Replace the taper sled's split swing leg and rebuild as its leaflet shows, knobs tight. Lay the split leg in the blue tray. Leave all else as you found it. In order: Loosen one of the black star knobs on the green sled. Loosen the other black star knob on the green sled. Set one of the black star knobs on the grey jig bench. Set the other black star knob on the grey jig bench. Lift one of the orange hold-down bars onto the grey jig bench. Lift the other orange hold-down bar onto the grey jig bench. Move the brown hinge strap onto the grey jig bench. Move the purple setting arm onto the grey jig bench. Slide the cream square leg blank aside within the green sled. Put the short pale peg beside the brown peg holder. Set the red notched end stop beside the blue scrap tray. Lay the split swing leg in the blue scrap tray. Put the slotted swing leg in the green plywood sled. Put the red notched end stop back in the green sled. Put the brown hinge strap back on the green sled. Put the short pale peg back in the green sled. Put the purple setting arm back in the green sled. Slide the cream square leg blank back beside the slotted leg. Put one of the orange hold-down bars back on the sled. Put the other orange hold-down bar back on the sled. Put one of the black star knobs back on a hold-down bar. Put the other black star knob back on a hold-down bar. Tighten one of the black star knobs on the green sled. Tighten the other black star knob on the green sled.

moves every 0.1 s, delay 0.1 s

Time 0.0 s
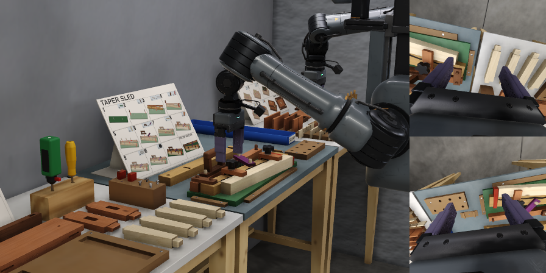C515 R594613781500600500451500413094e661531746 L517627675500600500450500413094e522547602

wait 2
R501500501
R503499501500501501500
R504498502499502502500
R506498503499503502500
R507498503499503502500
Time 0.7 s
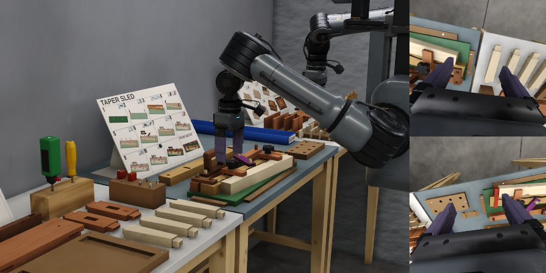C515 R596613781498600499449498414094e664532747 L517627675500600500450500413094e522547602

R509498503498504503500e512502499
R511498504498504503500
R511499504498505504500
R512499504497505504500
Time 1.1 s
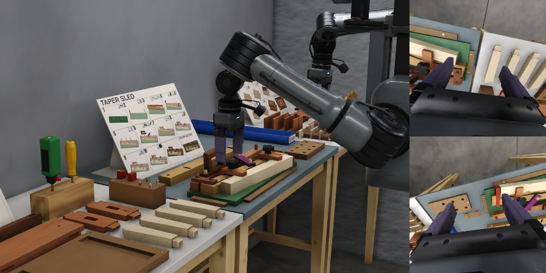C515 R600612783494600497444494417094e670534747 L517627675500600500450500413094e522547602

R513500503496505505500e519507500
R513501503496506505500
R513502502496506506500
R512503501495506506500
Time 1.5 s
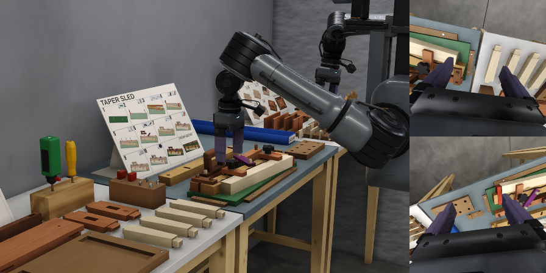C515 R605612784486599492438485423094e679539747 L517627675500600500450500413094e522547602

R511504500494506506500e521515501
R509506498493506507500e521516501
R507507496493505508500e522520502
R505508495492504508500
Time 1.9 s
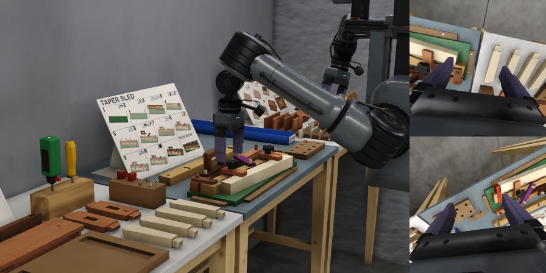C515 R610614784474595484434471431094e689547748 L517627675500600500450500413094e522547602

R502509494491504508500
R498510492491503508500
R494510489491502508500
R491510486490501508500e511531507
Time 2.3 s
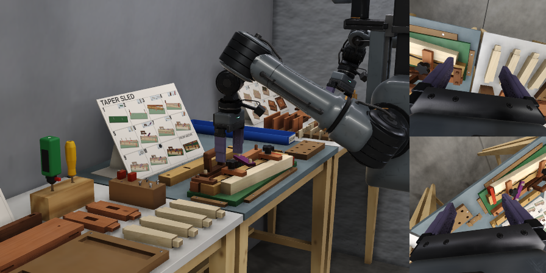C515 R610618781462589474435454440094e696558751 L517627675500600500450500413094e522547602

R487510484490500509500e507533508
R482509482490499509500e503532508
R479507480490497508500e498532510
R476504478490495508500e494530511
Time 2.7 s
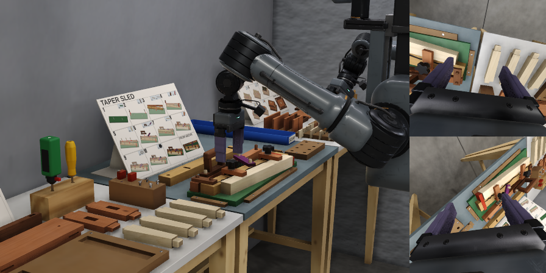C515 R603622773451578461442437448094e697573754 L517627675500600500450500413094e522547602

R473501476491494507500e489528512
R471499473491493507500e484526512
R469497471492492506500e482523513
R468493469493491506500e478521512
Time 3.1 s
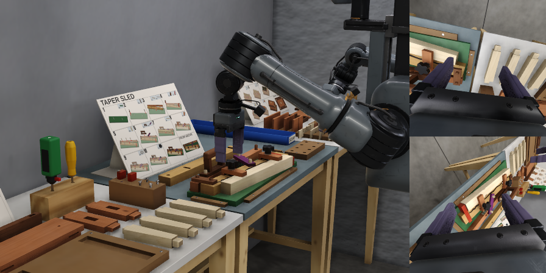C515 R591622762448566445455425452094e691584760 L517627675500600500450500413094e522547602

R469491467494490505500e474520512
R470487465495489504500e472512511
R470486464496488504500e470505512
R471483461498487503500e466500511
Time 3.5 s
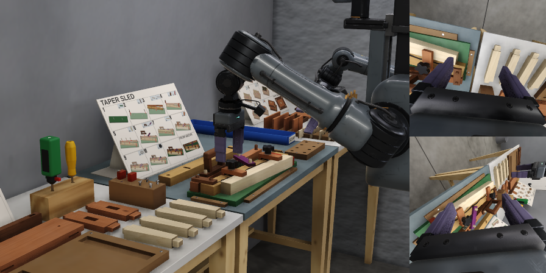C515 R578618748453557433467418453094e678590765 L517627675500600500450500413094e522547602

R474482462500487502500e465496511
R478482463501487501500e464492507
R481482463502487500500e465486507
R484482465504488499500e466482504
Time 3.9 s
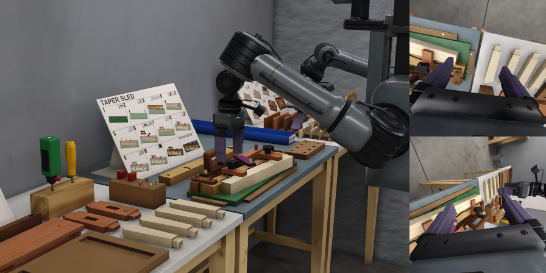C515 R567610730467556425479417447094e662586768 L517627675500600500450500413094e522547602

R488483466506489499500e469479501
R491485468507489499500e471476499
R493486470508490498500e472471496
R494487473509491497500e475467494
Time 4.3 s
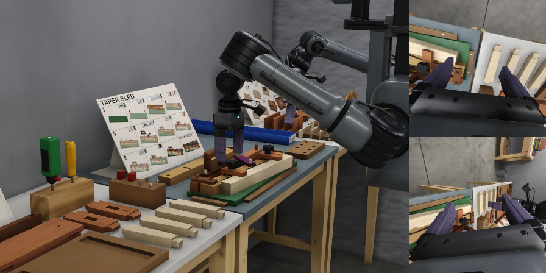C515 R562603716481564426488423437094e649575768 L517627675500600500450500413094e522547602

R497488477510492497500e478465491
R499489480511493497500e481465489
R500490483512495497500e484464487
R501492486513496497500e487464485
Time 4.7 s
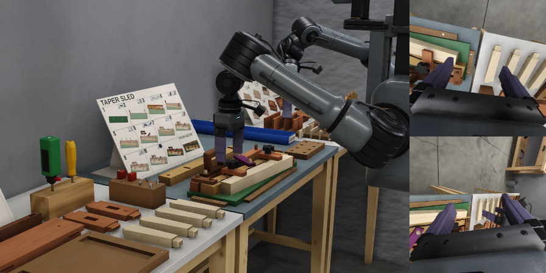C515 R561598706492576436492435424094e640560763 L517627675500600500450500413094e522547602

R502493489513497497500e490464483
R503493493513498497500e493464481
R504492496513499497500e496465479
R504492498512500497500e498468479
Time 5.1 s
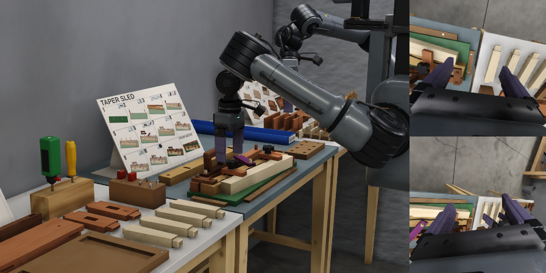C515 R562595702498588452493452413094e637544755 L517627675500600500450500413094e522547602

R504493500512501497500e500469478
R504492502512502498500e502470478
R504492504512503499500e504473478
R505492505511503499500e505475478
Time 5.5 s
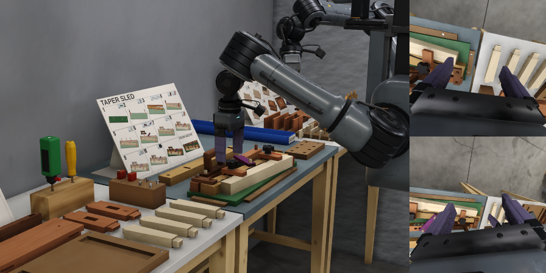C515 R564592702500595469489469406094e638531745 L517627675500600500450500413094e522547602

R505493506510503498500e505478478
R505492506510504499500e506480478
R504492506509504500500e507482480
R504492506508503500500e506484482
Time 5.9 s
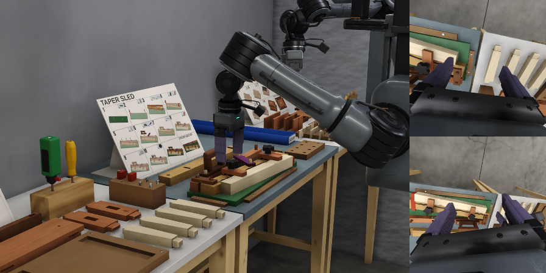C515 R566588705500599484484484403094e641522736 L517627675500600500450500413094e522547602

R504493507507503499500e506486483
R504493506506503499500e506489484
R504493505506503500500e506491486
R504494505505503500500e505492489
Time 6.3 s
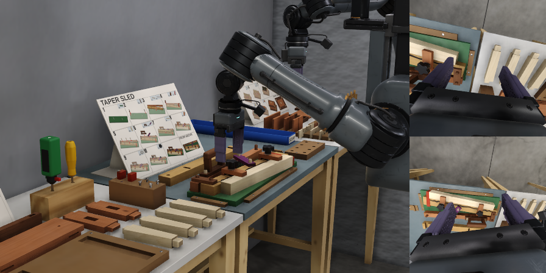C515 R568585708500600494479494402094e644517729 L517627675500600500450500413094e522547602

R503496504504502500500e504493491
R502497503503502500500e503495493
R501497502e502497495
R501498501501501500500
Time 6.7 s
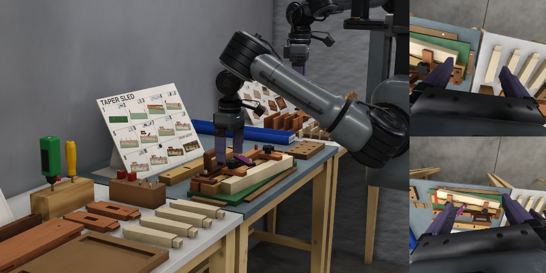C515 R569583709500600499476499403094e645515726 L517627675500600500450500413094e522547602

hold
R500500500
hold
hold
hold
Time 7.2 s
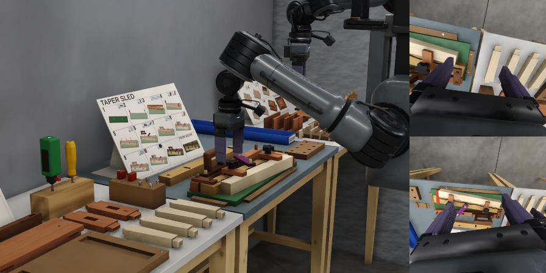C515 R569583709500600500475500403094e645515726 L517627675500600500450500413094e522547602

B502496501
B505488502
B509478503
B513470504
B516462505
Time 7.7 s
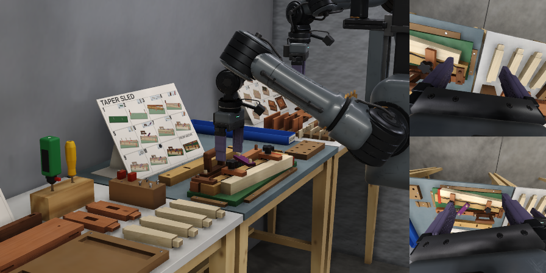C515 R570583716500600500476500403094e645515735 L517627681500600500451500413094e523547610

B518456506
B521450507
B523445508
B525442508
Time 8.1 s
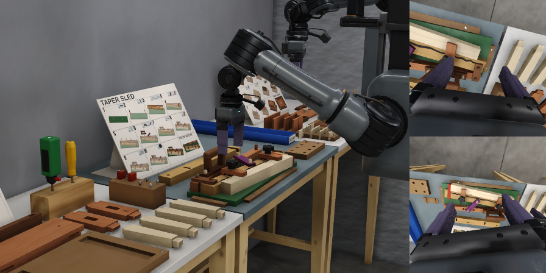C515 R570583736500600500478500403094e646515758 L519627701500600500453500412094e526547631

B526439508
B527438509
B527438509
B526439509
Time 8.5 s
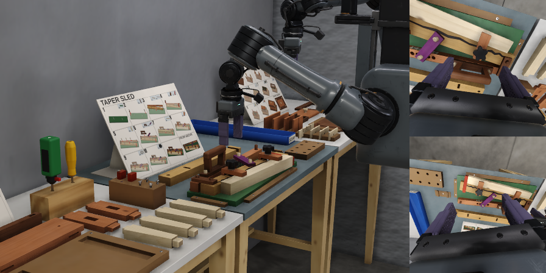C515 R571583764500600500480500402094e645515788 L520627727500600500455500411094e529547658

B525441508
B523445508
B521450507
B519456506
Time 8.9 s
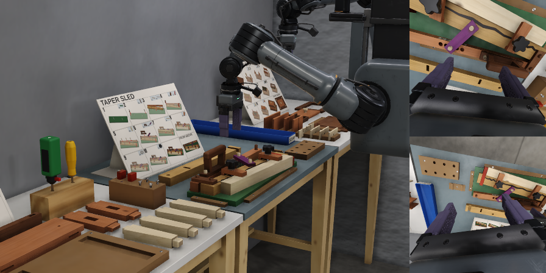C515 R570583790500600500483500402094e644515815 L520627752500600500457500410094e532547682

B516463505
B513471504
B509478503
B505487502
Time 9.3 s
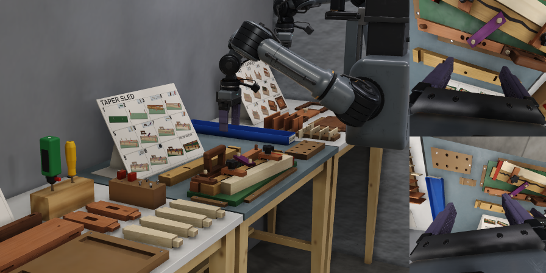C515 R570583806500600500484500401094e644515830 L520627767500600500459500409094e532547695

hold
hold
hold
hold
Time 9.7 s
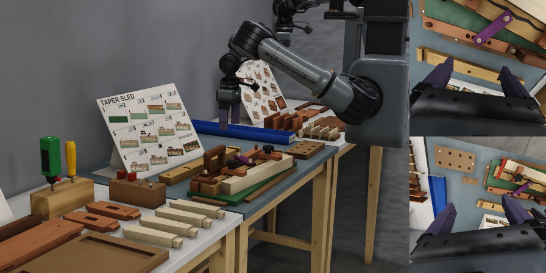C515 R570583808500600500484500401094e644515831 L520627768500600500459500409094e532547696

hold
hold
R497511491500499500460 L500500496500512500460e506489496
R493522481500497500500 L500501491500526500500e507485492
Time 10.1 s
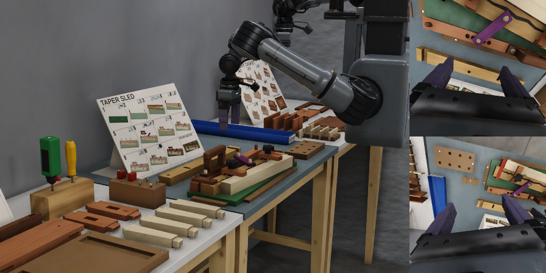C515 R569583807500600500484500401094e642515832 L520627769500600500457500410094e533545696

R490532473500496500500 L500501487500537500500e505487488
R489538468500495500500e466515511 L500501485500545500500e504490486
R488541466499495500500 L499501484500548500500e504490486
R487541466499495501500 L499501483500548500500e503492485
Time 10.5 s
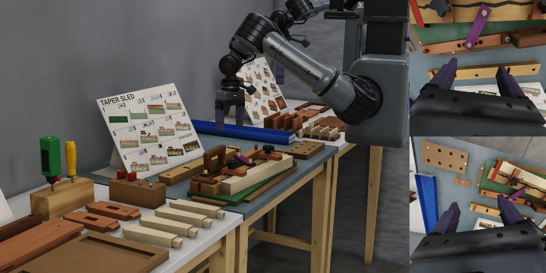C515 R565598795501600500491501400063e629521834 L520628763500600500413500450066e535540690

R487541466500494501500 L500501483500548500500e502494485
R488541466500495500500 L500502484500549500500e503494486
R488540465499495500500 L500501484500549500500e505492487
R488540466499495501500 L500501483500548500500e506491487
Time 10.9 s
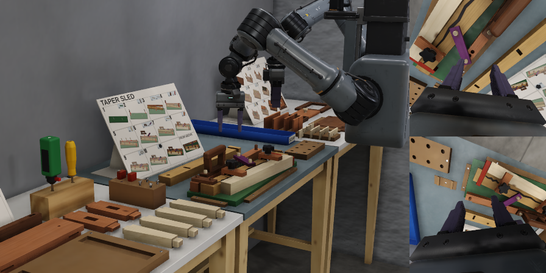C515 R560616780501600501499501400054e612526829 L520629756500600500402500522054e537537684

R487540466500495501500 L500501484500548500500e507490488
R488539467500495500500 L500501484500549500500e507490489
R490532474499496500500 L500501483500549500500e504495487
R493523482499497501500 L500501484500548500500e497504484
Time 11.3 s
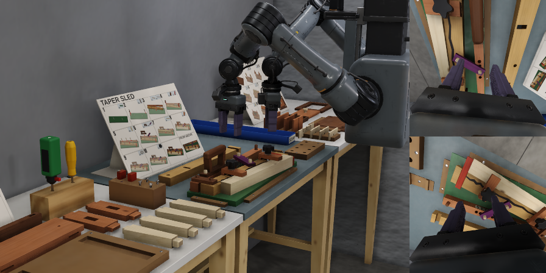C515 R555633765501600500506500400054e597533819 L520629748500600500442500582054e540533678

R496512491500498501500 L500502484500548500500e497504484
L500502484500549500500e497505484
L499501484500549500500e499503484
L500501484500548500500e498505483
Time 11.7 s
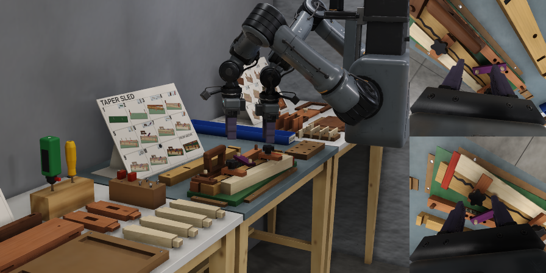C515 R553638762500600500509500400054e595535817 L520630741500600500513500599054e538535671

L500501484500549500500e499503484
L500502483500549500500e499505484
L499501484500548500500e499505484
L500501484500548500500
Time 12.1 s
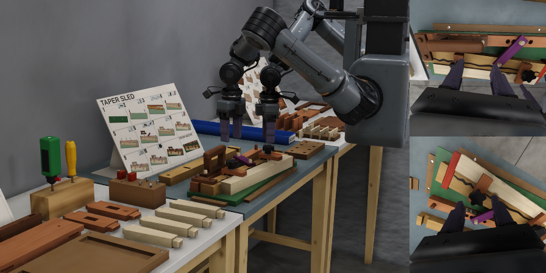C515 R553638762500600500509500400054e595534817 L520630734500600500576500565054e538537663

L500501484500549500500e502503485
L500502483500549500500e500506484
L500502483500548500500
L499501484500548500500
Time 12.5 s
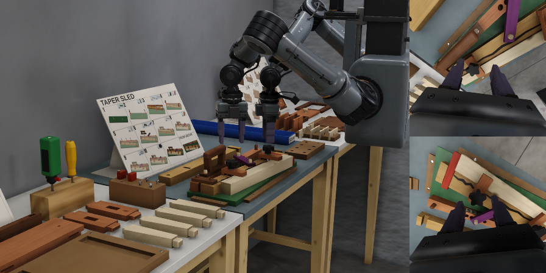C515 R553638762500600500509500400054e595534817 L520631726500600500600500496054e539539656

L500504484500548500500e500507486
L500508485500546500500e498510486
L500515488500534500500
L500518493500521500500
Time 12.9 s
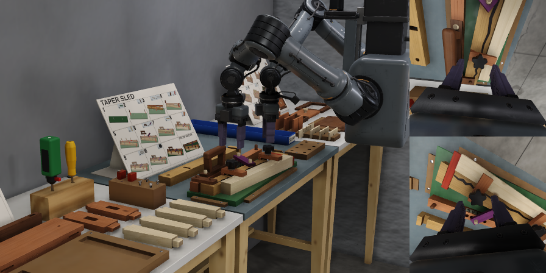C515 R553638762500600500509500400054e595534817 L520634720500600500575500433054e539542650

L500512497499510500500
hold
hold
hold
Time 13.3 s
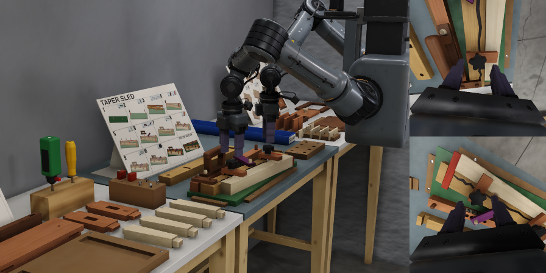C515 R553638762500600500509500400054e595534817 L520638718500600500565500424054e538543651

R500511500500499500500 L500511500500498500500e494510499
R501521499500498500500 L500521500e488520499
R501521499 L500521500501499500500
R500515499 L500515500
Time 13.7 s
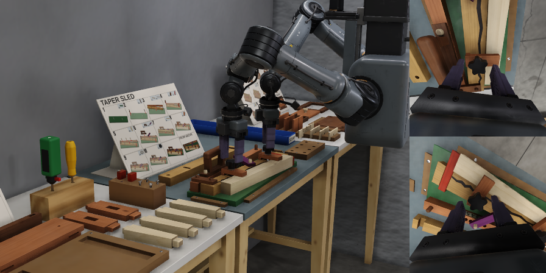C515 R554644762500600500510500401054e592538816 L520644719500600500567500425054e534549650

R500508500 L500509500500500500500
R500503501
hold
R500500500500500500460 L500500500500500500460
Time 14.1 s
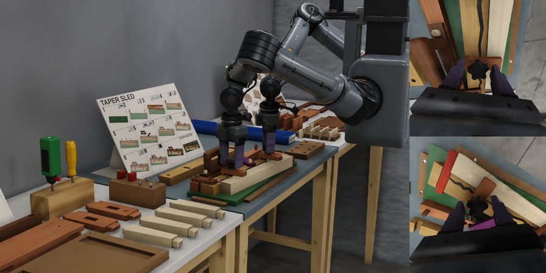C515 R554647762500600500510500401054e591539816 L520647719500600500567500425054e534550651

R500500499500500500460 L500500500500500500460
R500500500500500500460 L500500500500500500460
hold
R500500500500500500460
R500500500500500500490 L500500500500500500461
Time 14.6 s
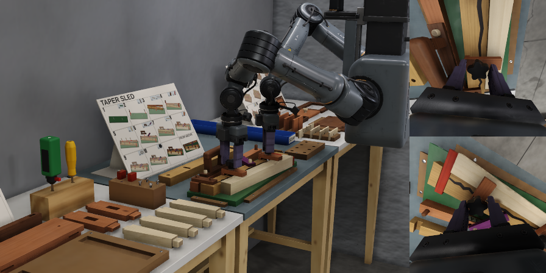C515 R554647762500600500510500401038e591539816 L520647719500600500567500425038e534550651

R500500500500500500490
R500500500500500500490
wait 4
R500500500500477500500 L500500500500479500500
R500500500500454500500e504490492 L500499500500459500500
R500500500500446500500 L500499500500452500500
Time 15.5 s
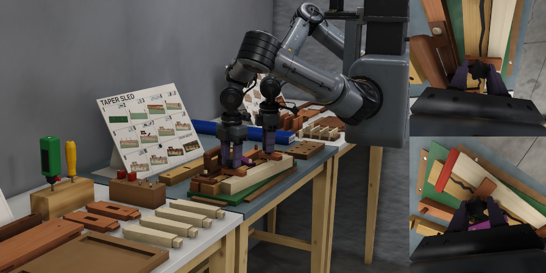C515 R554647762500600500533500406038e591537815 L520647718500600500581500441038e533551650

R500500500500445500500e506488489 L500499500500452500500
R500500500500445500500 L500499500500452500500e499503499
R500500500500445500500 L500499500500452500500
R500499501500445500500e507489487 L500499500500452500500
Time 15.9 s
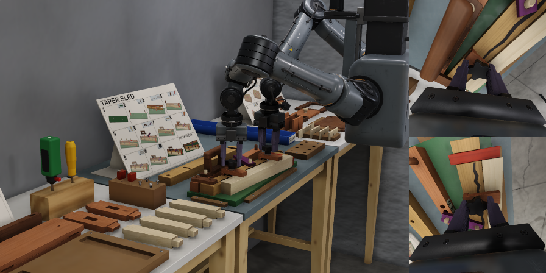C515 R554647762500600500592500461038e594532810 L520647718500600500599500510038e532553649

R500499501500445500500 L501499500500452499500
R500499501501445500500 L501499500500451499500e499503499
R500499501501446500500 L501499500500451499500
R500499500500446500500e507490484 L501499500500452499500
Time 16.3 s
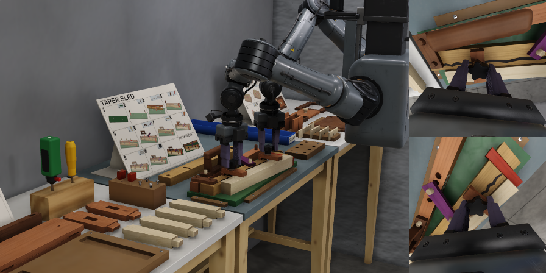C515 R554647762500600500591500543038e597528805 L520647718500600500567500575038e532555649

R500499500500445500500 L501499500500452499500
R500499500500445500500e503495492 L501499500500452499500e499503499
R500499500500445500500 L501499500500452499500
R500499500500445500500e501499499 L501499500500451499500
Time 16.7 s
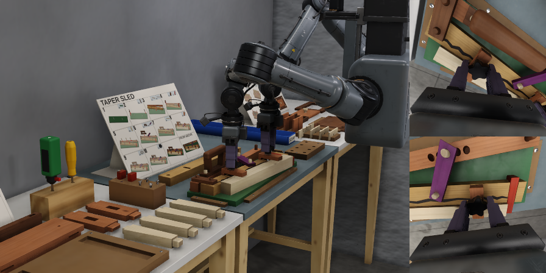C515 R554647762500600500530500595038e599525800 L520647718500600500500500600038e531557648

R500499500500445500500e500501502 L501499500500452499500e502494501
R500499500500445500500e500501502 L501499500500452499500e503491502
R500499500500445500500 L501499500500452499500
R500499500500445500500e501500500 L501499501500452499500
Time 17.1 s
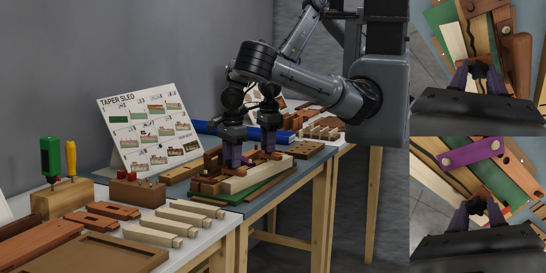C515 R553647762500600500449500586038e599525799 L520647718500600500433500574038e532556648

R500499500500446500500e499502505 L501499501500451499500
R500499500500446500500 L501499501500451500500
R500499500500445500500e500499499 L500499501500452500500e502493501
R500499500500445500500e500500501 L500499501500452499500e503490502
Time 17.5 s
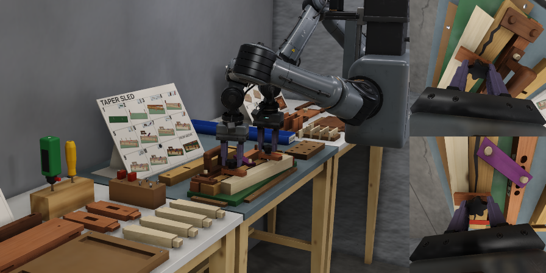C515 R553646762500600500402500520038e599525800 L520646718500600500400500510038e531556649

R500499500500445500500e499501503 L500499501500452500500
R500499500500445500500 L500499501500452500500
R500499500500445500500e501499500 L500499501500452500500
R500499500500446500500 L500499501500452500500
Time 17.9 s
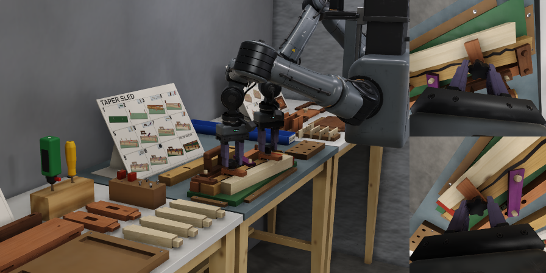C515 R553646762500600500419500441038e599525800 L520646718500600500419500441038e531557649

R500499500500449500512 L500499501500455500512e499502499
R500499500500468500500 L500499500500472500500
R500499500500489500500 L500499500500490500500
hold
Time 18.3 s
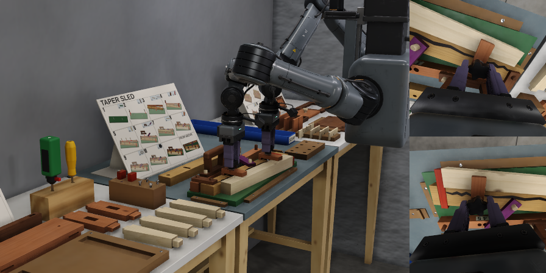C515 R553646762500600500466500406043e600523797 L520646719500600500460500408045e531557649

hold
hold
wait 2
R500500500500524500500 L500500500500524500500
R499500500500548500500 L501500500500548500500e502496500
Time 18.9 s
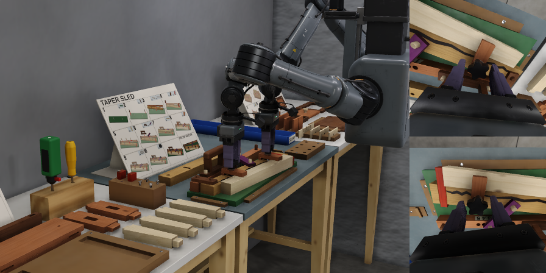C515 R553646762500600500462500407050e599524798 L520646719500600500456500410050e531557649

R499500501500557500500 L501500500500557500500
R500500501500557500500 L500500499500557500500e502495500
R500500501500557500500 L500500499500557500500
R500500501500557500500 L500500499500557500500e503493500
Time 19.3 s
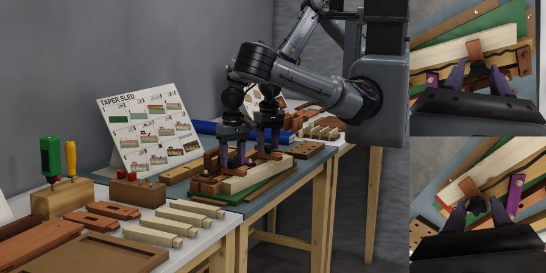C515 R553646762500600500405500468050e596529806 L520646718500600500403500474050e532555649

R500500501500557500500 L500500499500558500500
R500500501500557500500e494510513 L500500499500557500500
R500500501500557500500 L500500499500557500500
R500500501500557500500 L500500499500557500500e503493501
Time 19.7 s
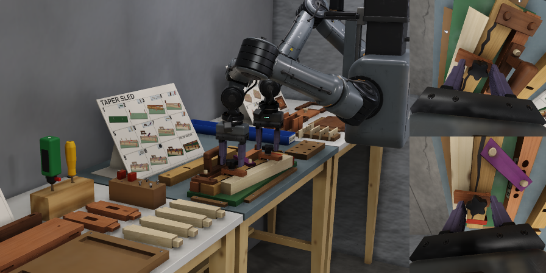C515 R553646763500600500414500552050e593534812 L521646718500600500418500557050e532553649

R500500500500557500500 L499500499500557500500
R500500500500557500500e495511510 L499499500500557500500e503493501
R501500500500557500500 L499500500500557500500
R501500501501557500500 L499500500501557500500e503493501
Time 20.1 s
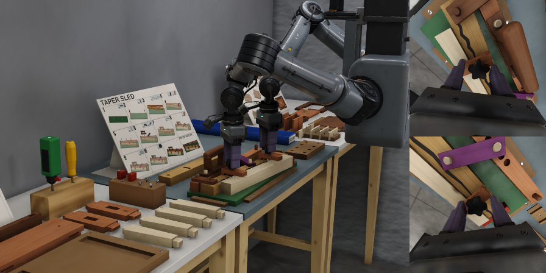C515 R553646763500600500485500599050e591539817 L520646718500600500491500600050e534550650

R501501500501557500500 L500500500501557500500e501499498
R500500500500557500500 L500499499500557500500
R501500500500557500500e496512508 L500500500500557500500
R501500500500557500500 L499500501500557500500
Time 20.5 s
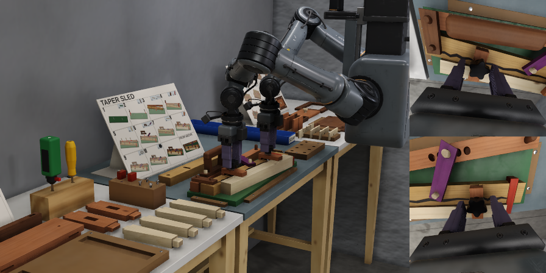C515 R553646763500600500566500576050e589545821 L520646718500600500570500571050e534549650

R500501499500557500500 L499500500500557500500e498504499
R500500500500557500500 L500500501501557500500
R500500500500557500500e496510504 L500500500501557500500
R500500499500557500500 L500500500500557500500
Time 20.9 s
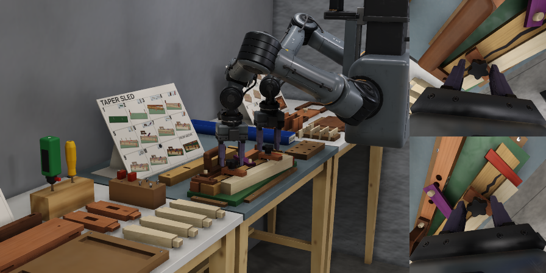C515 R554646763500600500600500499050e587550824 L520646718500600500600500492050e534550650

R499500499500557500500 L500500500500557500500
R499500500500557500500e499501499 L501500500500557500500e497507498
R500500500500557500500e501496498 L501500500500558500500
R500500500500553500460 L501500500500553500460
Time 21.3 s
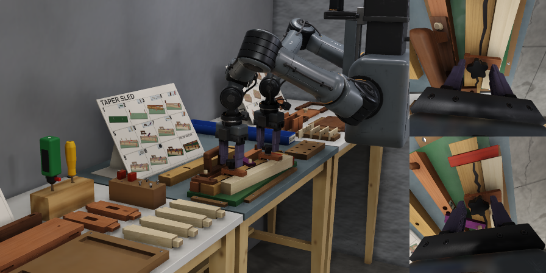C515 R553646762500600500564500423050e586552824 L520646718500600500558500419050e534550650

R500500500500533500460 L500500500500533500460
R500500500500511500460 L500500500500512500460
L500500500500502500460
L500500500500499500490
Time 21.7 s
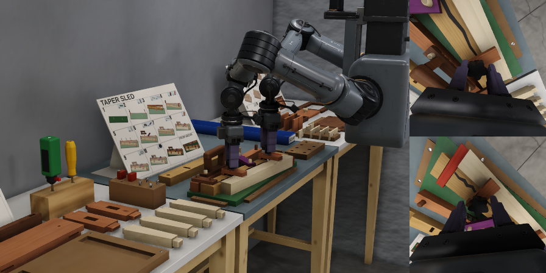C515 R553646762500600500528500404046e585554825 L520646718500600500521500402038e534550650

R500500500500500500461 L500500500500499500490
L500500500500500500490
hold
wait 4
R500500500500476500500e502493497 L500500500500476500500
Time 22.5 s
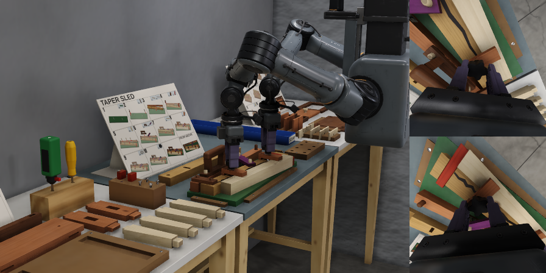C515 R553646762500600500528500404038e585554825 L520646718500600500521500402038e534550650

R499500500500452500500 L501500500500452500500
R499500500500444499500 L501500500500443500500
R499500500500443500500e504487493 L501500501500443500500e499505499
R500500500500442500500 L500500501500443500500
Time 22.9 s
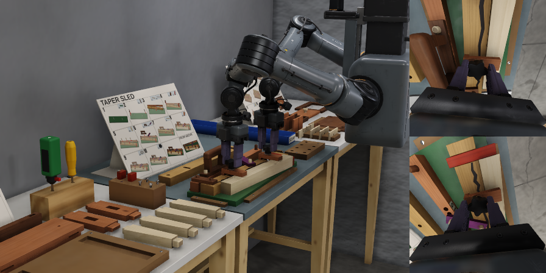C515 R553646762500600500588500453038e587549823 L520646718500600500585500447038e533552649

R500500500500443500500 L500500501500443500500
R500500499500443500500e504486491 L500500501500442500500e499504499
R500500499500443500500 L500500501500442500500
R500500499500442500500 L500500501500443500500
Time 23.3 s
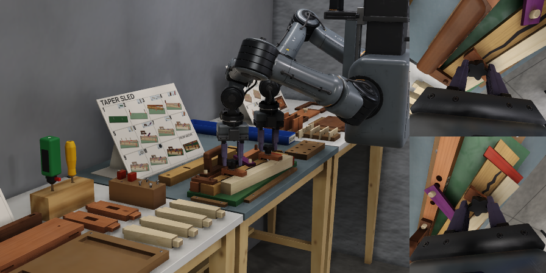C515 R553646762500600500593500537038e589543819 L520646718500600500595500531038e532555649

R500500500500443500500e505487490 L500500501500443500500
R500500500500443500500 L500500501500443499500
R500500500500443500500 L500500501500443499500e499502501
R500500500500443500500 L500500500500443499500e503492503
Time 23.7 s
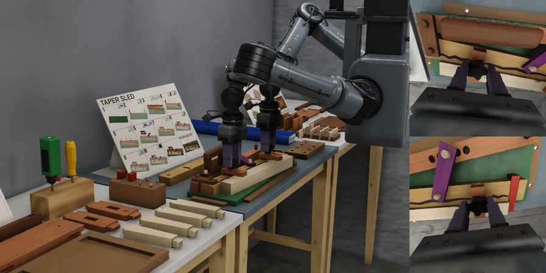C515 R553646762500600500532500595038e591538815 L520646719500600500539500592038e531557648

R500500500500443500500 L500500500500442499500
R500500500500443500500e507487487 L500500500500442499500e499501500
R500500500500442500500 L500500500500443499500
R500500500500443500500 L500500500500443499500e499503500
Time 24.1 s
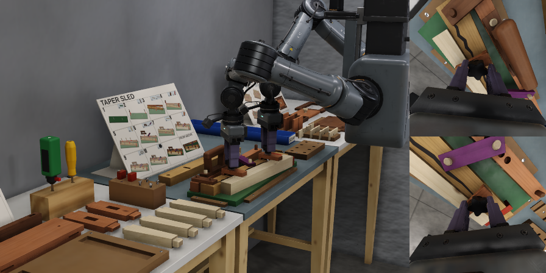C515 R554646762500600500448500585038e594532810 L520646719500600500454500589038e531556649

R500500500500443500500 L500500500500443499500e502495501
R500500501500443500500 L500500500500443499500
R500500501500443500500e508489485 L500500500500443499500e499502499
R500500501500442500500 L500500500500442499500
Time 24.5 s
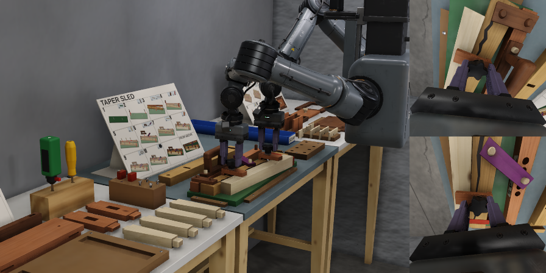C515 R554646762500600500401500516038e597527804 L520646718500600500403500523038e531556649

R500500501500442500500 L500500500500442499500e499503499
R500500501500443500500e504495492 L500500500500443499500e502495500
R500500501500443500500 L500500500500443499500e502495500
R499500500500443500500 L501500500500443499500
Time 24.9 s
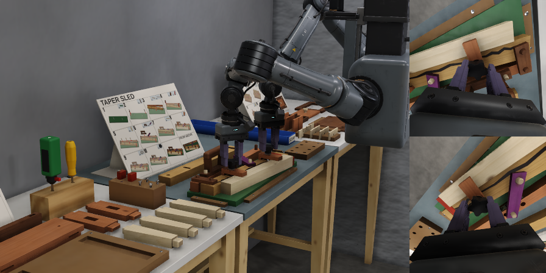C515 R554646762500600500425500434038e600524799 L520646718500600500420500440038e532555649

R499500500500447500512 L501500500500447500512e498505498
R500500500500467500500 L500500500500467500500
R500500500500488500500 L500500500500488499500
hold
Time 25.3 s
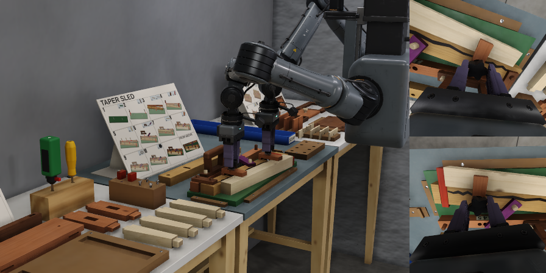C515 R554646762500600500467500406039e601523795 L520646718500600500460500408045e531557648

hold
hold
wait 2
R500500500500524500500 L500500500501524500500
R500500500500548500500 L500500501501548500500e502494501
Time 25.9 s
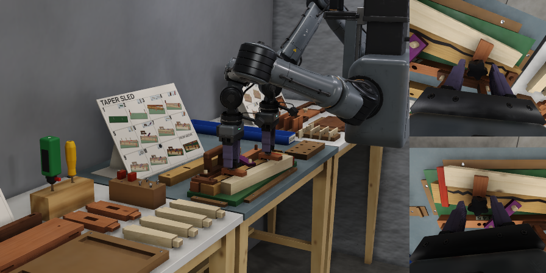C515 R554646762500600500462500408050e601523796 L520646718501600500456500410050e531557648

R500500499500557500500 L499500501500556501500
R500500499500558500500 L499500501500557501500
R501500499500557500500 L500500501500557500500e502494502
R501500499500557500500 L500499501500557500500
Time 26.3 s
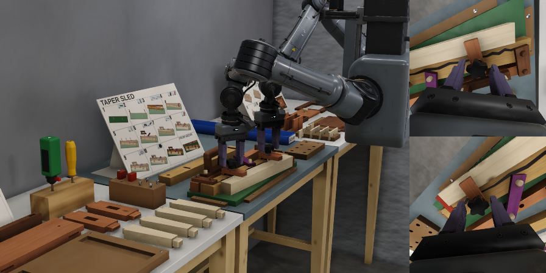C515 R554646762500600500405500468050e597527804 L520646718500600500403500474050e532554649

R500500499500557500500 L500499501500558500500e503493503
R500500499500557500500 L500500500500558500500
R500500499500557500500e494510511 L500500500500557500500e502493503
R499500499500557500500 L501500501500557500500
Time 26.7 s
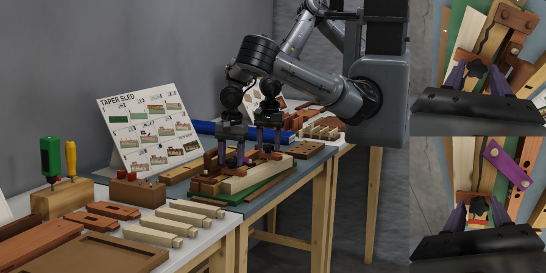C515 R554646762500600500415500552050e594532811 L520646719500600500418500558050e533551650

R499500500501557500500 L501500501500557500500e502493503
R500501500501557500500 L501500501501557500500
R499500499500557500500 L500500500501557500500e500502499
R499500499500557500500e495511509 L501500500500557500500
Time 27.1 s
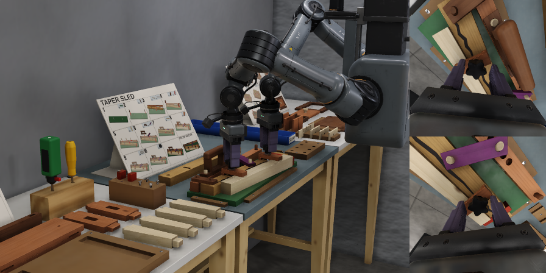C515 R554646761500600500485500599050e591538815 L520646719500600500491500600050e534550651

R500500500500557500500 L501500500500557500500
R500500500500557500500 L501500500500557500500
R499500500500557500500e495512507 L500500500500557500500e499503498
R499500500500557500500 L500500500501557500500
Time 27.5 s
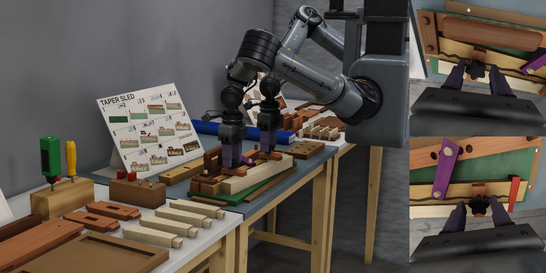C515 R553646761500600500566500576050e589543819 L520646719500600500570500571050e534549651

R500501501500557500500 L500500499501557500500
R500500501500557500500e495511506 L500500499500558500500
R500500500501557500500 L500500500500557500500e499500501
R500500500500557500500 L500500500500557500500e497506498
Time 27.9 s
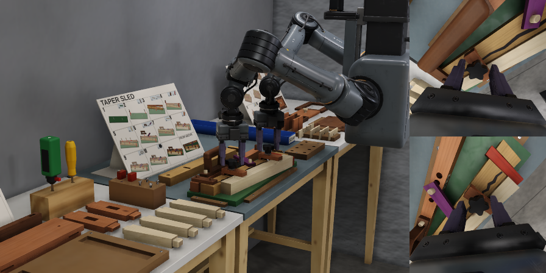C515 R553646762500600500600500499050e587548822 L520646719500600500600500492050e534549651

R501501500500557500500 L500501499500557500500
R501500501500557499500e497511506 L499500500501557500500
R500500500500557500500e500500500 L499500500501557500500
R500500500500553500460e501498499 L500500500500554500460
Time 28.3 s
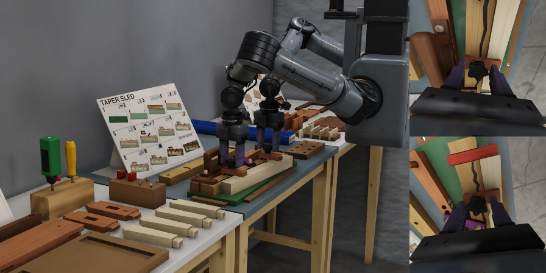C515 R553646762500600500563500423050e586552824 L520646719500600501558500419050e534549651

R501500500500533500460 L500500500500533500460
R501500500500512500460 L500500500500511500460
R500500500
R500500500500500500460 L500500500500500500461
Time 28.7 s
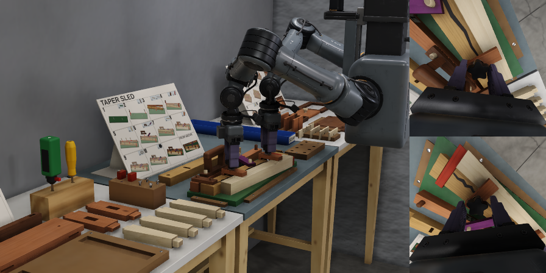C515 R554646762500600500528500404039e586552824 L520646719500600500522500402038e534548651

R500500500500499500490
R500500500500499500490
R500500500500500500490
hold
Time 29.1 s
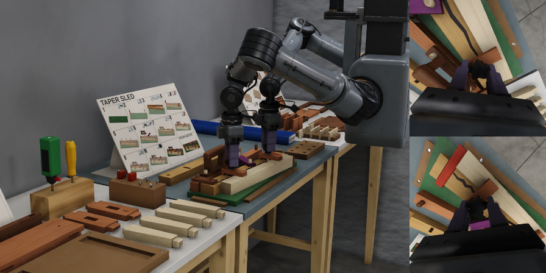C515 R554646762500600500528500404038e586552824 L520646719500600500522500402038e534548651

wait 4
R500500500500476500500 L499500500500476500500
R500500500500452500500e504489496 L499500500500452500500e498503499
R500500500500444500500 L499500500500444500500
R500500500500443500500 L499500500500443500500
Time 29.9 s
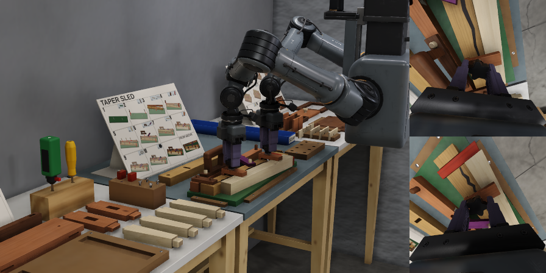C515 R554646762500600500568500427038e587549823 L520646719500600500563500422038e534550650

R500500500500443500500e505487493 L499500499499443500500e498506498
R500500500500442500500 L500500499499443500500
R500500500500442500500 L500500499499442500500
R500500501500443500500e505486492 L500500499500442499500e498504499
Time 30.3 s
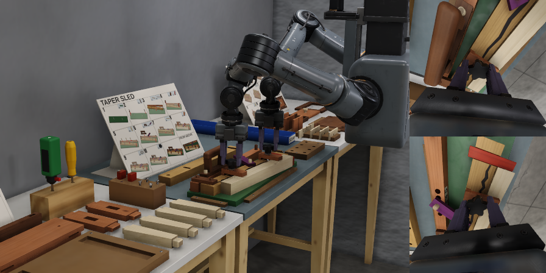C515 R554646762500600500600500505038e589544820 L520646718500600500600500498038e533553649

R500500500500443500500 L500500499500443499500
R500500500500443500500 L500500499500443499500
R500500500500443500500e506487490 L501500499500443499500e499505499
R500500500500443500500 L501500500500443499500
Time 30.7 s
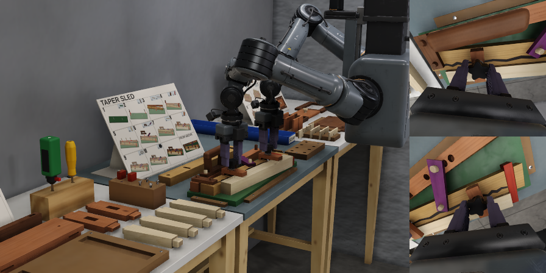C515 R554646762500600500561500579038e591538816 L520646718500600500566500575038e532555648

R500500500500443500500 L501500500500443499500
R499500500500442500500e506488487 L501500500500442499500
R499500500500442500500 L501500500500442499500e502496501
R499500500500443500500 L501500500500443499500e503492502
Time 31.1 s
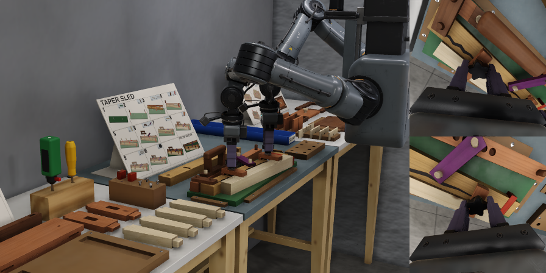C515 R553646762500600500478500598038e594532811 L520646718500600500484500599038e532556648

R500500500500443500500 L501500500500443500500
R500500500500443500500 L501500501500443500500
R500500500500443500500e507489484 L501500501500443499500e499504500
R500500500500443500500 L501500501500443499500e502494502
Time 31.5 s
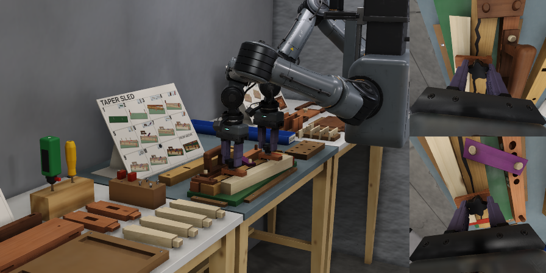C515 R553646762500600500411500546038e597528805 L520646718500600500415500552038e531557648

R500500500500443500500 L500500501500443500500e502493502
R500500500500443500500 L500500501500443500500
R500500500500443500500e502497495 L500500501500443499500e499504500
R500500500500443500500e499501502 L500500501500442499500
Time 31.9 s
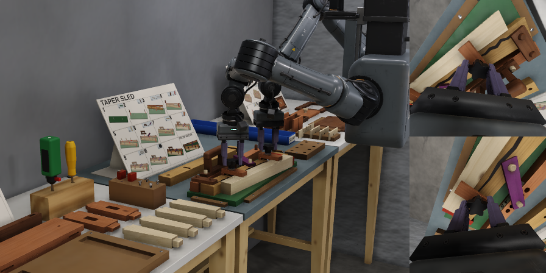C515 R553646762500600500407500462038e599525799 L521646718500600500405500469038e532556649

R500500500500443500500e500500500 L500500501500442500500
R500500500500447500512 L500500501500447500512
R500500500500467500500 L500500501500467499500
R500500500500488500500
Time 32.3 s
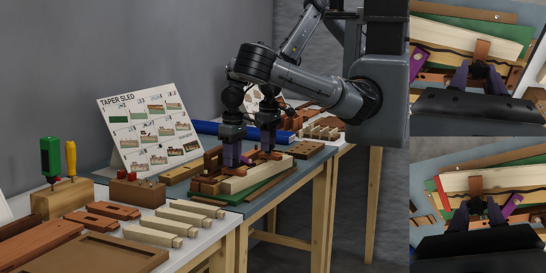C515 R553646762500600500462500407038e600524798 L520646719500600500456500410038e531558648

L500500500500498500500
hold
hold
hold
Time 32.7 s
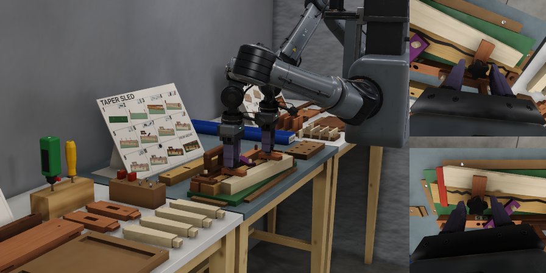C515 R553646762500600500466500406050e600524798 L520646719500600500460500408050e531558648

hold
R500500500500524500500 L500500500500525500500
R499500501500548500500 L500500500500549500500e502494500
R499500501500557500500 L500500500501556500500
R499500501500557500500 L501500499500557500500e502495500
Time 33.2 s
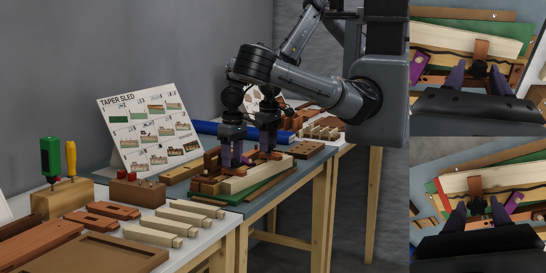C515 R553646762500600500428500431050e598527803 L520646719500600500423500436050e531556648

R500500500500557500500 L501500499500557500500
R500500501500557500500e494509513 L500500499500557500500e503493501
R500500501500557500500 L500500499500557500500
R500500500500557500500 L500499499500558500500
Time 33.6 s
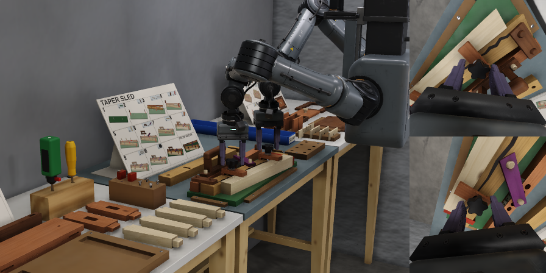C515 R553646762500600500401500511050e595531809 L521646718500600500402500517050e532554649

R500500501500557500500 L500500499500557500500e503494500
R500500501501557500500 L499500499501557500500
R500500501501557500500e495510509 L499500500500557500500e503493501
R501500500500557500500 L499500500500557500500
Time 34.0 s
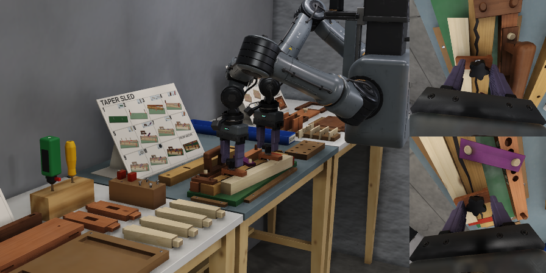C515 R553646763500600500444500583050e592536815 L520646718500600500450500587050e533552649

R501500500500557500500 L500500500500557500500
R501501500500557500500e495511508 L500500499501557500500e503493501
R500500500500557500500 L499500499501557500500
R501500500500557500500 L499500500500557500500e498503499
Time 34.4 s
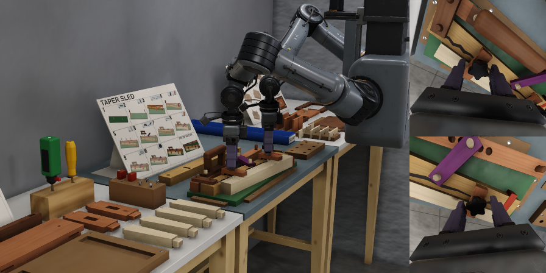C515 R553646763500600500527500596050e590542819 L520646718500600500534500594050e534549650

R501500500501557500500 L500500501500557500500
R501500500501557500500 L500500501501557500500
R500500499500557500500e496511506 L499500500501557500500
R500500499500557500500 L500500500500557500500
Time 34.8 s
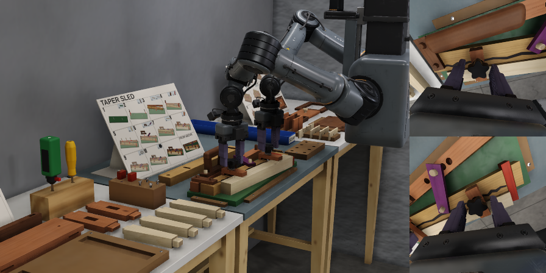C515 R554646763500600500591500541050e588547823 L520646718500600500594499535050e534550650

R500500500500557500500 L500499500500557501500e499502500
R499500500500557500500 L500500500500557500500
R499501500500557500500e497508503 L500500501500557500500
R500501499500557500500e501497498 L500500501501557500500
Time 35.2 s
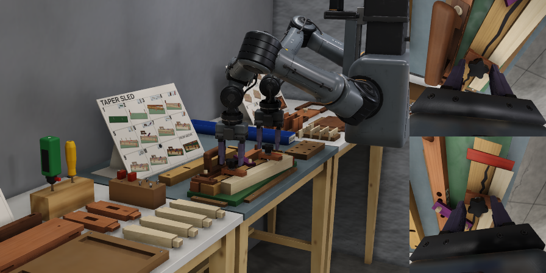C515 R554646762500600500590500457050e586552825 L520646718500600500587500451050e534549650

R500500499500557500500 L501500500500558500500e499503498
R500500500500553500460 L501500499500553500460
R499500501500534500460 L500500500500533500460
R500500500500512500460 L500500500500512500460
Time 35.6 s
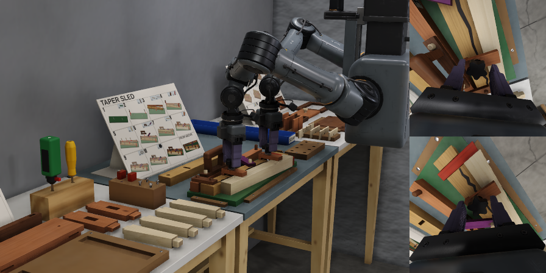C515 R553646762500600500532500405050e585554825 L520646718500600500526500403050e534550650

L500500500500502500460
R500500500500499500461 L500500500500500500490
L500500500500499500490
R500500500500500500500 L500500500500499500490
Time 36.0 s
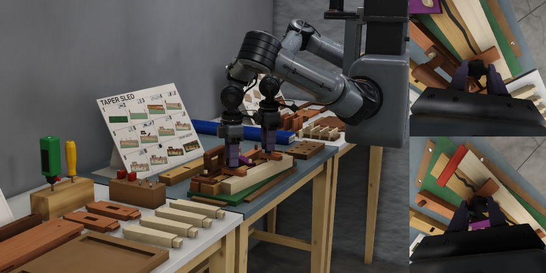C515 R553646762500600500528500404038e585554825 L520646718500600500521500402038e534550650

hold
hold
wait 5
R500500500500476500500e503491497 L501500500500476500500
R500500500500452500500 L501500500500452500500
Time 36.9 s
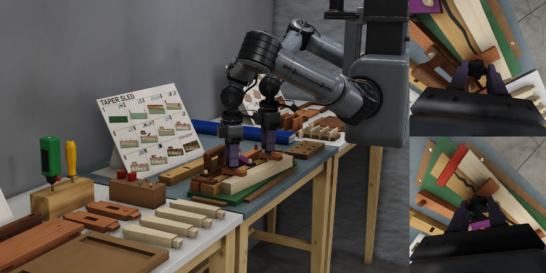C515 R553646762500600500542500409038e586552824 L520646718500600500536500407038e534550650

R500500500500444500500 L501500501500444500500
R500500500500443500500e504488494 L501500501500443500500e498504499
R500500500500442500500 L501500501500443500500
R500500500500443500500 L501500501500443500500
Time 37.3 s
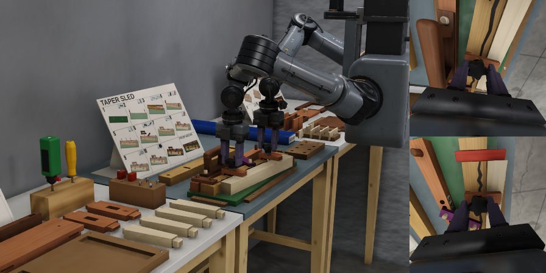C515 R553646762500600500596500473038e588547822 L520645718500600500594500466038e533553649

R500500500500443500500e505487492 L500500501500443500500e498505499
R500500500500443500500 L500500501500443499500
R500500500500443500500 L500500501500443500500
R500500500500443500500e505487490 L500500501500442500500e498504500
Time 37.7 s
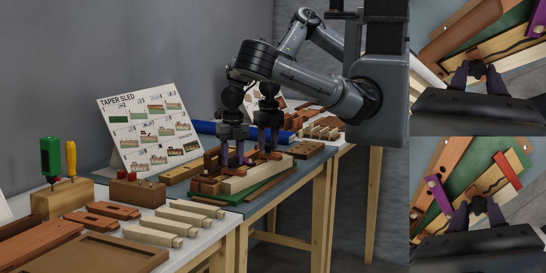C515 R553645762500600500583500556038e590542819 L520645718500600500587500550038e532556648

R500500500500443500500 L500500501500442499500
R500500500500443500500 L500500501500443499500e501497502
R500500500500443500500 L500500501500443500500e503492502
R500500500500442500500 L500500500500443500500
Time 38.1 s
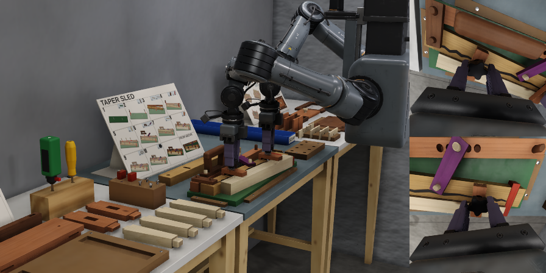C515 R554645762500600500511500599038e592536815 L520645719500600500517500598038e532555649

R500500500500443500500e507486487 L499500500500443499500
R500500500500443500500 L499500500500442499500
R500500500500442500500 L500500500500442500500e501496501
R500500500500442500500 L500500500500443500500e503492502
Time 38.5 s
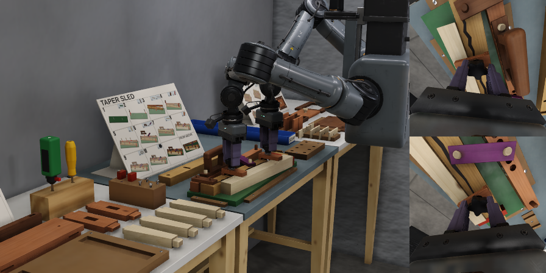C515 R554645762500600500431500572038e595531809 L520645719500600500436500576038e532555649

R500500500500443500500 L500500500500443499500
R500500500500443500500 L500500500500443500500e499504499
R500500500500443500500 L500500500500443500500
R500500500500443500500e508489483 L500500499500443499500e501498500
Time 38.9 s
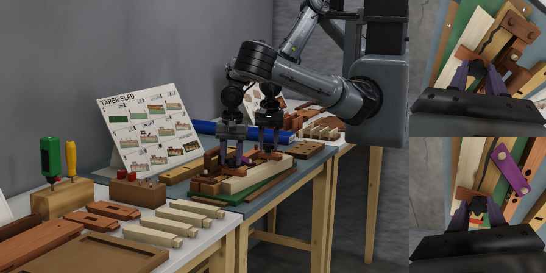C515 R554645762500600500400500494038e598527804 L520645718500600500400500501038e531556648

R500500500500443500500e506492487 L500500499500443499500e502493501
R500500500500442500500e502497495 L500500499500442500500
R500500500500442500500 L501500500500442500500
R500500500500447500512 L501500500500447499512
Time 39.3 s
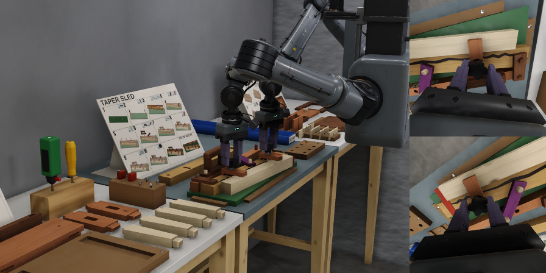C515 R554645762500600500440500420038e600524799 L520645718500600500435500424038e532556648

R500500500500467500500 L500500500500467499500e499503499
L500500500500488500500
R500500500500498500500
hold
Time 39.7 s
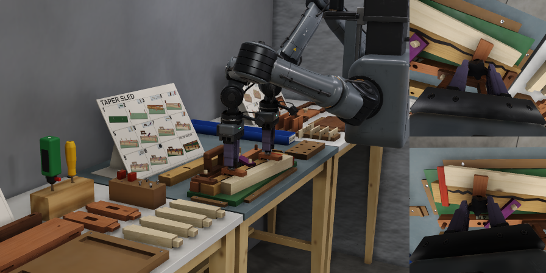C515 R554645762500600500467500406038e601523797 L520645718500600500460500408050e531556648

hold
hold
hold
hold
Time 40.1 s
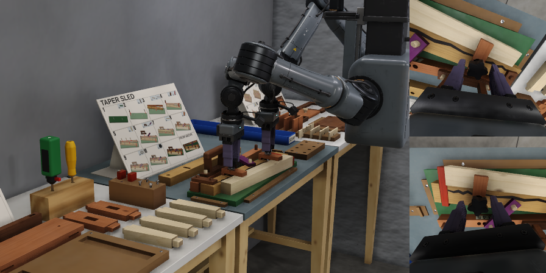C515 R554645762500600500467500406050e601523797 L520645718500600500460500408050e531556648

hold
R500500500500524500500 L500500500500524500500
R501500499500549500500 L500500500500548500500e502495501
R501500499500557500500e494507514 L500500501500557500500
R500500499500557500500 L500500501500557500500
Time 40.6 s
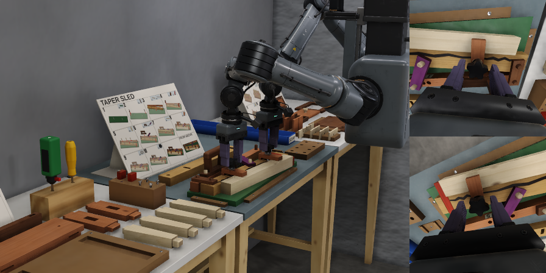C515 R554645762500600500420500439050e599525802 L520645718500600500417500445050e532555649

R500500499500557500500 L499500501500557500500e502494502
R500500499500557500500 L499500501500557500500
R500500499500557500500 L500500501500557500500
R500500499500557500500e493509512 L500500501500557500500e502493502
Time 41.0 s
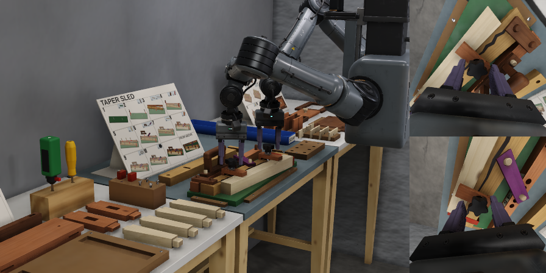C515 R554645762500600500402500522050e596530808 L520645719500600500404500528050e533553650

R500500500500557500500 L501500501500557500500
R500500500500557500500 L501500501500557500500e502494502
R500501499500557500500 L500500500501557500500e504493502
R499500499500557500500 L500499500501557500500
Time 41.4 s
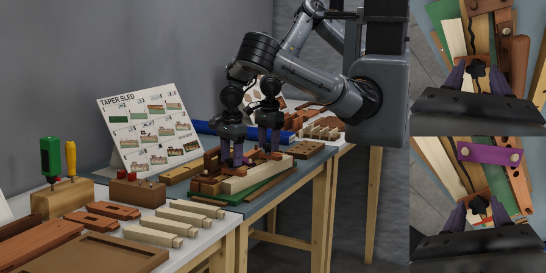C515 R554645762500600500454500589050e593535814 L520645719500600500459500591050e534550651

R499500499500557500500e494511508 L501500500500557500500
R499500500500557500500 L501500501500558500500e498503500
R499500500500557500500 L501500500500558500500
R500500500500557500500 L501500499500557500500
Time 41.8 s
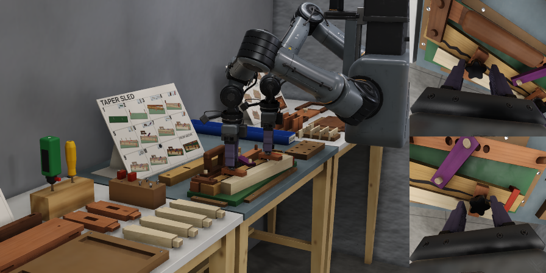C515 R553645761500600500538500593050e590540818 L520645719500600500544500590050e534549651

R500500500500557500500e495512506 L500500500500557500500
R500500500500557500500 L500500500501557500500e499504498
R500500500500557500500 L500500500501557500500
R500500500500557499500 L500500499500557500500
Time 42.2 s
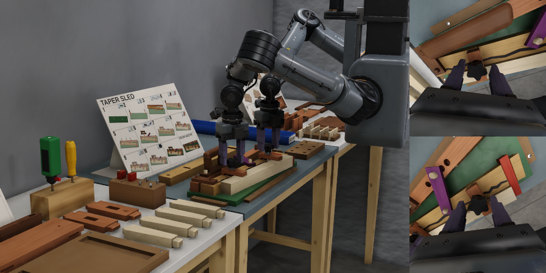C515 R553645761499600500595501531050e588546821 L520645719500600500597500525050e534550650

R500501501500557499500e495512505 L500500500500557500500e503493502
R500501501500557500500 L500500500500557500500e500501499
R500500500500557500500 L500500499500557500500
R501500500500558500500e497508503 L500500499500557500500
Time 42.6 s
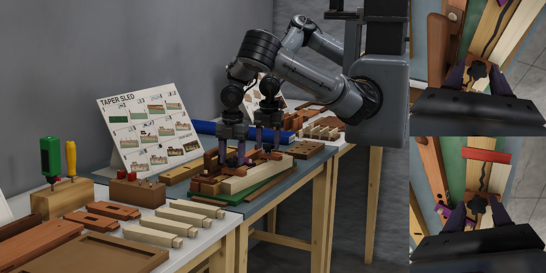C515 R553645762500600500585500447050e586552824 L520645719500600500581500442050e534550651

R500500500500557500500e500498499 L499500500501557500500
R501500500500553500460 L499500500500554500460
R501500500500533500460 L500500500500533500460
R500500500500511500460 L500500500500511500460
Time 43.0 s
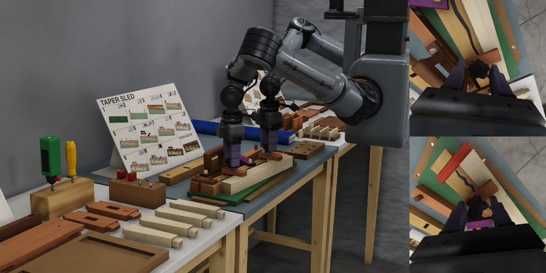C515 R554645762500600500529500404050e586553824 L520645719500600500523500403049e535548651

L500500500
L500500500500500500461
R500500500500500500460
R500500500
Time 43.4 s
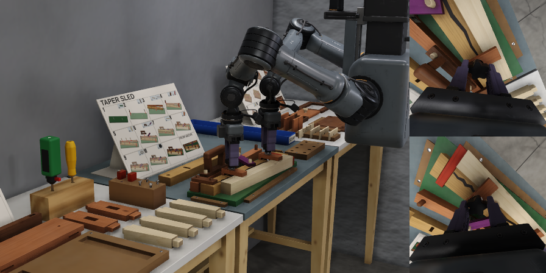C515 R553645762500600500528500404038e586553824 L520645719500600500522500402038e535548651

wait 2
R500500500500480500500e502493497 L499500500500477500500
R501500500500460500500 L499500500500453500500
R501500500500454500500 L499500500500444500500
R501500501500454500500e504489495 L499500500500444500500e498506498
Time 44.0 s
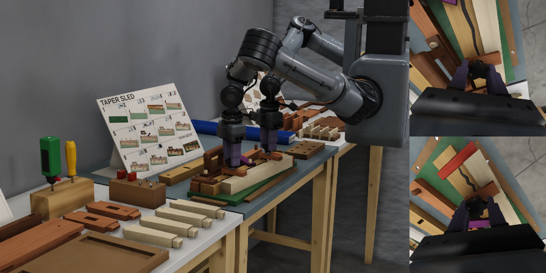C515 R554645762500600500562500422038e587550823 L520645719500600500562500422038e534550650

R500500501500454500500 L499500499500444500500
R500500501501454500500 L499500499500445500500
R500500501501453500500e504489494 L500500499500444500500e499505499
R500500501500453500500 L500500499500444500500
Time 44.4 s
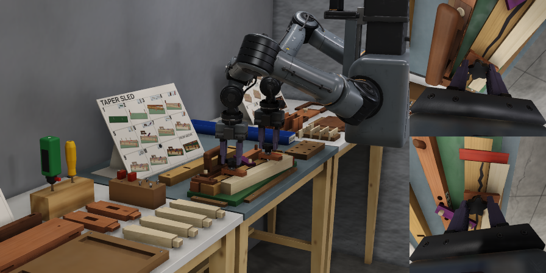C515 R554645762500600500598500480038e589545821 L520645718500600501600500495038e533552649

R500500501500453500500 L500500499500444499500
R500500501501453500500e505488492 L500500499500444499500e498504499
R500500501501454500500 L501500499500444499500
R499500501500454500500 L501500499500444499500
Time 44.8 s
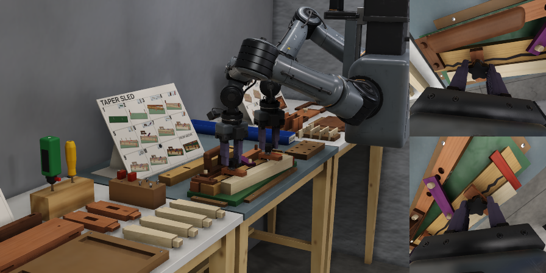C515 R554645762500600500587500550038e590541819 L520645718500600500570500572038e532554648

R499500501500453500500e505489491 L501500499500444499500
R499500501500453500500 L501500500500444499500e499502500
R499500501500454501500 L501500500500445499500e502494502
R499500500500454501500 L501500500500445499500e503493501
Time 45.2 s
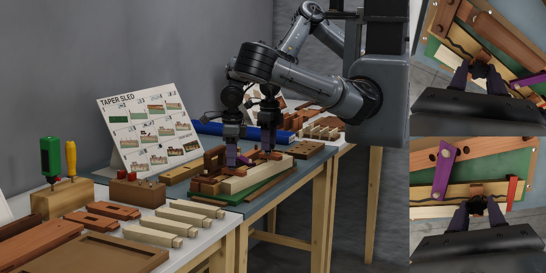C515 R554645762500600500534500594038e593536815 L520645718500600500492500600038e532555648

R499500500500453500500 L501500500500444499500
R499500500500453500500 L501500500500444500500
R499500500500454500500 L501500501500444500500e498504500
R499500500500457501500 L501500501500448500500e502494503
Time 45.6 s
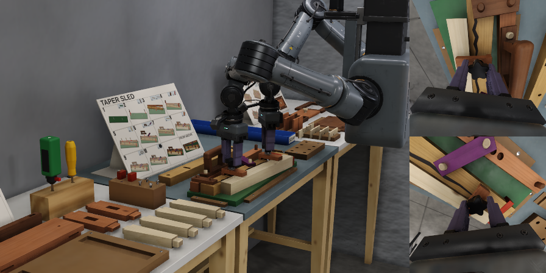C515 R553645762501600500464500593038e594532811 L520645718500600501420500560038e532556648

R499500500500473501500 L500500501500468500500
R500500500 L500500500500489500500
R500500500500499500500
hold
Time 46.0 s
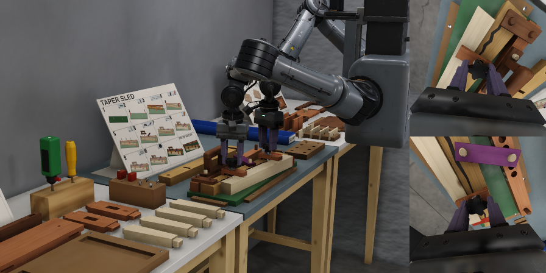C515 R553645762500600500436500577038e595531809 L521645718500600500403500524038e532555648

L500499500
R500498500 L500498500
R500497500 L500497500
R500496500 L500496500
R500496500 L500496500
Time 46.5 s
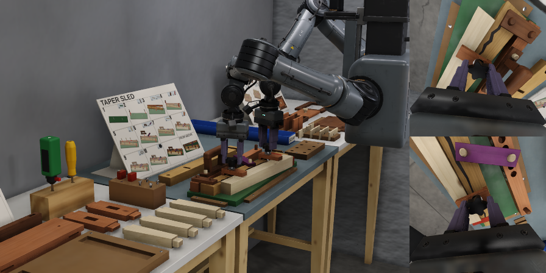C515 R553644762500600500436500577038e596530810 L521644718500600500403500525038e533554648

R500497500
L500499501
hold
L500500500
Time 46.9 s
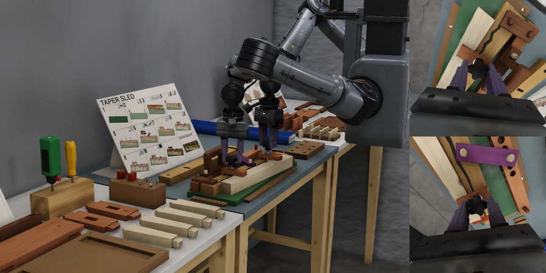C515 R553643762500600500436500577038e596530810 L521643718500600500403500525038e533554648

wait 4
L500500499
hold
hold
hold
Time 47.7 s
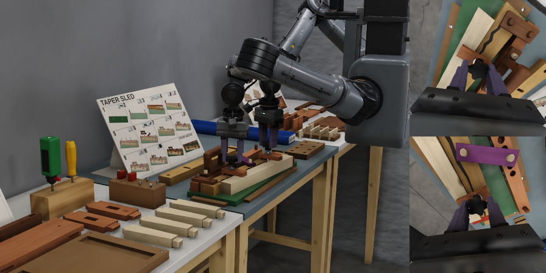C515 R553643762500600500436500577038e596530810 L521643718500600500403500525038e533554648

R498494508500506500500 L500487500e505490500
R495488518500514500500 L499474501500501500500e509483500
R490489532500525500500e510498520 L494464504500509500500e513473504
R487494543500534500500e509502525 L489461506500519499500e514472508
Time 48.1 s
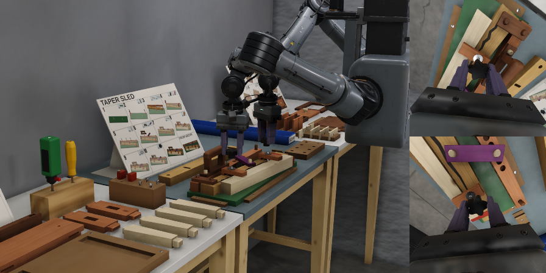C515 R551640770500600500454500589038e599529815 L520634719500600500405500530038e536547648

R486496549500538500500e509506529 L481469510500531500500e508479514
R487497550500539500500e509508528 L477484513500541500500e502487520
R486497550501540500500e507512529 L475493514500545500500e499490523
R486499549501539500500e504518531 L474497514500546501500e498492523
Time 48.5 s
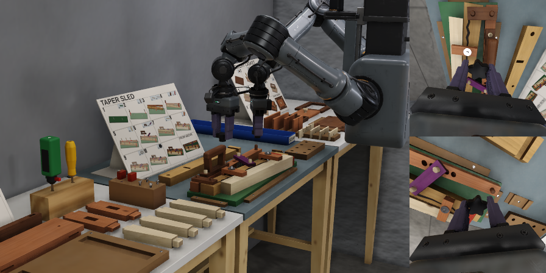C515 R545638792500600500512500599038e603533828 L510624724501600500436500577038e538540656

R487509546500536500500e500523529 L474499513500546501500e496496523
R489521541500533500500e496530528 L474500514500546500500
R492534529501523500500e491533522 L474502514501546500500
R495542516501513500500e488534516 L474506514501546501500
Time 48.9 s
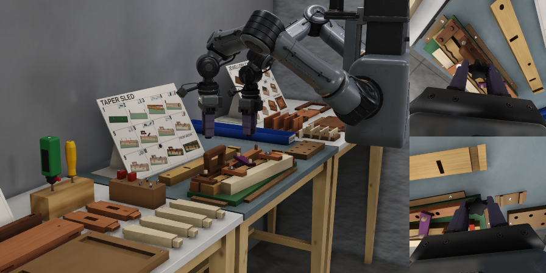C515 R540647809500600500556500583038e601545840 L499625730501600500500500600038e537538667

R498538506e489531512 L475517513500545501500e490511523
R500527502500501501500 L477528512500542501500e483523519
R500514500 L484539509500530500500e480531510
R500504499500500500500 L492546505500515500500e481533504
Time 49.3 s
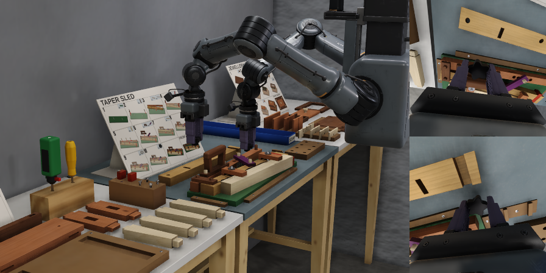C515 R539659811500600500560500580038e598555843 L489636735501600500556500583038e531546676

L497549501501506501500e483534498
L499547500e486531497
L500538500e490524500
L500526501500500500500e494517500
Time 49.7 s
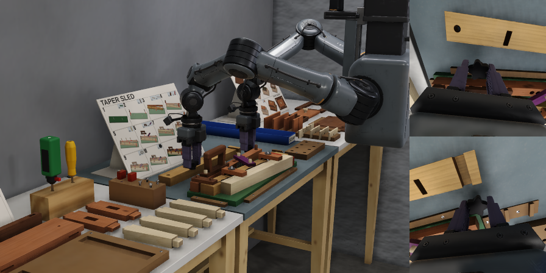C515 R539659811500600500560500580038e597555843 L488656735500600500560500580038e524559675

R500500500 L500513500e496512501
L500504499
hold
hold
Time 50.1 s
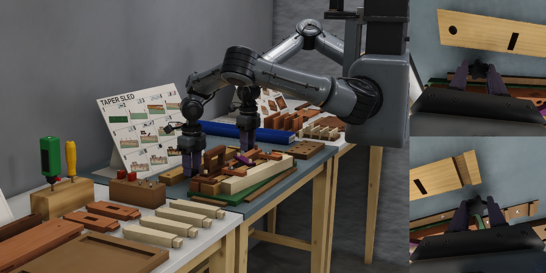C515 R539659811500600500560500580038e597555843 L488659735500600500560500580038e523562675

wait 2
R500507500 L500507501500499500500
R500514500 L500514501500498500500
R501514500 L501514500
R500509500500500500510 L500509500500500500510
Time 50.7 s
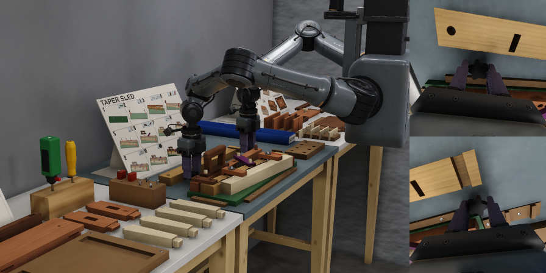C515 R539663811500600500560500580038e596557843 L489663735500600500559500581038e523565676

R500505500500500500509 L500504500501500500509
L500501500
hold
hold
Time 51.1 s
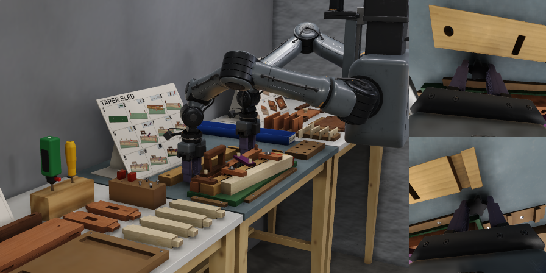C515 R539665811500600500560500580048e596558843 L489665735500600501559499581047e522565675

hold
hold
hold
R500487500 L500488500
R500474499500500500495 L500475500
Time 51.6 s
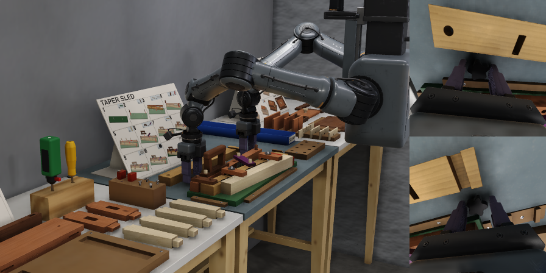C515 R540663811500600500560500580047e596557843 L489663735500600501559499581047e523565675

R502466491 L499463501
R506466480 L500456499
R509475467 L501452499
R512485457e495488485 L504453497499500500495e512474498
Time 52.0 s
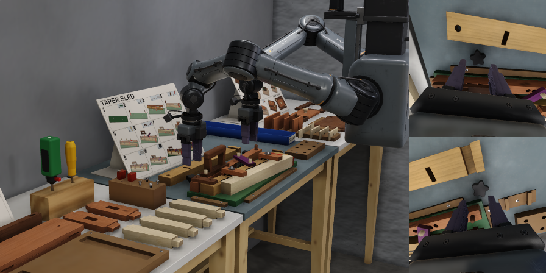C515 R542649802500600500560500580042e599550841 L489644735500600501559499581047e526556673

R514490453e492490482 L515462491e512476488
R514491452e490492481 L528471484e514477476
R514491452 L536484479500501499500e515481469
R514491453 L541494477e513490466
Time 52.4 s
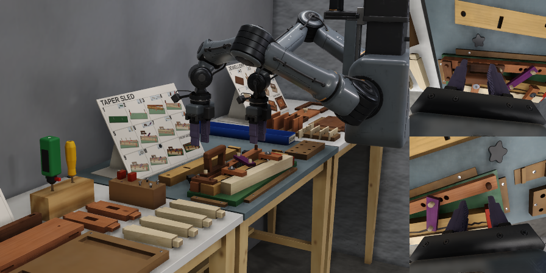C515 R548645782500600500560500580042e594546833 L499631729500600500559500581042e532546664

R514491454 L543500477e510498465
R513492457 L541504478500501500500
R509499468 L535516481
R506506480 L528527485
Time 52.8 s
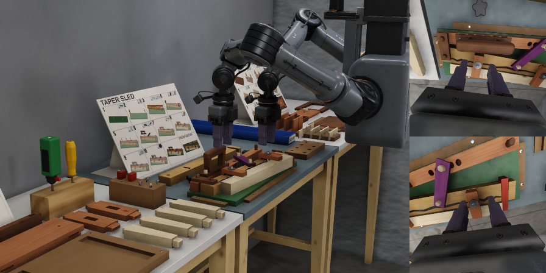C515 R553642764500600500560500580042e590544823 L517634720499600501560500580042e536547650

R503506491 L516528492
L506522497
L501513499
hold
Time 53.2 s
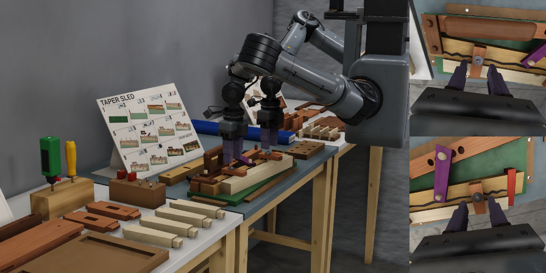C515 R554644762500600500560500580042e588545821 L521644718500600501560500580042e534552648

L500500500
hold
hold
hold
R500511500 L500511500
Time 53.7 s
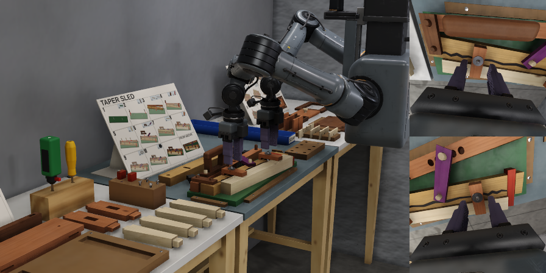C515 R554644761500600500560500580042e588546822 L521644718500600501560500580042e534552648

R500522500 L500522500e495506506
R501523500 L501522500
R500516499 L500516500500500500500
R500509499 L500509500
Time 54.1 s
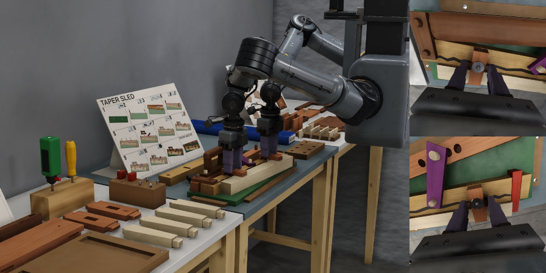C515 R554652761500600500560500580042e585551821 L521652718500600500560500580042e532555650

R500503500
hold
R500500500500500500460 L500500500500500500460
R500500500500500500460 L500500500500500500460
R500500500500500500460 L500500500500500500460
hold
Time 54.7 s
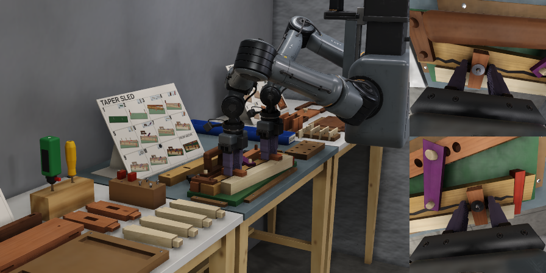C515 R554653761500600500560500580042e585551821 L521653718500600500560500580042e531555650

R500499500500500500463
L500500500500500500466
R500500500
hold
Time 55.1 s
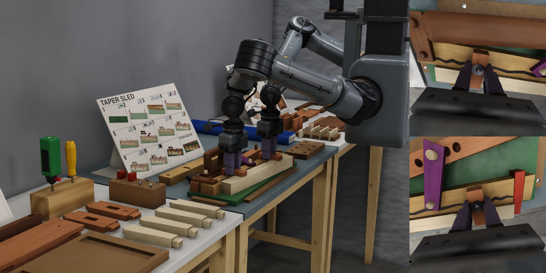C515 R554653761500600500560500580028e585551821 L521653718500600500560500580027e531555650

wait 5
R500491500 L500491500
R500482500 L500483500
R500478500 L499479500
R500477500e509484500 L500478500
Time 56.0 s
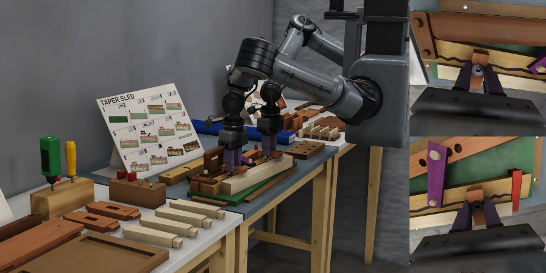C515 R554648761500600500560500580028e587548822 L521648718500600501560500580027e533553649

R500471501 L500473500
R499468504 L500468500
R497476517501500501500 L498464500
R496488531 L495463500e515478500
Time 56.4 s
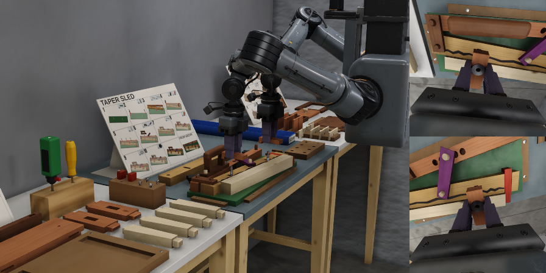C515 R554635763500600500560500580028e593541824 L521635717500600501560500580027e537547647

R495500539501500501500 L484470499500500501500e515476503
R494508541501500502500 L471480498501500501500e508486504
R493511541502500502500 L463493497501500502500
R494512541502500502500 L460504496501500503500
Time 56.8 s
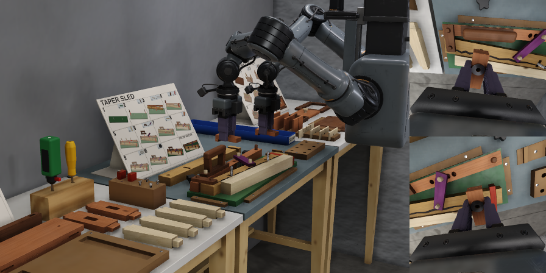C515 R551636780497600502560500580028e599542834 L512624717499600502560499580027e540541648

R494512541 L459508496502500503500
R494511541501500502500e513505519 L459508497502500503500
R494511541502500502500e513504517 L459508497502500503500
R494511542502500502500e512506516 L460509496
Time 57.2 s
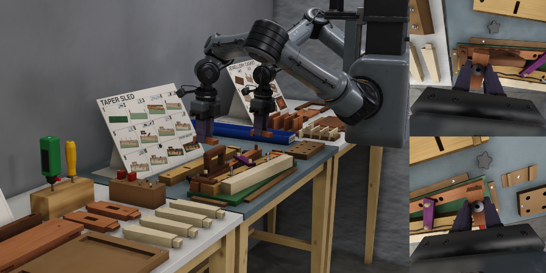C515 R549641798495600504560500580028e604545843 L494627715495600504560500580027e537544651

R494512541e512508516 L461513496501500502500
R494511541501500502500e511508515 L464518497502500503500
R494513540502500502500 L470526498e486524503
R494516538502500502500 L477532498501500502500e484531501
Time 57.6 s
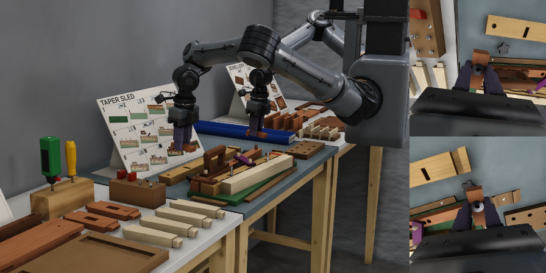C515 R546647816493600505560500580028e609548850 L478634713493600506560499580027e531551656

R495522530e504522516 L485538498e487528500
R497526521e500525515 L492539499e490526499
R499524511501501501500 L497537500e491526498
R500517504 L499532500
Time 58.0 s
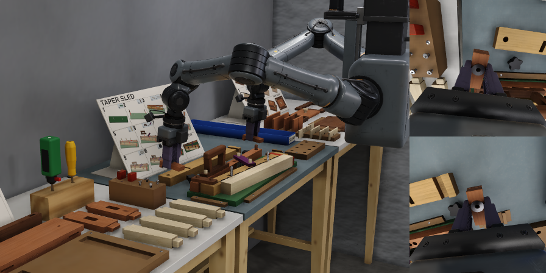C515 R544657828491599507560500580028e609557855 L472650713492599507560500580027e526563656

R500509500 L500525500
L500517500
L500509500e499509496
R500500500
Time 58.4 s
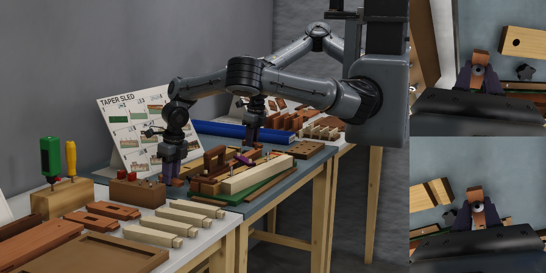C515 R544660828491599508561500579028e609558855 L472660713491599507560500580027e525568656

hold
hold
hold
hold
R500507500 L500507500
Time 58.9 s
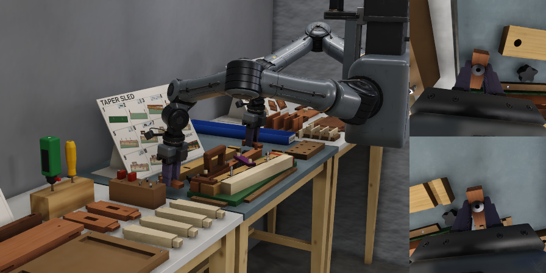C515 R544660828491599508561500579028e609558855 L472660713491599507560500580027e525568656

R500514500 L500514500501500501500
R500514500 L501514500
R500509500500500501510 L501509500500500500510
R500504500500500500509 L500504500500500500509
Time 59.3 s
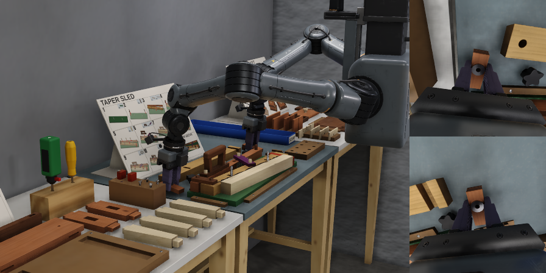C515 R544665828491599508561500579028e607561855 L472665713491599508560499580027e524571655

R500501500500500500500
hold
hold
hold
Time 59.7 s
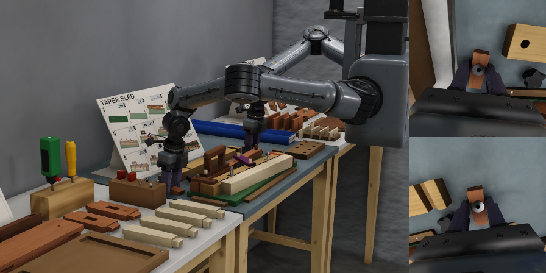C515 R544666828490599508561500579037e607561855 L472666713491599508560499580036e524571655

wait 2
R500487500 L500488500
R500474499500500500506 L501476500500500500504
R498463494500501500500 L508467497499499499500
R498461486499503499500 L518465492498497498500
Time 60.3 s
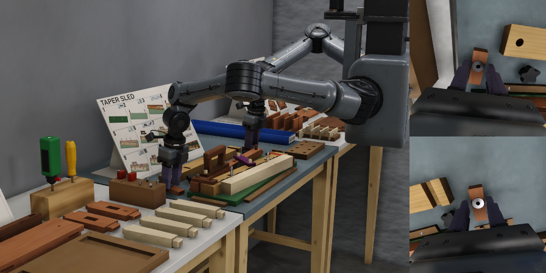C515 R544658828490599508561500579037e610557855 L473659713491599508560499580036e526567653

R495472470498506499500e491483484 L530472487498496496500e511484482
R493486457498508499500 L540482484497495495500
R493494451498510498500 L544487481496494495500
R492496450498510498500 L541489483497495495500e512492480
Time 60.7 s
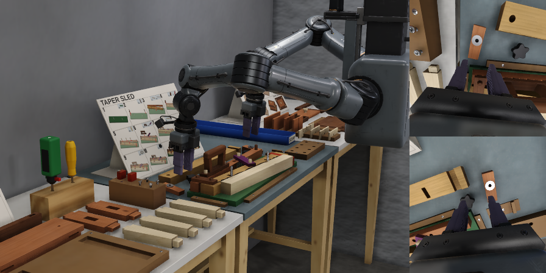C515 R541647813492599506568501573043e603552847 L487648707495600504555500584040e531562644

R492497450498510498500 L530497488498496496500e510490487
R492497449498510499500 L519505493498497498500e505495494
R492497450498510499500 L509506497
R492496450498510498500 L503502499500500499500
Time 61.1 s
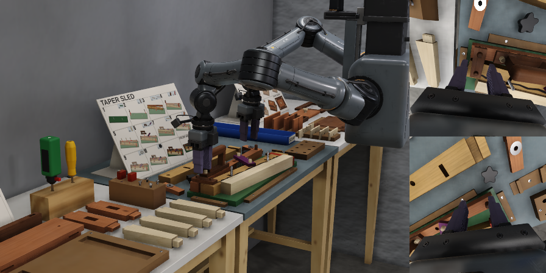C515 R538646791495600504579501561043e592552834 L498647702499600500550500587040e534560640

R491496450497510498500 L500500499
R492497450498510499500e481500465
R492497451498510499500e485492459
R492497454498509498500e487494460
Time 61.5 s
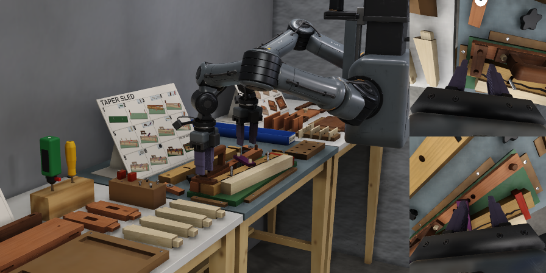C515 R535644769498600502588501548043e583552818 L499647702500600500550500586040e534560640

R494503466499507499500
R497509479499504500500
R499507491
hold
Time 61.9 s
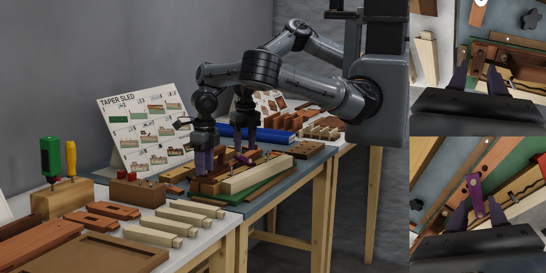C515 R533646756500600500592500540043e580554809 L499647702500600500550500586040e534560640

R500500500500500500500
hold
R500502500 L500502500
R500510501 L500509500
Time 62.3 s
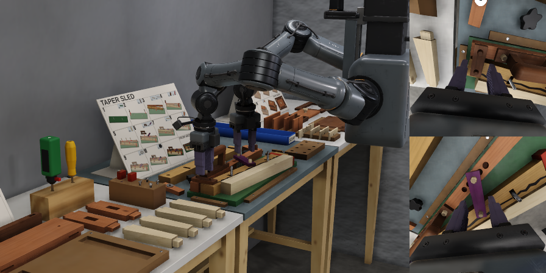C515 R533647756500600500592500540043e579554809 L499648702500600501550500586040e534560640

R500519500 L500517500
R501521500 L501517501
R500516500 L500513500
R500508500 L500507500
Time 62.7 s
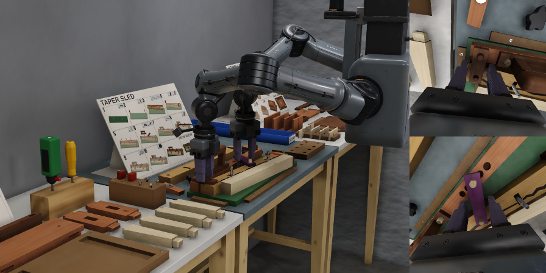C515 R533654756500600500592500540043e577559809 L499654702500600500550500586040e532563640

R500502500
hold
R500500500500500500460 L500500500500500500460
R500500500500500500460
R500500500500500500460
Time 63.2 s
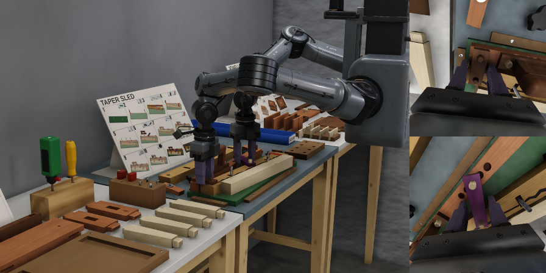C515 R533655756500600500592500540043e577559809 L499655702500600500550500586040e532563640

hold
R500500500500500500464
hold
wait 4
R500491500 L500492500
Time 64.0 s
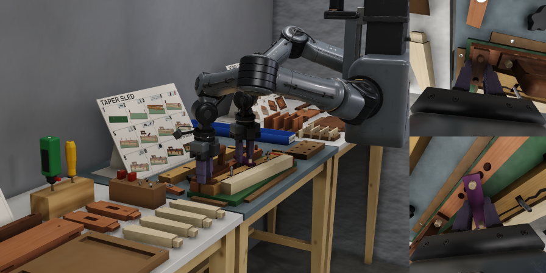C515 R533655756500600500592500540027e577559809 L499655702500600500550500586027e532563640

R500482500 L500483500
R499475500 L499474501
R499474503 L496471502499502500500
R495475516500501500500e510484507 L482478508499510500500
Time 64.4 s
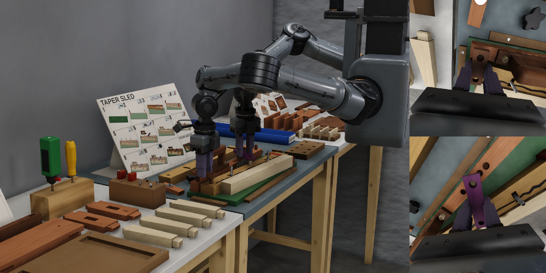C515 R533647756500600500592500540027e580554810 L499646702500600501551500586027e534559640

R491481531500503500500e511487515 L467489516500519500500e492488530
R487491543500504500500e509495521 L459499521500523500500e488491539
R486501547500504499500e507501522 L457505521500525500500e487497543
R486506549500505499500e506504521 L456508520500526500500e487502545
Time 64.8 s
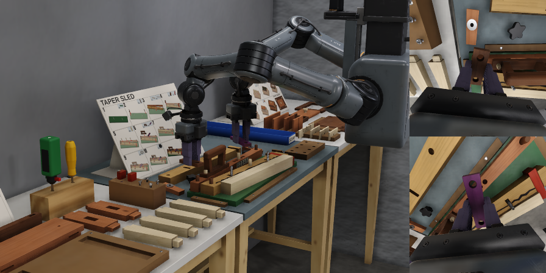C515 R528641771500600500593500536027e584551818 L484642709501600500573500569027e529556656

R485505549500505500500e506504519 L456508521500525501500e489505548
R485505549500505501500 L456511521501525501500e490509551
R485505549501505501500 L458515520500524501500e491519552
R485505549501504500500 L465524516500520501500e491530547
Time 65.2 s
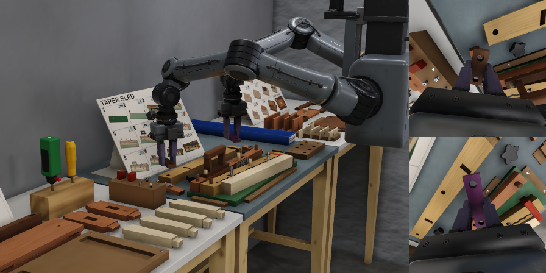C515 R522643792500600500596500529027e586553826 L465647718501600500593499536027e524561679

R485505549500504500500 L474533512500515501500e493535536
R486505548500505500500 L485533506500509501500e495531521
R486505548500505501500 L494526502
R485507547500505501500 L498514500
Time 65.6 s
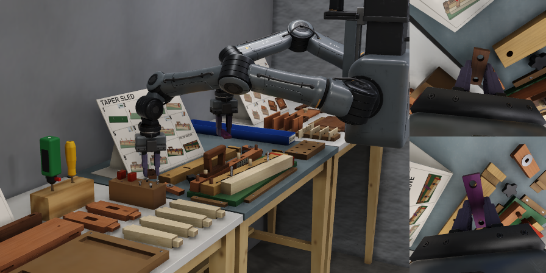C515 R515645814500600500598500522027e586557829 L455659723500600500598500517027e522573690

R486511546500504500500
R488521540501503500500 L500500500500500500500
R490531530501503500500
R495532517
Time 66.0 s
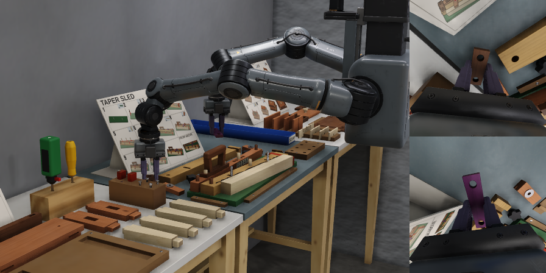C515 R509652832500600500599500516027e582566828 L455661723500600500598500517027e521574690

R498525507 L500500499
R500514502
hold
hold
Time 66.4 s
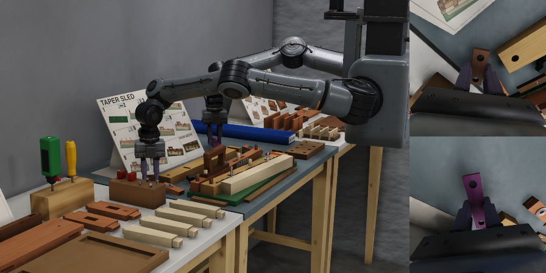C515 R509661835500600500599500515027e581570829 L455661723500600500598500517027e521574690

hold
hold
R499508500500501500500 L500508500
R499514500 L500514500
R501514500e498513502 L501514500e499512502
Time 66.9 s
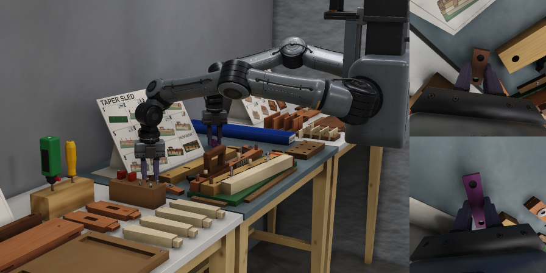C515 R508664835500600500599500515027e581573829 L455664723500600500598500517027e521576690

R500509500501500500510e499511503 L500509500500500500510e499511501
R500505500500500500509 L499504500500500500509
R500501499500500500500
hold
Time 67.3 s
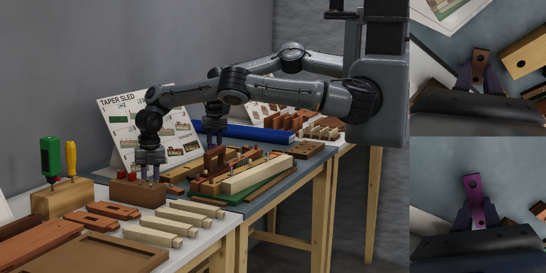C515 R508667835500600500599500515036e580576829 L455667723500600500598500517037e521579691

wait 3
L500500500
hold
hold
R500487500 L500486500
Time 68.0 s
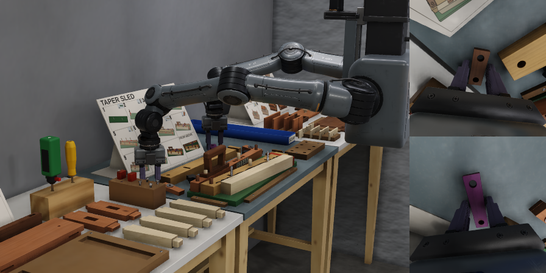C515 R508667835500600501599500515036e580575829 L455667723500600500598500517036e521579691

R501475497500499500492 L500470500
R505474481500494500500 L500456500500499500500
R511481463500489500500 L504451498500496500514
R515487454500487500500 L518454495500483500500
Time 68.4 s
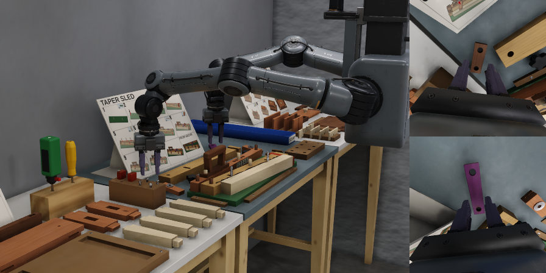C515 R511657827500600501597500523028e583567831 L456650723500600500598500520036e522569689

R516490452500486500500 L531463491500469500500e507464458
R516492453499487499500 L539475488500461499500e509470453
R514492456499487499500 L543486487500458499500
R514493456500487499500 L545490488500455499500
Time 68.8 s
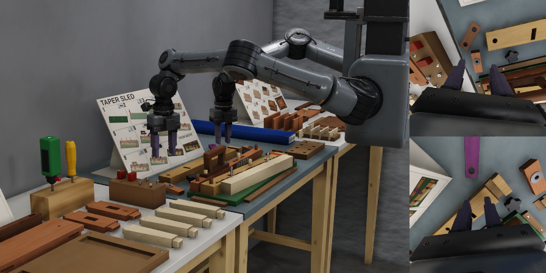C515 R518653807500600501591500542028e585562830 L472638718500600500574500568050e526557669

R514492454500487500500e498488488 L546489487500453500500e511489459
R515492453499487500500e497488486 L546488487500453500500e518478465
R515492453499487500500 L547489487500453499500e521476469
R515492453500486500500 L549489486500451498500e520483470
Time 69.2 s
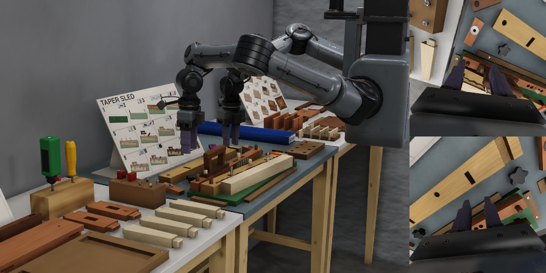C515 R524649786500600500580500560028e584557825 L492632713499600500512500599050e533550652

R515491451500486499500 L550489486500450499500e521486470
R515491451500486499500 L549494486500451499500e517495470
R515492451500486500500 L549503486500451499500e512506471
R515492451499486500500 L541518489500458499500e505514477
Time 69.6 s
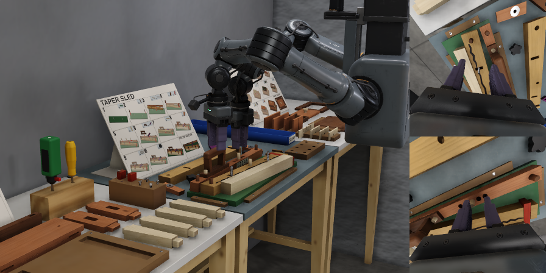C515 R531645765500600501566500575028e581553815 L513630707499600500441499581050e540548639

R516492451499486500500 L529536492500471499500e497519486
R513496460500488500500 L516541496500484499500e492519495
R508504473500492499500 L507535498500493499500e492515500
R504506485500496499500 L502522500e495509501
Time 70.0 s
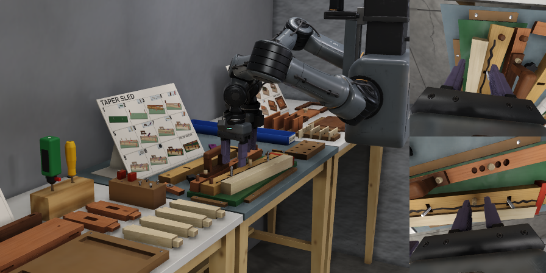C515 R537644748500600500551500586028e579552804 L522645704500600500420500560050e538555636

L500510500
R500501499
hold
hold
R500511500 L500509500
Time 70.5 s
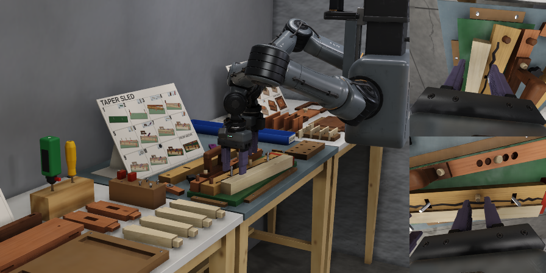C515 R537645746500600501550499586028e579552803 L522648704500600500420500560050e538557636

R500521501 L500517501
R501522501 L500517500
R500516500 L500512500
R500509499 L500506500
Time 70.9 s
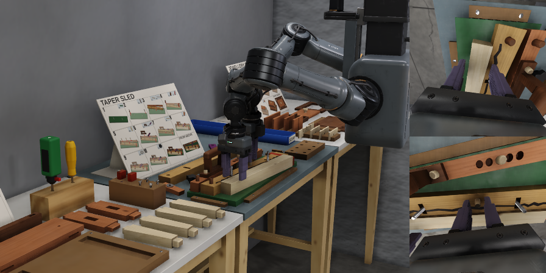C515 R537653746501600501550499586028e577557803 L522654704500600500420500560050e536559637

L500502500
hold
R500500500499500501472 L500500500500500500460
L500500500500500500460
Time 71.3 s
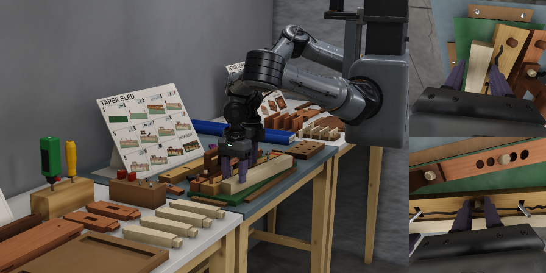C515 R537654746500600500550500586028e577558803 L522655704500600500420500560050e536560637

R500500501500500500500 L500500500500500500460
hold
L500500500500500500460
L500500500500500500490
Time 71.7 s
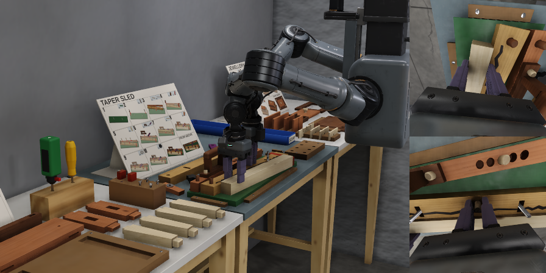C515 R537654746500600500550500586011e577558804 L522655704500600500420500560038e536560637

L500500500500500500490
L500500500500500500490
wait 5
R500491500 L502500494
R500480500 L503500488
R500471500 L502500485
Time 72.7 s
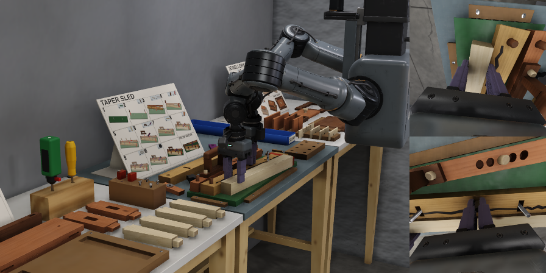C515 R537652746500600500550500586011e578555804 L522655703500600500420500560038e537561634

R502466502 L499500485
R510469515 L496500485e508502486
R519477529 L493500486
R525490539 L493500488
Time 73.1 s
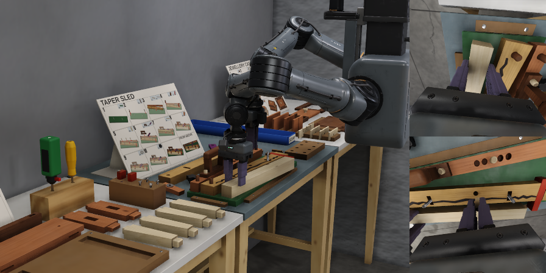C515 R540638751499600500550500586011e583548812 L521655696500600500420500560038e540562629

R528501544e521495544 L493500489
R530506545e523498544 L496500493
R530507545e526500544 L499500497500500500512
R530507546
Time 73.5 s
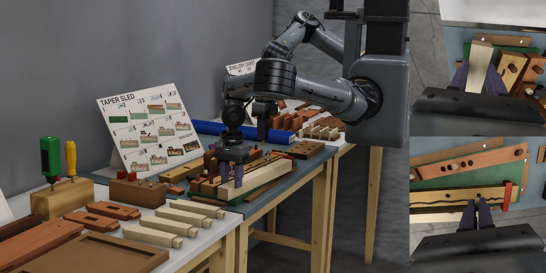C515 R552638770499600500550501586011e594547832 L519655692500600500420500560038e542564626

R530506545
R530506545
R530506545
R530506545e541505534
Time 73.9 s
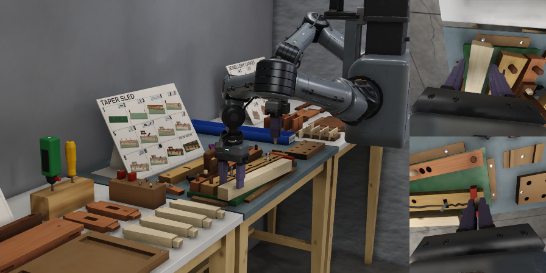C515 R565641790500600500550501586011e609550850 L519655692500600500420500560050e542564626

R530507546
R529509545
R527511541
R519516527
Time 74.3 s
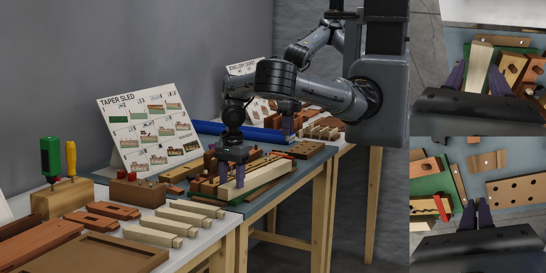C515 R578645810500600499550501586011e628555864 L519655692500600500420500560050e542564626

R509520513
R502514505
Re499498499
R500500500
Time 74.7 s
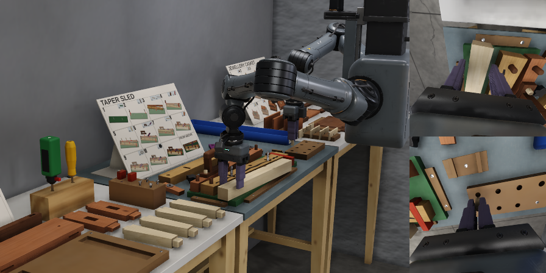C515 R582651816500600500550500586011e630558866 L519655692500600500420500560050e542564626

hold
hold
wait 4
R499501500
R499503500
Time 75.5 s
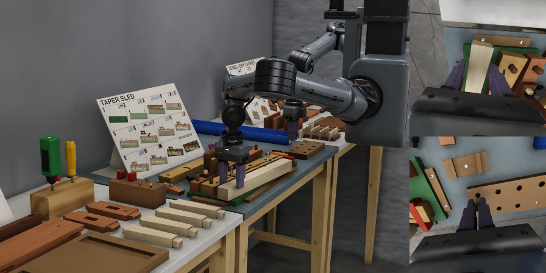C515 R582651816500600500550500586011e630558866 L519655692500600500420500560050e542564626

R500505500
R500505500
R500505500
R500505500
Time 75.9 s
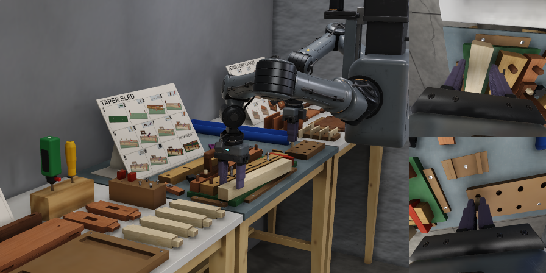C515 R582653816500600500550500586011e629559866 L519655692500600500420500560050e542564626

R500505500
R500505500
R500505500
R500505500
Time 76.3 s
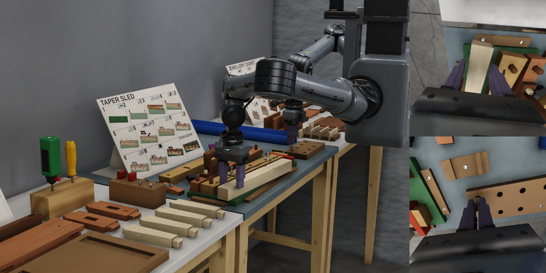C515 R582655816500600500550500586011e628560866 L519655692500600500420500560050e542564626

R500505500
R500505500
R500505499
R500505499
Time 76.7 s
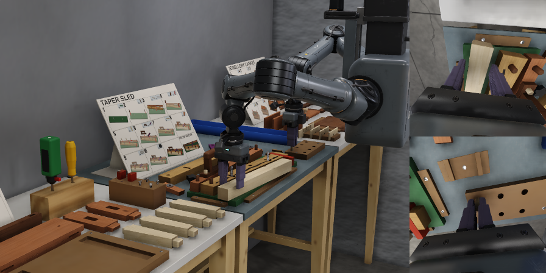C515 R582657816500600500550500586011e628561866 L519655692500600500420500560050e542564626

R500505500
R500506500
R500504500
hold
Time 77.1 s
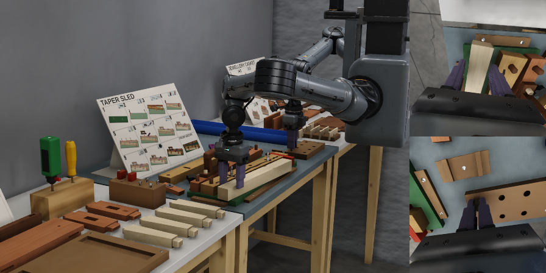C515 R582660816500600500550500586011e627563866 L519655692500600500420500560050e542564626

hold
R500500500500500500512
hold
hold
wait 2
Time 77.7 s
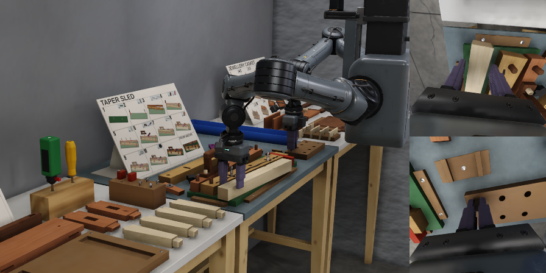C515 R582660816500600500550500586023e627563866 L519655692500600500420500560050e542564626

hold
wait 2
R500487500 L499488500
R499474498500500500510 L496476501500504500500
R497468488500501500500 L483473506500518500500
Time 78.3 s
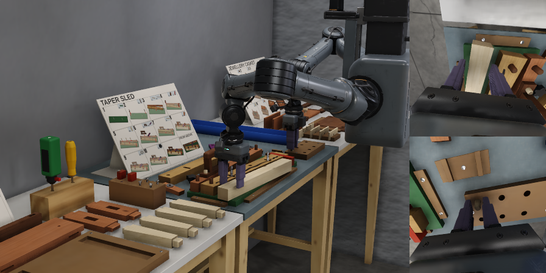C515 R582656816500600500550500586023e629560866 L519651692500600500421500561050e543562626

R495470476e489477486 L468477510500533500500
R492482464500503500500e473479479 L460480513500541500500e491480525
R490496454500504499500e459487474 L458483514500544500500e490480529
R490503448500504499500e453492470 L457484514501545501500e490482531
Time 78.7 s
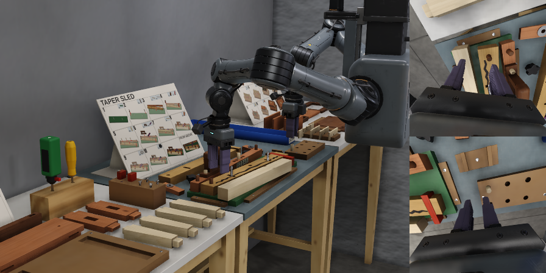C515 R579646803500600500553500585033e618552858 L505642697501600500460500592050e539554636

R489503448500504500500e455494467 L457485513501545501500
R490502449499504500500e459496465 L458485513500545501500
R491503452499504500500 L460487513500542500500
R493508465500503501500 L470495510500532500500
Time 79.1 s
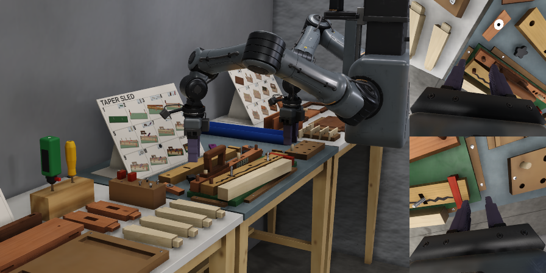C515 R575647781501600500558499581033e599550842 L486635703500600500526500596050e535548651

R495512479500502501500 L482504505500520501500
R499508491 L493505503500509501500
L498502501
R500500501
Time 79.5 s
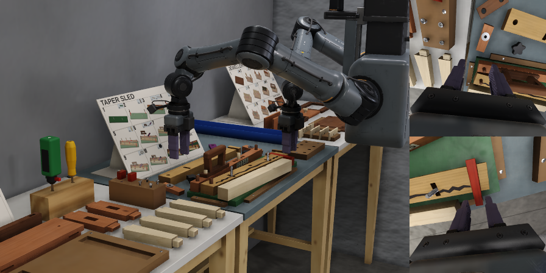C515 R573651772500600500561500580033e594552837 L479635705500600500550500587050e533548656

L500500499500500500500
hold
L500500500
R500501500
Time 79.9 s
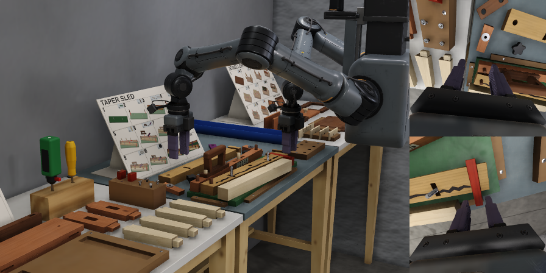C515 R573651773500600500560500580033e594552837 L479635705500600500550500587050e533548656

R500508500500499499500
R500515501
R500518501500499500500
R500518500
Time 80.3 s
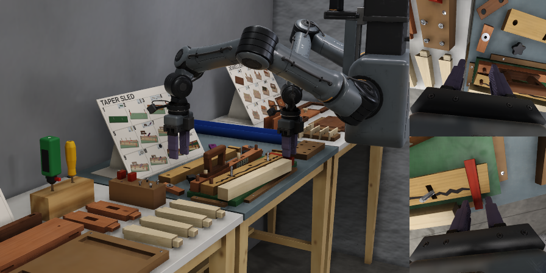C515 R573656773500600500559500580033e592556837 L479635705500600500550500587050e533548656

R500515499
R500510500
R500505500
hold
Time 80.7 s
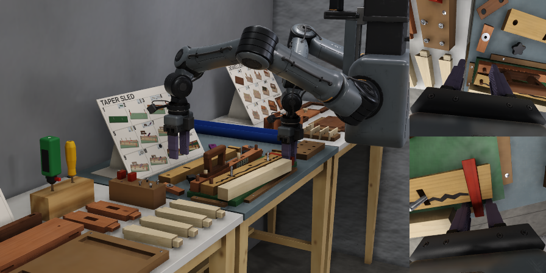C515 R573661773500600500559500581033e590559837 L479635705500600500550500587050e533548656

hold
R500500501500500500468
hold
R500500500
hold
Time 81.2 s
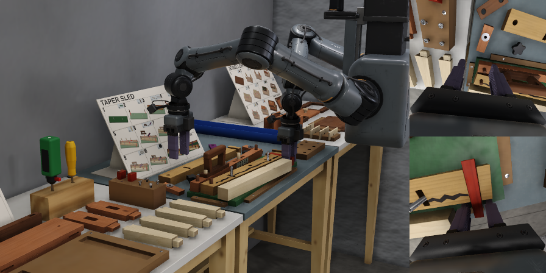C515 R573661773500600500559500581033e590559837 L479635705500600500550500587050e533548656

hold
hold
hold
hold
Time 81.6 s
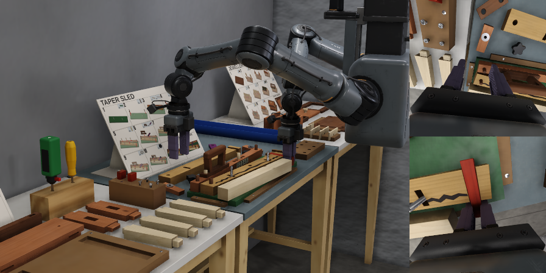C515 R573661773500600500559500581016e590559837 L479635705500600500550500587050e533548656

R500491500
R500483500e508485502
R499479500
R500477500
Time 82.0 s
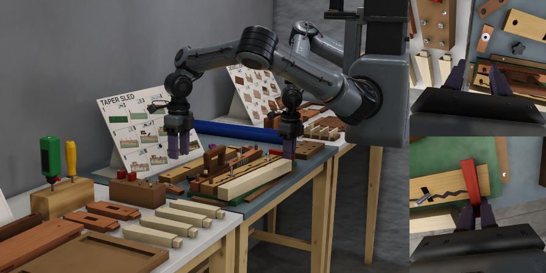C515 R573655773500600500559500581016e593554837 L479635705500600500550500587050e533548656

R500469502
R499464508
R499475524
R499492540
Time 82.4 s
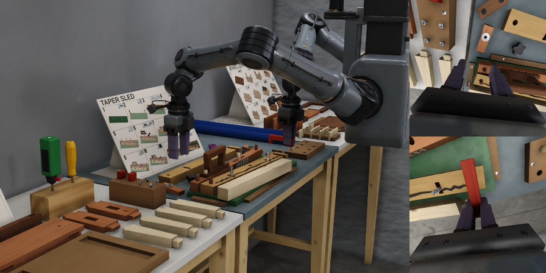C515 R573642778500600500559500581016e601548842 L479635705500600500550500587050e533548656

R498503549500501500500e531505531
R498508550e531508529
R498510549e529511527
R498511549e528512524
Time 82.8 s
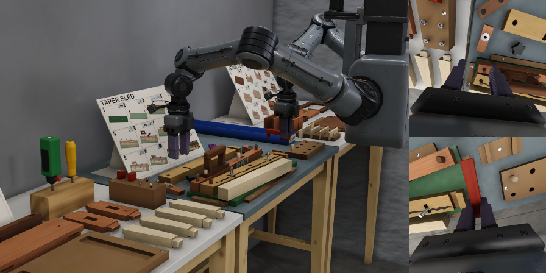C515 R572645799500600500560500580016e614552855 L479635705500600500550500587050e533548656

R498511550e528512521
R498510550e527512519
R498510550e525512516
R498511550e523512514
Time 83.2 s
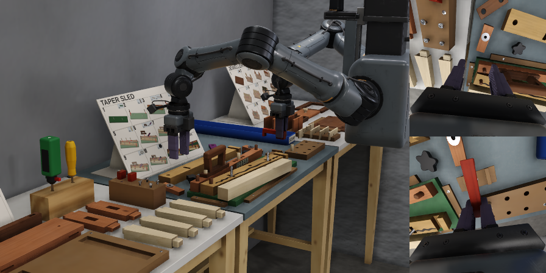C515 R571649821500600500560500580016e626557864 L479635705500600500550500587050e533548656

R498513548e521512512
R498516543
R499519528
R499519513
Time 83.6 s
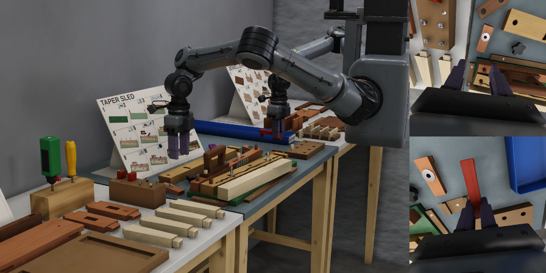C515 R570656839500600500560500580016e633563868 L479635705500600500550500587050e533548656

R500512504
R500504501
hold
R500500499
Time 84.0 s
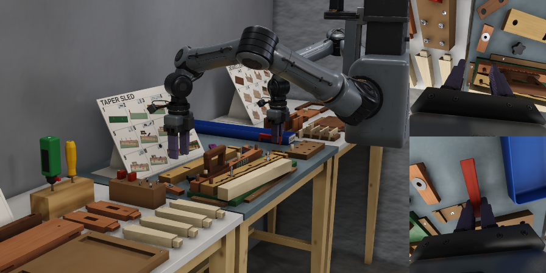C515 R570660840500600500560500580016e633564869 L479635705500600500550500587050e533548656

hold
hold
R500507500
R500514500499500499500
R500514499
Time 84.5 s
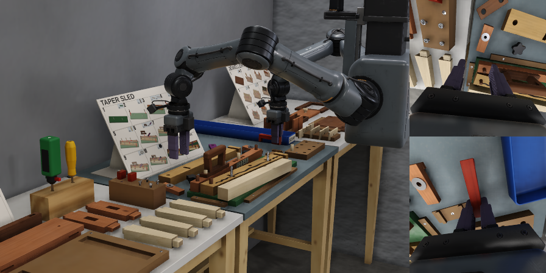C515 R570662840500600500560500580016e631566869 L479635705500600500550500587050e533548656

R500509500500500500510
R500505500500501500509
R500501500
R500500500500500500500
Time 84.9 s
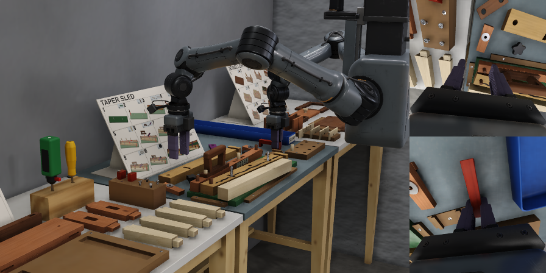C515 R570665840501600499560500580025e631567869 L479635705500600500550500587050e533548656

hold
hold
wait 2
R500487500
R500472500500500500537
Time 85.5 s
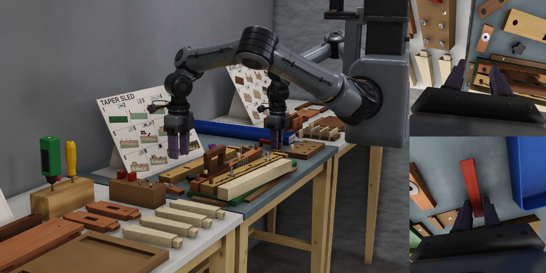C515 R570663840501600499560500580025e631566869 L479635705500600500550500587050e533548656

R498460497500502500500e507480496
R496457490500504500500e503477493
R491469475500511500500e489482490
R486484460500518500500e473488486
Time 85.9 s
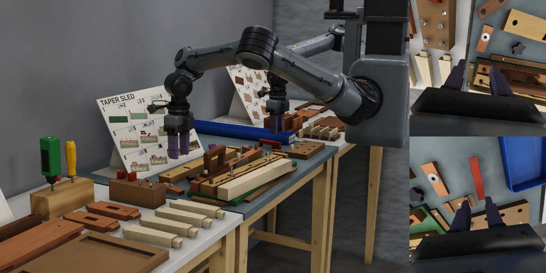C515 R568647834500600499567500574047e632558866 L479635705500600500550500587050e533548656

R482494452500521500500e464485480
R482497450500522500500e462483475
R482498451500522500500e463488475
R482499451500522500500e463495475
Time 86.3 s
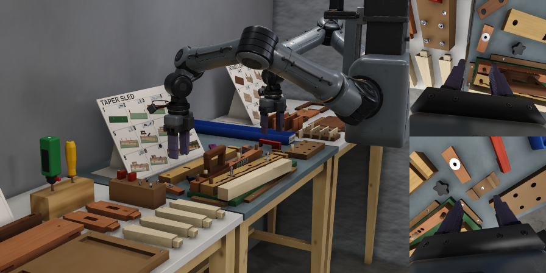C515 R561645813500600500587500549062e615552856 L479635705500600500550500587050e533548656

R482499450500522500500e463499474
R482498450499523500500e465500472
R482498451499523500500
R482499451500522500500
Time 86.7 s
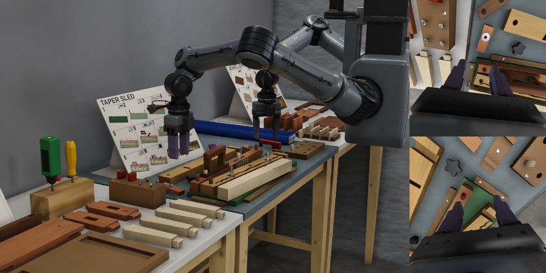C515 R553644791501600500599500516062e600551843 L479635705500600500550500587050e533548656

R482499450500522500500e470496461
R482498451500522500500e475491457
R482498452500522501500e476498459
R482498451500522501500e476505460
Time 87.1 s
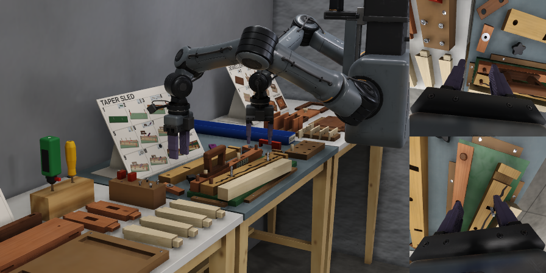C515 R545644769500600500599500483062e587550825 L479635705500600500550500587050e533548656

R482499451500522500500e478507458
R482499451500522500500e483502454
R482501452500522500500e487501452
R483504455500520501500e489505456
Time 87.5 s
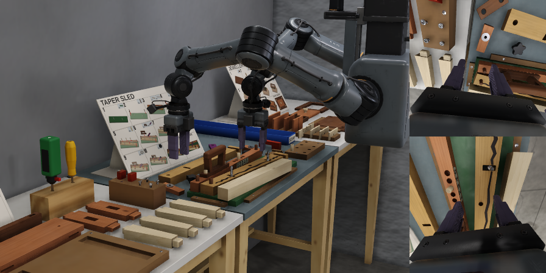C515 R537643748501600501587500451062e579552804 L479635705500600500550500587050e533548656

R489512470500513501500e491511471
R495517485499507501500
R498513496
R499505500500500500500
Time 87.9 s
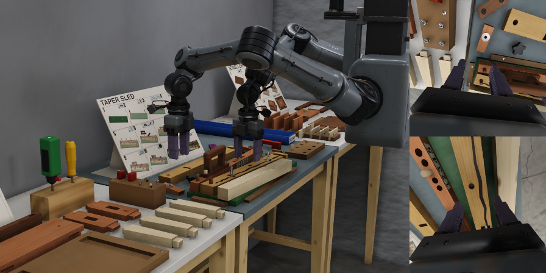C515 R534649739500600500579500439062e576556796 L479635705500600500550500587050e533548656

hold
R500499500
hold
hold
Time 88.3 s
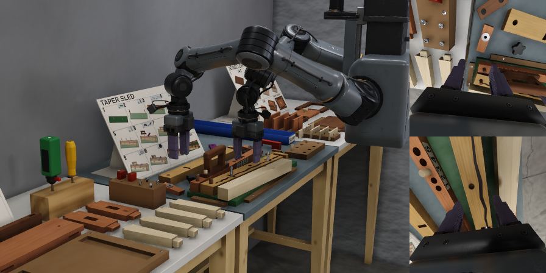C515 R534649739500600500580500440062e576556796 L479635705500600500550500587050e533548656

R500508500
R500516499
R500519499
R500519500
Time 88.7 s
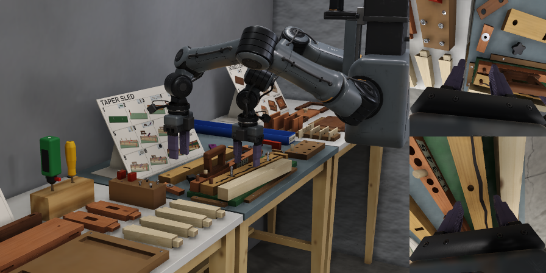C515 R534654739500600500580500440062e575560796 L479635705500600500550500587050e533548656

R500515501
R500511500
hold
R500502500
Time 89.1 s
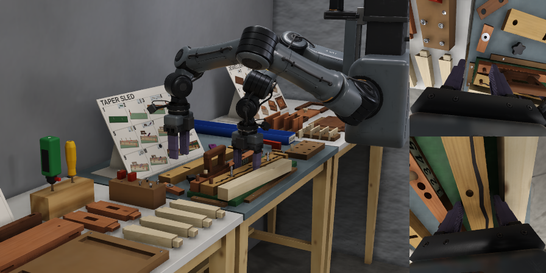C515 R534659739500600500580500440062e574563795 L479635705500600500550500587050e533548656

R500500500500500500460
R500500500500500500460
R500500500500500500460
R500500500500500500460
R500500500500500500490
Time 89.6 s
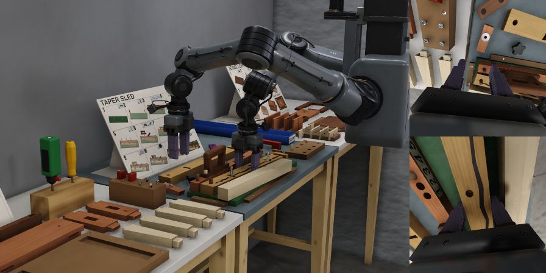C515 R534659739500600500580500440050e574563795 L479635705500600500550500587050e533548656

R500500500500500500490
R500500500500500500490
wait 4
R500491500
R500482500
R499477500e506484501
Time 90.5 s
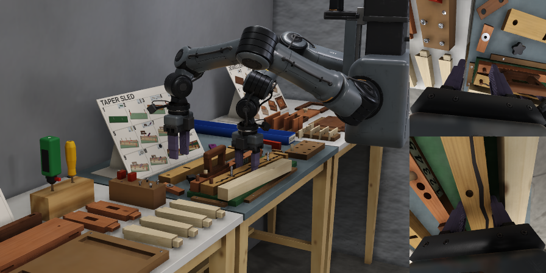C515 R534657739500600500580500440050e575561796 L479635705500600500550500587050e533548656

R500476500
R500476500
R499476500
R499474500
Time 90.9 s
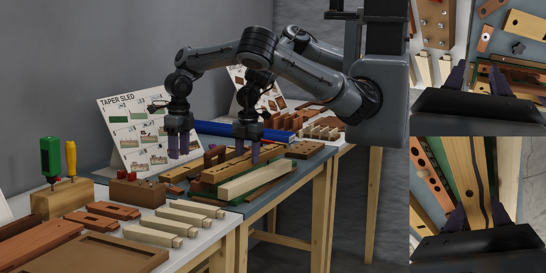C515 R534647739500600500580500440050e577555796 L479635705500600500550500587050e533548656

R500471501
R500462504500499500500e513473500
R499457510500497500500e519465501
R499468526500491500500e519472515
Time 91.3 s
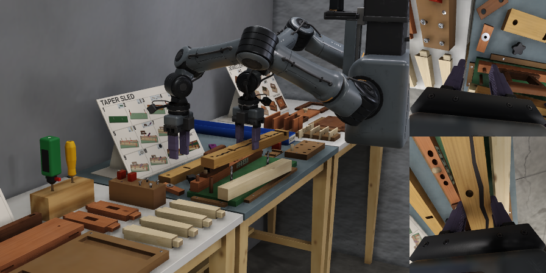C515 R534633740500600500581500441050e582544796 L479635705500600500550500587050e533548656

R501485543500486500500e515484531
R501497552500485500500e514491537
R500503552500484500500e513494536
R501505552500484500500e514496533
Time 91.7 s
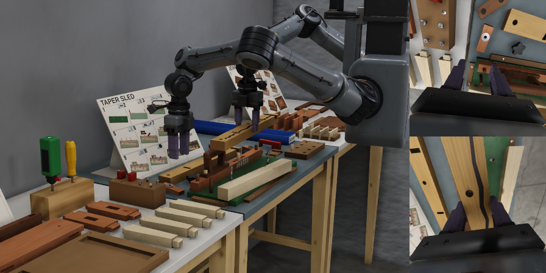C515 R534628759500600500592500460050e589539811 L479635705500600500550500587050e533548656

R501505552500484500500e513500533
R501505553501484500500
R501505552501484500500
R500505552500485500500
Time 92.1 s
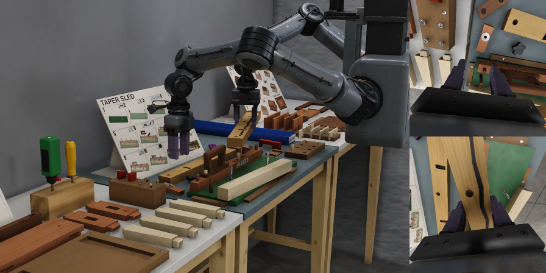C515 R534630782500600500599500485050e595539825 L479635705500600500550500587050e533548656

R501505552500485500500
R501504553501484500500e516498519
R501504552501484500500
R500504552500484500500e512508522
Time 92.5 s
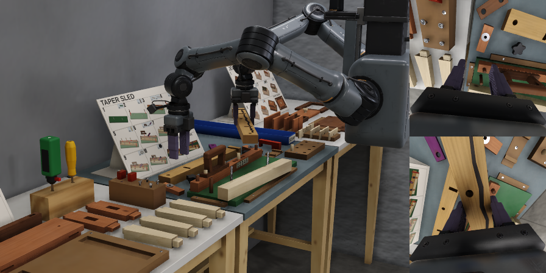C515 R535633805500600500599500511050e602539835 L479635705500600500550500587050e533548656

R500505552500484500500e510513524
R501505552501484500500e509513522
R501505552501484500500e509512519
R500505553500484500500e508513517
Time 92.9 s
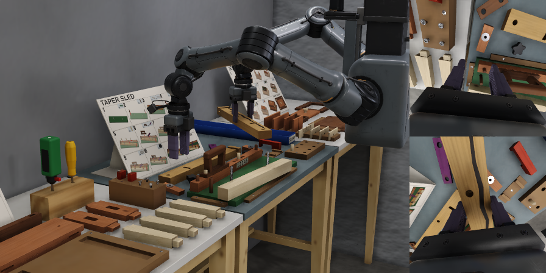C515 R535636828500600500593500536050e606545845 L479635705500600500550500587050e533548656

R500505553500484500500e507512515
R501505552501485500500e505510511
R501505552501484501500e503512510
R501505552500484500500
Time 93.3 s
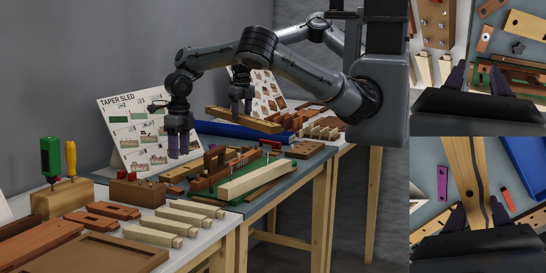C515 R535639851500600500581500558050e608551850 L479635705500600500550500587050e533548656

R500504553500484500500e496513505
R499504552501484501500e493514504
R500505552501484501500e490515501
R500507551501484500500e486521498
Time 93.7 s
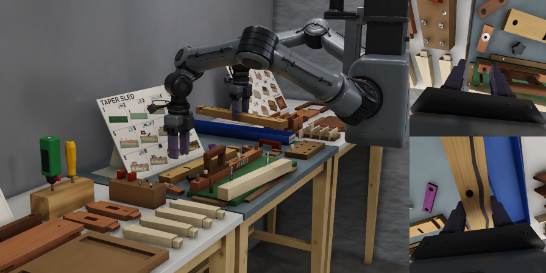C515 R536642874500600499563500577050e605557852 L479635705500600500550500587050e533548656

R500511547501486500500e481526496
R500516531501491500500e487523498
R499518514501496500500
R499512505500498500500
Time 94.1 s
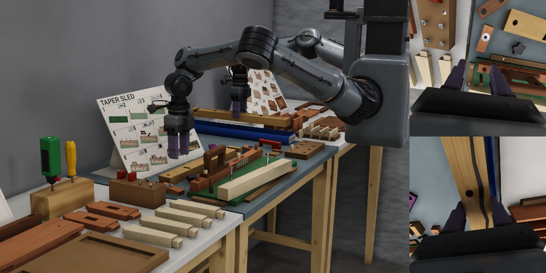C515 R536648891500600500548500587050e599567851 L479635705500600500550500587050e533548656

hold
hold
hold
R500507499 L503502512500493500514
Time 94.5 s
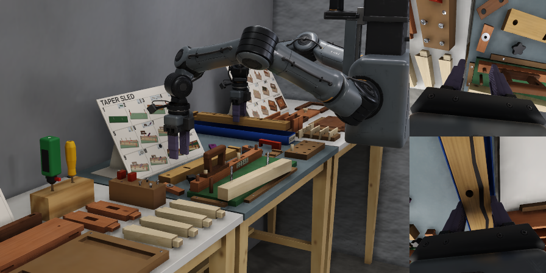C515 R536650891500600500547500588050e599568851 L479635705500600500550500587050e533548656

R501515500e503511506 L506505525500485500500
R501519501 L510509536500479500500
R500518501 L511510543500474500500
R499515499 L511510547500471500500
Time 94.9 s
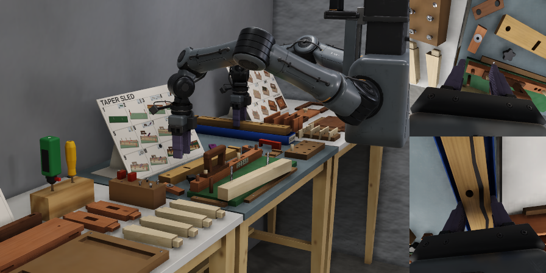C515 R536657891500600500548500588050e599573852 L483638716500600500527500596061e529550664

R500510500 L511510548501471500500
R500507501 L512511548501471500500e494509533
R500505501 L512510547500471500500
R500502500 L511510548500471500500
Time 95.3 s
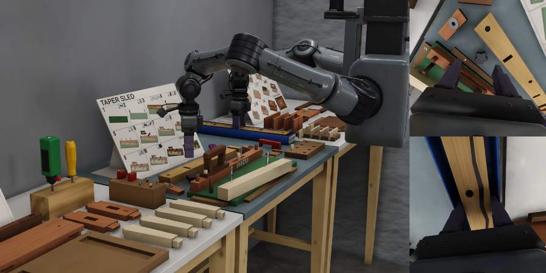C515 R536662891500600500548500588050e599575853 L488643737500600500483500599064e526555679

R500500500500500500510 L511510548500471500500
R500500500500500500507 L512511547500471500500
L512511547500471501500e505508541
R500499500500500500500 L511510546500471501500e509506543
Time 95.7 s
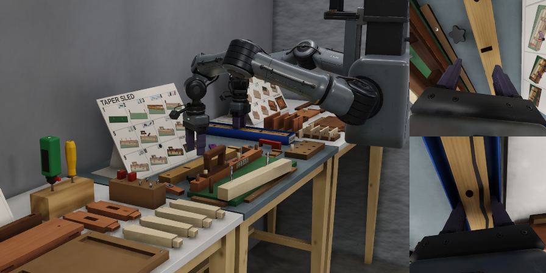C515 R536663891500600500548500588050e599575853 L493647758501600500442500582064e526560697

L511510543500473500500e509511540
L508513531501481500500
L504514518501489500500
L501509507500495500500
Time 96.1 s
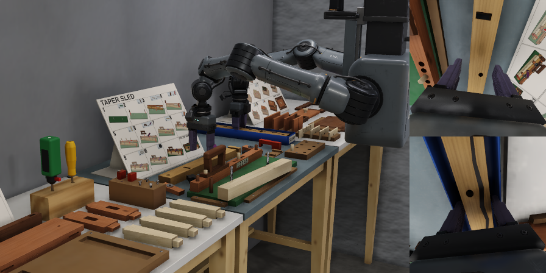C515 R536662891500600500548500588057e599575853 L496653774500600500418500557064e529566710

hold
hold
hold
hold
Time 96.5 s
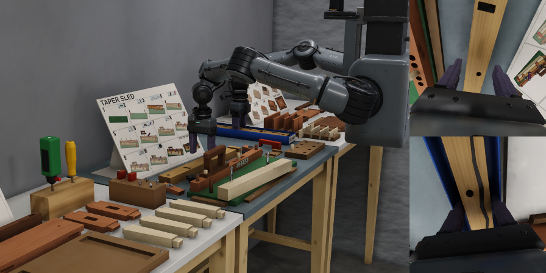C515 R536663891500600500548500588057e599575853 L497654775500600500417500555064e529566711

L500508500
L500515501
L501519501
L500518501
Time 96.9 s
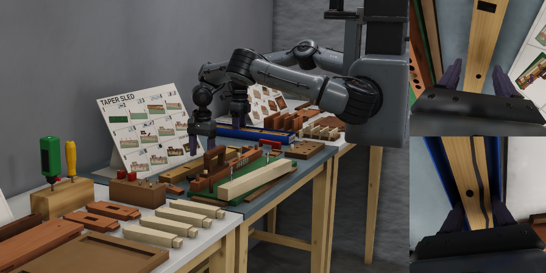C515 R536663891500600500548500588057e599575853 L497658776500600500417500555064e528570711

L500514500
L500510500
L500505500
L500502500
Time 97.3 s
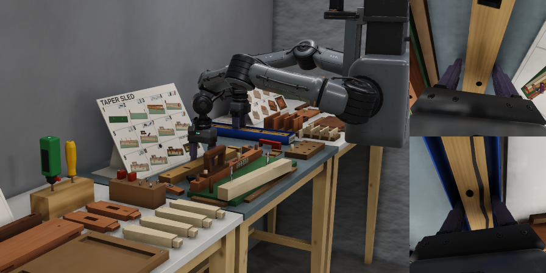C515 R536663891500600500548500588057e599575853 L497664776500600500417500555064e528572712

hold
L500500500500500500460
L500500500500500500460
L500500500500500500460
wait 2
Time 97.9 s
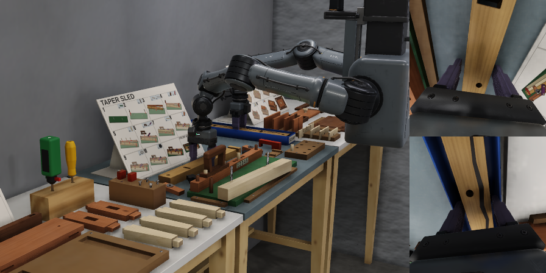C515 R536663891500600500548500588057e599575853 L497664776500600500417500555058e528572712

L500500500500500500460
L500500500500500500490
L500500500500500500490
L500500500500500500490
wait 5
R500491500 L500487500
R500481500 L500473500
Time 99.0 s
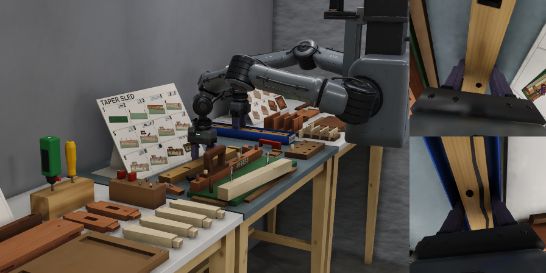C515 R536662891500600500548500588057e599574853 L497664775500600500417500555050e528572712

R500474500 L498458501e506474497
R502475497500500500475 L499449501e511465499
R512483483500502499500e522486514 L500447500e514463500
R521491468500503499500 L501449499e515465500
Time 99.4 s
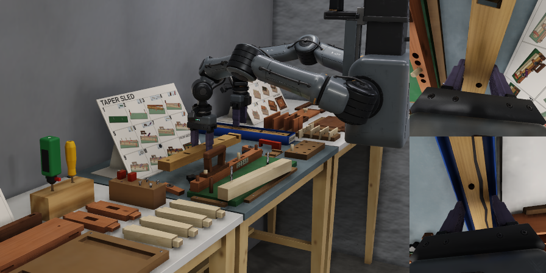C515 R537652889500600500548500588057e604568855 L497645776500600500417500555050e532558711

R527496460500503500500 L508454492500501500500e512466490
R528499456499504500500 L516459484e509465477
R529501454499504500500 L525472474500501500500e505468464
R529502454499504500500e531497512 L532484467e500477456
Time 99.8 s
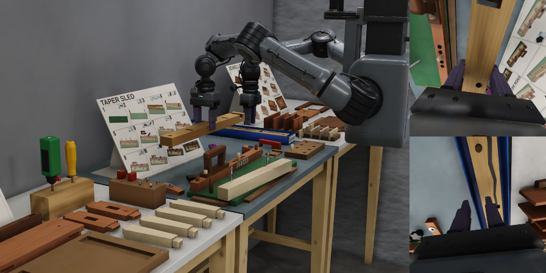C515 R549650872500600501553500585032e622565865 L502627771500600501417499556050e536544701

R530503455499504500500e526497509 L536491464500502500500e498485453
R530503455499504499500e521495506 L537492464e500488455
R530503455499504499500e517493503 L536492465500502499500e507484459
R529504457500504499500e513495502 L535494464e509486461
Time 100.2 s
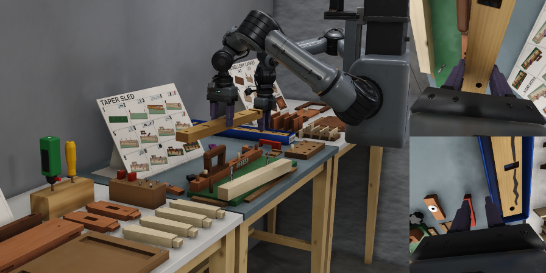C515 R562651852500600501557500582032e632562868 L517623755499600501419499558050e537537681

R522508467e507501502 L535504465499502499500e504495463
R513512479499501500500e502504502 L532516469e498505469
R506509491499501500500e500504501 L523530478500501500500e491514481
L513540487e484523493
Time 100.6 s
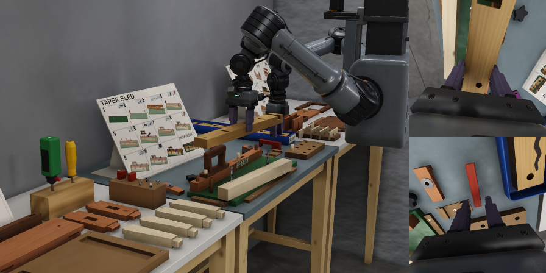C515 R570655840500600501560500580032e634563869 L532627741500600500420500560050e536538668

R499500500 L506537495e485522501
L502526499e490514504
L500513500e496506503
hold
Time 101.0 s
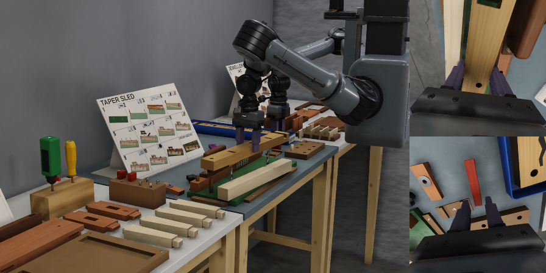C515 R570655840500600500560500580032e634563869 L534642739500600500420500560050e531545669

R500500500
hold
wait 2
L499500500
L499502500
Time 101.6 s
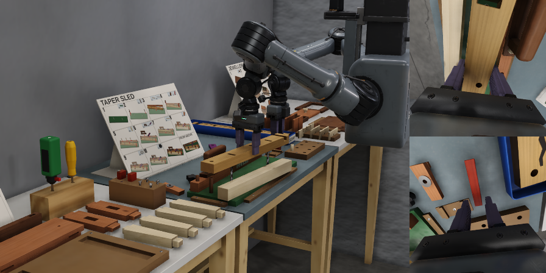C515 R570655840500600500560500580032e634563869 L534642739500600500420500560050e531545669

L500504500501500500500
L500505500
L500504500
L499504500
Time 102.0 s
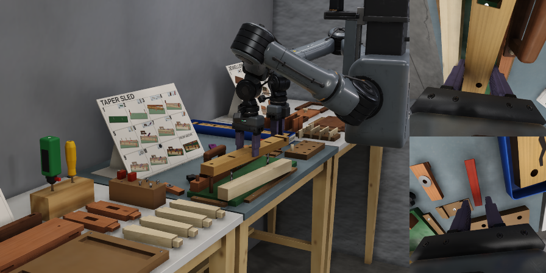C515 R570655840500600500560500580032e634563869 L534644739500600501420499560050e531547669

L499504500
L500504500
L500504500
L500504500
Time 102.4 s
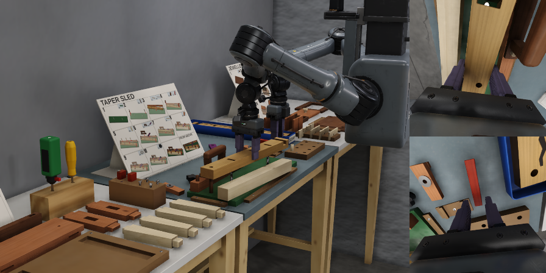C515 R570655840500600500560500580032e634563869 L534647739500600501420499560050e530548670

L500504500
L500504500
L500503500
hold
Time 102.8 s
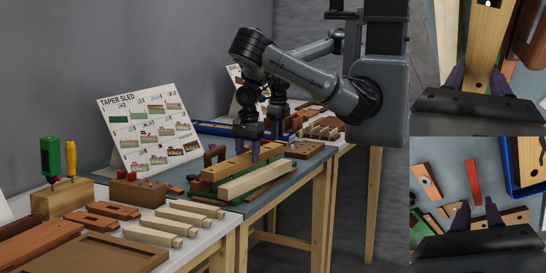C515 R570655840500600500560500580032e634563869 L534649739500600501420499560050e529550671

hold
hold
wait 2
L500501501
L500503501
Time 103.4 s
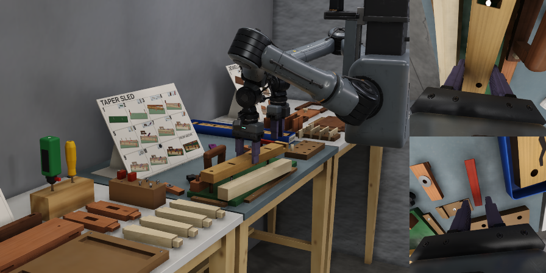C515 R570655840500600500560500580032e634563869 L534650739500600501420499560050e529550671

L500504500
L499504500
L500504500
L500504500
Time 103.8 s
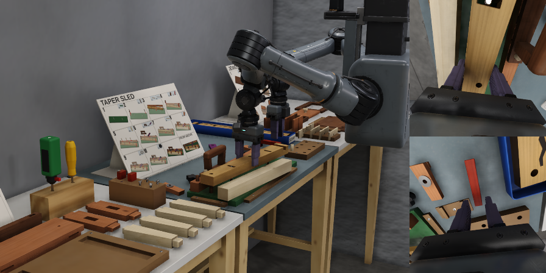C515 R570655840500600500560500580032e634563869 L534652739500600501420499560050e528551671

L500504499
L499503500
L499503500
L500504500
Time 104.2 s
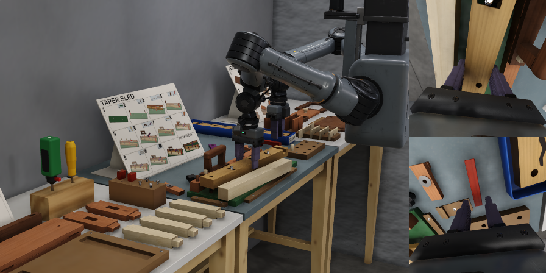C515 R570655840500600500560500580032e634563869 L534654739500600501420499560050e527552672

L500504500e500500503
L500504500e500499503
L500503500
L500504500
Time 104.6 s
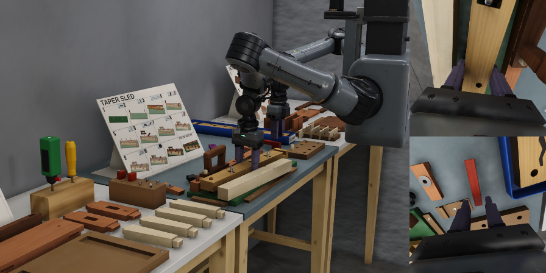C515 R570655840500600500560500580032e634563869 L534657739500600501420499560050e527553673

L500504500
L500504500
L500504500
L499503500
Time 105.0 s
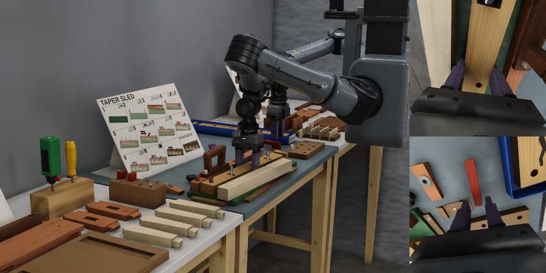C515 R570655840500600500560500580032e634563869 L534659739500600501420499560050e526554674

L499501500
L500500500
hold
hold
L500501500500501500510
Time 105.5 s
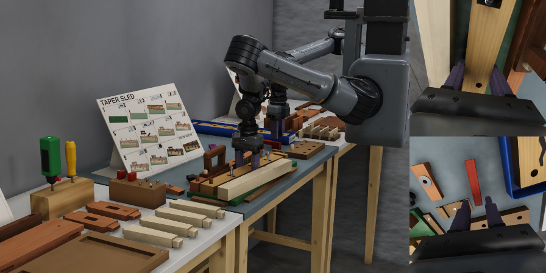C515 R570655840500600500560500580032e634563869 L534660739500600501420499560050e526555674

hold
hold
hold
hold
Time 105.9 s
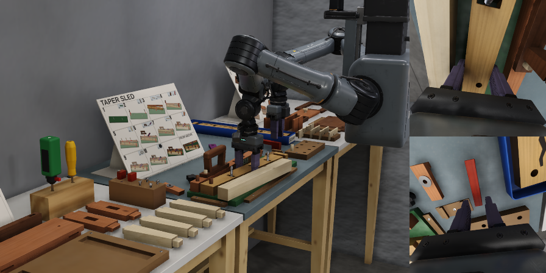C515 R570655840500600500560500580032e634563869 L534660739500600500420500560060e526555674

hold
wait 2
L500486500
L500472500
L500460500
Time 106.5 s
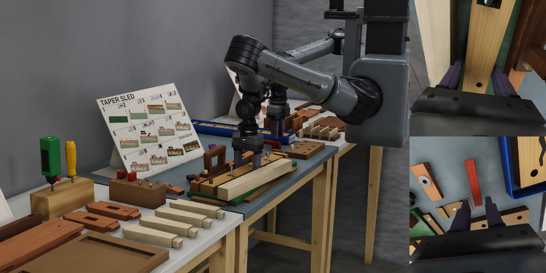C515 R570655840500600500560500580032e634563869 L534656739500600501421499561060e528552672

L500452500e515474487
L497448500500502500500e518472487
L492452498500506500480e517476488
L476466496500520500500e512485490
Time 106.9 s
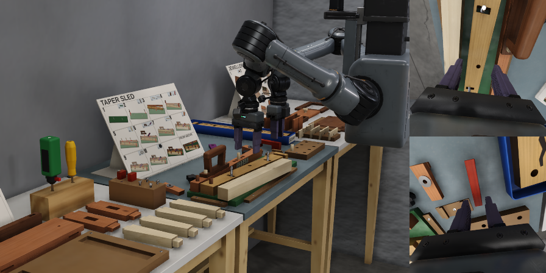C515 R570655840500600500560500580032e634563869 L533635739499600501422499563060e535541666

L460483492499533500500e506492495
L452497490499540500500e502497500
L450504490500543500500e500499504
L449507490500544501500
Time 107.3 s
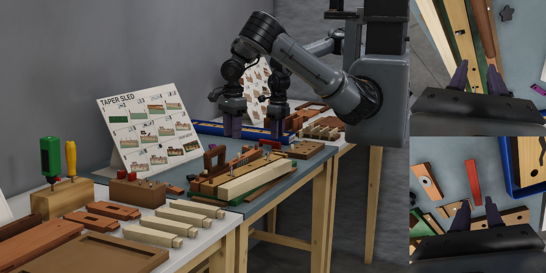C515 R570655840500600500560500580032e634563869 L516629735500600501462500592040e536539666

L448507490500544501500e493508508
L448508490500543501500e490513510
L449509490500543501500e489514513
L449508490500544501500e489515516
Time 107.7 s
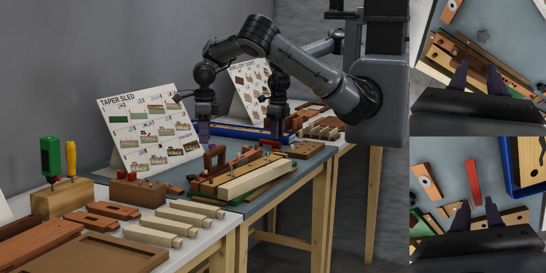C515 R570655840500600500560500580032e634563869 L493631731501600501527499596040e533543670

L449508490500544501500e490515520
L448509490500543501500e490518524
L450511490500542501500e489522528
L454520491500539501500e488529529
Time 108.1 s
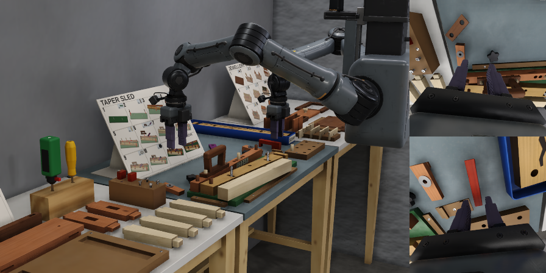C515 R570655840500600500560500580032e634563869 L471635726501600501580499560040e528551681

L461531493500534501500e487536528
L473541495500524501500e488538519
L484546497500514501500e490537511
L493541498499507500500e493531505
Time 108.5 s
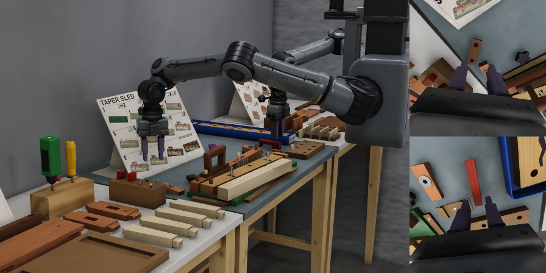C515 R570655840500600500560500580032e634563869 L456649723500600501598499521040e523567690

L498529500e495522501
L500515501500500501500
hold
hold
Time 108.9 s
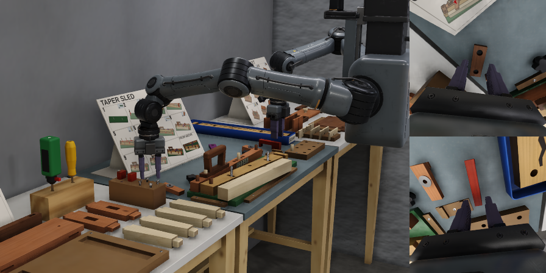C515 R570655840500600500560500580032e634563869 L455659723500600500599500517040e522573690

hold
R499507500 L500506500
R499515500 L500512499
R500519500 L500514499
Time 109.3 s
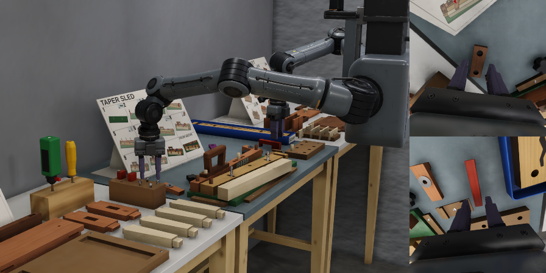C515 R570657840500600500560500580032e633565869 L455661723500600500599500517040e521574690

R500518500 L500512500
R500514500 L500511500e499511501
R501510500 L500508500e499511501
R500505500 L500504500
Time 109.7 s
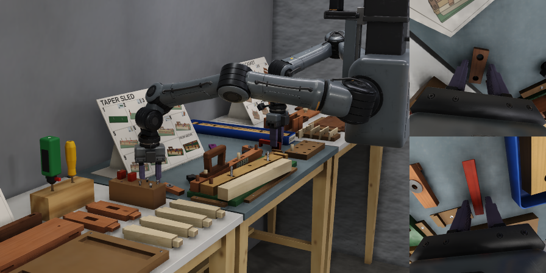C515 R570664840500600500560500580032e631568869 L455666723500600500599500517040e521578690

hold
hold
R500500500500500500468 L500500500500500500460
hold
hold
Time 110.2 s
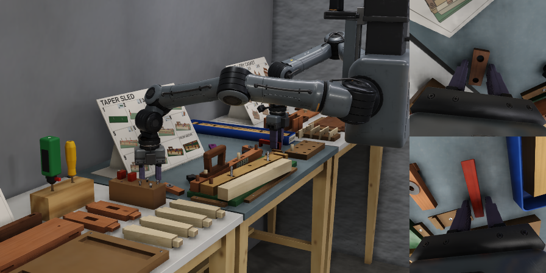C515 R570665840500600500560500580032e631568869 L455667723500600500599500517040e521579690

hold
hold
hold
hold
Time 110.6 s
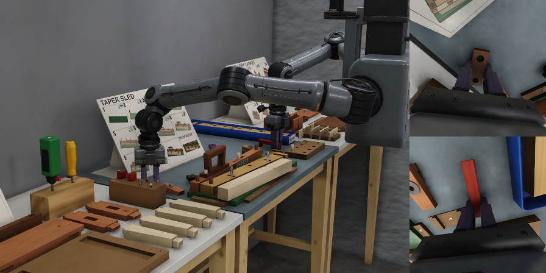C515 R570665840500600500560500580016e631568869 L455667723500600500599500517027e521579690

hold
R500487500 L500487500
R500473498 L502473499500499500500
R500465488 L508464496500495500500
R501466473e496480492 L518463491500490499500
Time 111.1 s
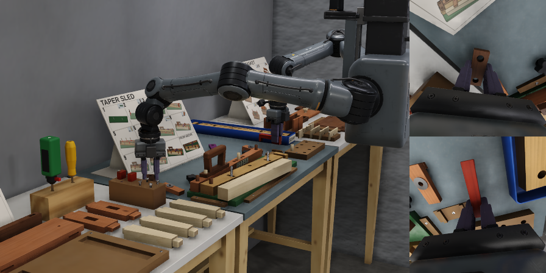C515 R570655838500600500560500580016e633564869 L457657722500600500598500520027e521572687

R502477459e486482489 L530470484500483499500
R503489451e478485487 L539479480500477499500e507476444
R503496447e473480482 L544484478500475500500e512476446
R502496447e471480478 L545486479500474499500e514481451
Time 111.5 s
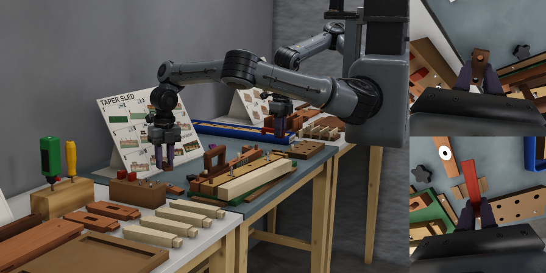C515 R571649817500600501560500580016e624555862 L472646715499600500587501549027e525561664

R502496447e469486478 L545487479500474499500e516486456
R502496446e468490476 L545488479500474499500e517488459
R503496446e467491473 L544497479500475499500e516497462
R503496447e467492471 L539507481500477499500
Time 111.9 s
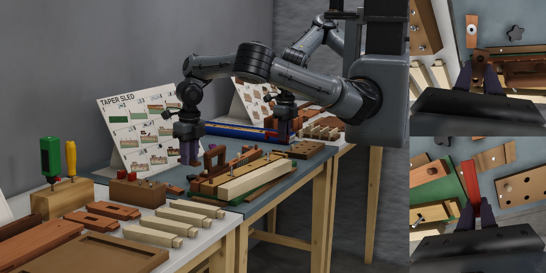C515 R572647794500600501560499580016e610550851 L492642706499600500562500578027e532557646

R502498448e467494468 L525515488500485499500
R501501451e468497467 L511518495500494499500
R501510467e475504476 L503513498
R501517483e483509488
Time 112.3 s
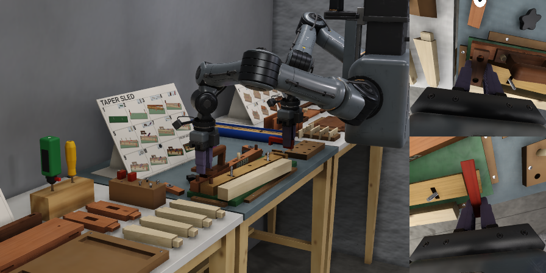C515 R573648774500600501560499580016e596549838 L498648702500600500551500586027e533560640

R500512495 L500501500
R500504499
hold
hold
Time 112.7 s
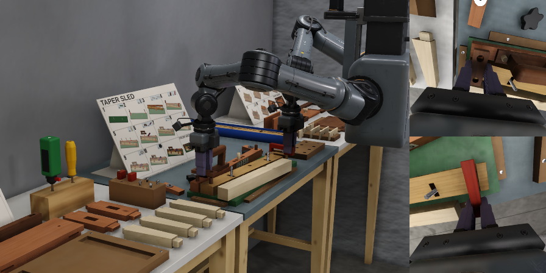C515 R573651773500600500560500580016e594551836 L498648702500600500551500586027e533561640

L500501500
R499502501500500501500 L500502501500499500500
R499504501500500502500 L499504501500499501500
R500505500 L499505501
R500505500 L500505500
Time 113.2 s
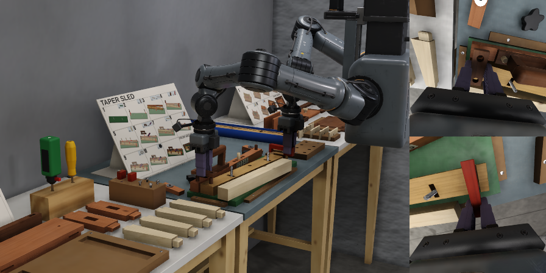C515 R573652773498600500560501580016e594552837 L498650702499600500550500587027e533561640

R500505500 L500505500
R500505500 L500505500
R500505500 L500505500
R500505500 L500505500
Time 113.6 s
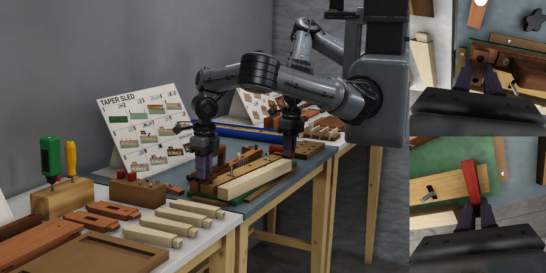C515 R573655773498600500560501580016e593553837 L498652702499600500550500587027e533562640

R500504499 L500505500
R500504499 L500505500
R500505500 L500505500
R500505500 L500504500
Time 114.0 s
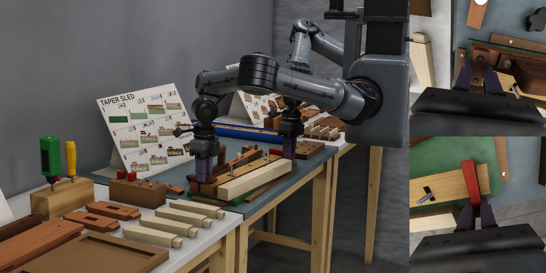C515 R573657773498600500560501580016e592554836 L498654702499600500550500587027e532563641

R500505500 L500503500
R500506499
R500506499
R500505500
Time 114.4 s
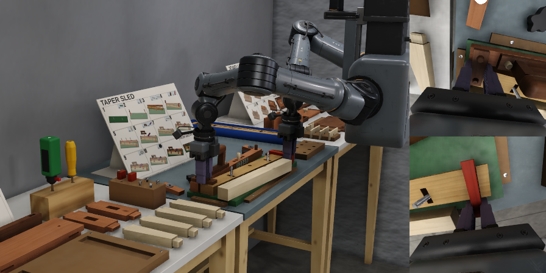C515 R573659773498600501560501580016e591556836 L498655702499600500550500587027e532564641

R500505500
R500504500
R500502500
R500500500 L500500500
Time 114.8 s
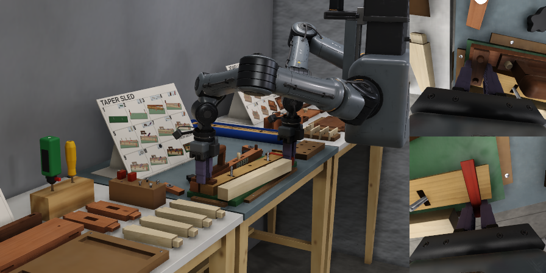C515 R573661773498600500560501580016e590557836 L498655702499600500550500587027e532564641

hold
hold
hold
hold
hold
R500500499500500500511 L500500500500500500511
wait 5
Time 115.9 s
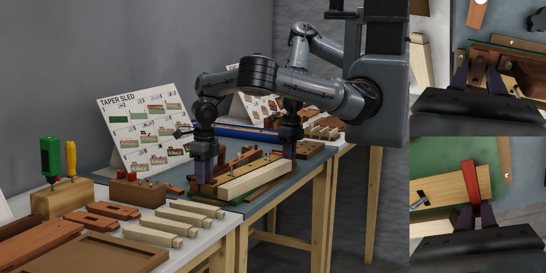C515 R573661773498600500560501580028e590557836 L498655702499600500550500587038e532564641

hold
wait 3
R500500501
hold
hold
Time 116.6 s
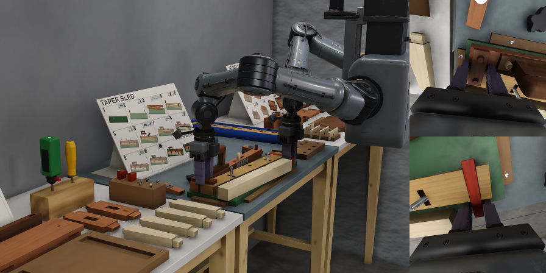C515 R573661773498600500560501580027e590557836 L498655702499600500550500587038e532564641

hold
R500489500 L500488500
R500476500 L502477499500497500512
R500465502 L509478496500482500500
R502461506500499500500 L517485491500466499500e509497486
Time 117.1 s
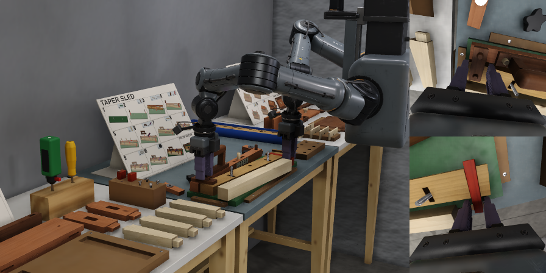C515 R573653773498600500560501580027e594551837 L499649702499600501545500589038e534562638

R505471520500498499500 L521492489500458499500e511494485
R507486535500497499500 L522497489500456500500e511497485
R510498544500496499500 L522499490500456500500e510502484
R510504546500496499500 L522499489500456499500
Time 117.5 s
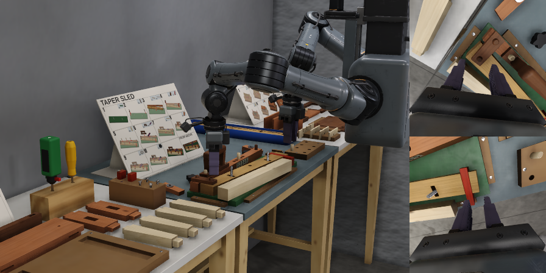C515 R575643784499600500557501582027e608548849 L508646698499600501484499599050e539561631

R510507546500497499500 L521499489500456499500
R510508546501497499500e536509527 L520500490500459499500
R510508545501496500500e536509523 L515505492500469499500
R508508542500496500500e534512520 L509509495499480499500
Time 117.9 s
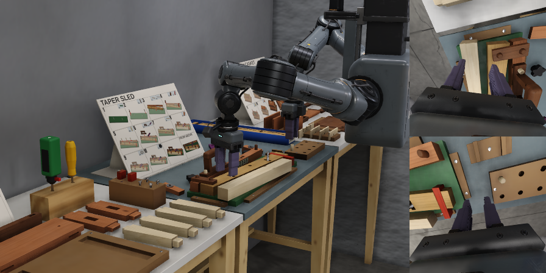C515 R580646804500600500553500585027e624553861 L517645693500600501429499571050e542565625

R506510530 L505507498499490500500
R504512517 L502502500500497500500
R501509506501500500500 L500500499
R500503502
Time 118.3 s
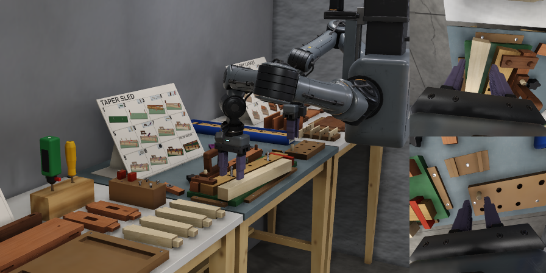C515 R582651815500600499551501586027e630558866 L519648692500600500420500560050e542566624

hold
hold
hold
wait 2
L500500501
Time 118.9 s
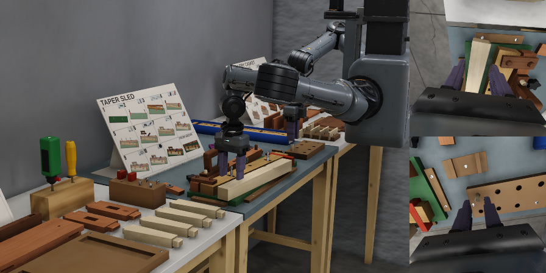C515 R582651816500600500551500586027e630557866 L519648692500600500420500561050e542566624

hold
hold
hold
R500511499 L500508500
R499521499 L499516500
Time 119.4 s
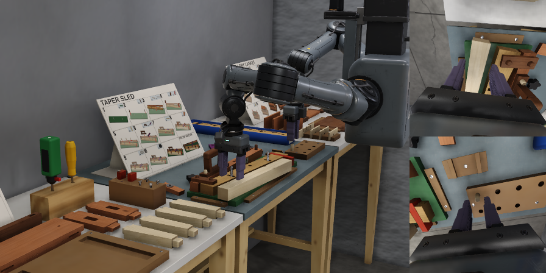C515 R582651816500600500551500586027e629558866 L519648692500600500420500561050e542566624

R500522500 L500517499
R500516500 L500512499
R500509500 L501507500
hold
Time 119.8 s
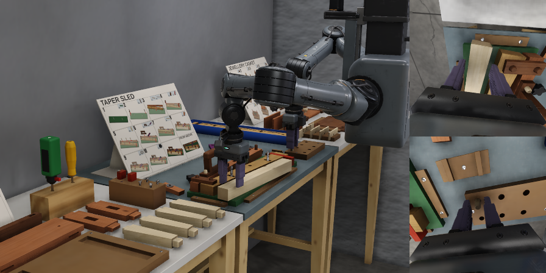C515 R582660815500600500551500586027e627562866 L519655692500600500420500561050e541568625

hold
R500500500500500500473 L500500500500500500460
L500500500500500500460
L500500500500500500460
hold
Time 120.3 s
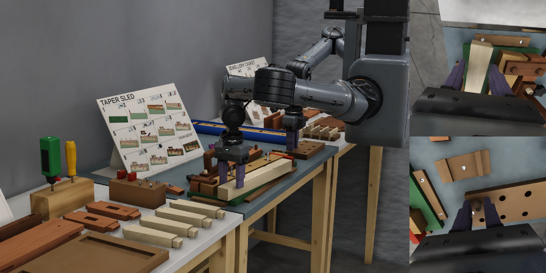C515 R582660816500600500550500586018e627562866 L519655692500600500420500561043e541568625

L500500500500500500460
L500500500500500500490
L500500500500500500490
L500500500500500500490
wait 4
R500491500
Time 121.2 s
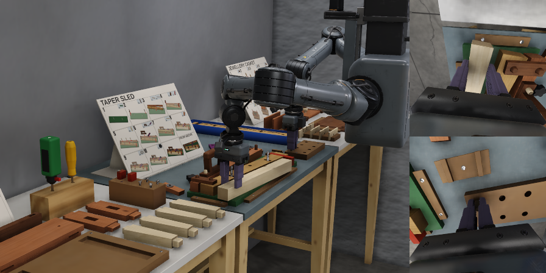C515 R582660816500600500550500586011e627562866 L519655692500600500420500561038e541568625

R500480500
R500469499e510482496
R497464496e507478493
R488468483e490479487
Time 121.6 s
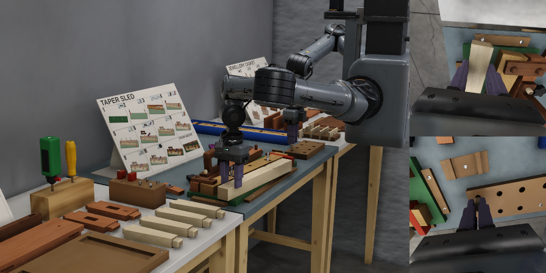C515 R582650815500600500550500586011e630555865 L519655692500600500420500561038e541569625

R479477468e470481479
R474488459e459484473
R471496457e456489470
R470499456e456493468
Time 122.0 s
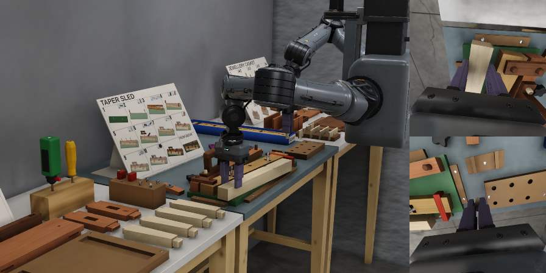C515 R572641801500600501550499586011e614548853 L519655692500600500420500561038e541569625

R470498455e459495466
R471498455e462497464
R471499456e465499462
R470499455e468500460
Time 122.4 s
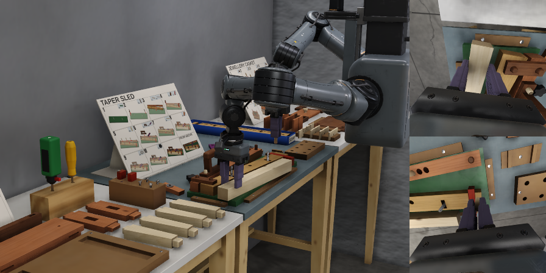C515 R560641781501600500550499586011e597547837 L519655692500600500420500561038e541568625

R471498455e472500458
R471498456
R470499456
R471501456
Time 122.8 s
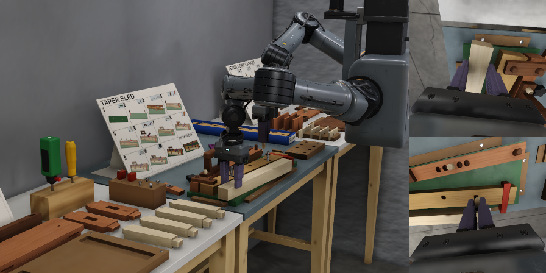C515 R547640761501600500551499586011e585548817 L519655692500600500420500561038e541568625

R474504460
R482512473
R491518487
R497513496
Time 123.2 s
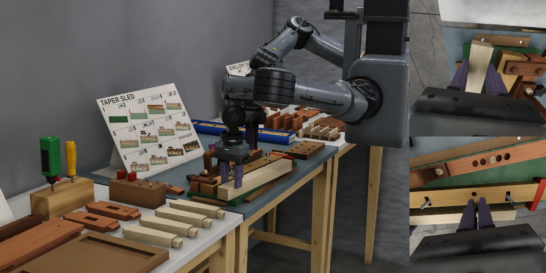C515 R537644747501600500551499586011e579552803 L519655692500600500420500561038e541568625

R499504499
hold
hold
hold
R500502500
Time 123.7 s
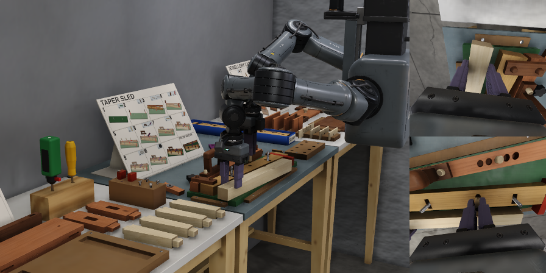C515 R537646746500600500550500586011e579553803 L519655692500600500420500561038e541568625

R500504500
R500506500
R500505500
R500505500
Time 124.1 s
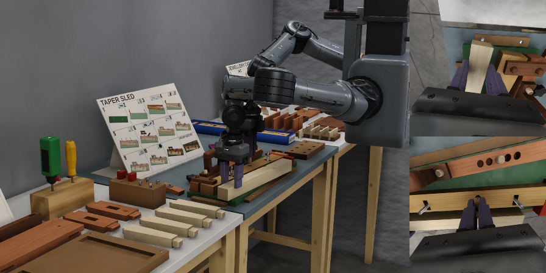C515 R537648746500600500550500586011e578554803 L519655692500600500420500561038e541568625

R500505500
R501505500
R501505501
R500505501
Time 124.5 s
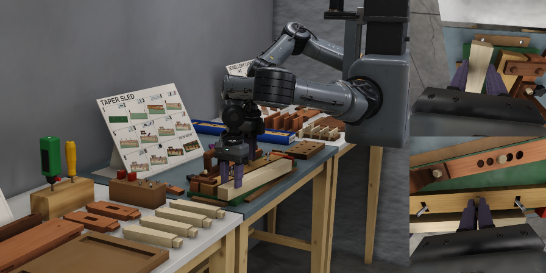C515 R537650746500600500550500586011e578555803 L519655692500600500420500561038e541568625

R499505500
R500505500
R500505500
R500505500
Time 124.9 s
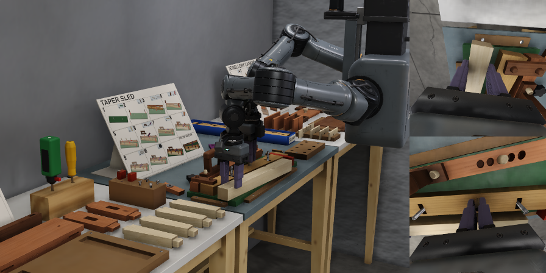C515 R537652746500600500550500586011e577557803 L519655692500600500420500561038e541568625

R500505500
R500506500e500500500
R500505500
R500503500
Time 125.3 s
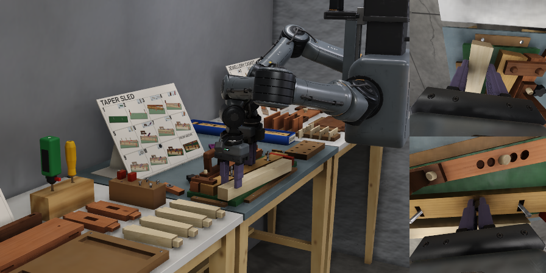C515 R537654746500600500550500586011e577557803 L519655692500600500420500561038e541568625

R500501500
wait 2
R500501500499500501512
hold
R500501500500500500500
hold
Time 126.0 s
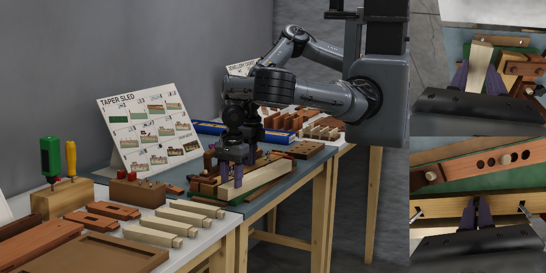C515 R537654746499600499551501586011e577557803 L519655692500600500420500561038e541568625

hold
hold
hold
hold
R500486500
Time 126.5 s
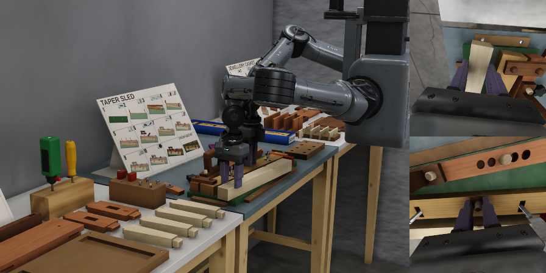C515 R537655746500600500550500586023e577558803 L519655692500600500420500561038e541568625

R499472502500500500520
R496469514500503500500
R492474527500508500500
R488488539500511500500
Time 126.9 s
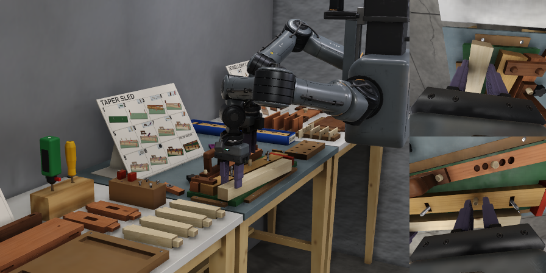C515 R535643752499600500555501583029e580551808 L519655692500600500420500561038e541568625

R485502547500513499500
R484508551500515499500
R484509551500515500500e506506524
R484509552500515500500e507505522
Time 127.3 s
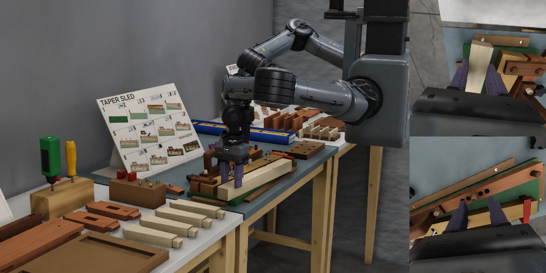C515 R528645773500600499572500570043e583554819 L519655692500600500420500561038e541568625

R484509552500515500500
R484509551501515500500
R484509551501515500500
R484508551500514500500
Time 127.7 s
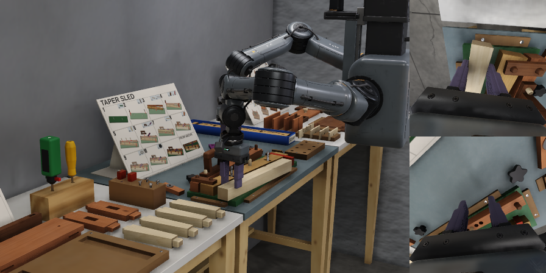C515 R521649796500600500586500551043e585558827 L519655692500600500420500561038e541569625

R484508552500514500500
R484509551501515500500
R484509551501515501500
R484509551500514501500
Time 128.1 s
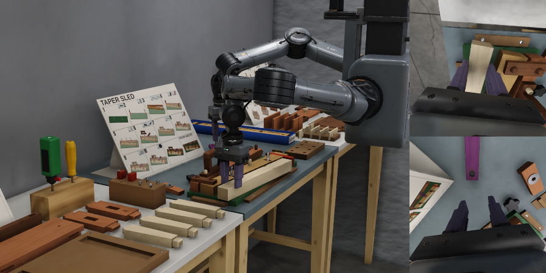C515 R514653819500600500595500531043e585563831 L519655692500600500420500561038e541569625

R485508549500514500500
R489511535501510500500
R493514521501506500500
R497510509
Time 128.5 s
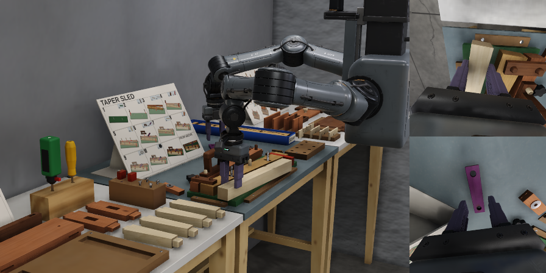C515 R509658835501600500599499516043e581571829 L519655692500600500420500561038e541569625

hold
hold
hold
hold
R500511500
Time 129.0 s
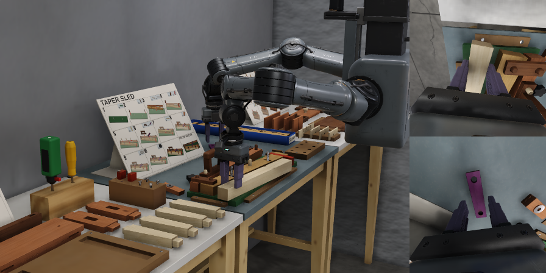C515 R508658835500600500599500515043e581571829 L519655692500600500420500561038e541569625

R500520500500501500500
R500521500
R499515500
R500509500
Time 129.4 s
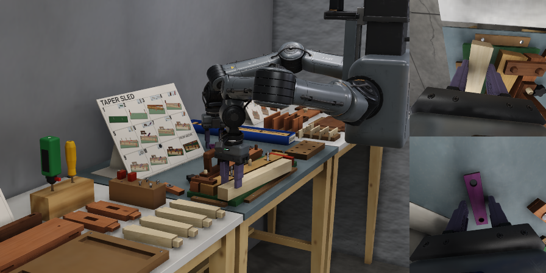C515 R508666835501600500599499514043e580576829 L519655692500600500420500561038e541569625

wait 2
R500499500500500500460
R500500500500500500460
R500500500500500500460
hold
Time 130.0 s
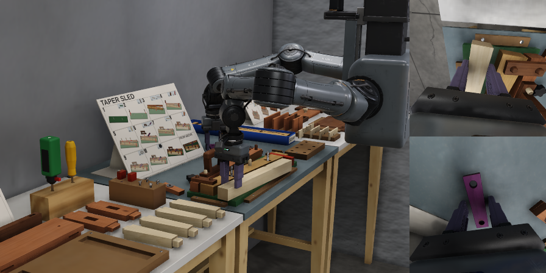C515 R508667835500600500599500514042e580577829 L519655692500600500420500561038e541569625

hold
R500500500500500500472
hold
hold
R500488499
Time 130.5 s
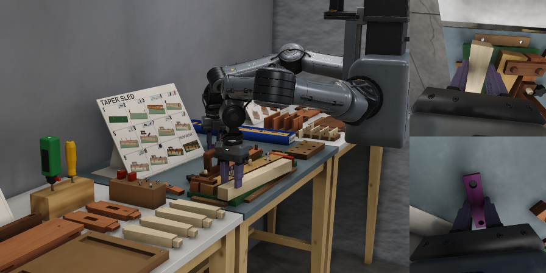C515 R508667835500600500599500514027e580577829 L519655692500600500420500561038e541569625

R502476495500499500500
R506474480500498500500e509474505
R511479464500497500500
R513482456500496500500
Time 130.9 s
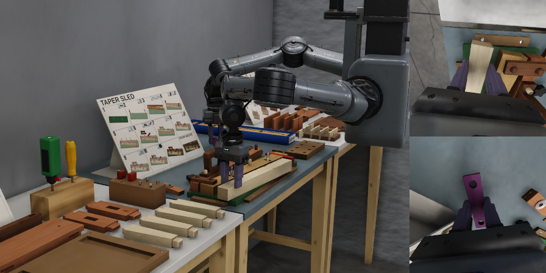C515 R511657827500600500599500517027e583567831 L519655692500600500420500561038e541568625

R514484455500496500500
R514485454500495499500
R513485454499495499500
R514486453499496500500
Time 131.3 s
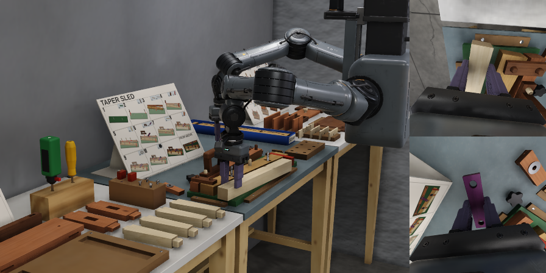C515 R517650807500600500597500524027e585561830 L519655692500600500420500561038e541568625

R514485454500496500500e501481487
R514485454500496499500e500479482
R514485454500495499500e498485482
R514485454499495500500e497490484
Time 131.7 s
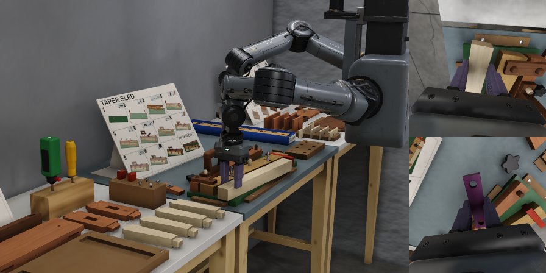C515 R523644786500600501595500530027e585554823 L519655692500600500420500561038e541568625

R513485454499496500500e499485480
R513486454500496500500e499482475
R514490454500496500500e497488475
R513504458500496500500e493500479
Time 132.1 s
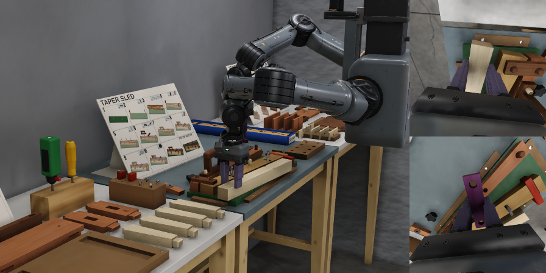C515 R530638766500600501593500536027e584548814 L519655692500600500420500561038e541568625

R511518466500497500500e490509483
R506523479499498500500
R502521492
R500513499
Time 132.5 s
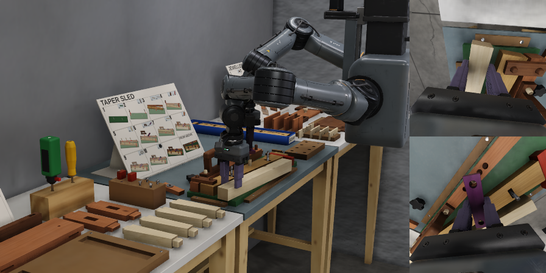C515 R533646756500600500592500539027e580552809 L519655692500600500420500561038e541568625

hold
R500500500
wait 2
R500502500500499500500
R500504500
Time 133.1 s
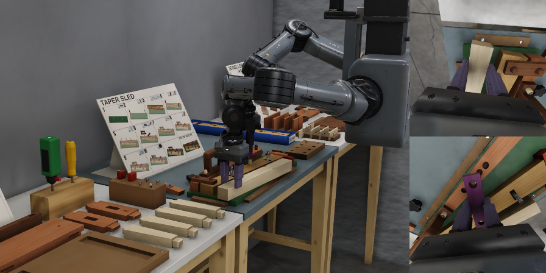C515 R533648756500600500592500540027e580553809 L519655692500600500420500561038e541568625

R500505500
R500505500
R500505500
R500505500
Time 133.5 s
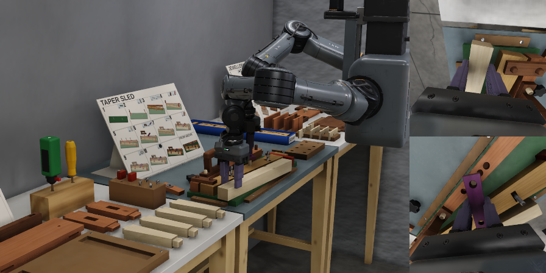C515 R533650756500600500592500540027e579555809 L519655692500600500420500561038e541568625

R500505500
R500505500
R500505500
R500505500
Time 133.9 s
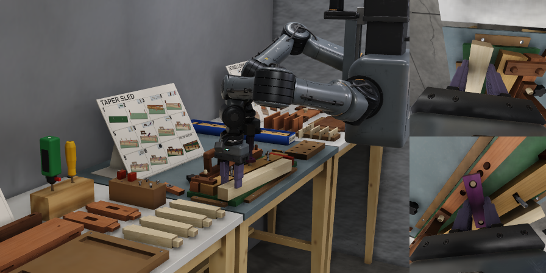C515 R533652756500600500592500540027e578556809 L519655692500600500420500561038e541568625

R500505500
R499505500
R500505500
R500505500
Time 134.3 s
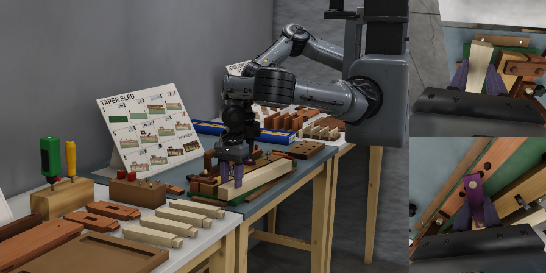C515 R533654756500600500592500540027e578557809 L519655692500600500420500561038e541568625

hold
hold
R500500500
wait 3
R500500500500500500511
hold
hold
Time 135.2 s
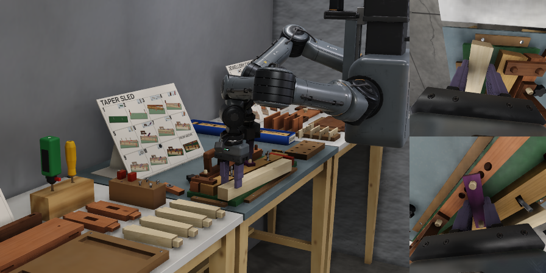C515 R533655756500600500592500540027e578558809 L519655692500600500420500561038e541568625

hold
hold
hold
R500489500 L499500506
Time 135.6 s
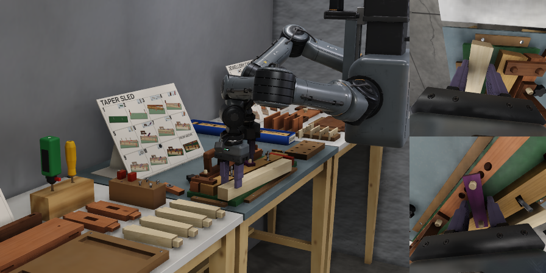C515 R533655756500600500592500540038e578558809 L519655692500600500420500561038e541568625

R500477502500499500504 L498500512
R502473514500497501500 L498500516500499500500
R504476527501495501500 L499500516
R507488539502492501500 L501500515
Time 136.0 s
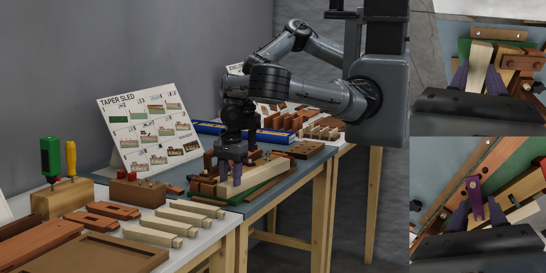C515 R533645762499600500590501544042e582551814 L518655698500600500420500560038e537566630

R508500547502491501500 L504499513
R508505550501490501500e519494534 L506499512
R507505549502490501500 L506500510
R508505549502490502500 L505500507
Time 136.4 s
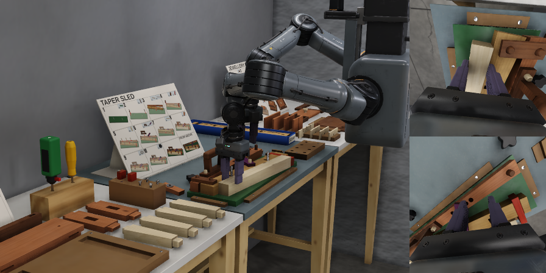C515 R537646783496600502582501557042e590548828 L520655703500600500420500560038e535565634

R508505549502490502500 L504499505500500500500
R508505550502491501500
R508505549502491501500e523497524 L500500501500500500512
R508505549503490501500
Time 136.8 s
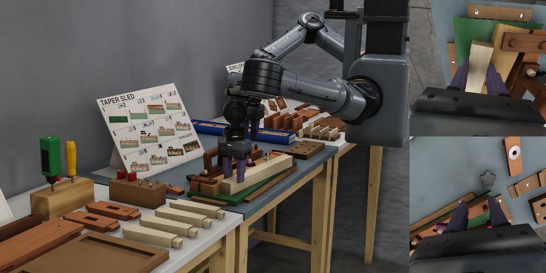C515 R540648804494600504573502568042e600548841 L521655705500600500420500560038e534565635

R508505549503490501500
R507508547502491501500e521513527
R506511542502491501500e519521528
R505516528502494501500e510524521
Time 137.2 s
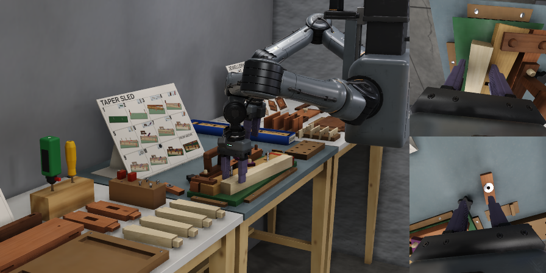C515 R543651825491599506562500578042e609553852 L521655705500600500420500560050e534565635

R503518514
R500513504
hold
hold
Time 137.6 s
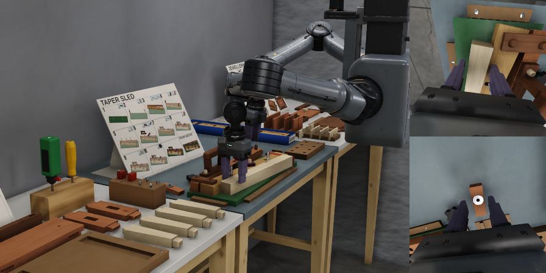C515 R544657828491599507561500580042e610557855 L521655705500600500420500560050e534565635

hold
L500487500
L500474500e506487499
L499463500e511474499
L497457500500503500492e515467500
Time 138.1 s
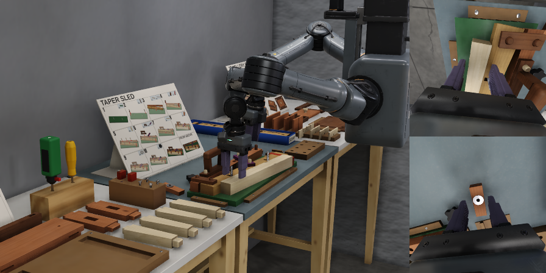C515 R544657828490599507561500580042e610557855 L521647705500600500420500560050e537559635

L485459502500514501500e512472504
L472469505501525501500e508475511
L461484508501535502500e501481516
L454496509501542503500
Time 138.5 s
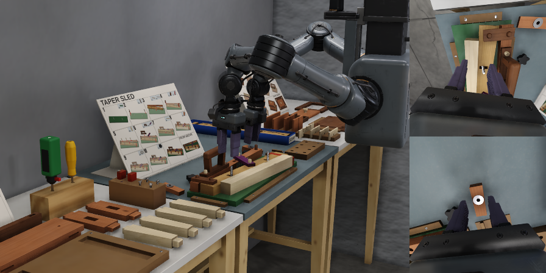C515 R544657828490599507561500579042e610557855 L513631706499600502439498579042e541548639

L451504509500545504500
L451505508500545505500
L451507508500544505500
L452510509500543505500e485510521
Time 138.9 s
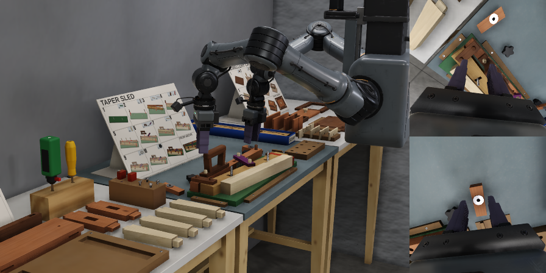C515 R544657828490599507561500579042e610557855 L492632710495600504502496600042e536547649

L457519508499540505500e483519518
L464530507499534505500e482526515
R501500500 L475540505500523504500e484531508
L486544503500512502500e487531503
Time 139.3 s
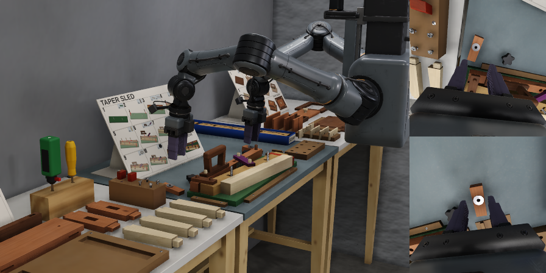C515 R544657828490599507561500579042e610557855 L474642713492599507554499584042e528557656

L495538501500505501500e491525500
L499527500e494519498
L500514499
hold
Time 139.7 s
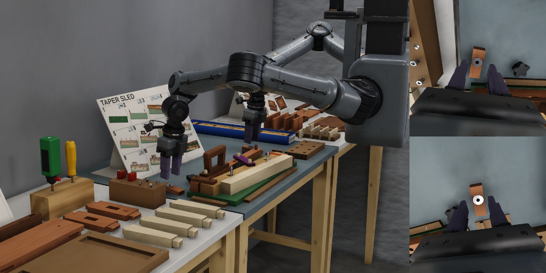C515 R544656828490599507561500580042e610557855 L472656713491599507561500580042e525565656

hold
R500511500 L501512500
R500521500 L501522501e496515500
R501522500 L501522500e496519498
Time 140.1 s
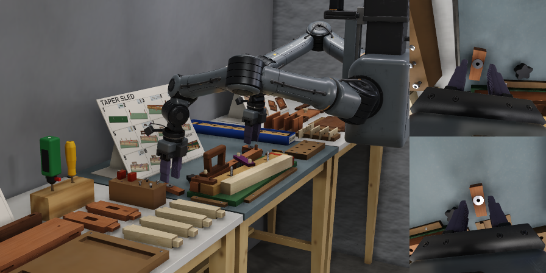C515 R544660828491599507561500579042e608560856 L472660713491599507560500580042e525568656

R500516500 L500516500
R500509500 L499509500
L500503500
hold
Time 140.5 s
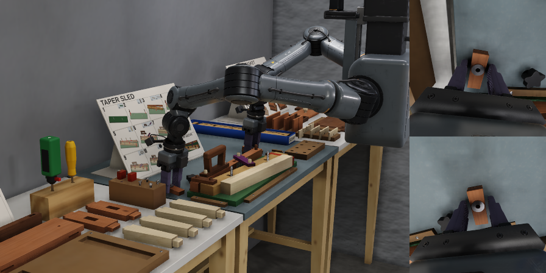C515 R544666828490599507561500580042e607562856 L472666713491599507560500580042e524572655

R500500500500500500460 L500500500500500500460
R500500500500500500460 L500500500500500500460
R500500500500500500460 L500500500500500500460
hold
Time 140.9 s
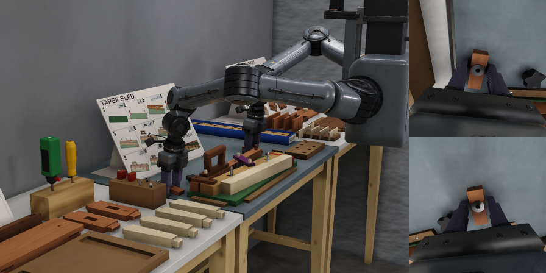C515 R544666828490599507561500580041e607562856 L472666713491599507560500580042e524572655

hold
R500500500500500500472 L500500500500500500469
hold
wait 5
R500490500 L500490500
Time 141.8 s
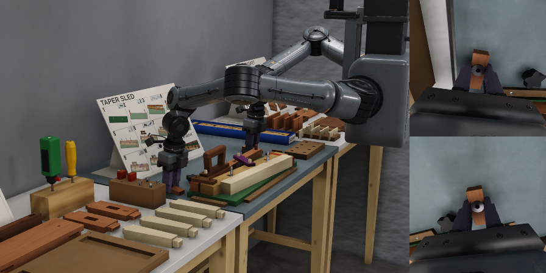C515 R544666828490599507561500580028e607562856 L472666713491599507560500580027e524572655

R500479500 L500479500
R499469500 L499470500
R499464499 L500465500
R501462493500500499500e507477493 L500460500
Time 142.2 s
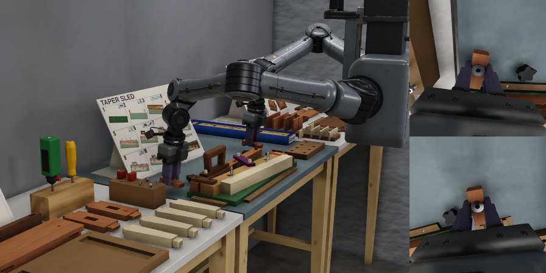C515 R544655828490599507561500580028e611556856 L472656713491599508560500580027e525567654

R502464485 L500458500
R504474474499500498500 L501458500
R506486464 L504460501e508475503
R506494458499500498500 L514465501499500499500e512470501
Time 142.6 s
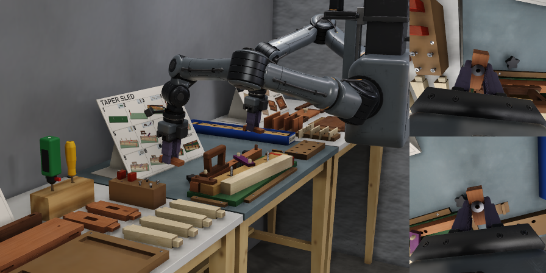C515 R545642820492599506561500580028e610549851 L472637713491599508560499580027e528558654

R506497457498500498500 L525471502e514471497
R506498457498500498500 L534482503498500498500e512481492
R506498457498500498500 L540491503498500497500e511486491
R506498458 L542495503498500497500e511487491
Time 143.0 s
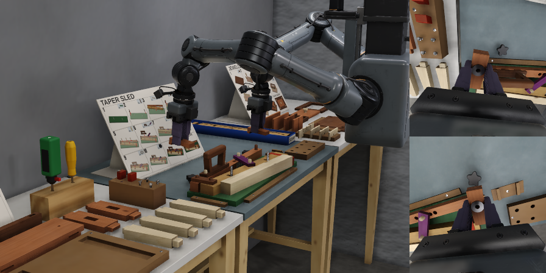C515 R548641801494600505561500580028e603547844 L484627714492600505560500580027e534548651

R507498458498500498500 L542495503498500497500e510489492
R506498457 L542495504498500497500e509490493
R506498457499500498500 L542496504498500497500e510487495
R506498457498500498500 L541502503499500497500e508490496
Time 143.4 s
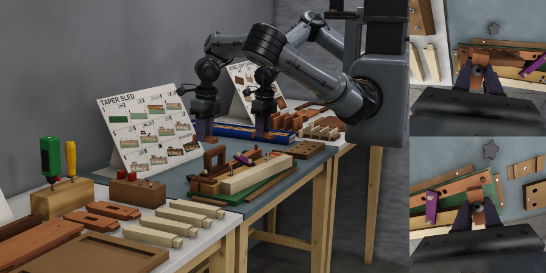C515 R551640782497600503561500579028e595546834 L503625716496600503560500580027e539543648

R506499459498500498500 L539509503499500497500
R506504463 L533520503
R505509469499499499500 L524530503499500498500
R502513481 L514534502
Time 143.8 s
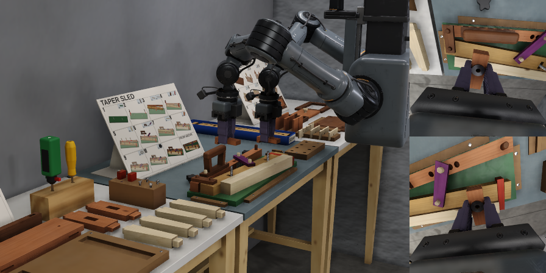C515 R554641765500600501561499580028e588548824 L518631717499600501560500580027e538545648

R500513493 L506532501
R500509498 L502526500
L500517500
L499508500
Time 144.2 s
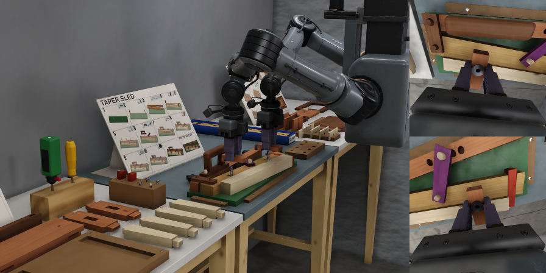C515 R554645761500600500560500580028e586550823 L521644718500600500560500580027e534550649

L500503500
hold
hold
hold
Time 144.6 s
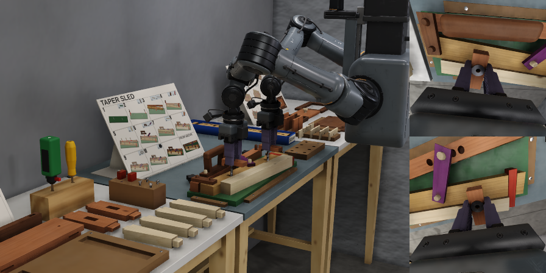C515 R554645761500600500560500580028e586550823 L521645718500600500560500580027e534550649

R500502500 L499501500
R500504500500501501500 L499504501
R500505500 L500506501
R500505500 L500505500
R500505500 L500505500
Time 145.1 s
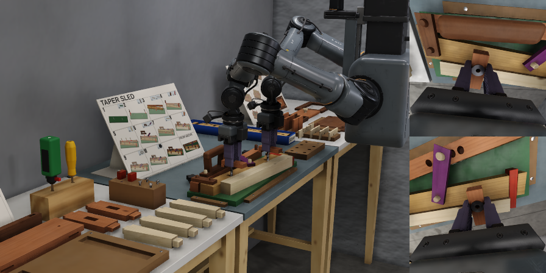C515 R554647761499600500561500579028e586551823 L521647718500600500560500580027e533551650

R500505500 L500505500
R500505500 L500505500
R500505500 L500505500500500501500
R500505500 L500505500
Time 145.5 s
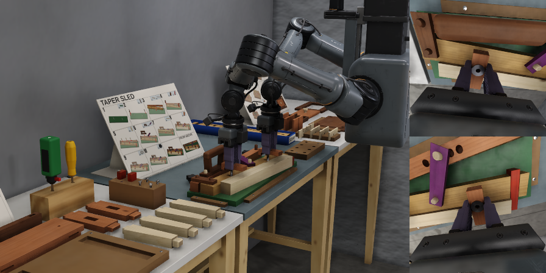C515 R554649761499600500561500579028e585553823 L521649718500600500560500580027e532552650

R500505500 L500505500
R500505500 L499505500
R500505500 L500506500
R500505500 L500506500
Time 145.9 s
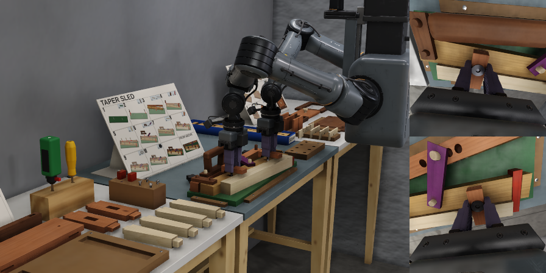C515 R554651761499600500561500579028e584554823 L521651718499600500560500580027e532554650

R500505500 L500505500
hold
hold
R500500500500500500511 L500501500500500500511
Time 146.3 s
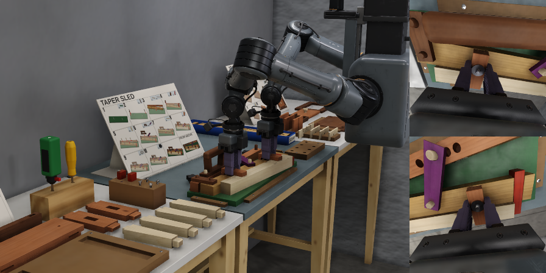C515 R554653761499600500561500579028e584555823 L521653718499600500560500580027e531554651

hold
hold
hold
hold
L500500500
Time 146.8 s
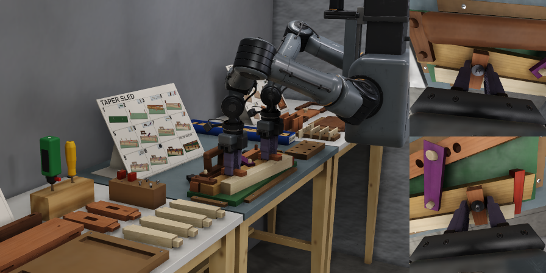C515 R554653761499600500561500579039e584555823 L521653718500600500560500580038e531554651

hold
hold
R500488500e505490499 L500487500
R499476502500500500516 L500474500
R496473512 L498462501
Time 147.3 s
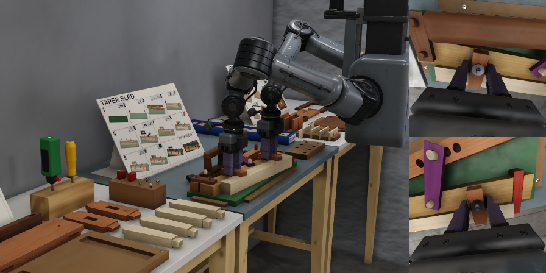C515 R554649761499600500561500579039e586551823 L521649718499600500560500580038e533552649

R493478525 L494457503500500500516
R489491536 L482462510
R487506543 L470472517e501484522
R486512547 L462483522e497488531
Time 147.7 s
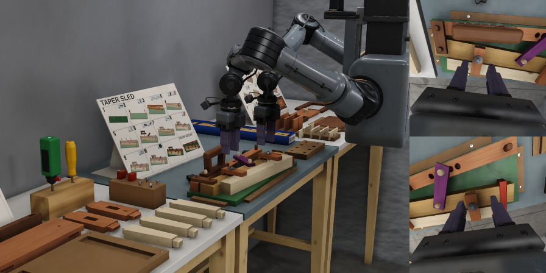C515 R550643773499600500561500579055e592549832 L515633721499600500560500580040e536545653

R487513547 L458492523e493494536
R487513547 L458501523
R487513546 L460509523500501500500
R487513546500500499500 L467524518
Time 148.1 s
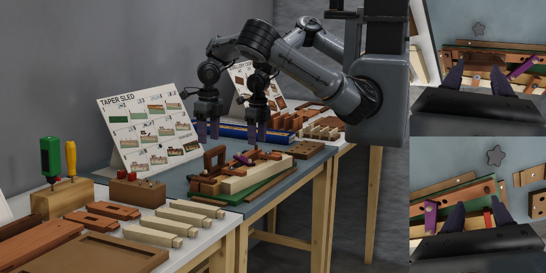C515 R544648794499600500561500579055e597553842 L497630731500600500560500580054e532545669

R488513543e507506511 L476537513500500500500
R491514531 L487545507
R495514517 L496546502
R498510507 L500538499
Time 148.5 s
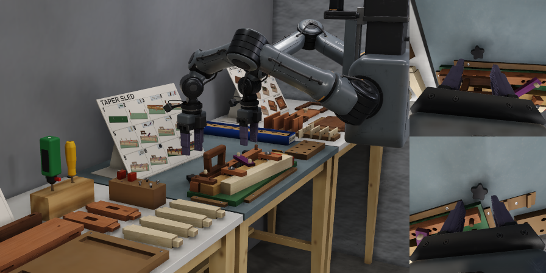C515 R539654810501600500561500580055e598557845 L488646736501600500561500580054e526555676

L501526499e493518497
L500513500e495513497
hold
hold
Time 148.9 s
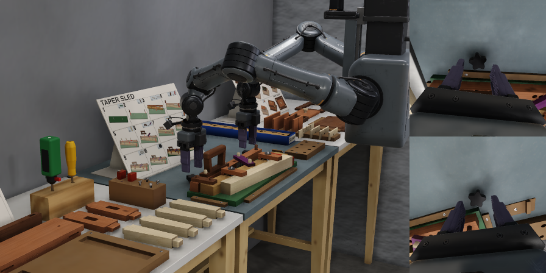C515 R539656811500600500561500580055e598557845 L489656735500600500560500580054e524560675

hold
R500511500 L500511500
R500521499 L500521500
R501521499 L501522500500499500500
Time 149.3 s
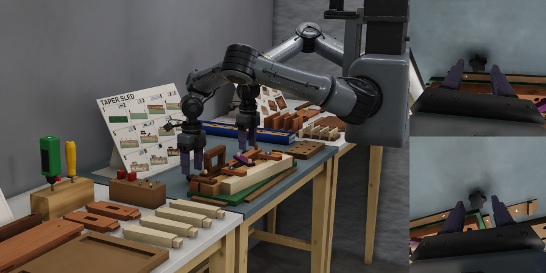C515 R539661811500600500561500580055e597560845 L488660735500600500560500580054e523563676

R500515500 L500515500
R500508501 L500508500
R500503500 L500503500
hold
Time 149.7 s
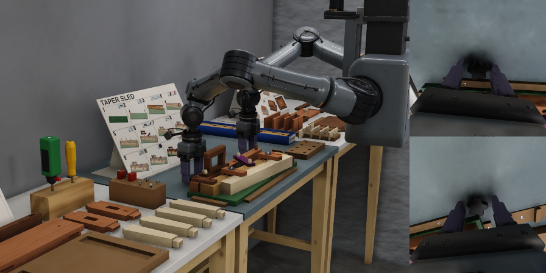C515 R539665811500600500561500580055e596562846 L489665735500600500560500580054e522565676

R500500500500500500460 L500500500500500500460
R500500500500500500460 L500500500500500500460
R500500500500500500460 L500500500500500500460
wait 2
R500500500500500500460 L500500500500500500460
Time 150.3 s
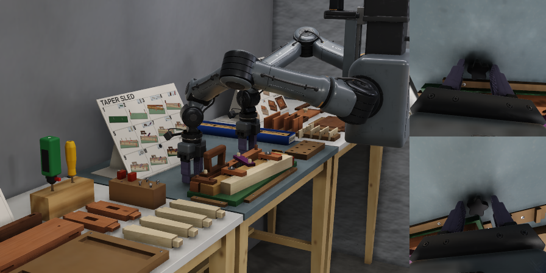C515 R539665811500600500561500579040e596562845 L488665735500600500560500580039e522565676

R500500500500500500490 L500499500500500500490
R500500500500500500490 L500499500500500500490
R500500500500500500490 L500500500500500500490
hold
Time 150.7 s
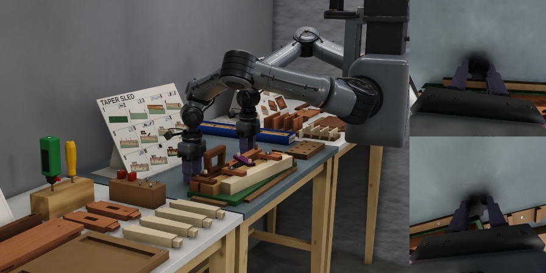C515 R539665811500600500561500579038e596562845 L488665735500600500560500580038e522565676

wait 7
R500485500 L500486500
R500470500 L500472500
R500457498500496500500e511474497 L499459501
R502452494500489500500e511470493 L500452500
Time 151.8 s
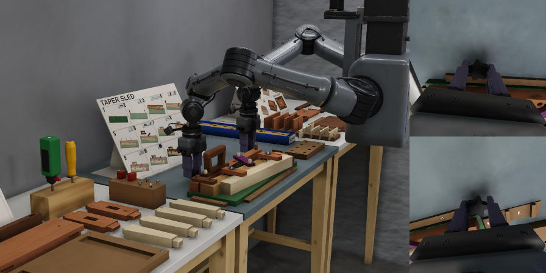C515 R539656811500600500560500580038e599556845 L489657735500600500560500580038e524560675

R504460486500474500500e508472489 L500448499
R506475478500458499500e503477486 L501449499500496500500
R507488474500452499500e499483485 L506457496500481500500e513474497
R507495474500451500500e498486486 L512467493499465500500e513476493
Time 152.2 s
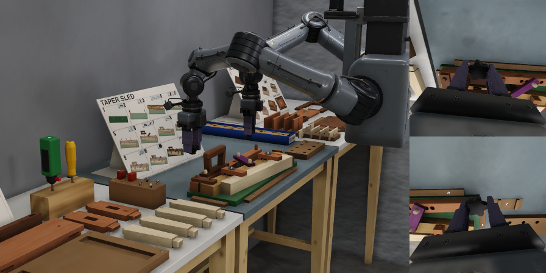C515 R541641803500600500517500599038e601545840 L489634735499600501555500584038e530548673

R507498474500450500500e497488486 L515480492499457499500e510484489
R507498474500450500500e497488485 L516490491500454499500e506492486
R507499474500450500500e497488484 L516495491500453500500e506494485
R507499474500451500500e498488483 L517497491500452500500e504497485
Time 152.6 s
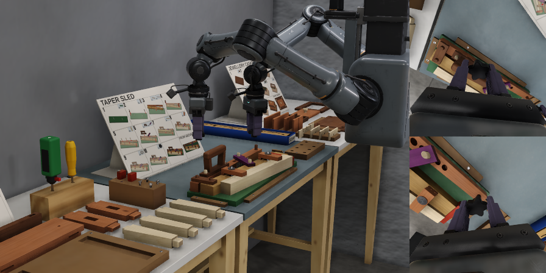C515 R544640792500600501444499583038e599540833 L496627731500600500492500600038e533543667

R507499474500451499500e498488482 L516498491500452499500e505495487
R507498474499450499500e498488482 L516498491500452499500e505496487
R507498474499450500500 L516498492500453500500e504499486
R507498474500451500500 L516499492500453500500e505497487
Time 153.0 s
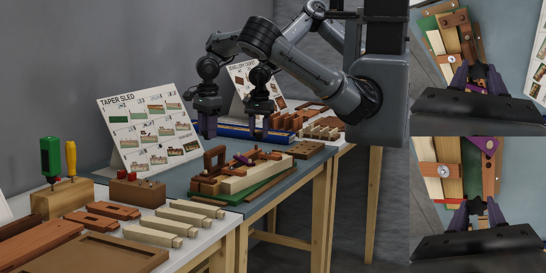C515 R548640781500600500402500522038e599534824 L503626728500600500428500569038e535542661

R508499474500451500500 L516498491500452500500e505498487
R507498474500450500500 L516498491500452499500e506497488
R508499475500450499500 L517500491500452499500e506497488
R507500476500453499500 L517502491500453499500e503501488
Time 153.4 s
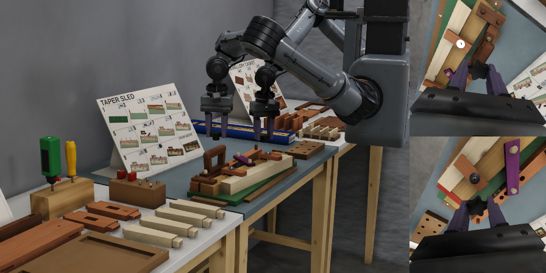C515 R551639769500600500414500449038e598530814 L510625724500600500400500504038e538541655

R505505481500464500500 L516506492500453500500e499507487
R503509487500476500500 L516511492500453500500e497511488
R502507494499487500500 L515522492500455500500e495515489
R500502498 L513532493500460499500e492519492
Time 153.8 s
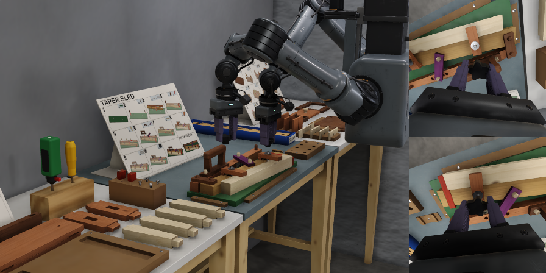C515 R553642762500600501448501414038e597529809 L517629720499600500422500438038e537545650

L509532496500475499500e492516496
L504525498500489500500
L501513499
L500504500
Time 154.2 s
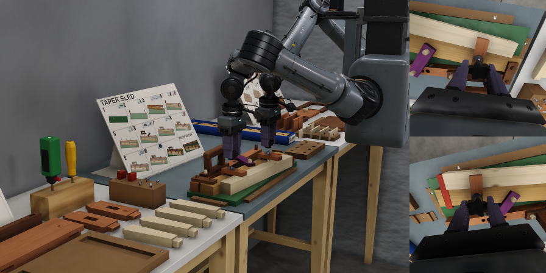C515 R553642762500600500449500414038e597529809 L520641719500600500446500416038e534550649

hold
hold
R500505500 L500505500
R501510500 L500510500500500501500
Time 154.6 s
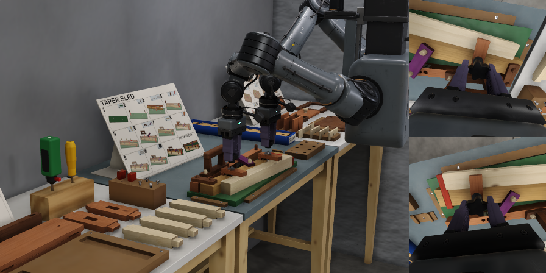C515 R553642762500600500449500414038e597529809 L520642719500600500445500416038e534551649

R501510501 L501510500
R500507501 L501507500
R499504500
L500501500
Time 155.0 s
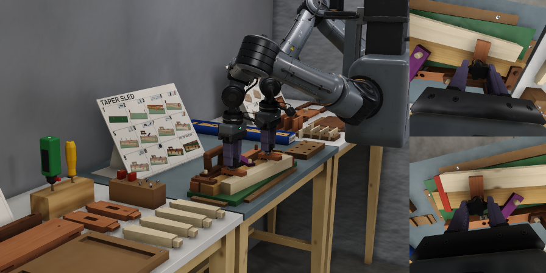C515 R553645762500600500449500414038e595531809 L520645719499600500445500416038e533552649

hold
hold
R500501500500523500500 L500501500500524500500
R499502500500547500500 L500501499500547500500e502495501
R499502500500555500500 L500501499500555500500
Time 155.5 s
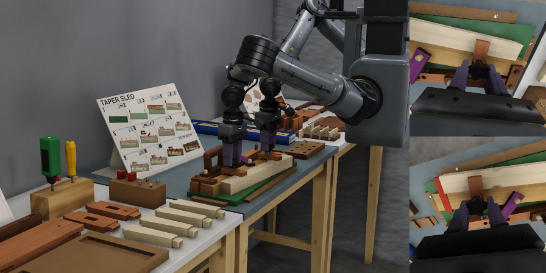C515 R553645762500600500430500428038e594533811 L521645718499600500427500432038e533551649

R499502500500556500500 L500501499500557500500
R499502500500556500500 L499501499500557500500e503494501
R500502500500556500500 L499501499500556500500
R500502500500556500500e495512509 L499501499500556500500e499503498
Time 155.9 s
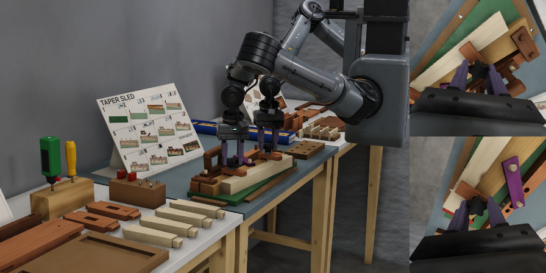C515 R553646762500600500400500503038e591538816 L521645718500600501401500510038e534549650

R500502500500556500500 L499501499500557500500
R500502500500556500500 L499501500500557500500
R500502500500556500500 L498501500500556500500
R500502500500556500500e495512507 L498501500501556500500
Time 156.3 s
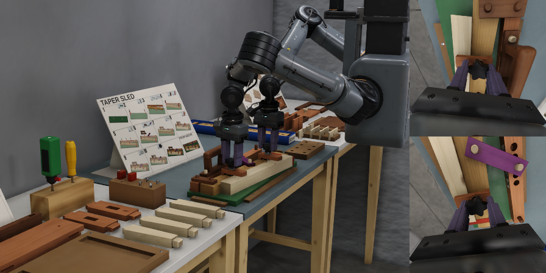C515 R553646762500600500436500577038e589544820 L520646718500600501443500582038e534550650

R500502500500556500500 L498501500501556500500e499503499
R500502500500556501500 L498501500501557500500
R500502500500556501500 L498501501501557500500
R500502500500557500500e496512505 L498501501501556500500
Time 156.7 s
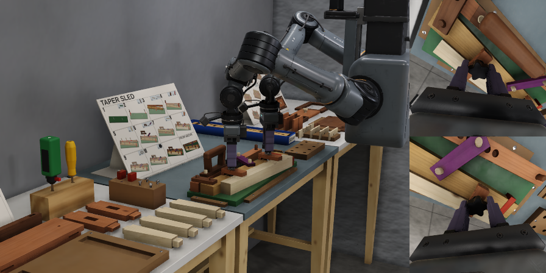C515 R553646762500600500514500599038e587549823 L520646718501600500524500597038e534550650

R500502500500557500500 L499501501501556500500e498504500
R500502500500556501500 L499501501501556500500
R500502499500556500500e499502500 L499501501501557500500
R500502499500556500500 L499501501501556500500
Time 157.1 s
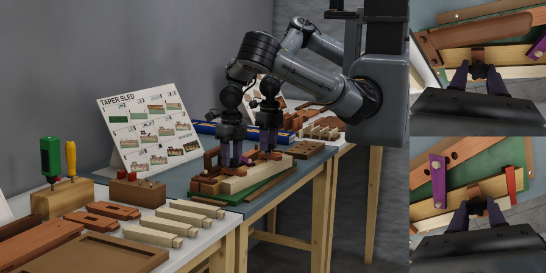C515 R554646762500600500584500555038e586552824 L520646718501600500589500545038e534549651

R500502499500556501500e500499498 L499501501501556500500
R500502499500556500500e500497498 L500501501501557500500e498504500
R500502499500556500500 L500501501500557500500
R500502499500556500500e499501499 L500501501500556499500
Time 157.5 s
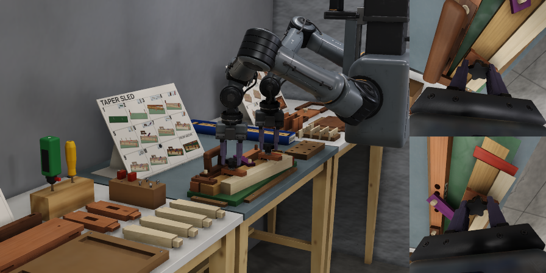C515 R554646762500600500597500475038e586552824 L520646719500600499593500462038e533549651

R500502499500556500500e500498498 L500501501500556499500
R499502499500556500500 L500501501500556500500
R499502499500552500512 L500501500500553500512
R500502500500533500500 L500501500500533499500
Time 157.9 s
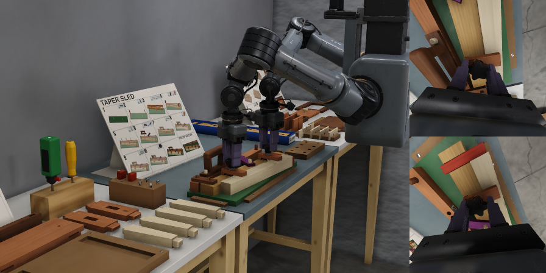C515 R554646762501600500546500411038e585554825 L520646719499600499533500406038e534547652

R500502500500512500500 L500501500500511499500
hold
L500500500500500500500
hold
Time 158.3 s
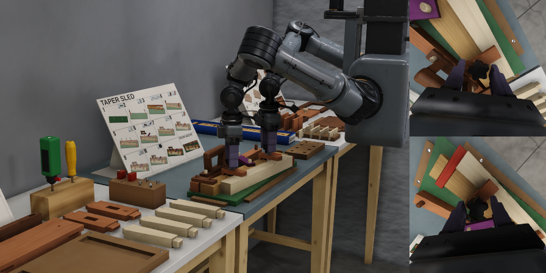C515 R554646762501600500528500404050e585555825 L520646719500600499514500401050e534547652

hold
hold
R500500500500476500500e503491496 L500500500500476500500e500500500
R500500500500452500500 L499500500500452500500
R501499501500444500500 L499500500500444500500
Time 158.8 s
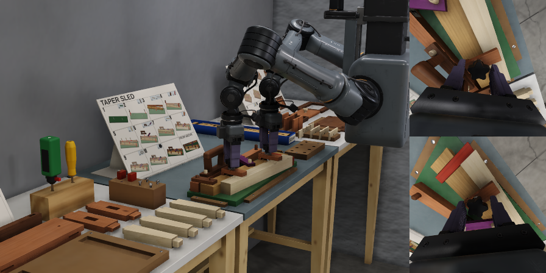C515 R554646762500600500560500420050e585552824 L520646719500600499548500412050e534548652

R500500501500443500500e505487495 L499500500500443500500e497506498
R500500501500443500500 L499500500500443500500
R500500501500443500500 L499500499500443500500
R500500501500443500500e505487494 L499500499500442500500e498506497
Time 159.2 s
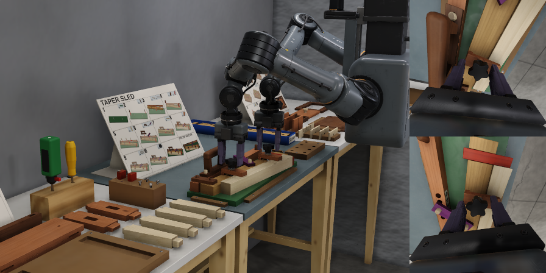C515 R554646762500600500600500494050e587547822 L520646719501600500598499480050e533551650

R499500501500443500500 L499500499500442500500
R499500501500442500500 L499501499500443500500
R500500500500443500500e506487492 L500500499500443500500e499506498
R500500500500443500500 L500500499499443500500
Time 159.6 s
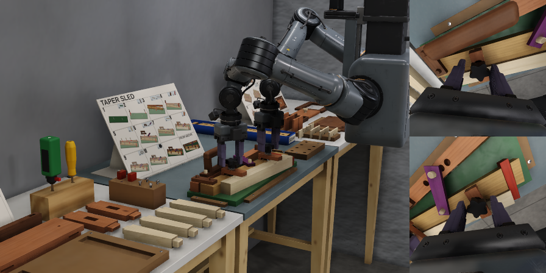C515 R554646763500600501569500573050e590541818 L519646718501600501578499562050e532554649

R500500500500443500500 L500500499500443500500
R500500500500443500500e506487491 L500500499500443500500e499505497
R499500500500443500500 L500500499500443500500
R499500500500443500500 L500500500500443500500
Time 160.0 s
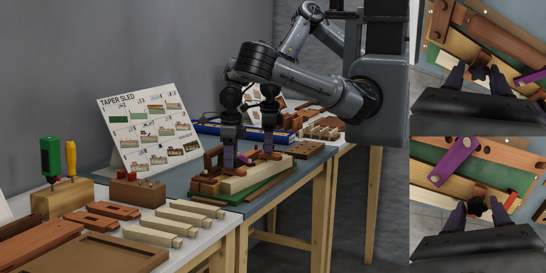C515 R553646763500600501489499599050e592536814 L519646718500600501503499600050e532556647

R499500500500443500500e507488489 L501501500500443500500e500501500
R500499500500443500500 L501500500500443500500e503492502
R500499500500443500500 L501500500500443500500
R499500500500443499500e506489487 L500500500500443499500e499501500
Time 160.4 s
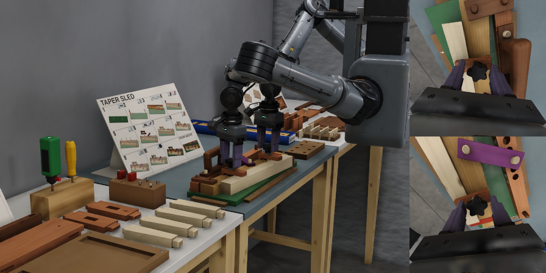C515 R553646762499600500417499556050e595531809 L520646718499600501426499567050e532556647

R500501500500443499500 L501500500500443499500
R500500499499443500500 L500500500500443500500e499502501
R501500500500443500500 L500501500500442500500e502494503
R500500500500443500500 L500500501500442500500
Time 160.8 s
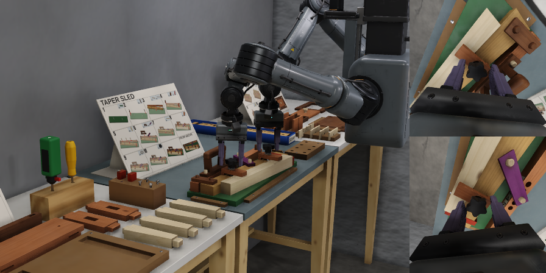C515 R553646762500600500404500473050e598527803 L520646718499600501401499486050e532556648

R500500500500443500500e503495491 L500499501500443500500e499500502
R501499500500442500500 L500500501500443500500
R501500500500446500460 L500500500500447499460
R500501500500467499460 L500500500500467499460
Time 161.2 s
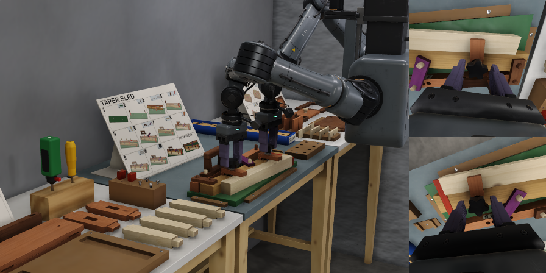C515 R554646762500600500457500410050e600524798 L520646718499600500445500417050e531557648

R499500500500489500460 L500500500500488500460
R500499500500499500460
R500500500500500500490 L500500500500500500460
R500500500500500500490 L500500500500501500490
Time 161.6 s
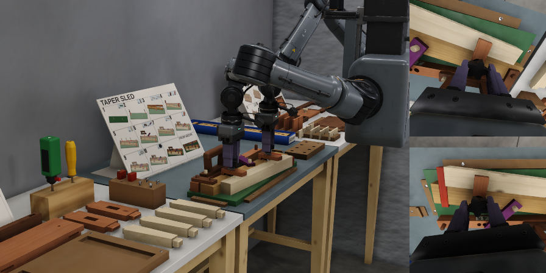C515 R553646762500600500467500406038e600524797 L520646718499600500454500411038e531558648

R500500500500500500490 L500500500500501500490
L500500500500500500490e501497501
Le501497501
hold
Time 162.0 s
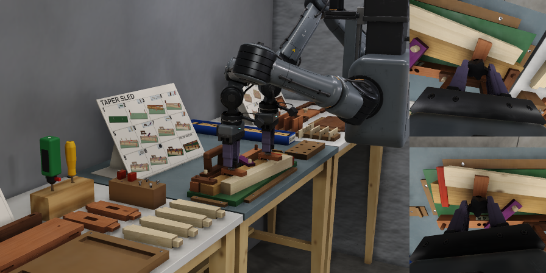C515 R553646762500600500467500406038e600524797 L520646718499600500454500411038e531557648

hold
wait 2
R501500499500524500500 L499500500500524500500
R501500499500549500500 L499500500500548500500e502495501
R501500499500557500500 L499500501500557500500
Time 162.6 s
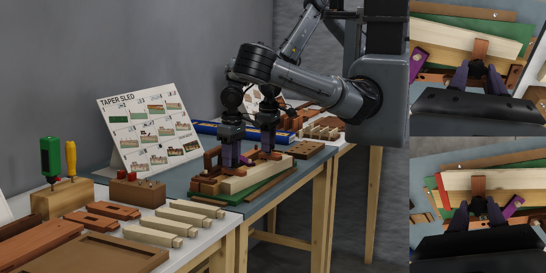C515 R554646762500600500436500423038e599525801 L520646718499600500426500433038e531556648

R501500499500557500500 L499500501500558500500
R500500499500558500500 L500500501500557500500e502494501
R500500498500558500500 L500500501500557500500
R500500498500558500500e494510513 L500500501500558500500e502494501
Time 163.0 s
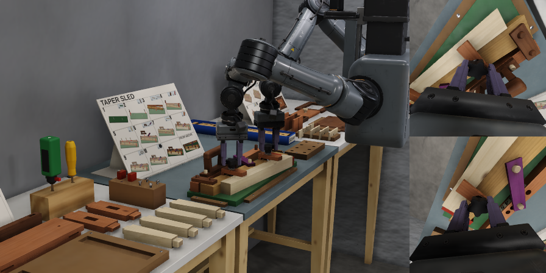C515 R554646762500600500400500500038e595530808 L520646719500600500401500514038e532554649

R500500498500557500500 L500500501501557500500
R499500498500557501500 L500500500501557500500e503493501
R499500498500557501500 L500500500500557500500
R499500499500557500500e494511510 L500500500500557500500
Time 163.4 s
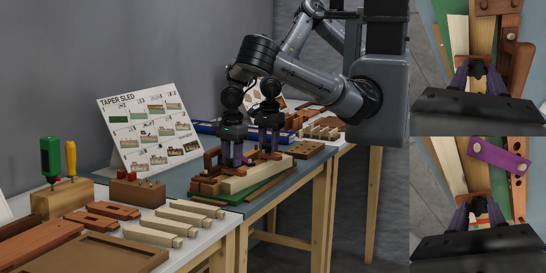C515 R554646762500600500435500576038e592535813 L520646719500600500446500584038e533551650

R499500499500558500500 L500500500501558500500
R499500499500558501500 L500500500501558500500e503494502
R498500499500557501500 L500500500501557500500e500501500
R498500500500557500500 L500500500501557500500
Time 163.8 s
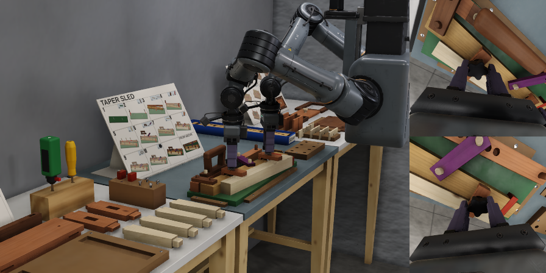C515 R554646762500600500517500599038e590540817 L521646719501600500530500595038e534550650

R498500500500557500500e495512507 L500500500501557500500
R499500500500557500500 L500500500501557500500
R499500500500558500500 L500500500501558500500
R499500501500558500500e495511505 L499500500500558500500e498505498
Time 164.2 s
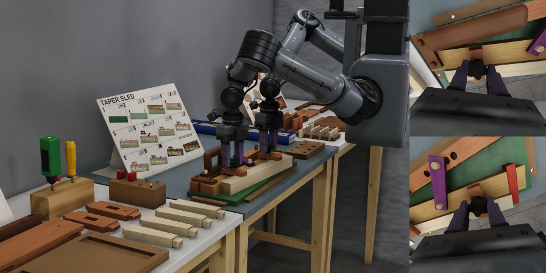C515 R553646762500600500586500551038e587546821 L521646718500600500592500538038e534549651

R499500501500557500500 L499500500500557500500
R499500501500557500500 L499500500501557499500
R500500501500557500500 L499500500500557499500
R500500501500557500500e497508503 L499500500500557500500e499501500
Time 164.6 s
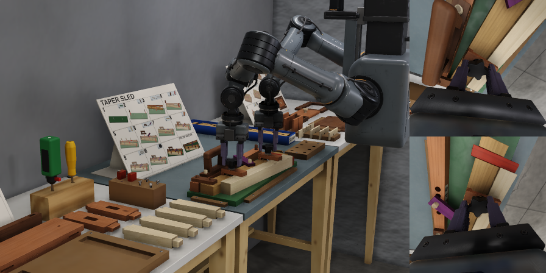C515 R553646762500600500594500467038e586552824 L520646718500600499589500454038e534550651

R500500501500557500500e501497499 L499500500500557500500
R500500501500557500500 L499500500500558499500
R501500501500553500512e498507503 L499500500500554500512
R501500500500533500500 L499500500500533500500
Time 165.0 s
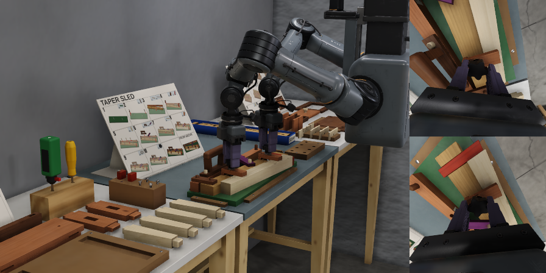C515 R553647762500600500538500408038e585553825 L520646718499600500524500403038e534549651

R500500500500512500500
L500500500
L500500500500500500500
hold
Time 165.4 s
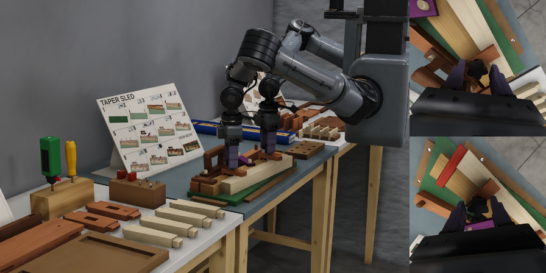C515 R553647762500600500528500404050e585554825 L520646718499600500514500401050e534549651

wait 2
R500500500500476500500 L501500500500476500500
R500500499500452500500e503489494 L501500500500452500500
R500500499500443500500 L501500500500444500500
R500500500500443500500 L501500500500443500500e498506499
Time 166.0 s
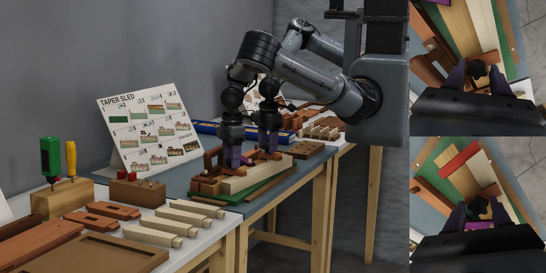C515 R553647762500600500568500427050e586550823 L520646718500600500557500418050e533551650

R500500500500443500500 L501500500500443499500
R500499499500443500500e505485491 L502500501500442499500
R500500499500443500500 L501500501500442500500
R500500499500443500500 L501500501500443500500e499504499
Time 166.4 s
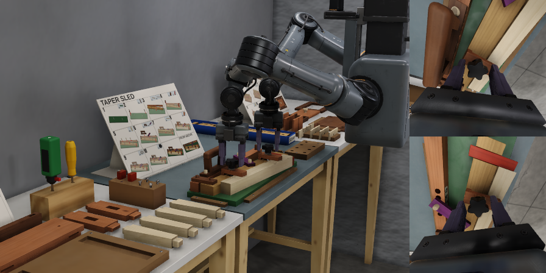C515 R553646762500600500600500505050e588545820 L521646718501600500600499491050e532554649

R500500499500443500500 L501501501500443500500
R500499499500443500500e506486490 L500500501499443500500
R500500499500443500500 L500500501500443500500
R500500500500442500500 L500500501500443500500e498505499
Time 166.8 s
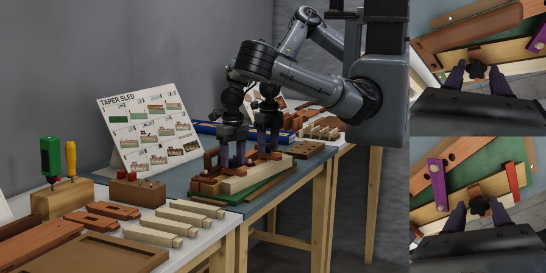C515 R553646761500600500561500580050e590539816 L521646719501600500571499570050e531556648

R501500500500443500500 L500500501500443500500
R501500500500443500500e507487489 L499500502500443500500e501497502
R501500500500443500500 L500501500500443500500e503492503
R500499500500443500500 L500500500500443500500
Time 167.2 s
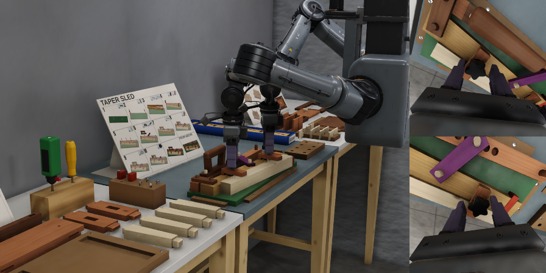C515 R554647761500600501478499598050e593534811 L521646719500600501492499600050e532555649

R500500500500443500500 L499500500500443500500
R500500500500443500500e507489488 L499500500500443500500e498504500
R500500501500443500500 L499499501500442500500e501497502
R500500501500443499500 L500500500500443499500e502493503
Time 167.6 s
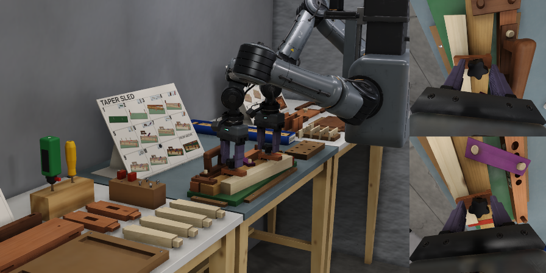C515 R553646761499600500411499546050e596529806 L520646719499600501419499558050e531556649

R501500500500443499500 L500500499500443499500
R500499500499443500500 L499500499500443500500e499502500
R500500501500443500500e504495492 L500500499500443500500
R499500500500443500500 L500500500500443500500e501497501
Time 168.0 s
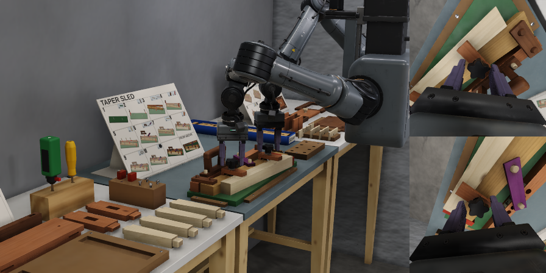C515 R554646762500600500407500462050e598525800 L520646719499600501403499476050e531556649

R499500500500443500500 L500500499500442500500e502495502
R500500500500447500460 L501500499500447500460
R500500500500467500460 L501500499500467499460
R500500500500489500460 L500500500500489499460
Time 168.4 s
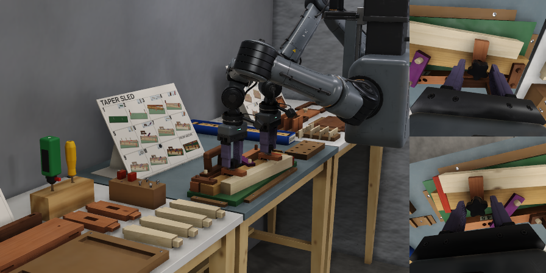C515 R554647762500600500463500407050e600523795 L521646719499600500450499413050e531556649

L499500500500498500500
R500500500500500500460 L500500500500500500461
R499500500500500500490
R499500500500500500490
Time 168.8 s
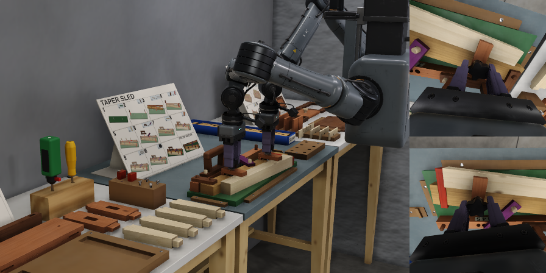C515 R554647762500600500467500406038e600523795 L520646719500600500454500411038e531556649

R499500500500500500490
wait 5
R499500500500524500500 L500500500500524500500e502495501
R499500500500549500500 L500500499500548500500
R499500500500557500500 L500500499500556500500e502495500
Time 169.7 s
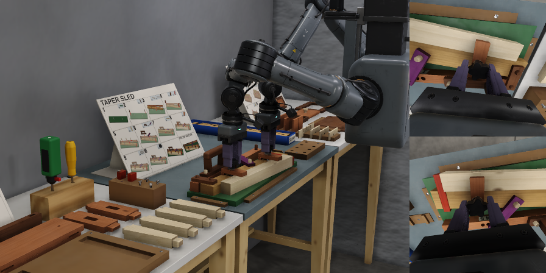C515 R553647762500600500435500424038e599525798 L521646718500600500426500433038e532555649

R499500500500557500500 L500500499500557500500
R499500500500557500500 L499500499500558500500e502495500
R499500501500557500500 L499500499501557500500
R499500501500557500500 L499500499501557500500e504493500
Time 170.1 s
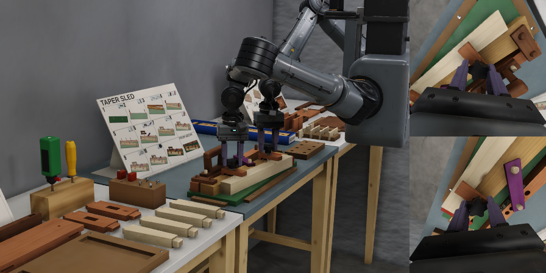C515 R553647762500600500400500500038e596529806 L520646718500600501401500514038e533553649

R500500501500557500500 L499500499500557500500
R500500501500557500500 L499500499500557501500
R500500501500557500500e495510512 L498500500500557501500e502494501
R500500501500557500500 L498500500501557500500
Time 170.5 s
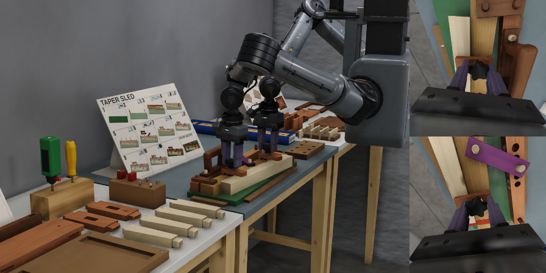C515 R553647762500600500435500576038e593534812 L520646718500600501446500584038e534550650

R500500500500557500500 L498500500501557500500e499504498
R501500500500557501500 L498500500501557500500
R501500500500557501500e495511509 L498500501501557500500
R501500500500557500500 L498500501501557500500
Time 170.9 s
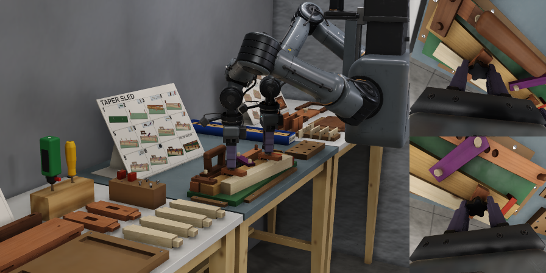C515 R553647762499600500517500599038e590540817 L520646718501600500530500595038e534550650

R501500500500557500500 L498500501501557500500e499502499
R501500499500557500500 L499500501501557500500
R501500499500557500500e495511506 L499500501501557500500
R501500499500557500500 L499500501501558500500
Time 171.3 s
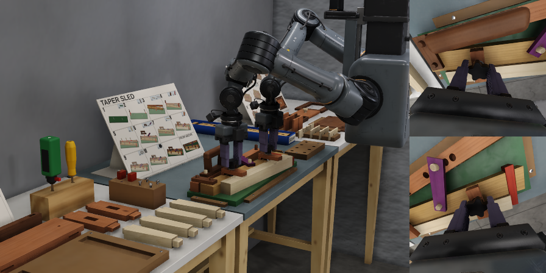C515 R554647762500600501586500551038e588545820 L520646718500600499592500539038e533549651

R500500499500557500500 L499500502501558499500e499502500
R500500499500557500500e496511505 L500500501501557499500e498506498
R500500499500557500500 L500500501501557499500
R500500499500558501500 L500500501500557499500
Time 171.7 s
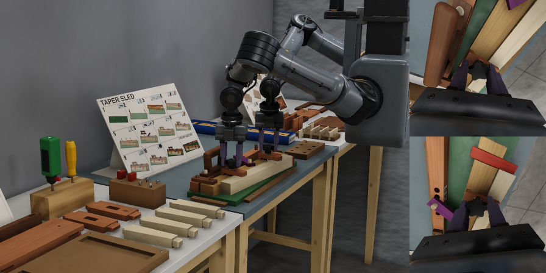C515 R554647762501600501594500467038e586551823 L520647719500600499589500454038e533550651

R499500499500557501500e497510504 L500500501500557500500
R499500499500557501500e500499499 L500500501500558500500
R499500499500554501512e501497500 L500500501500554500512
R499500499500533501500 L500500500500533500500
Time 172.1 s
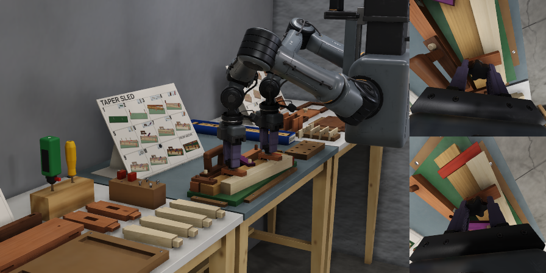C515 R554647762501600500538500407038e585552824 L520647719499600499524500403038e534547652

hold
R499500500500502500500 L500500500
R500500500500500500500
hold
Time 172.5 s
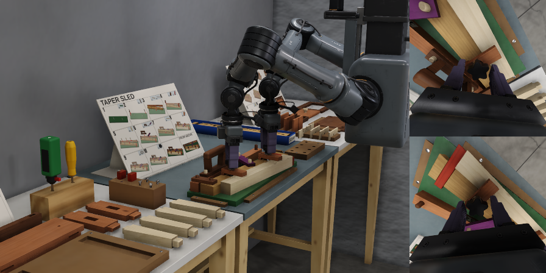C515 R554647762501600500528500404050e585553824 L520647719499600500515500401050e534547652

hold
R501500501500476500500 L500500500500476500500
R501500501500452500500e504489495 L499500500500452500500e498504499
R500500501500443500500 L498500500500444500500
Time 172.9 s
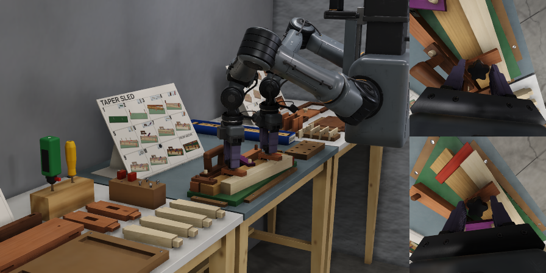C515 R554647762500600500560500420050e586551823 L520647719500600499549500413050e534548652

R500500500500443500500 L499500500500443500500
R500500501500443500500e505486493 L499500499500443500500e498506497
R500500501500443500500 L499500499500443500500
R500500501500443500500 L499500500500443500500
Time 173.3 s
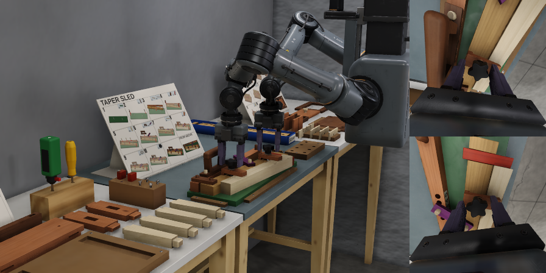C515 R554647762500600500600500494050e588545820 L520647718500600499598500480050e533551651

R500500500500443500500e505487492 L499500499500443500500e498506496
R500500501500442500500 L499500499500442500500
R499499501500443500500 L500500499500443500500
R499500501500443500500e506487490 L501500499500443500500e499505496
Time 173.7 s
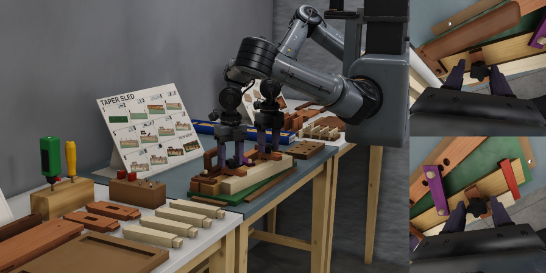C515 R554647763500600500569500572050e590540817 L519647718501600500578499562050e532555649

R500500500500443500500 L500500499500443500500
R500500500500443500500 L500500499500443500500
R499500500500443500500e507488489 L500500500500443500500e499505498
R499500500500443500500 L500500500500443500500
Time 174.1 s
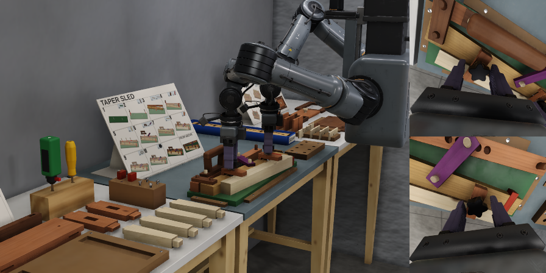C515 R553647763500600500489500599050e593534812 L519647718500600501503499600050e531557647

R499499500500443500500 L501500499500443500500e500501499
R500499500500443500500 L501500499500443500500e502493502
R500500500500443500500 L500500500500443500500
R500500499500443500500e507490485 L500500500500443499500e499501501
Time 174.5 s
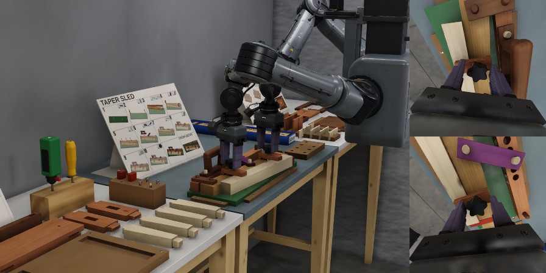C515 R553647763500600500417500556050e595529807 L519646718499600501426499567050e532556647

R500500499500443499500 L501500500500443499500
R500500500500443499500 L501500501500443500500e499502501
R500500500500443500500 L500500501500443500500e501495504
R501500500500443500500e503496494 L500500500500443500500e501494504
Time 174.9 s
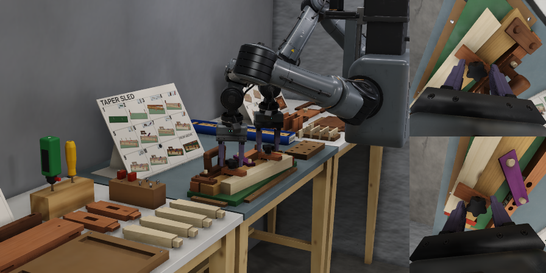C515 R553647762500600500404500472050e598525800 L520647718499600501401499486050e531556648

R501500500500443500500e500501502 L500500500500443500500
R500500500500443499500e500500500 L500500501500442499500
R500500500500447499460 L500500501500446499460
R500500499500467500460 L499500500500467500460
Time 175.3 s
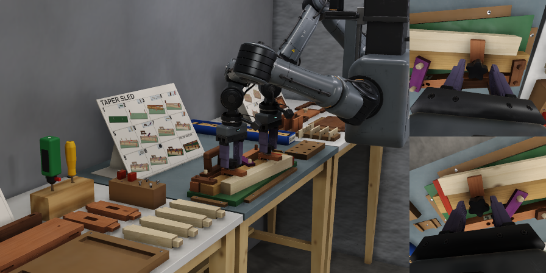C515 R553647762501600500457501410050e599525799 L520647718500600500445500416050e531557648

R501500500500488500460 L500500500500489500460
hold
R499500501500500500460
R499500500500501500490 L499500500500500500461
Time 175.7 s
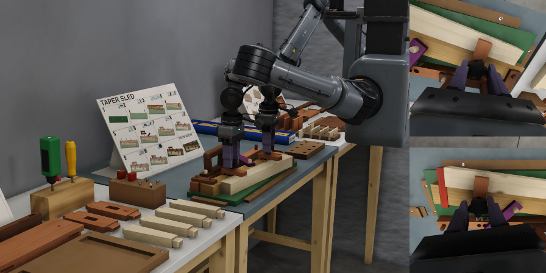C515 R554647762501600500467501406038e599524798 L520647718500600500454500411038e531558648

R499500500500501500490
R499500500500500500490
hold
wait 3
R499500500500524500500 L499500500500524501500e501497502
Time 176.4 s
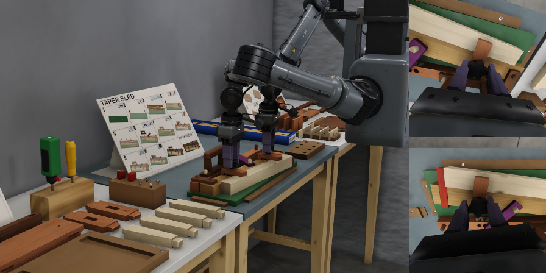C515 R554647762501600500467501406038e599524798 L520647718500600500454500411038e531558648

R500500500500549500500 L499500500500548501500
R500500500500557501500 L499500501500557500500e502493502
R500500500500557501500 L499500501500557501500
R500500500500557501500e494509515 L499500501500557501500
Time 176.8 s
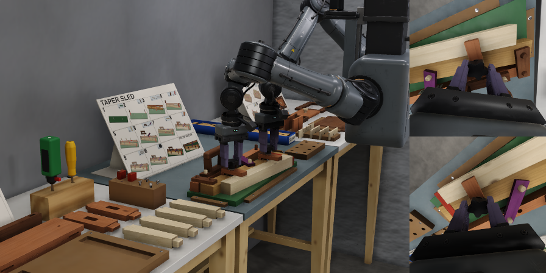C515 R554647762501600500410501457038e596528805 L520647719500600500404500471038e531555649

R500500500500558501500 L500500501500557501500
R500500500500557501500 L500500501500557501500e502495501
R500500500500557501500 L500500501501558500500e503494501
R500500500500557501500 L500500501501558500500
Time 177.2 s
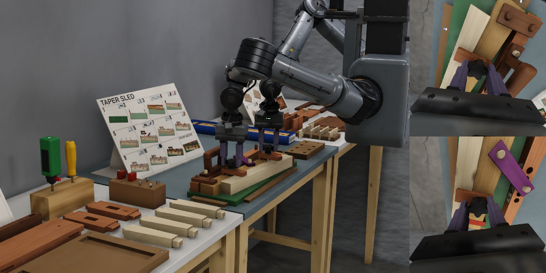C515 R554647762500600500409500542038e593533811 L520647719500600501416500554038e532553650

R500500500500557501500e495510510 L500500500501557501500e503493501
R500500500500557501500 L500500500501557501500
R500500500500558500500 L500500500501558500500
R500500500500558500500e494512508 L500500500501558500500e503494501
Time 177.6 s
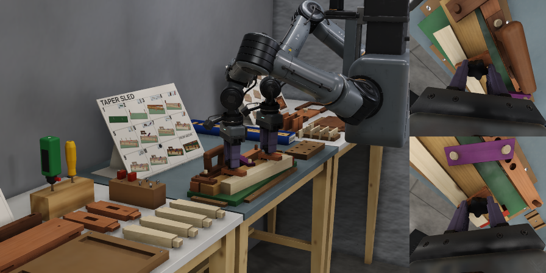C515 R553647762500600500474500596038e591539816 L521647719501600500487500599038e533551650

R500500500500557500500 L500500500501557500500e500501499
R500500500500557500500 L500500500501557500500
R500500500500557500500 L500500500501557500500
R500500500500557500500e495512506 L500500500501558500500
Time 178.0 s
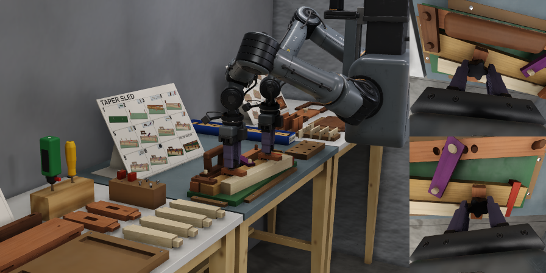C515 R553647762499600500557500582038e588544820 L521647718501600499567500574038e533550651

R500500500500557500500 L500500500501558500500
R500500500500557500500 L500500500501557499500e499504497
R500500500500557500500 L500500500501557499500
R500500500500557500500e496511505 L499500500501557499500
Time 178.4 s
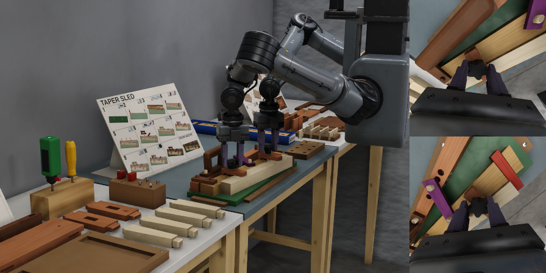C515 R553647762500600501600500510038e586550822 L520647718500600499600500496038e533550651

R500500500500557500500 L499500500501557499500
R500500500500557500500e497509504 L499500500500558499500e499504499
R500500500500557500500e501499500 L499500500500558499500
R500500500500558501500 L499500500500557500500
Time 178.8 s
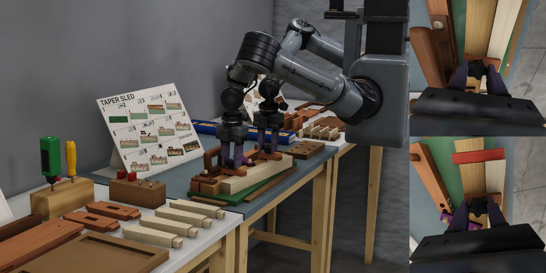C515 R553647762501600501572500431038e585552824 L520647718500600500561500421038e533550650

R500500500500554501512e498506503 L499500500500553500512
R499500500500533500500 L499500500500533500500
R499500500500511500500 L500500500500512500500
R499500500500502501500
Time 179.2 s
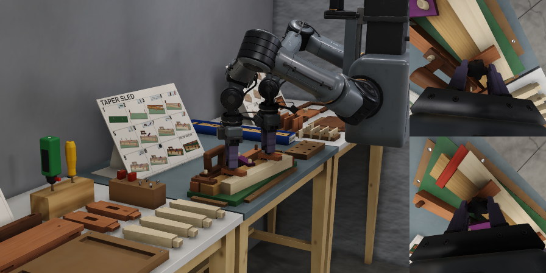C515 R554647762501600500528500404038e585554825 L520647718500600500514500401050e534549651

hold
hold
hold
hold
R500500500500475500500 L500500500500475500500
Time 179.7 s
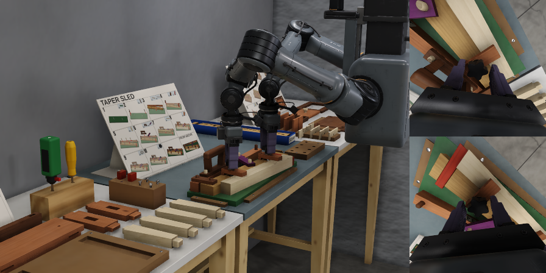C515 R553647762500600500528500404050e585554825 L520647718500600500514500401050e534549651

R499500499500451500500e503489494 L501500499500451500500
R499500499500443500500 L501501499499443500500
R500500500500442500500 L501500500500442499500e498505499
R500500500500442500500 L501500501500442500500
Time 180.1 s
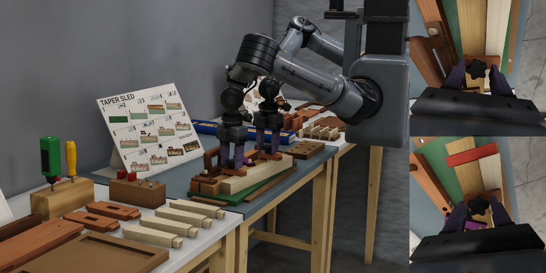C515 R553647762500600500589500454050e586550823 L520647718500600500581499442050e533552650

R499500499500443500500e504486491 L502500500500443500500
R500500499501443500500 L502500500500442500500
R500499499500442500500 L501500500500442500500
R500500499500442500500e505487492 L500501501500442500500e499505499
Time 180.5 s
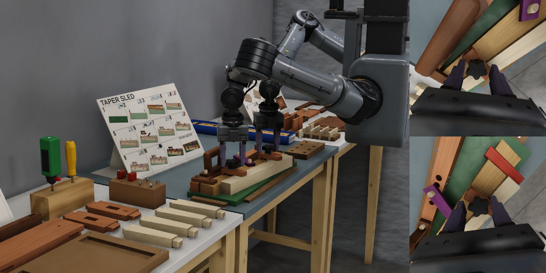C515 R553647762500600500592500538050e588544819 L521647718501600500597499525050e532555649

R500500500500442500500 L500500501500442500500
R500500500500442500500 L500499501500442500500
R500500500500443500500e506486490 L500500501500443500500e499504499
R501500500500442500500 L500500501500443500500
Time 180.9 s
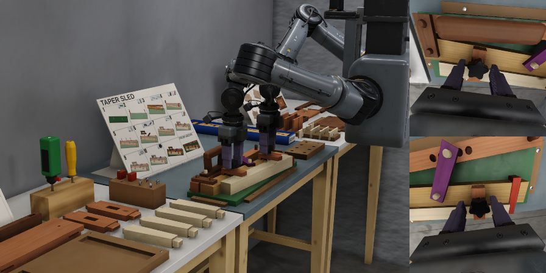C515 R553647762500600500529500596050e590538815 L521647718500600501542499591050e531557648

R501499500500442500500 L500500500500442500500e501498501
R500500500500443500500 L500500500500442499500e502495502
R500500500500443500500 L499500500500442499500
R500500500500442500500e507488487 L499500500500442500500e499502500
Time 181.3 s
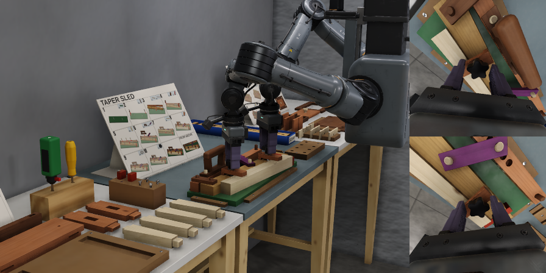C515 R553647762500600500445500584050e593533810 L521647718500600501457499590050e531557648

R500500500500442500500 L499500499499442500500
R500500501500442500500 L499500499500443500500e501498501
R500500501500446500460 L500500500500447500460e502494501
R500499500500467499460 L500500500500467500460
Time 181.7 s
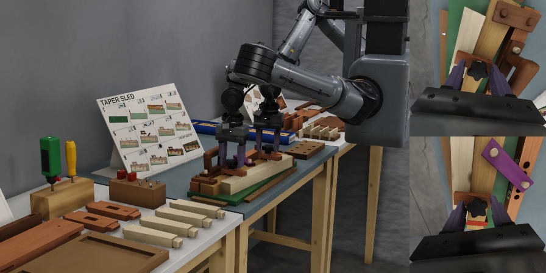C515 R553647762500600500401500513050e596528804 L520647718499600501404499527050e531556648

R500499500500489500460 L500500500500488500460
hold
R500500500500500500500 L500500500500500500461
R500500500500500500460
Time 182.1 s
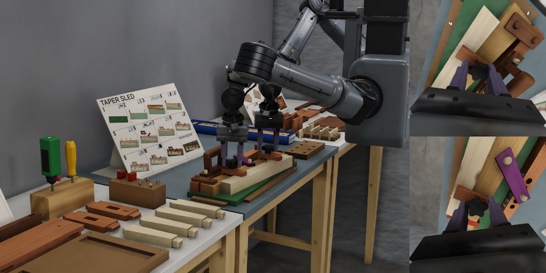C515 R553647762500600500400500503039e597528804 L520647718499600501401499516038e531556648

R500500500500500500490
R500500500500500499490
R500500500500500500490
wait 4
R500500501500524500500 L500500499500523500500e502496501
R500500501500547500500 L499500499500546500500
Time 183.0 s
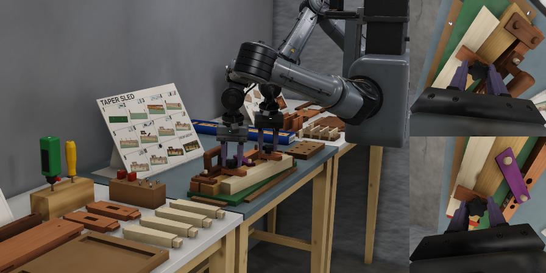C515 R553647762500600500401500517038e596529805 L520647718499600501405499530038e532556648

R500500501500554500500e494509512 L499500499500553500500
R500500501500555500500 L499500499500554500500
R500501501500555500500 L499500500500554500500e502494502
R500501501500556500500 L499500500500554500500
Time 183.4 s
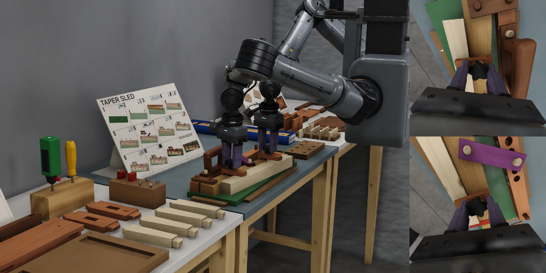C515 R553647762500600500446500584038e593533811 L520647718500600501456499590038e532554649

R501501501500556500500e495511511 L499500500500554500500e502493503
R501501500500555500500 L499500500500554500500
R501501500500555500500 L499500500500554500500
R501501500500555500500e495511509 L499500500500554500500e502493503
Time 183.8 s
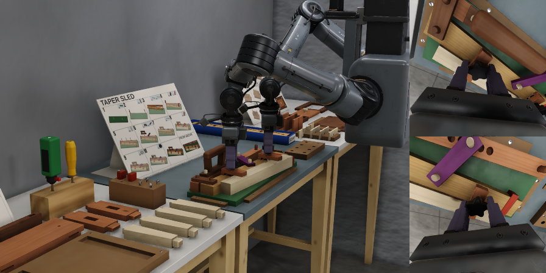C515 R553647762500600500527500596038e591538816 L520647718501600500536499593038e533551650

R501501500500555500500 L499500501500554500500e500498502
R501501499500556500500 L499500501500554500500
R501501499500556500500 L499500501501554500500
R500501499500555501500e495512507 L499500501501554500500
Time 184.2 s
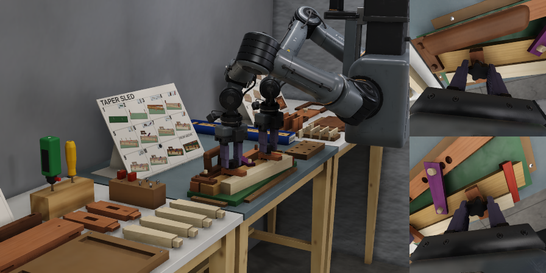C515 R554647762500600500590500543038e589544820 L520647718501600500593499537038e533550651

R500501499500555501500 L499500501500554500500
R500501499500555500500 L499500501500554500500e497505500
R500501499500555501500 L500500501500554500500
R500501499500552501500e496510504 L500500501501551500500
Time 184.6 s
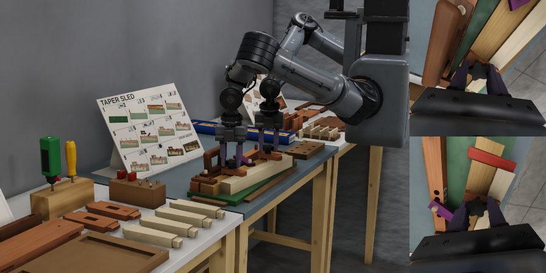C515 R554647762500600500593500464038e586549822 L520647719500600499591499459038e533551651

R500501499500534500500 L500500501501533500500
R500500499500513500490
R501500499500503500490
R501500499500501500490
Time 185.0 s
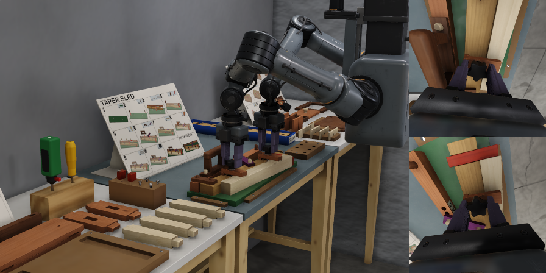C515 R553647762500600501579501438039e586550823 L520647719500600500576499435039e533550651

hold
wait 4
R501500499500515500500 L498500501500515500500
R501500499500530500500 L499500501500530500500
R501501499500535499500 L499500501500536501500
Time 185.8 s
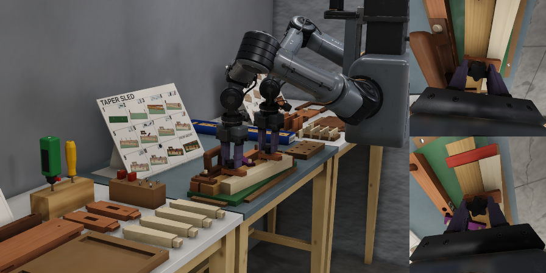C515 R553647762500600501569501427040e585552823 L520647718501600499566499425040e533550651

R501501499499533499500e498506502 L499500501500534501500
R502501498499521500500 L499500502501521500500
L499500502
R501500499
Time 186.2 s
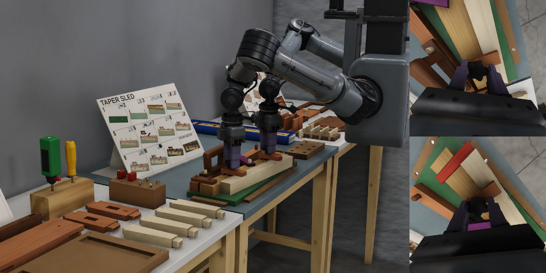C515 R553647762500600500537500407039e585554824 L520647718500600499534499406039e534549652

hold
R500500500500500500500 L500500500500500500500
hold
hold
hold
R500500500500500500510 L500500500500500500510
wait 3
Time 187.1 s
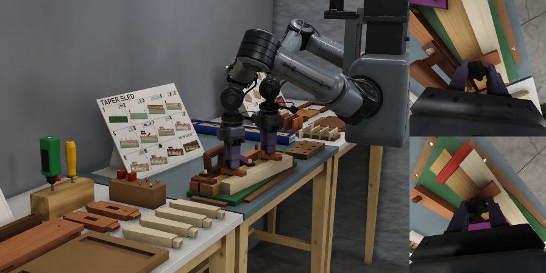C515 R553647762500600500537500407039e585554824 L520647718500600499534499406039e534549652

hold
hold
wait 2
R501489499 L500486501500501500500
R501476501500501500540 L499470501500501500540
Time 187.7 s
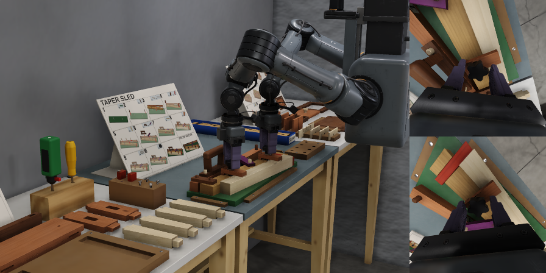C515 R553647762500600500537500407049e585553824 L520647718500600499534499406049e534548651

R502468512500501500540e520472506 L495458496500501500540
R505464523500500499540e528467512 L492452489500500500540
R506462528500500499540e530472518 L489451483500500500540
R506463529500500500540e534472515 L487456479500500500539e521482484
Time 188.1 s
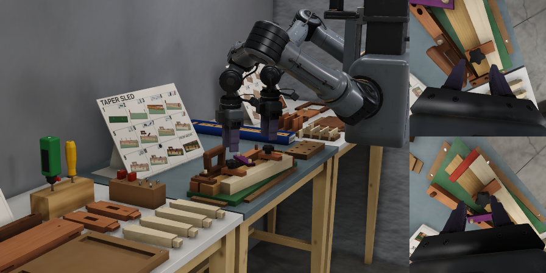C515 R555632769500600500536500407049e596541829 L518627715500600500533500405062e541541645

R505464529500500500539e535474513 L488471481e519484490
R506467528e530481513 L492486487500500500500e512491494
R504479522 L496496494e504496497
R503493514
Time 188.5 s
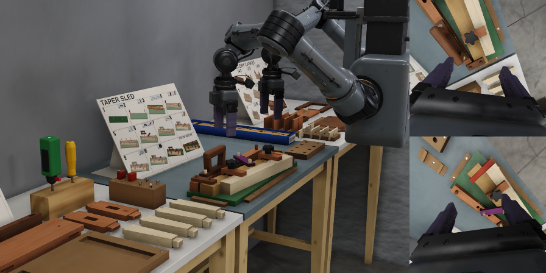C515 R557617781500600500537500407094e609532835 L514617708500600501532501405094e547537642

R501500507 L500500499
hold
hold
hold
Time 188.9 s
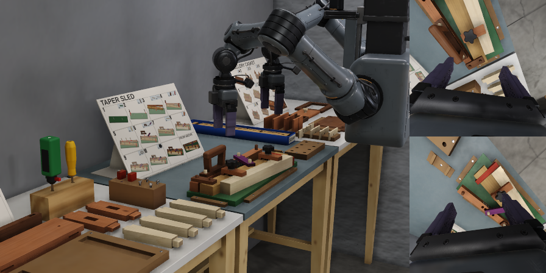C515 R558617783500600500537500407094e609532836 L514617708500600500533500405094e547536642

hold
hold
hold
hold
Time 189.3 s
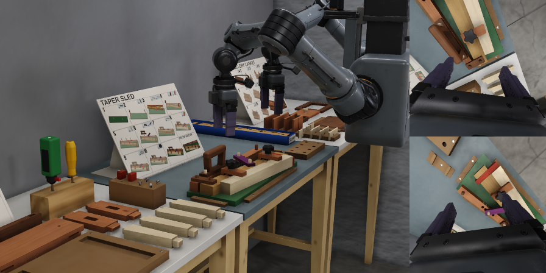C515 R558617783500600500537500407094e609532836 L514617708500600500533500405094e547536642

hold
hold
hold
hold
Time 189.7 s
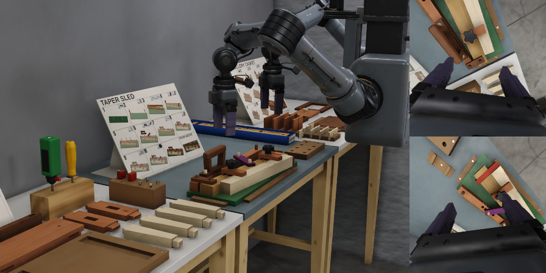C515 R558617783500600500537500407094e609532836 L514617708500600500533500405094e547536642

done
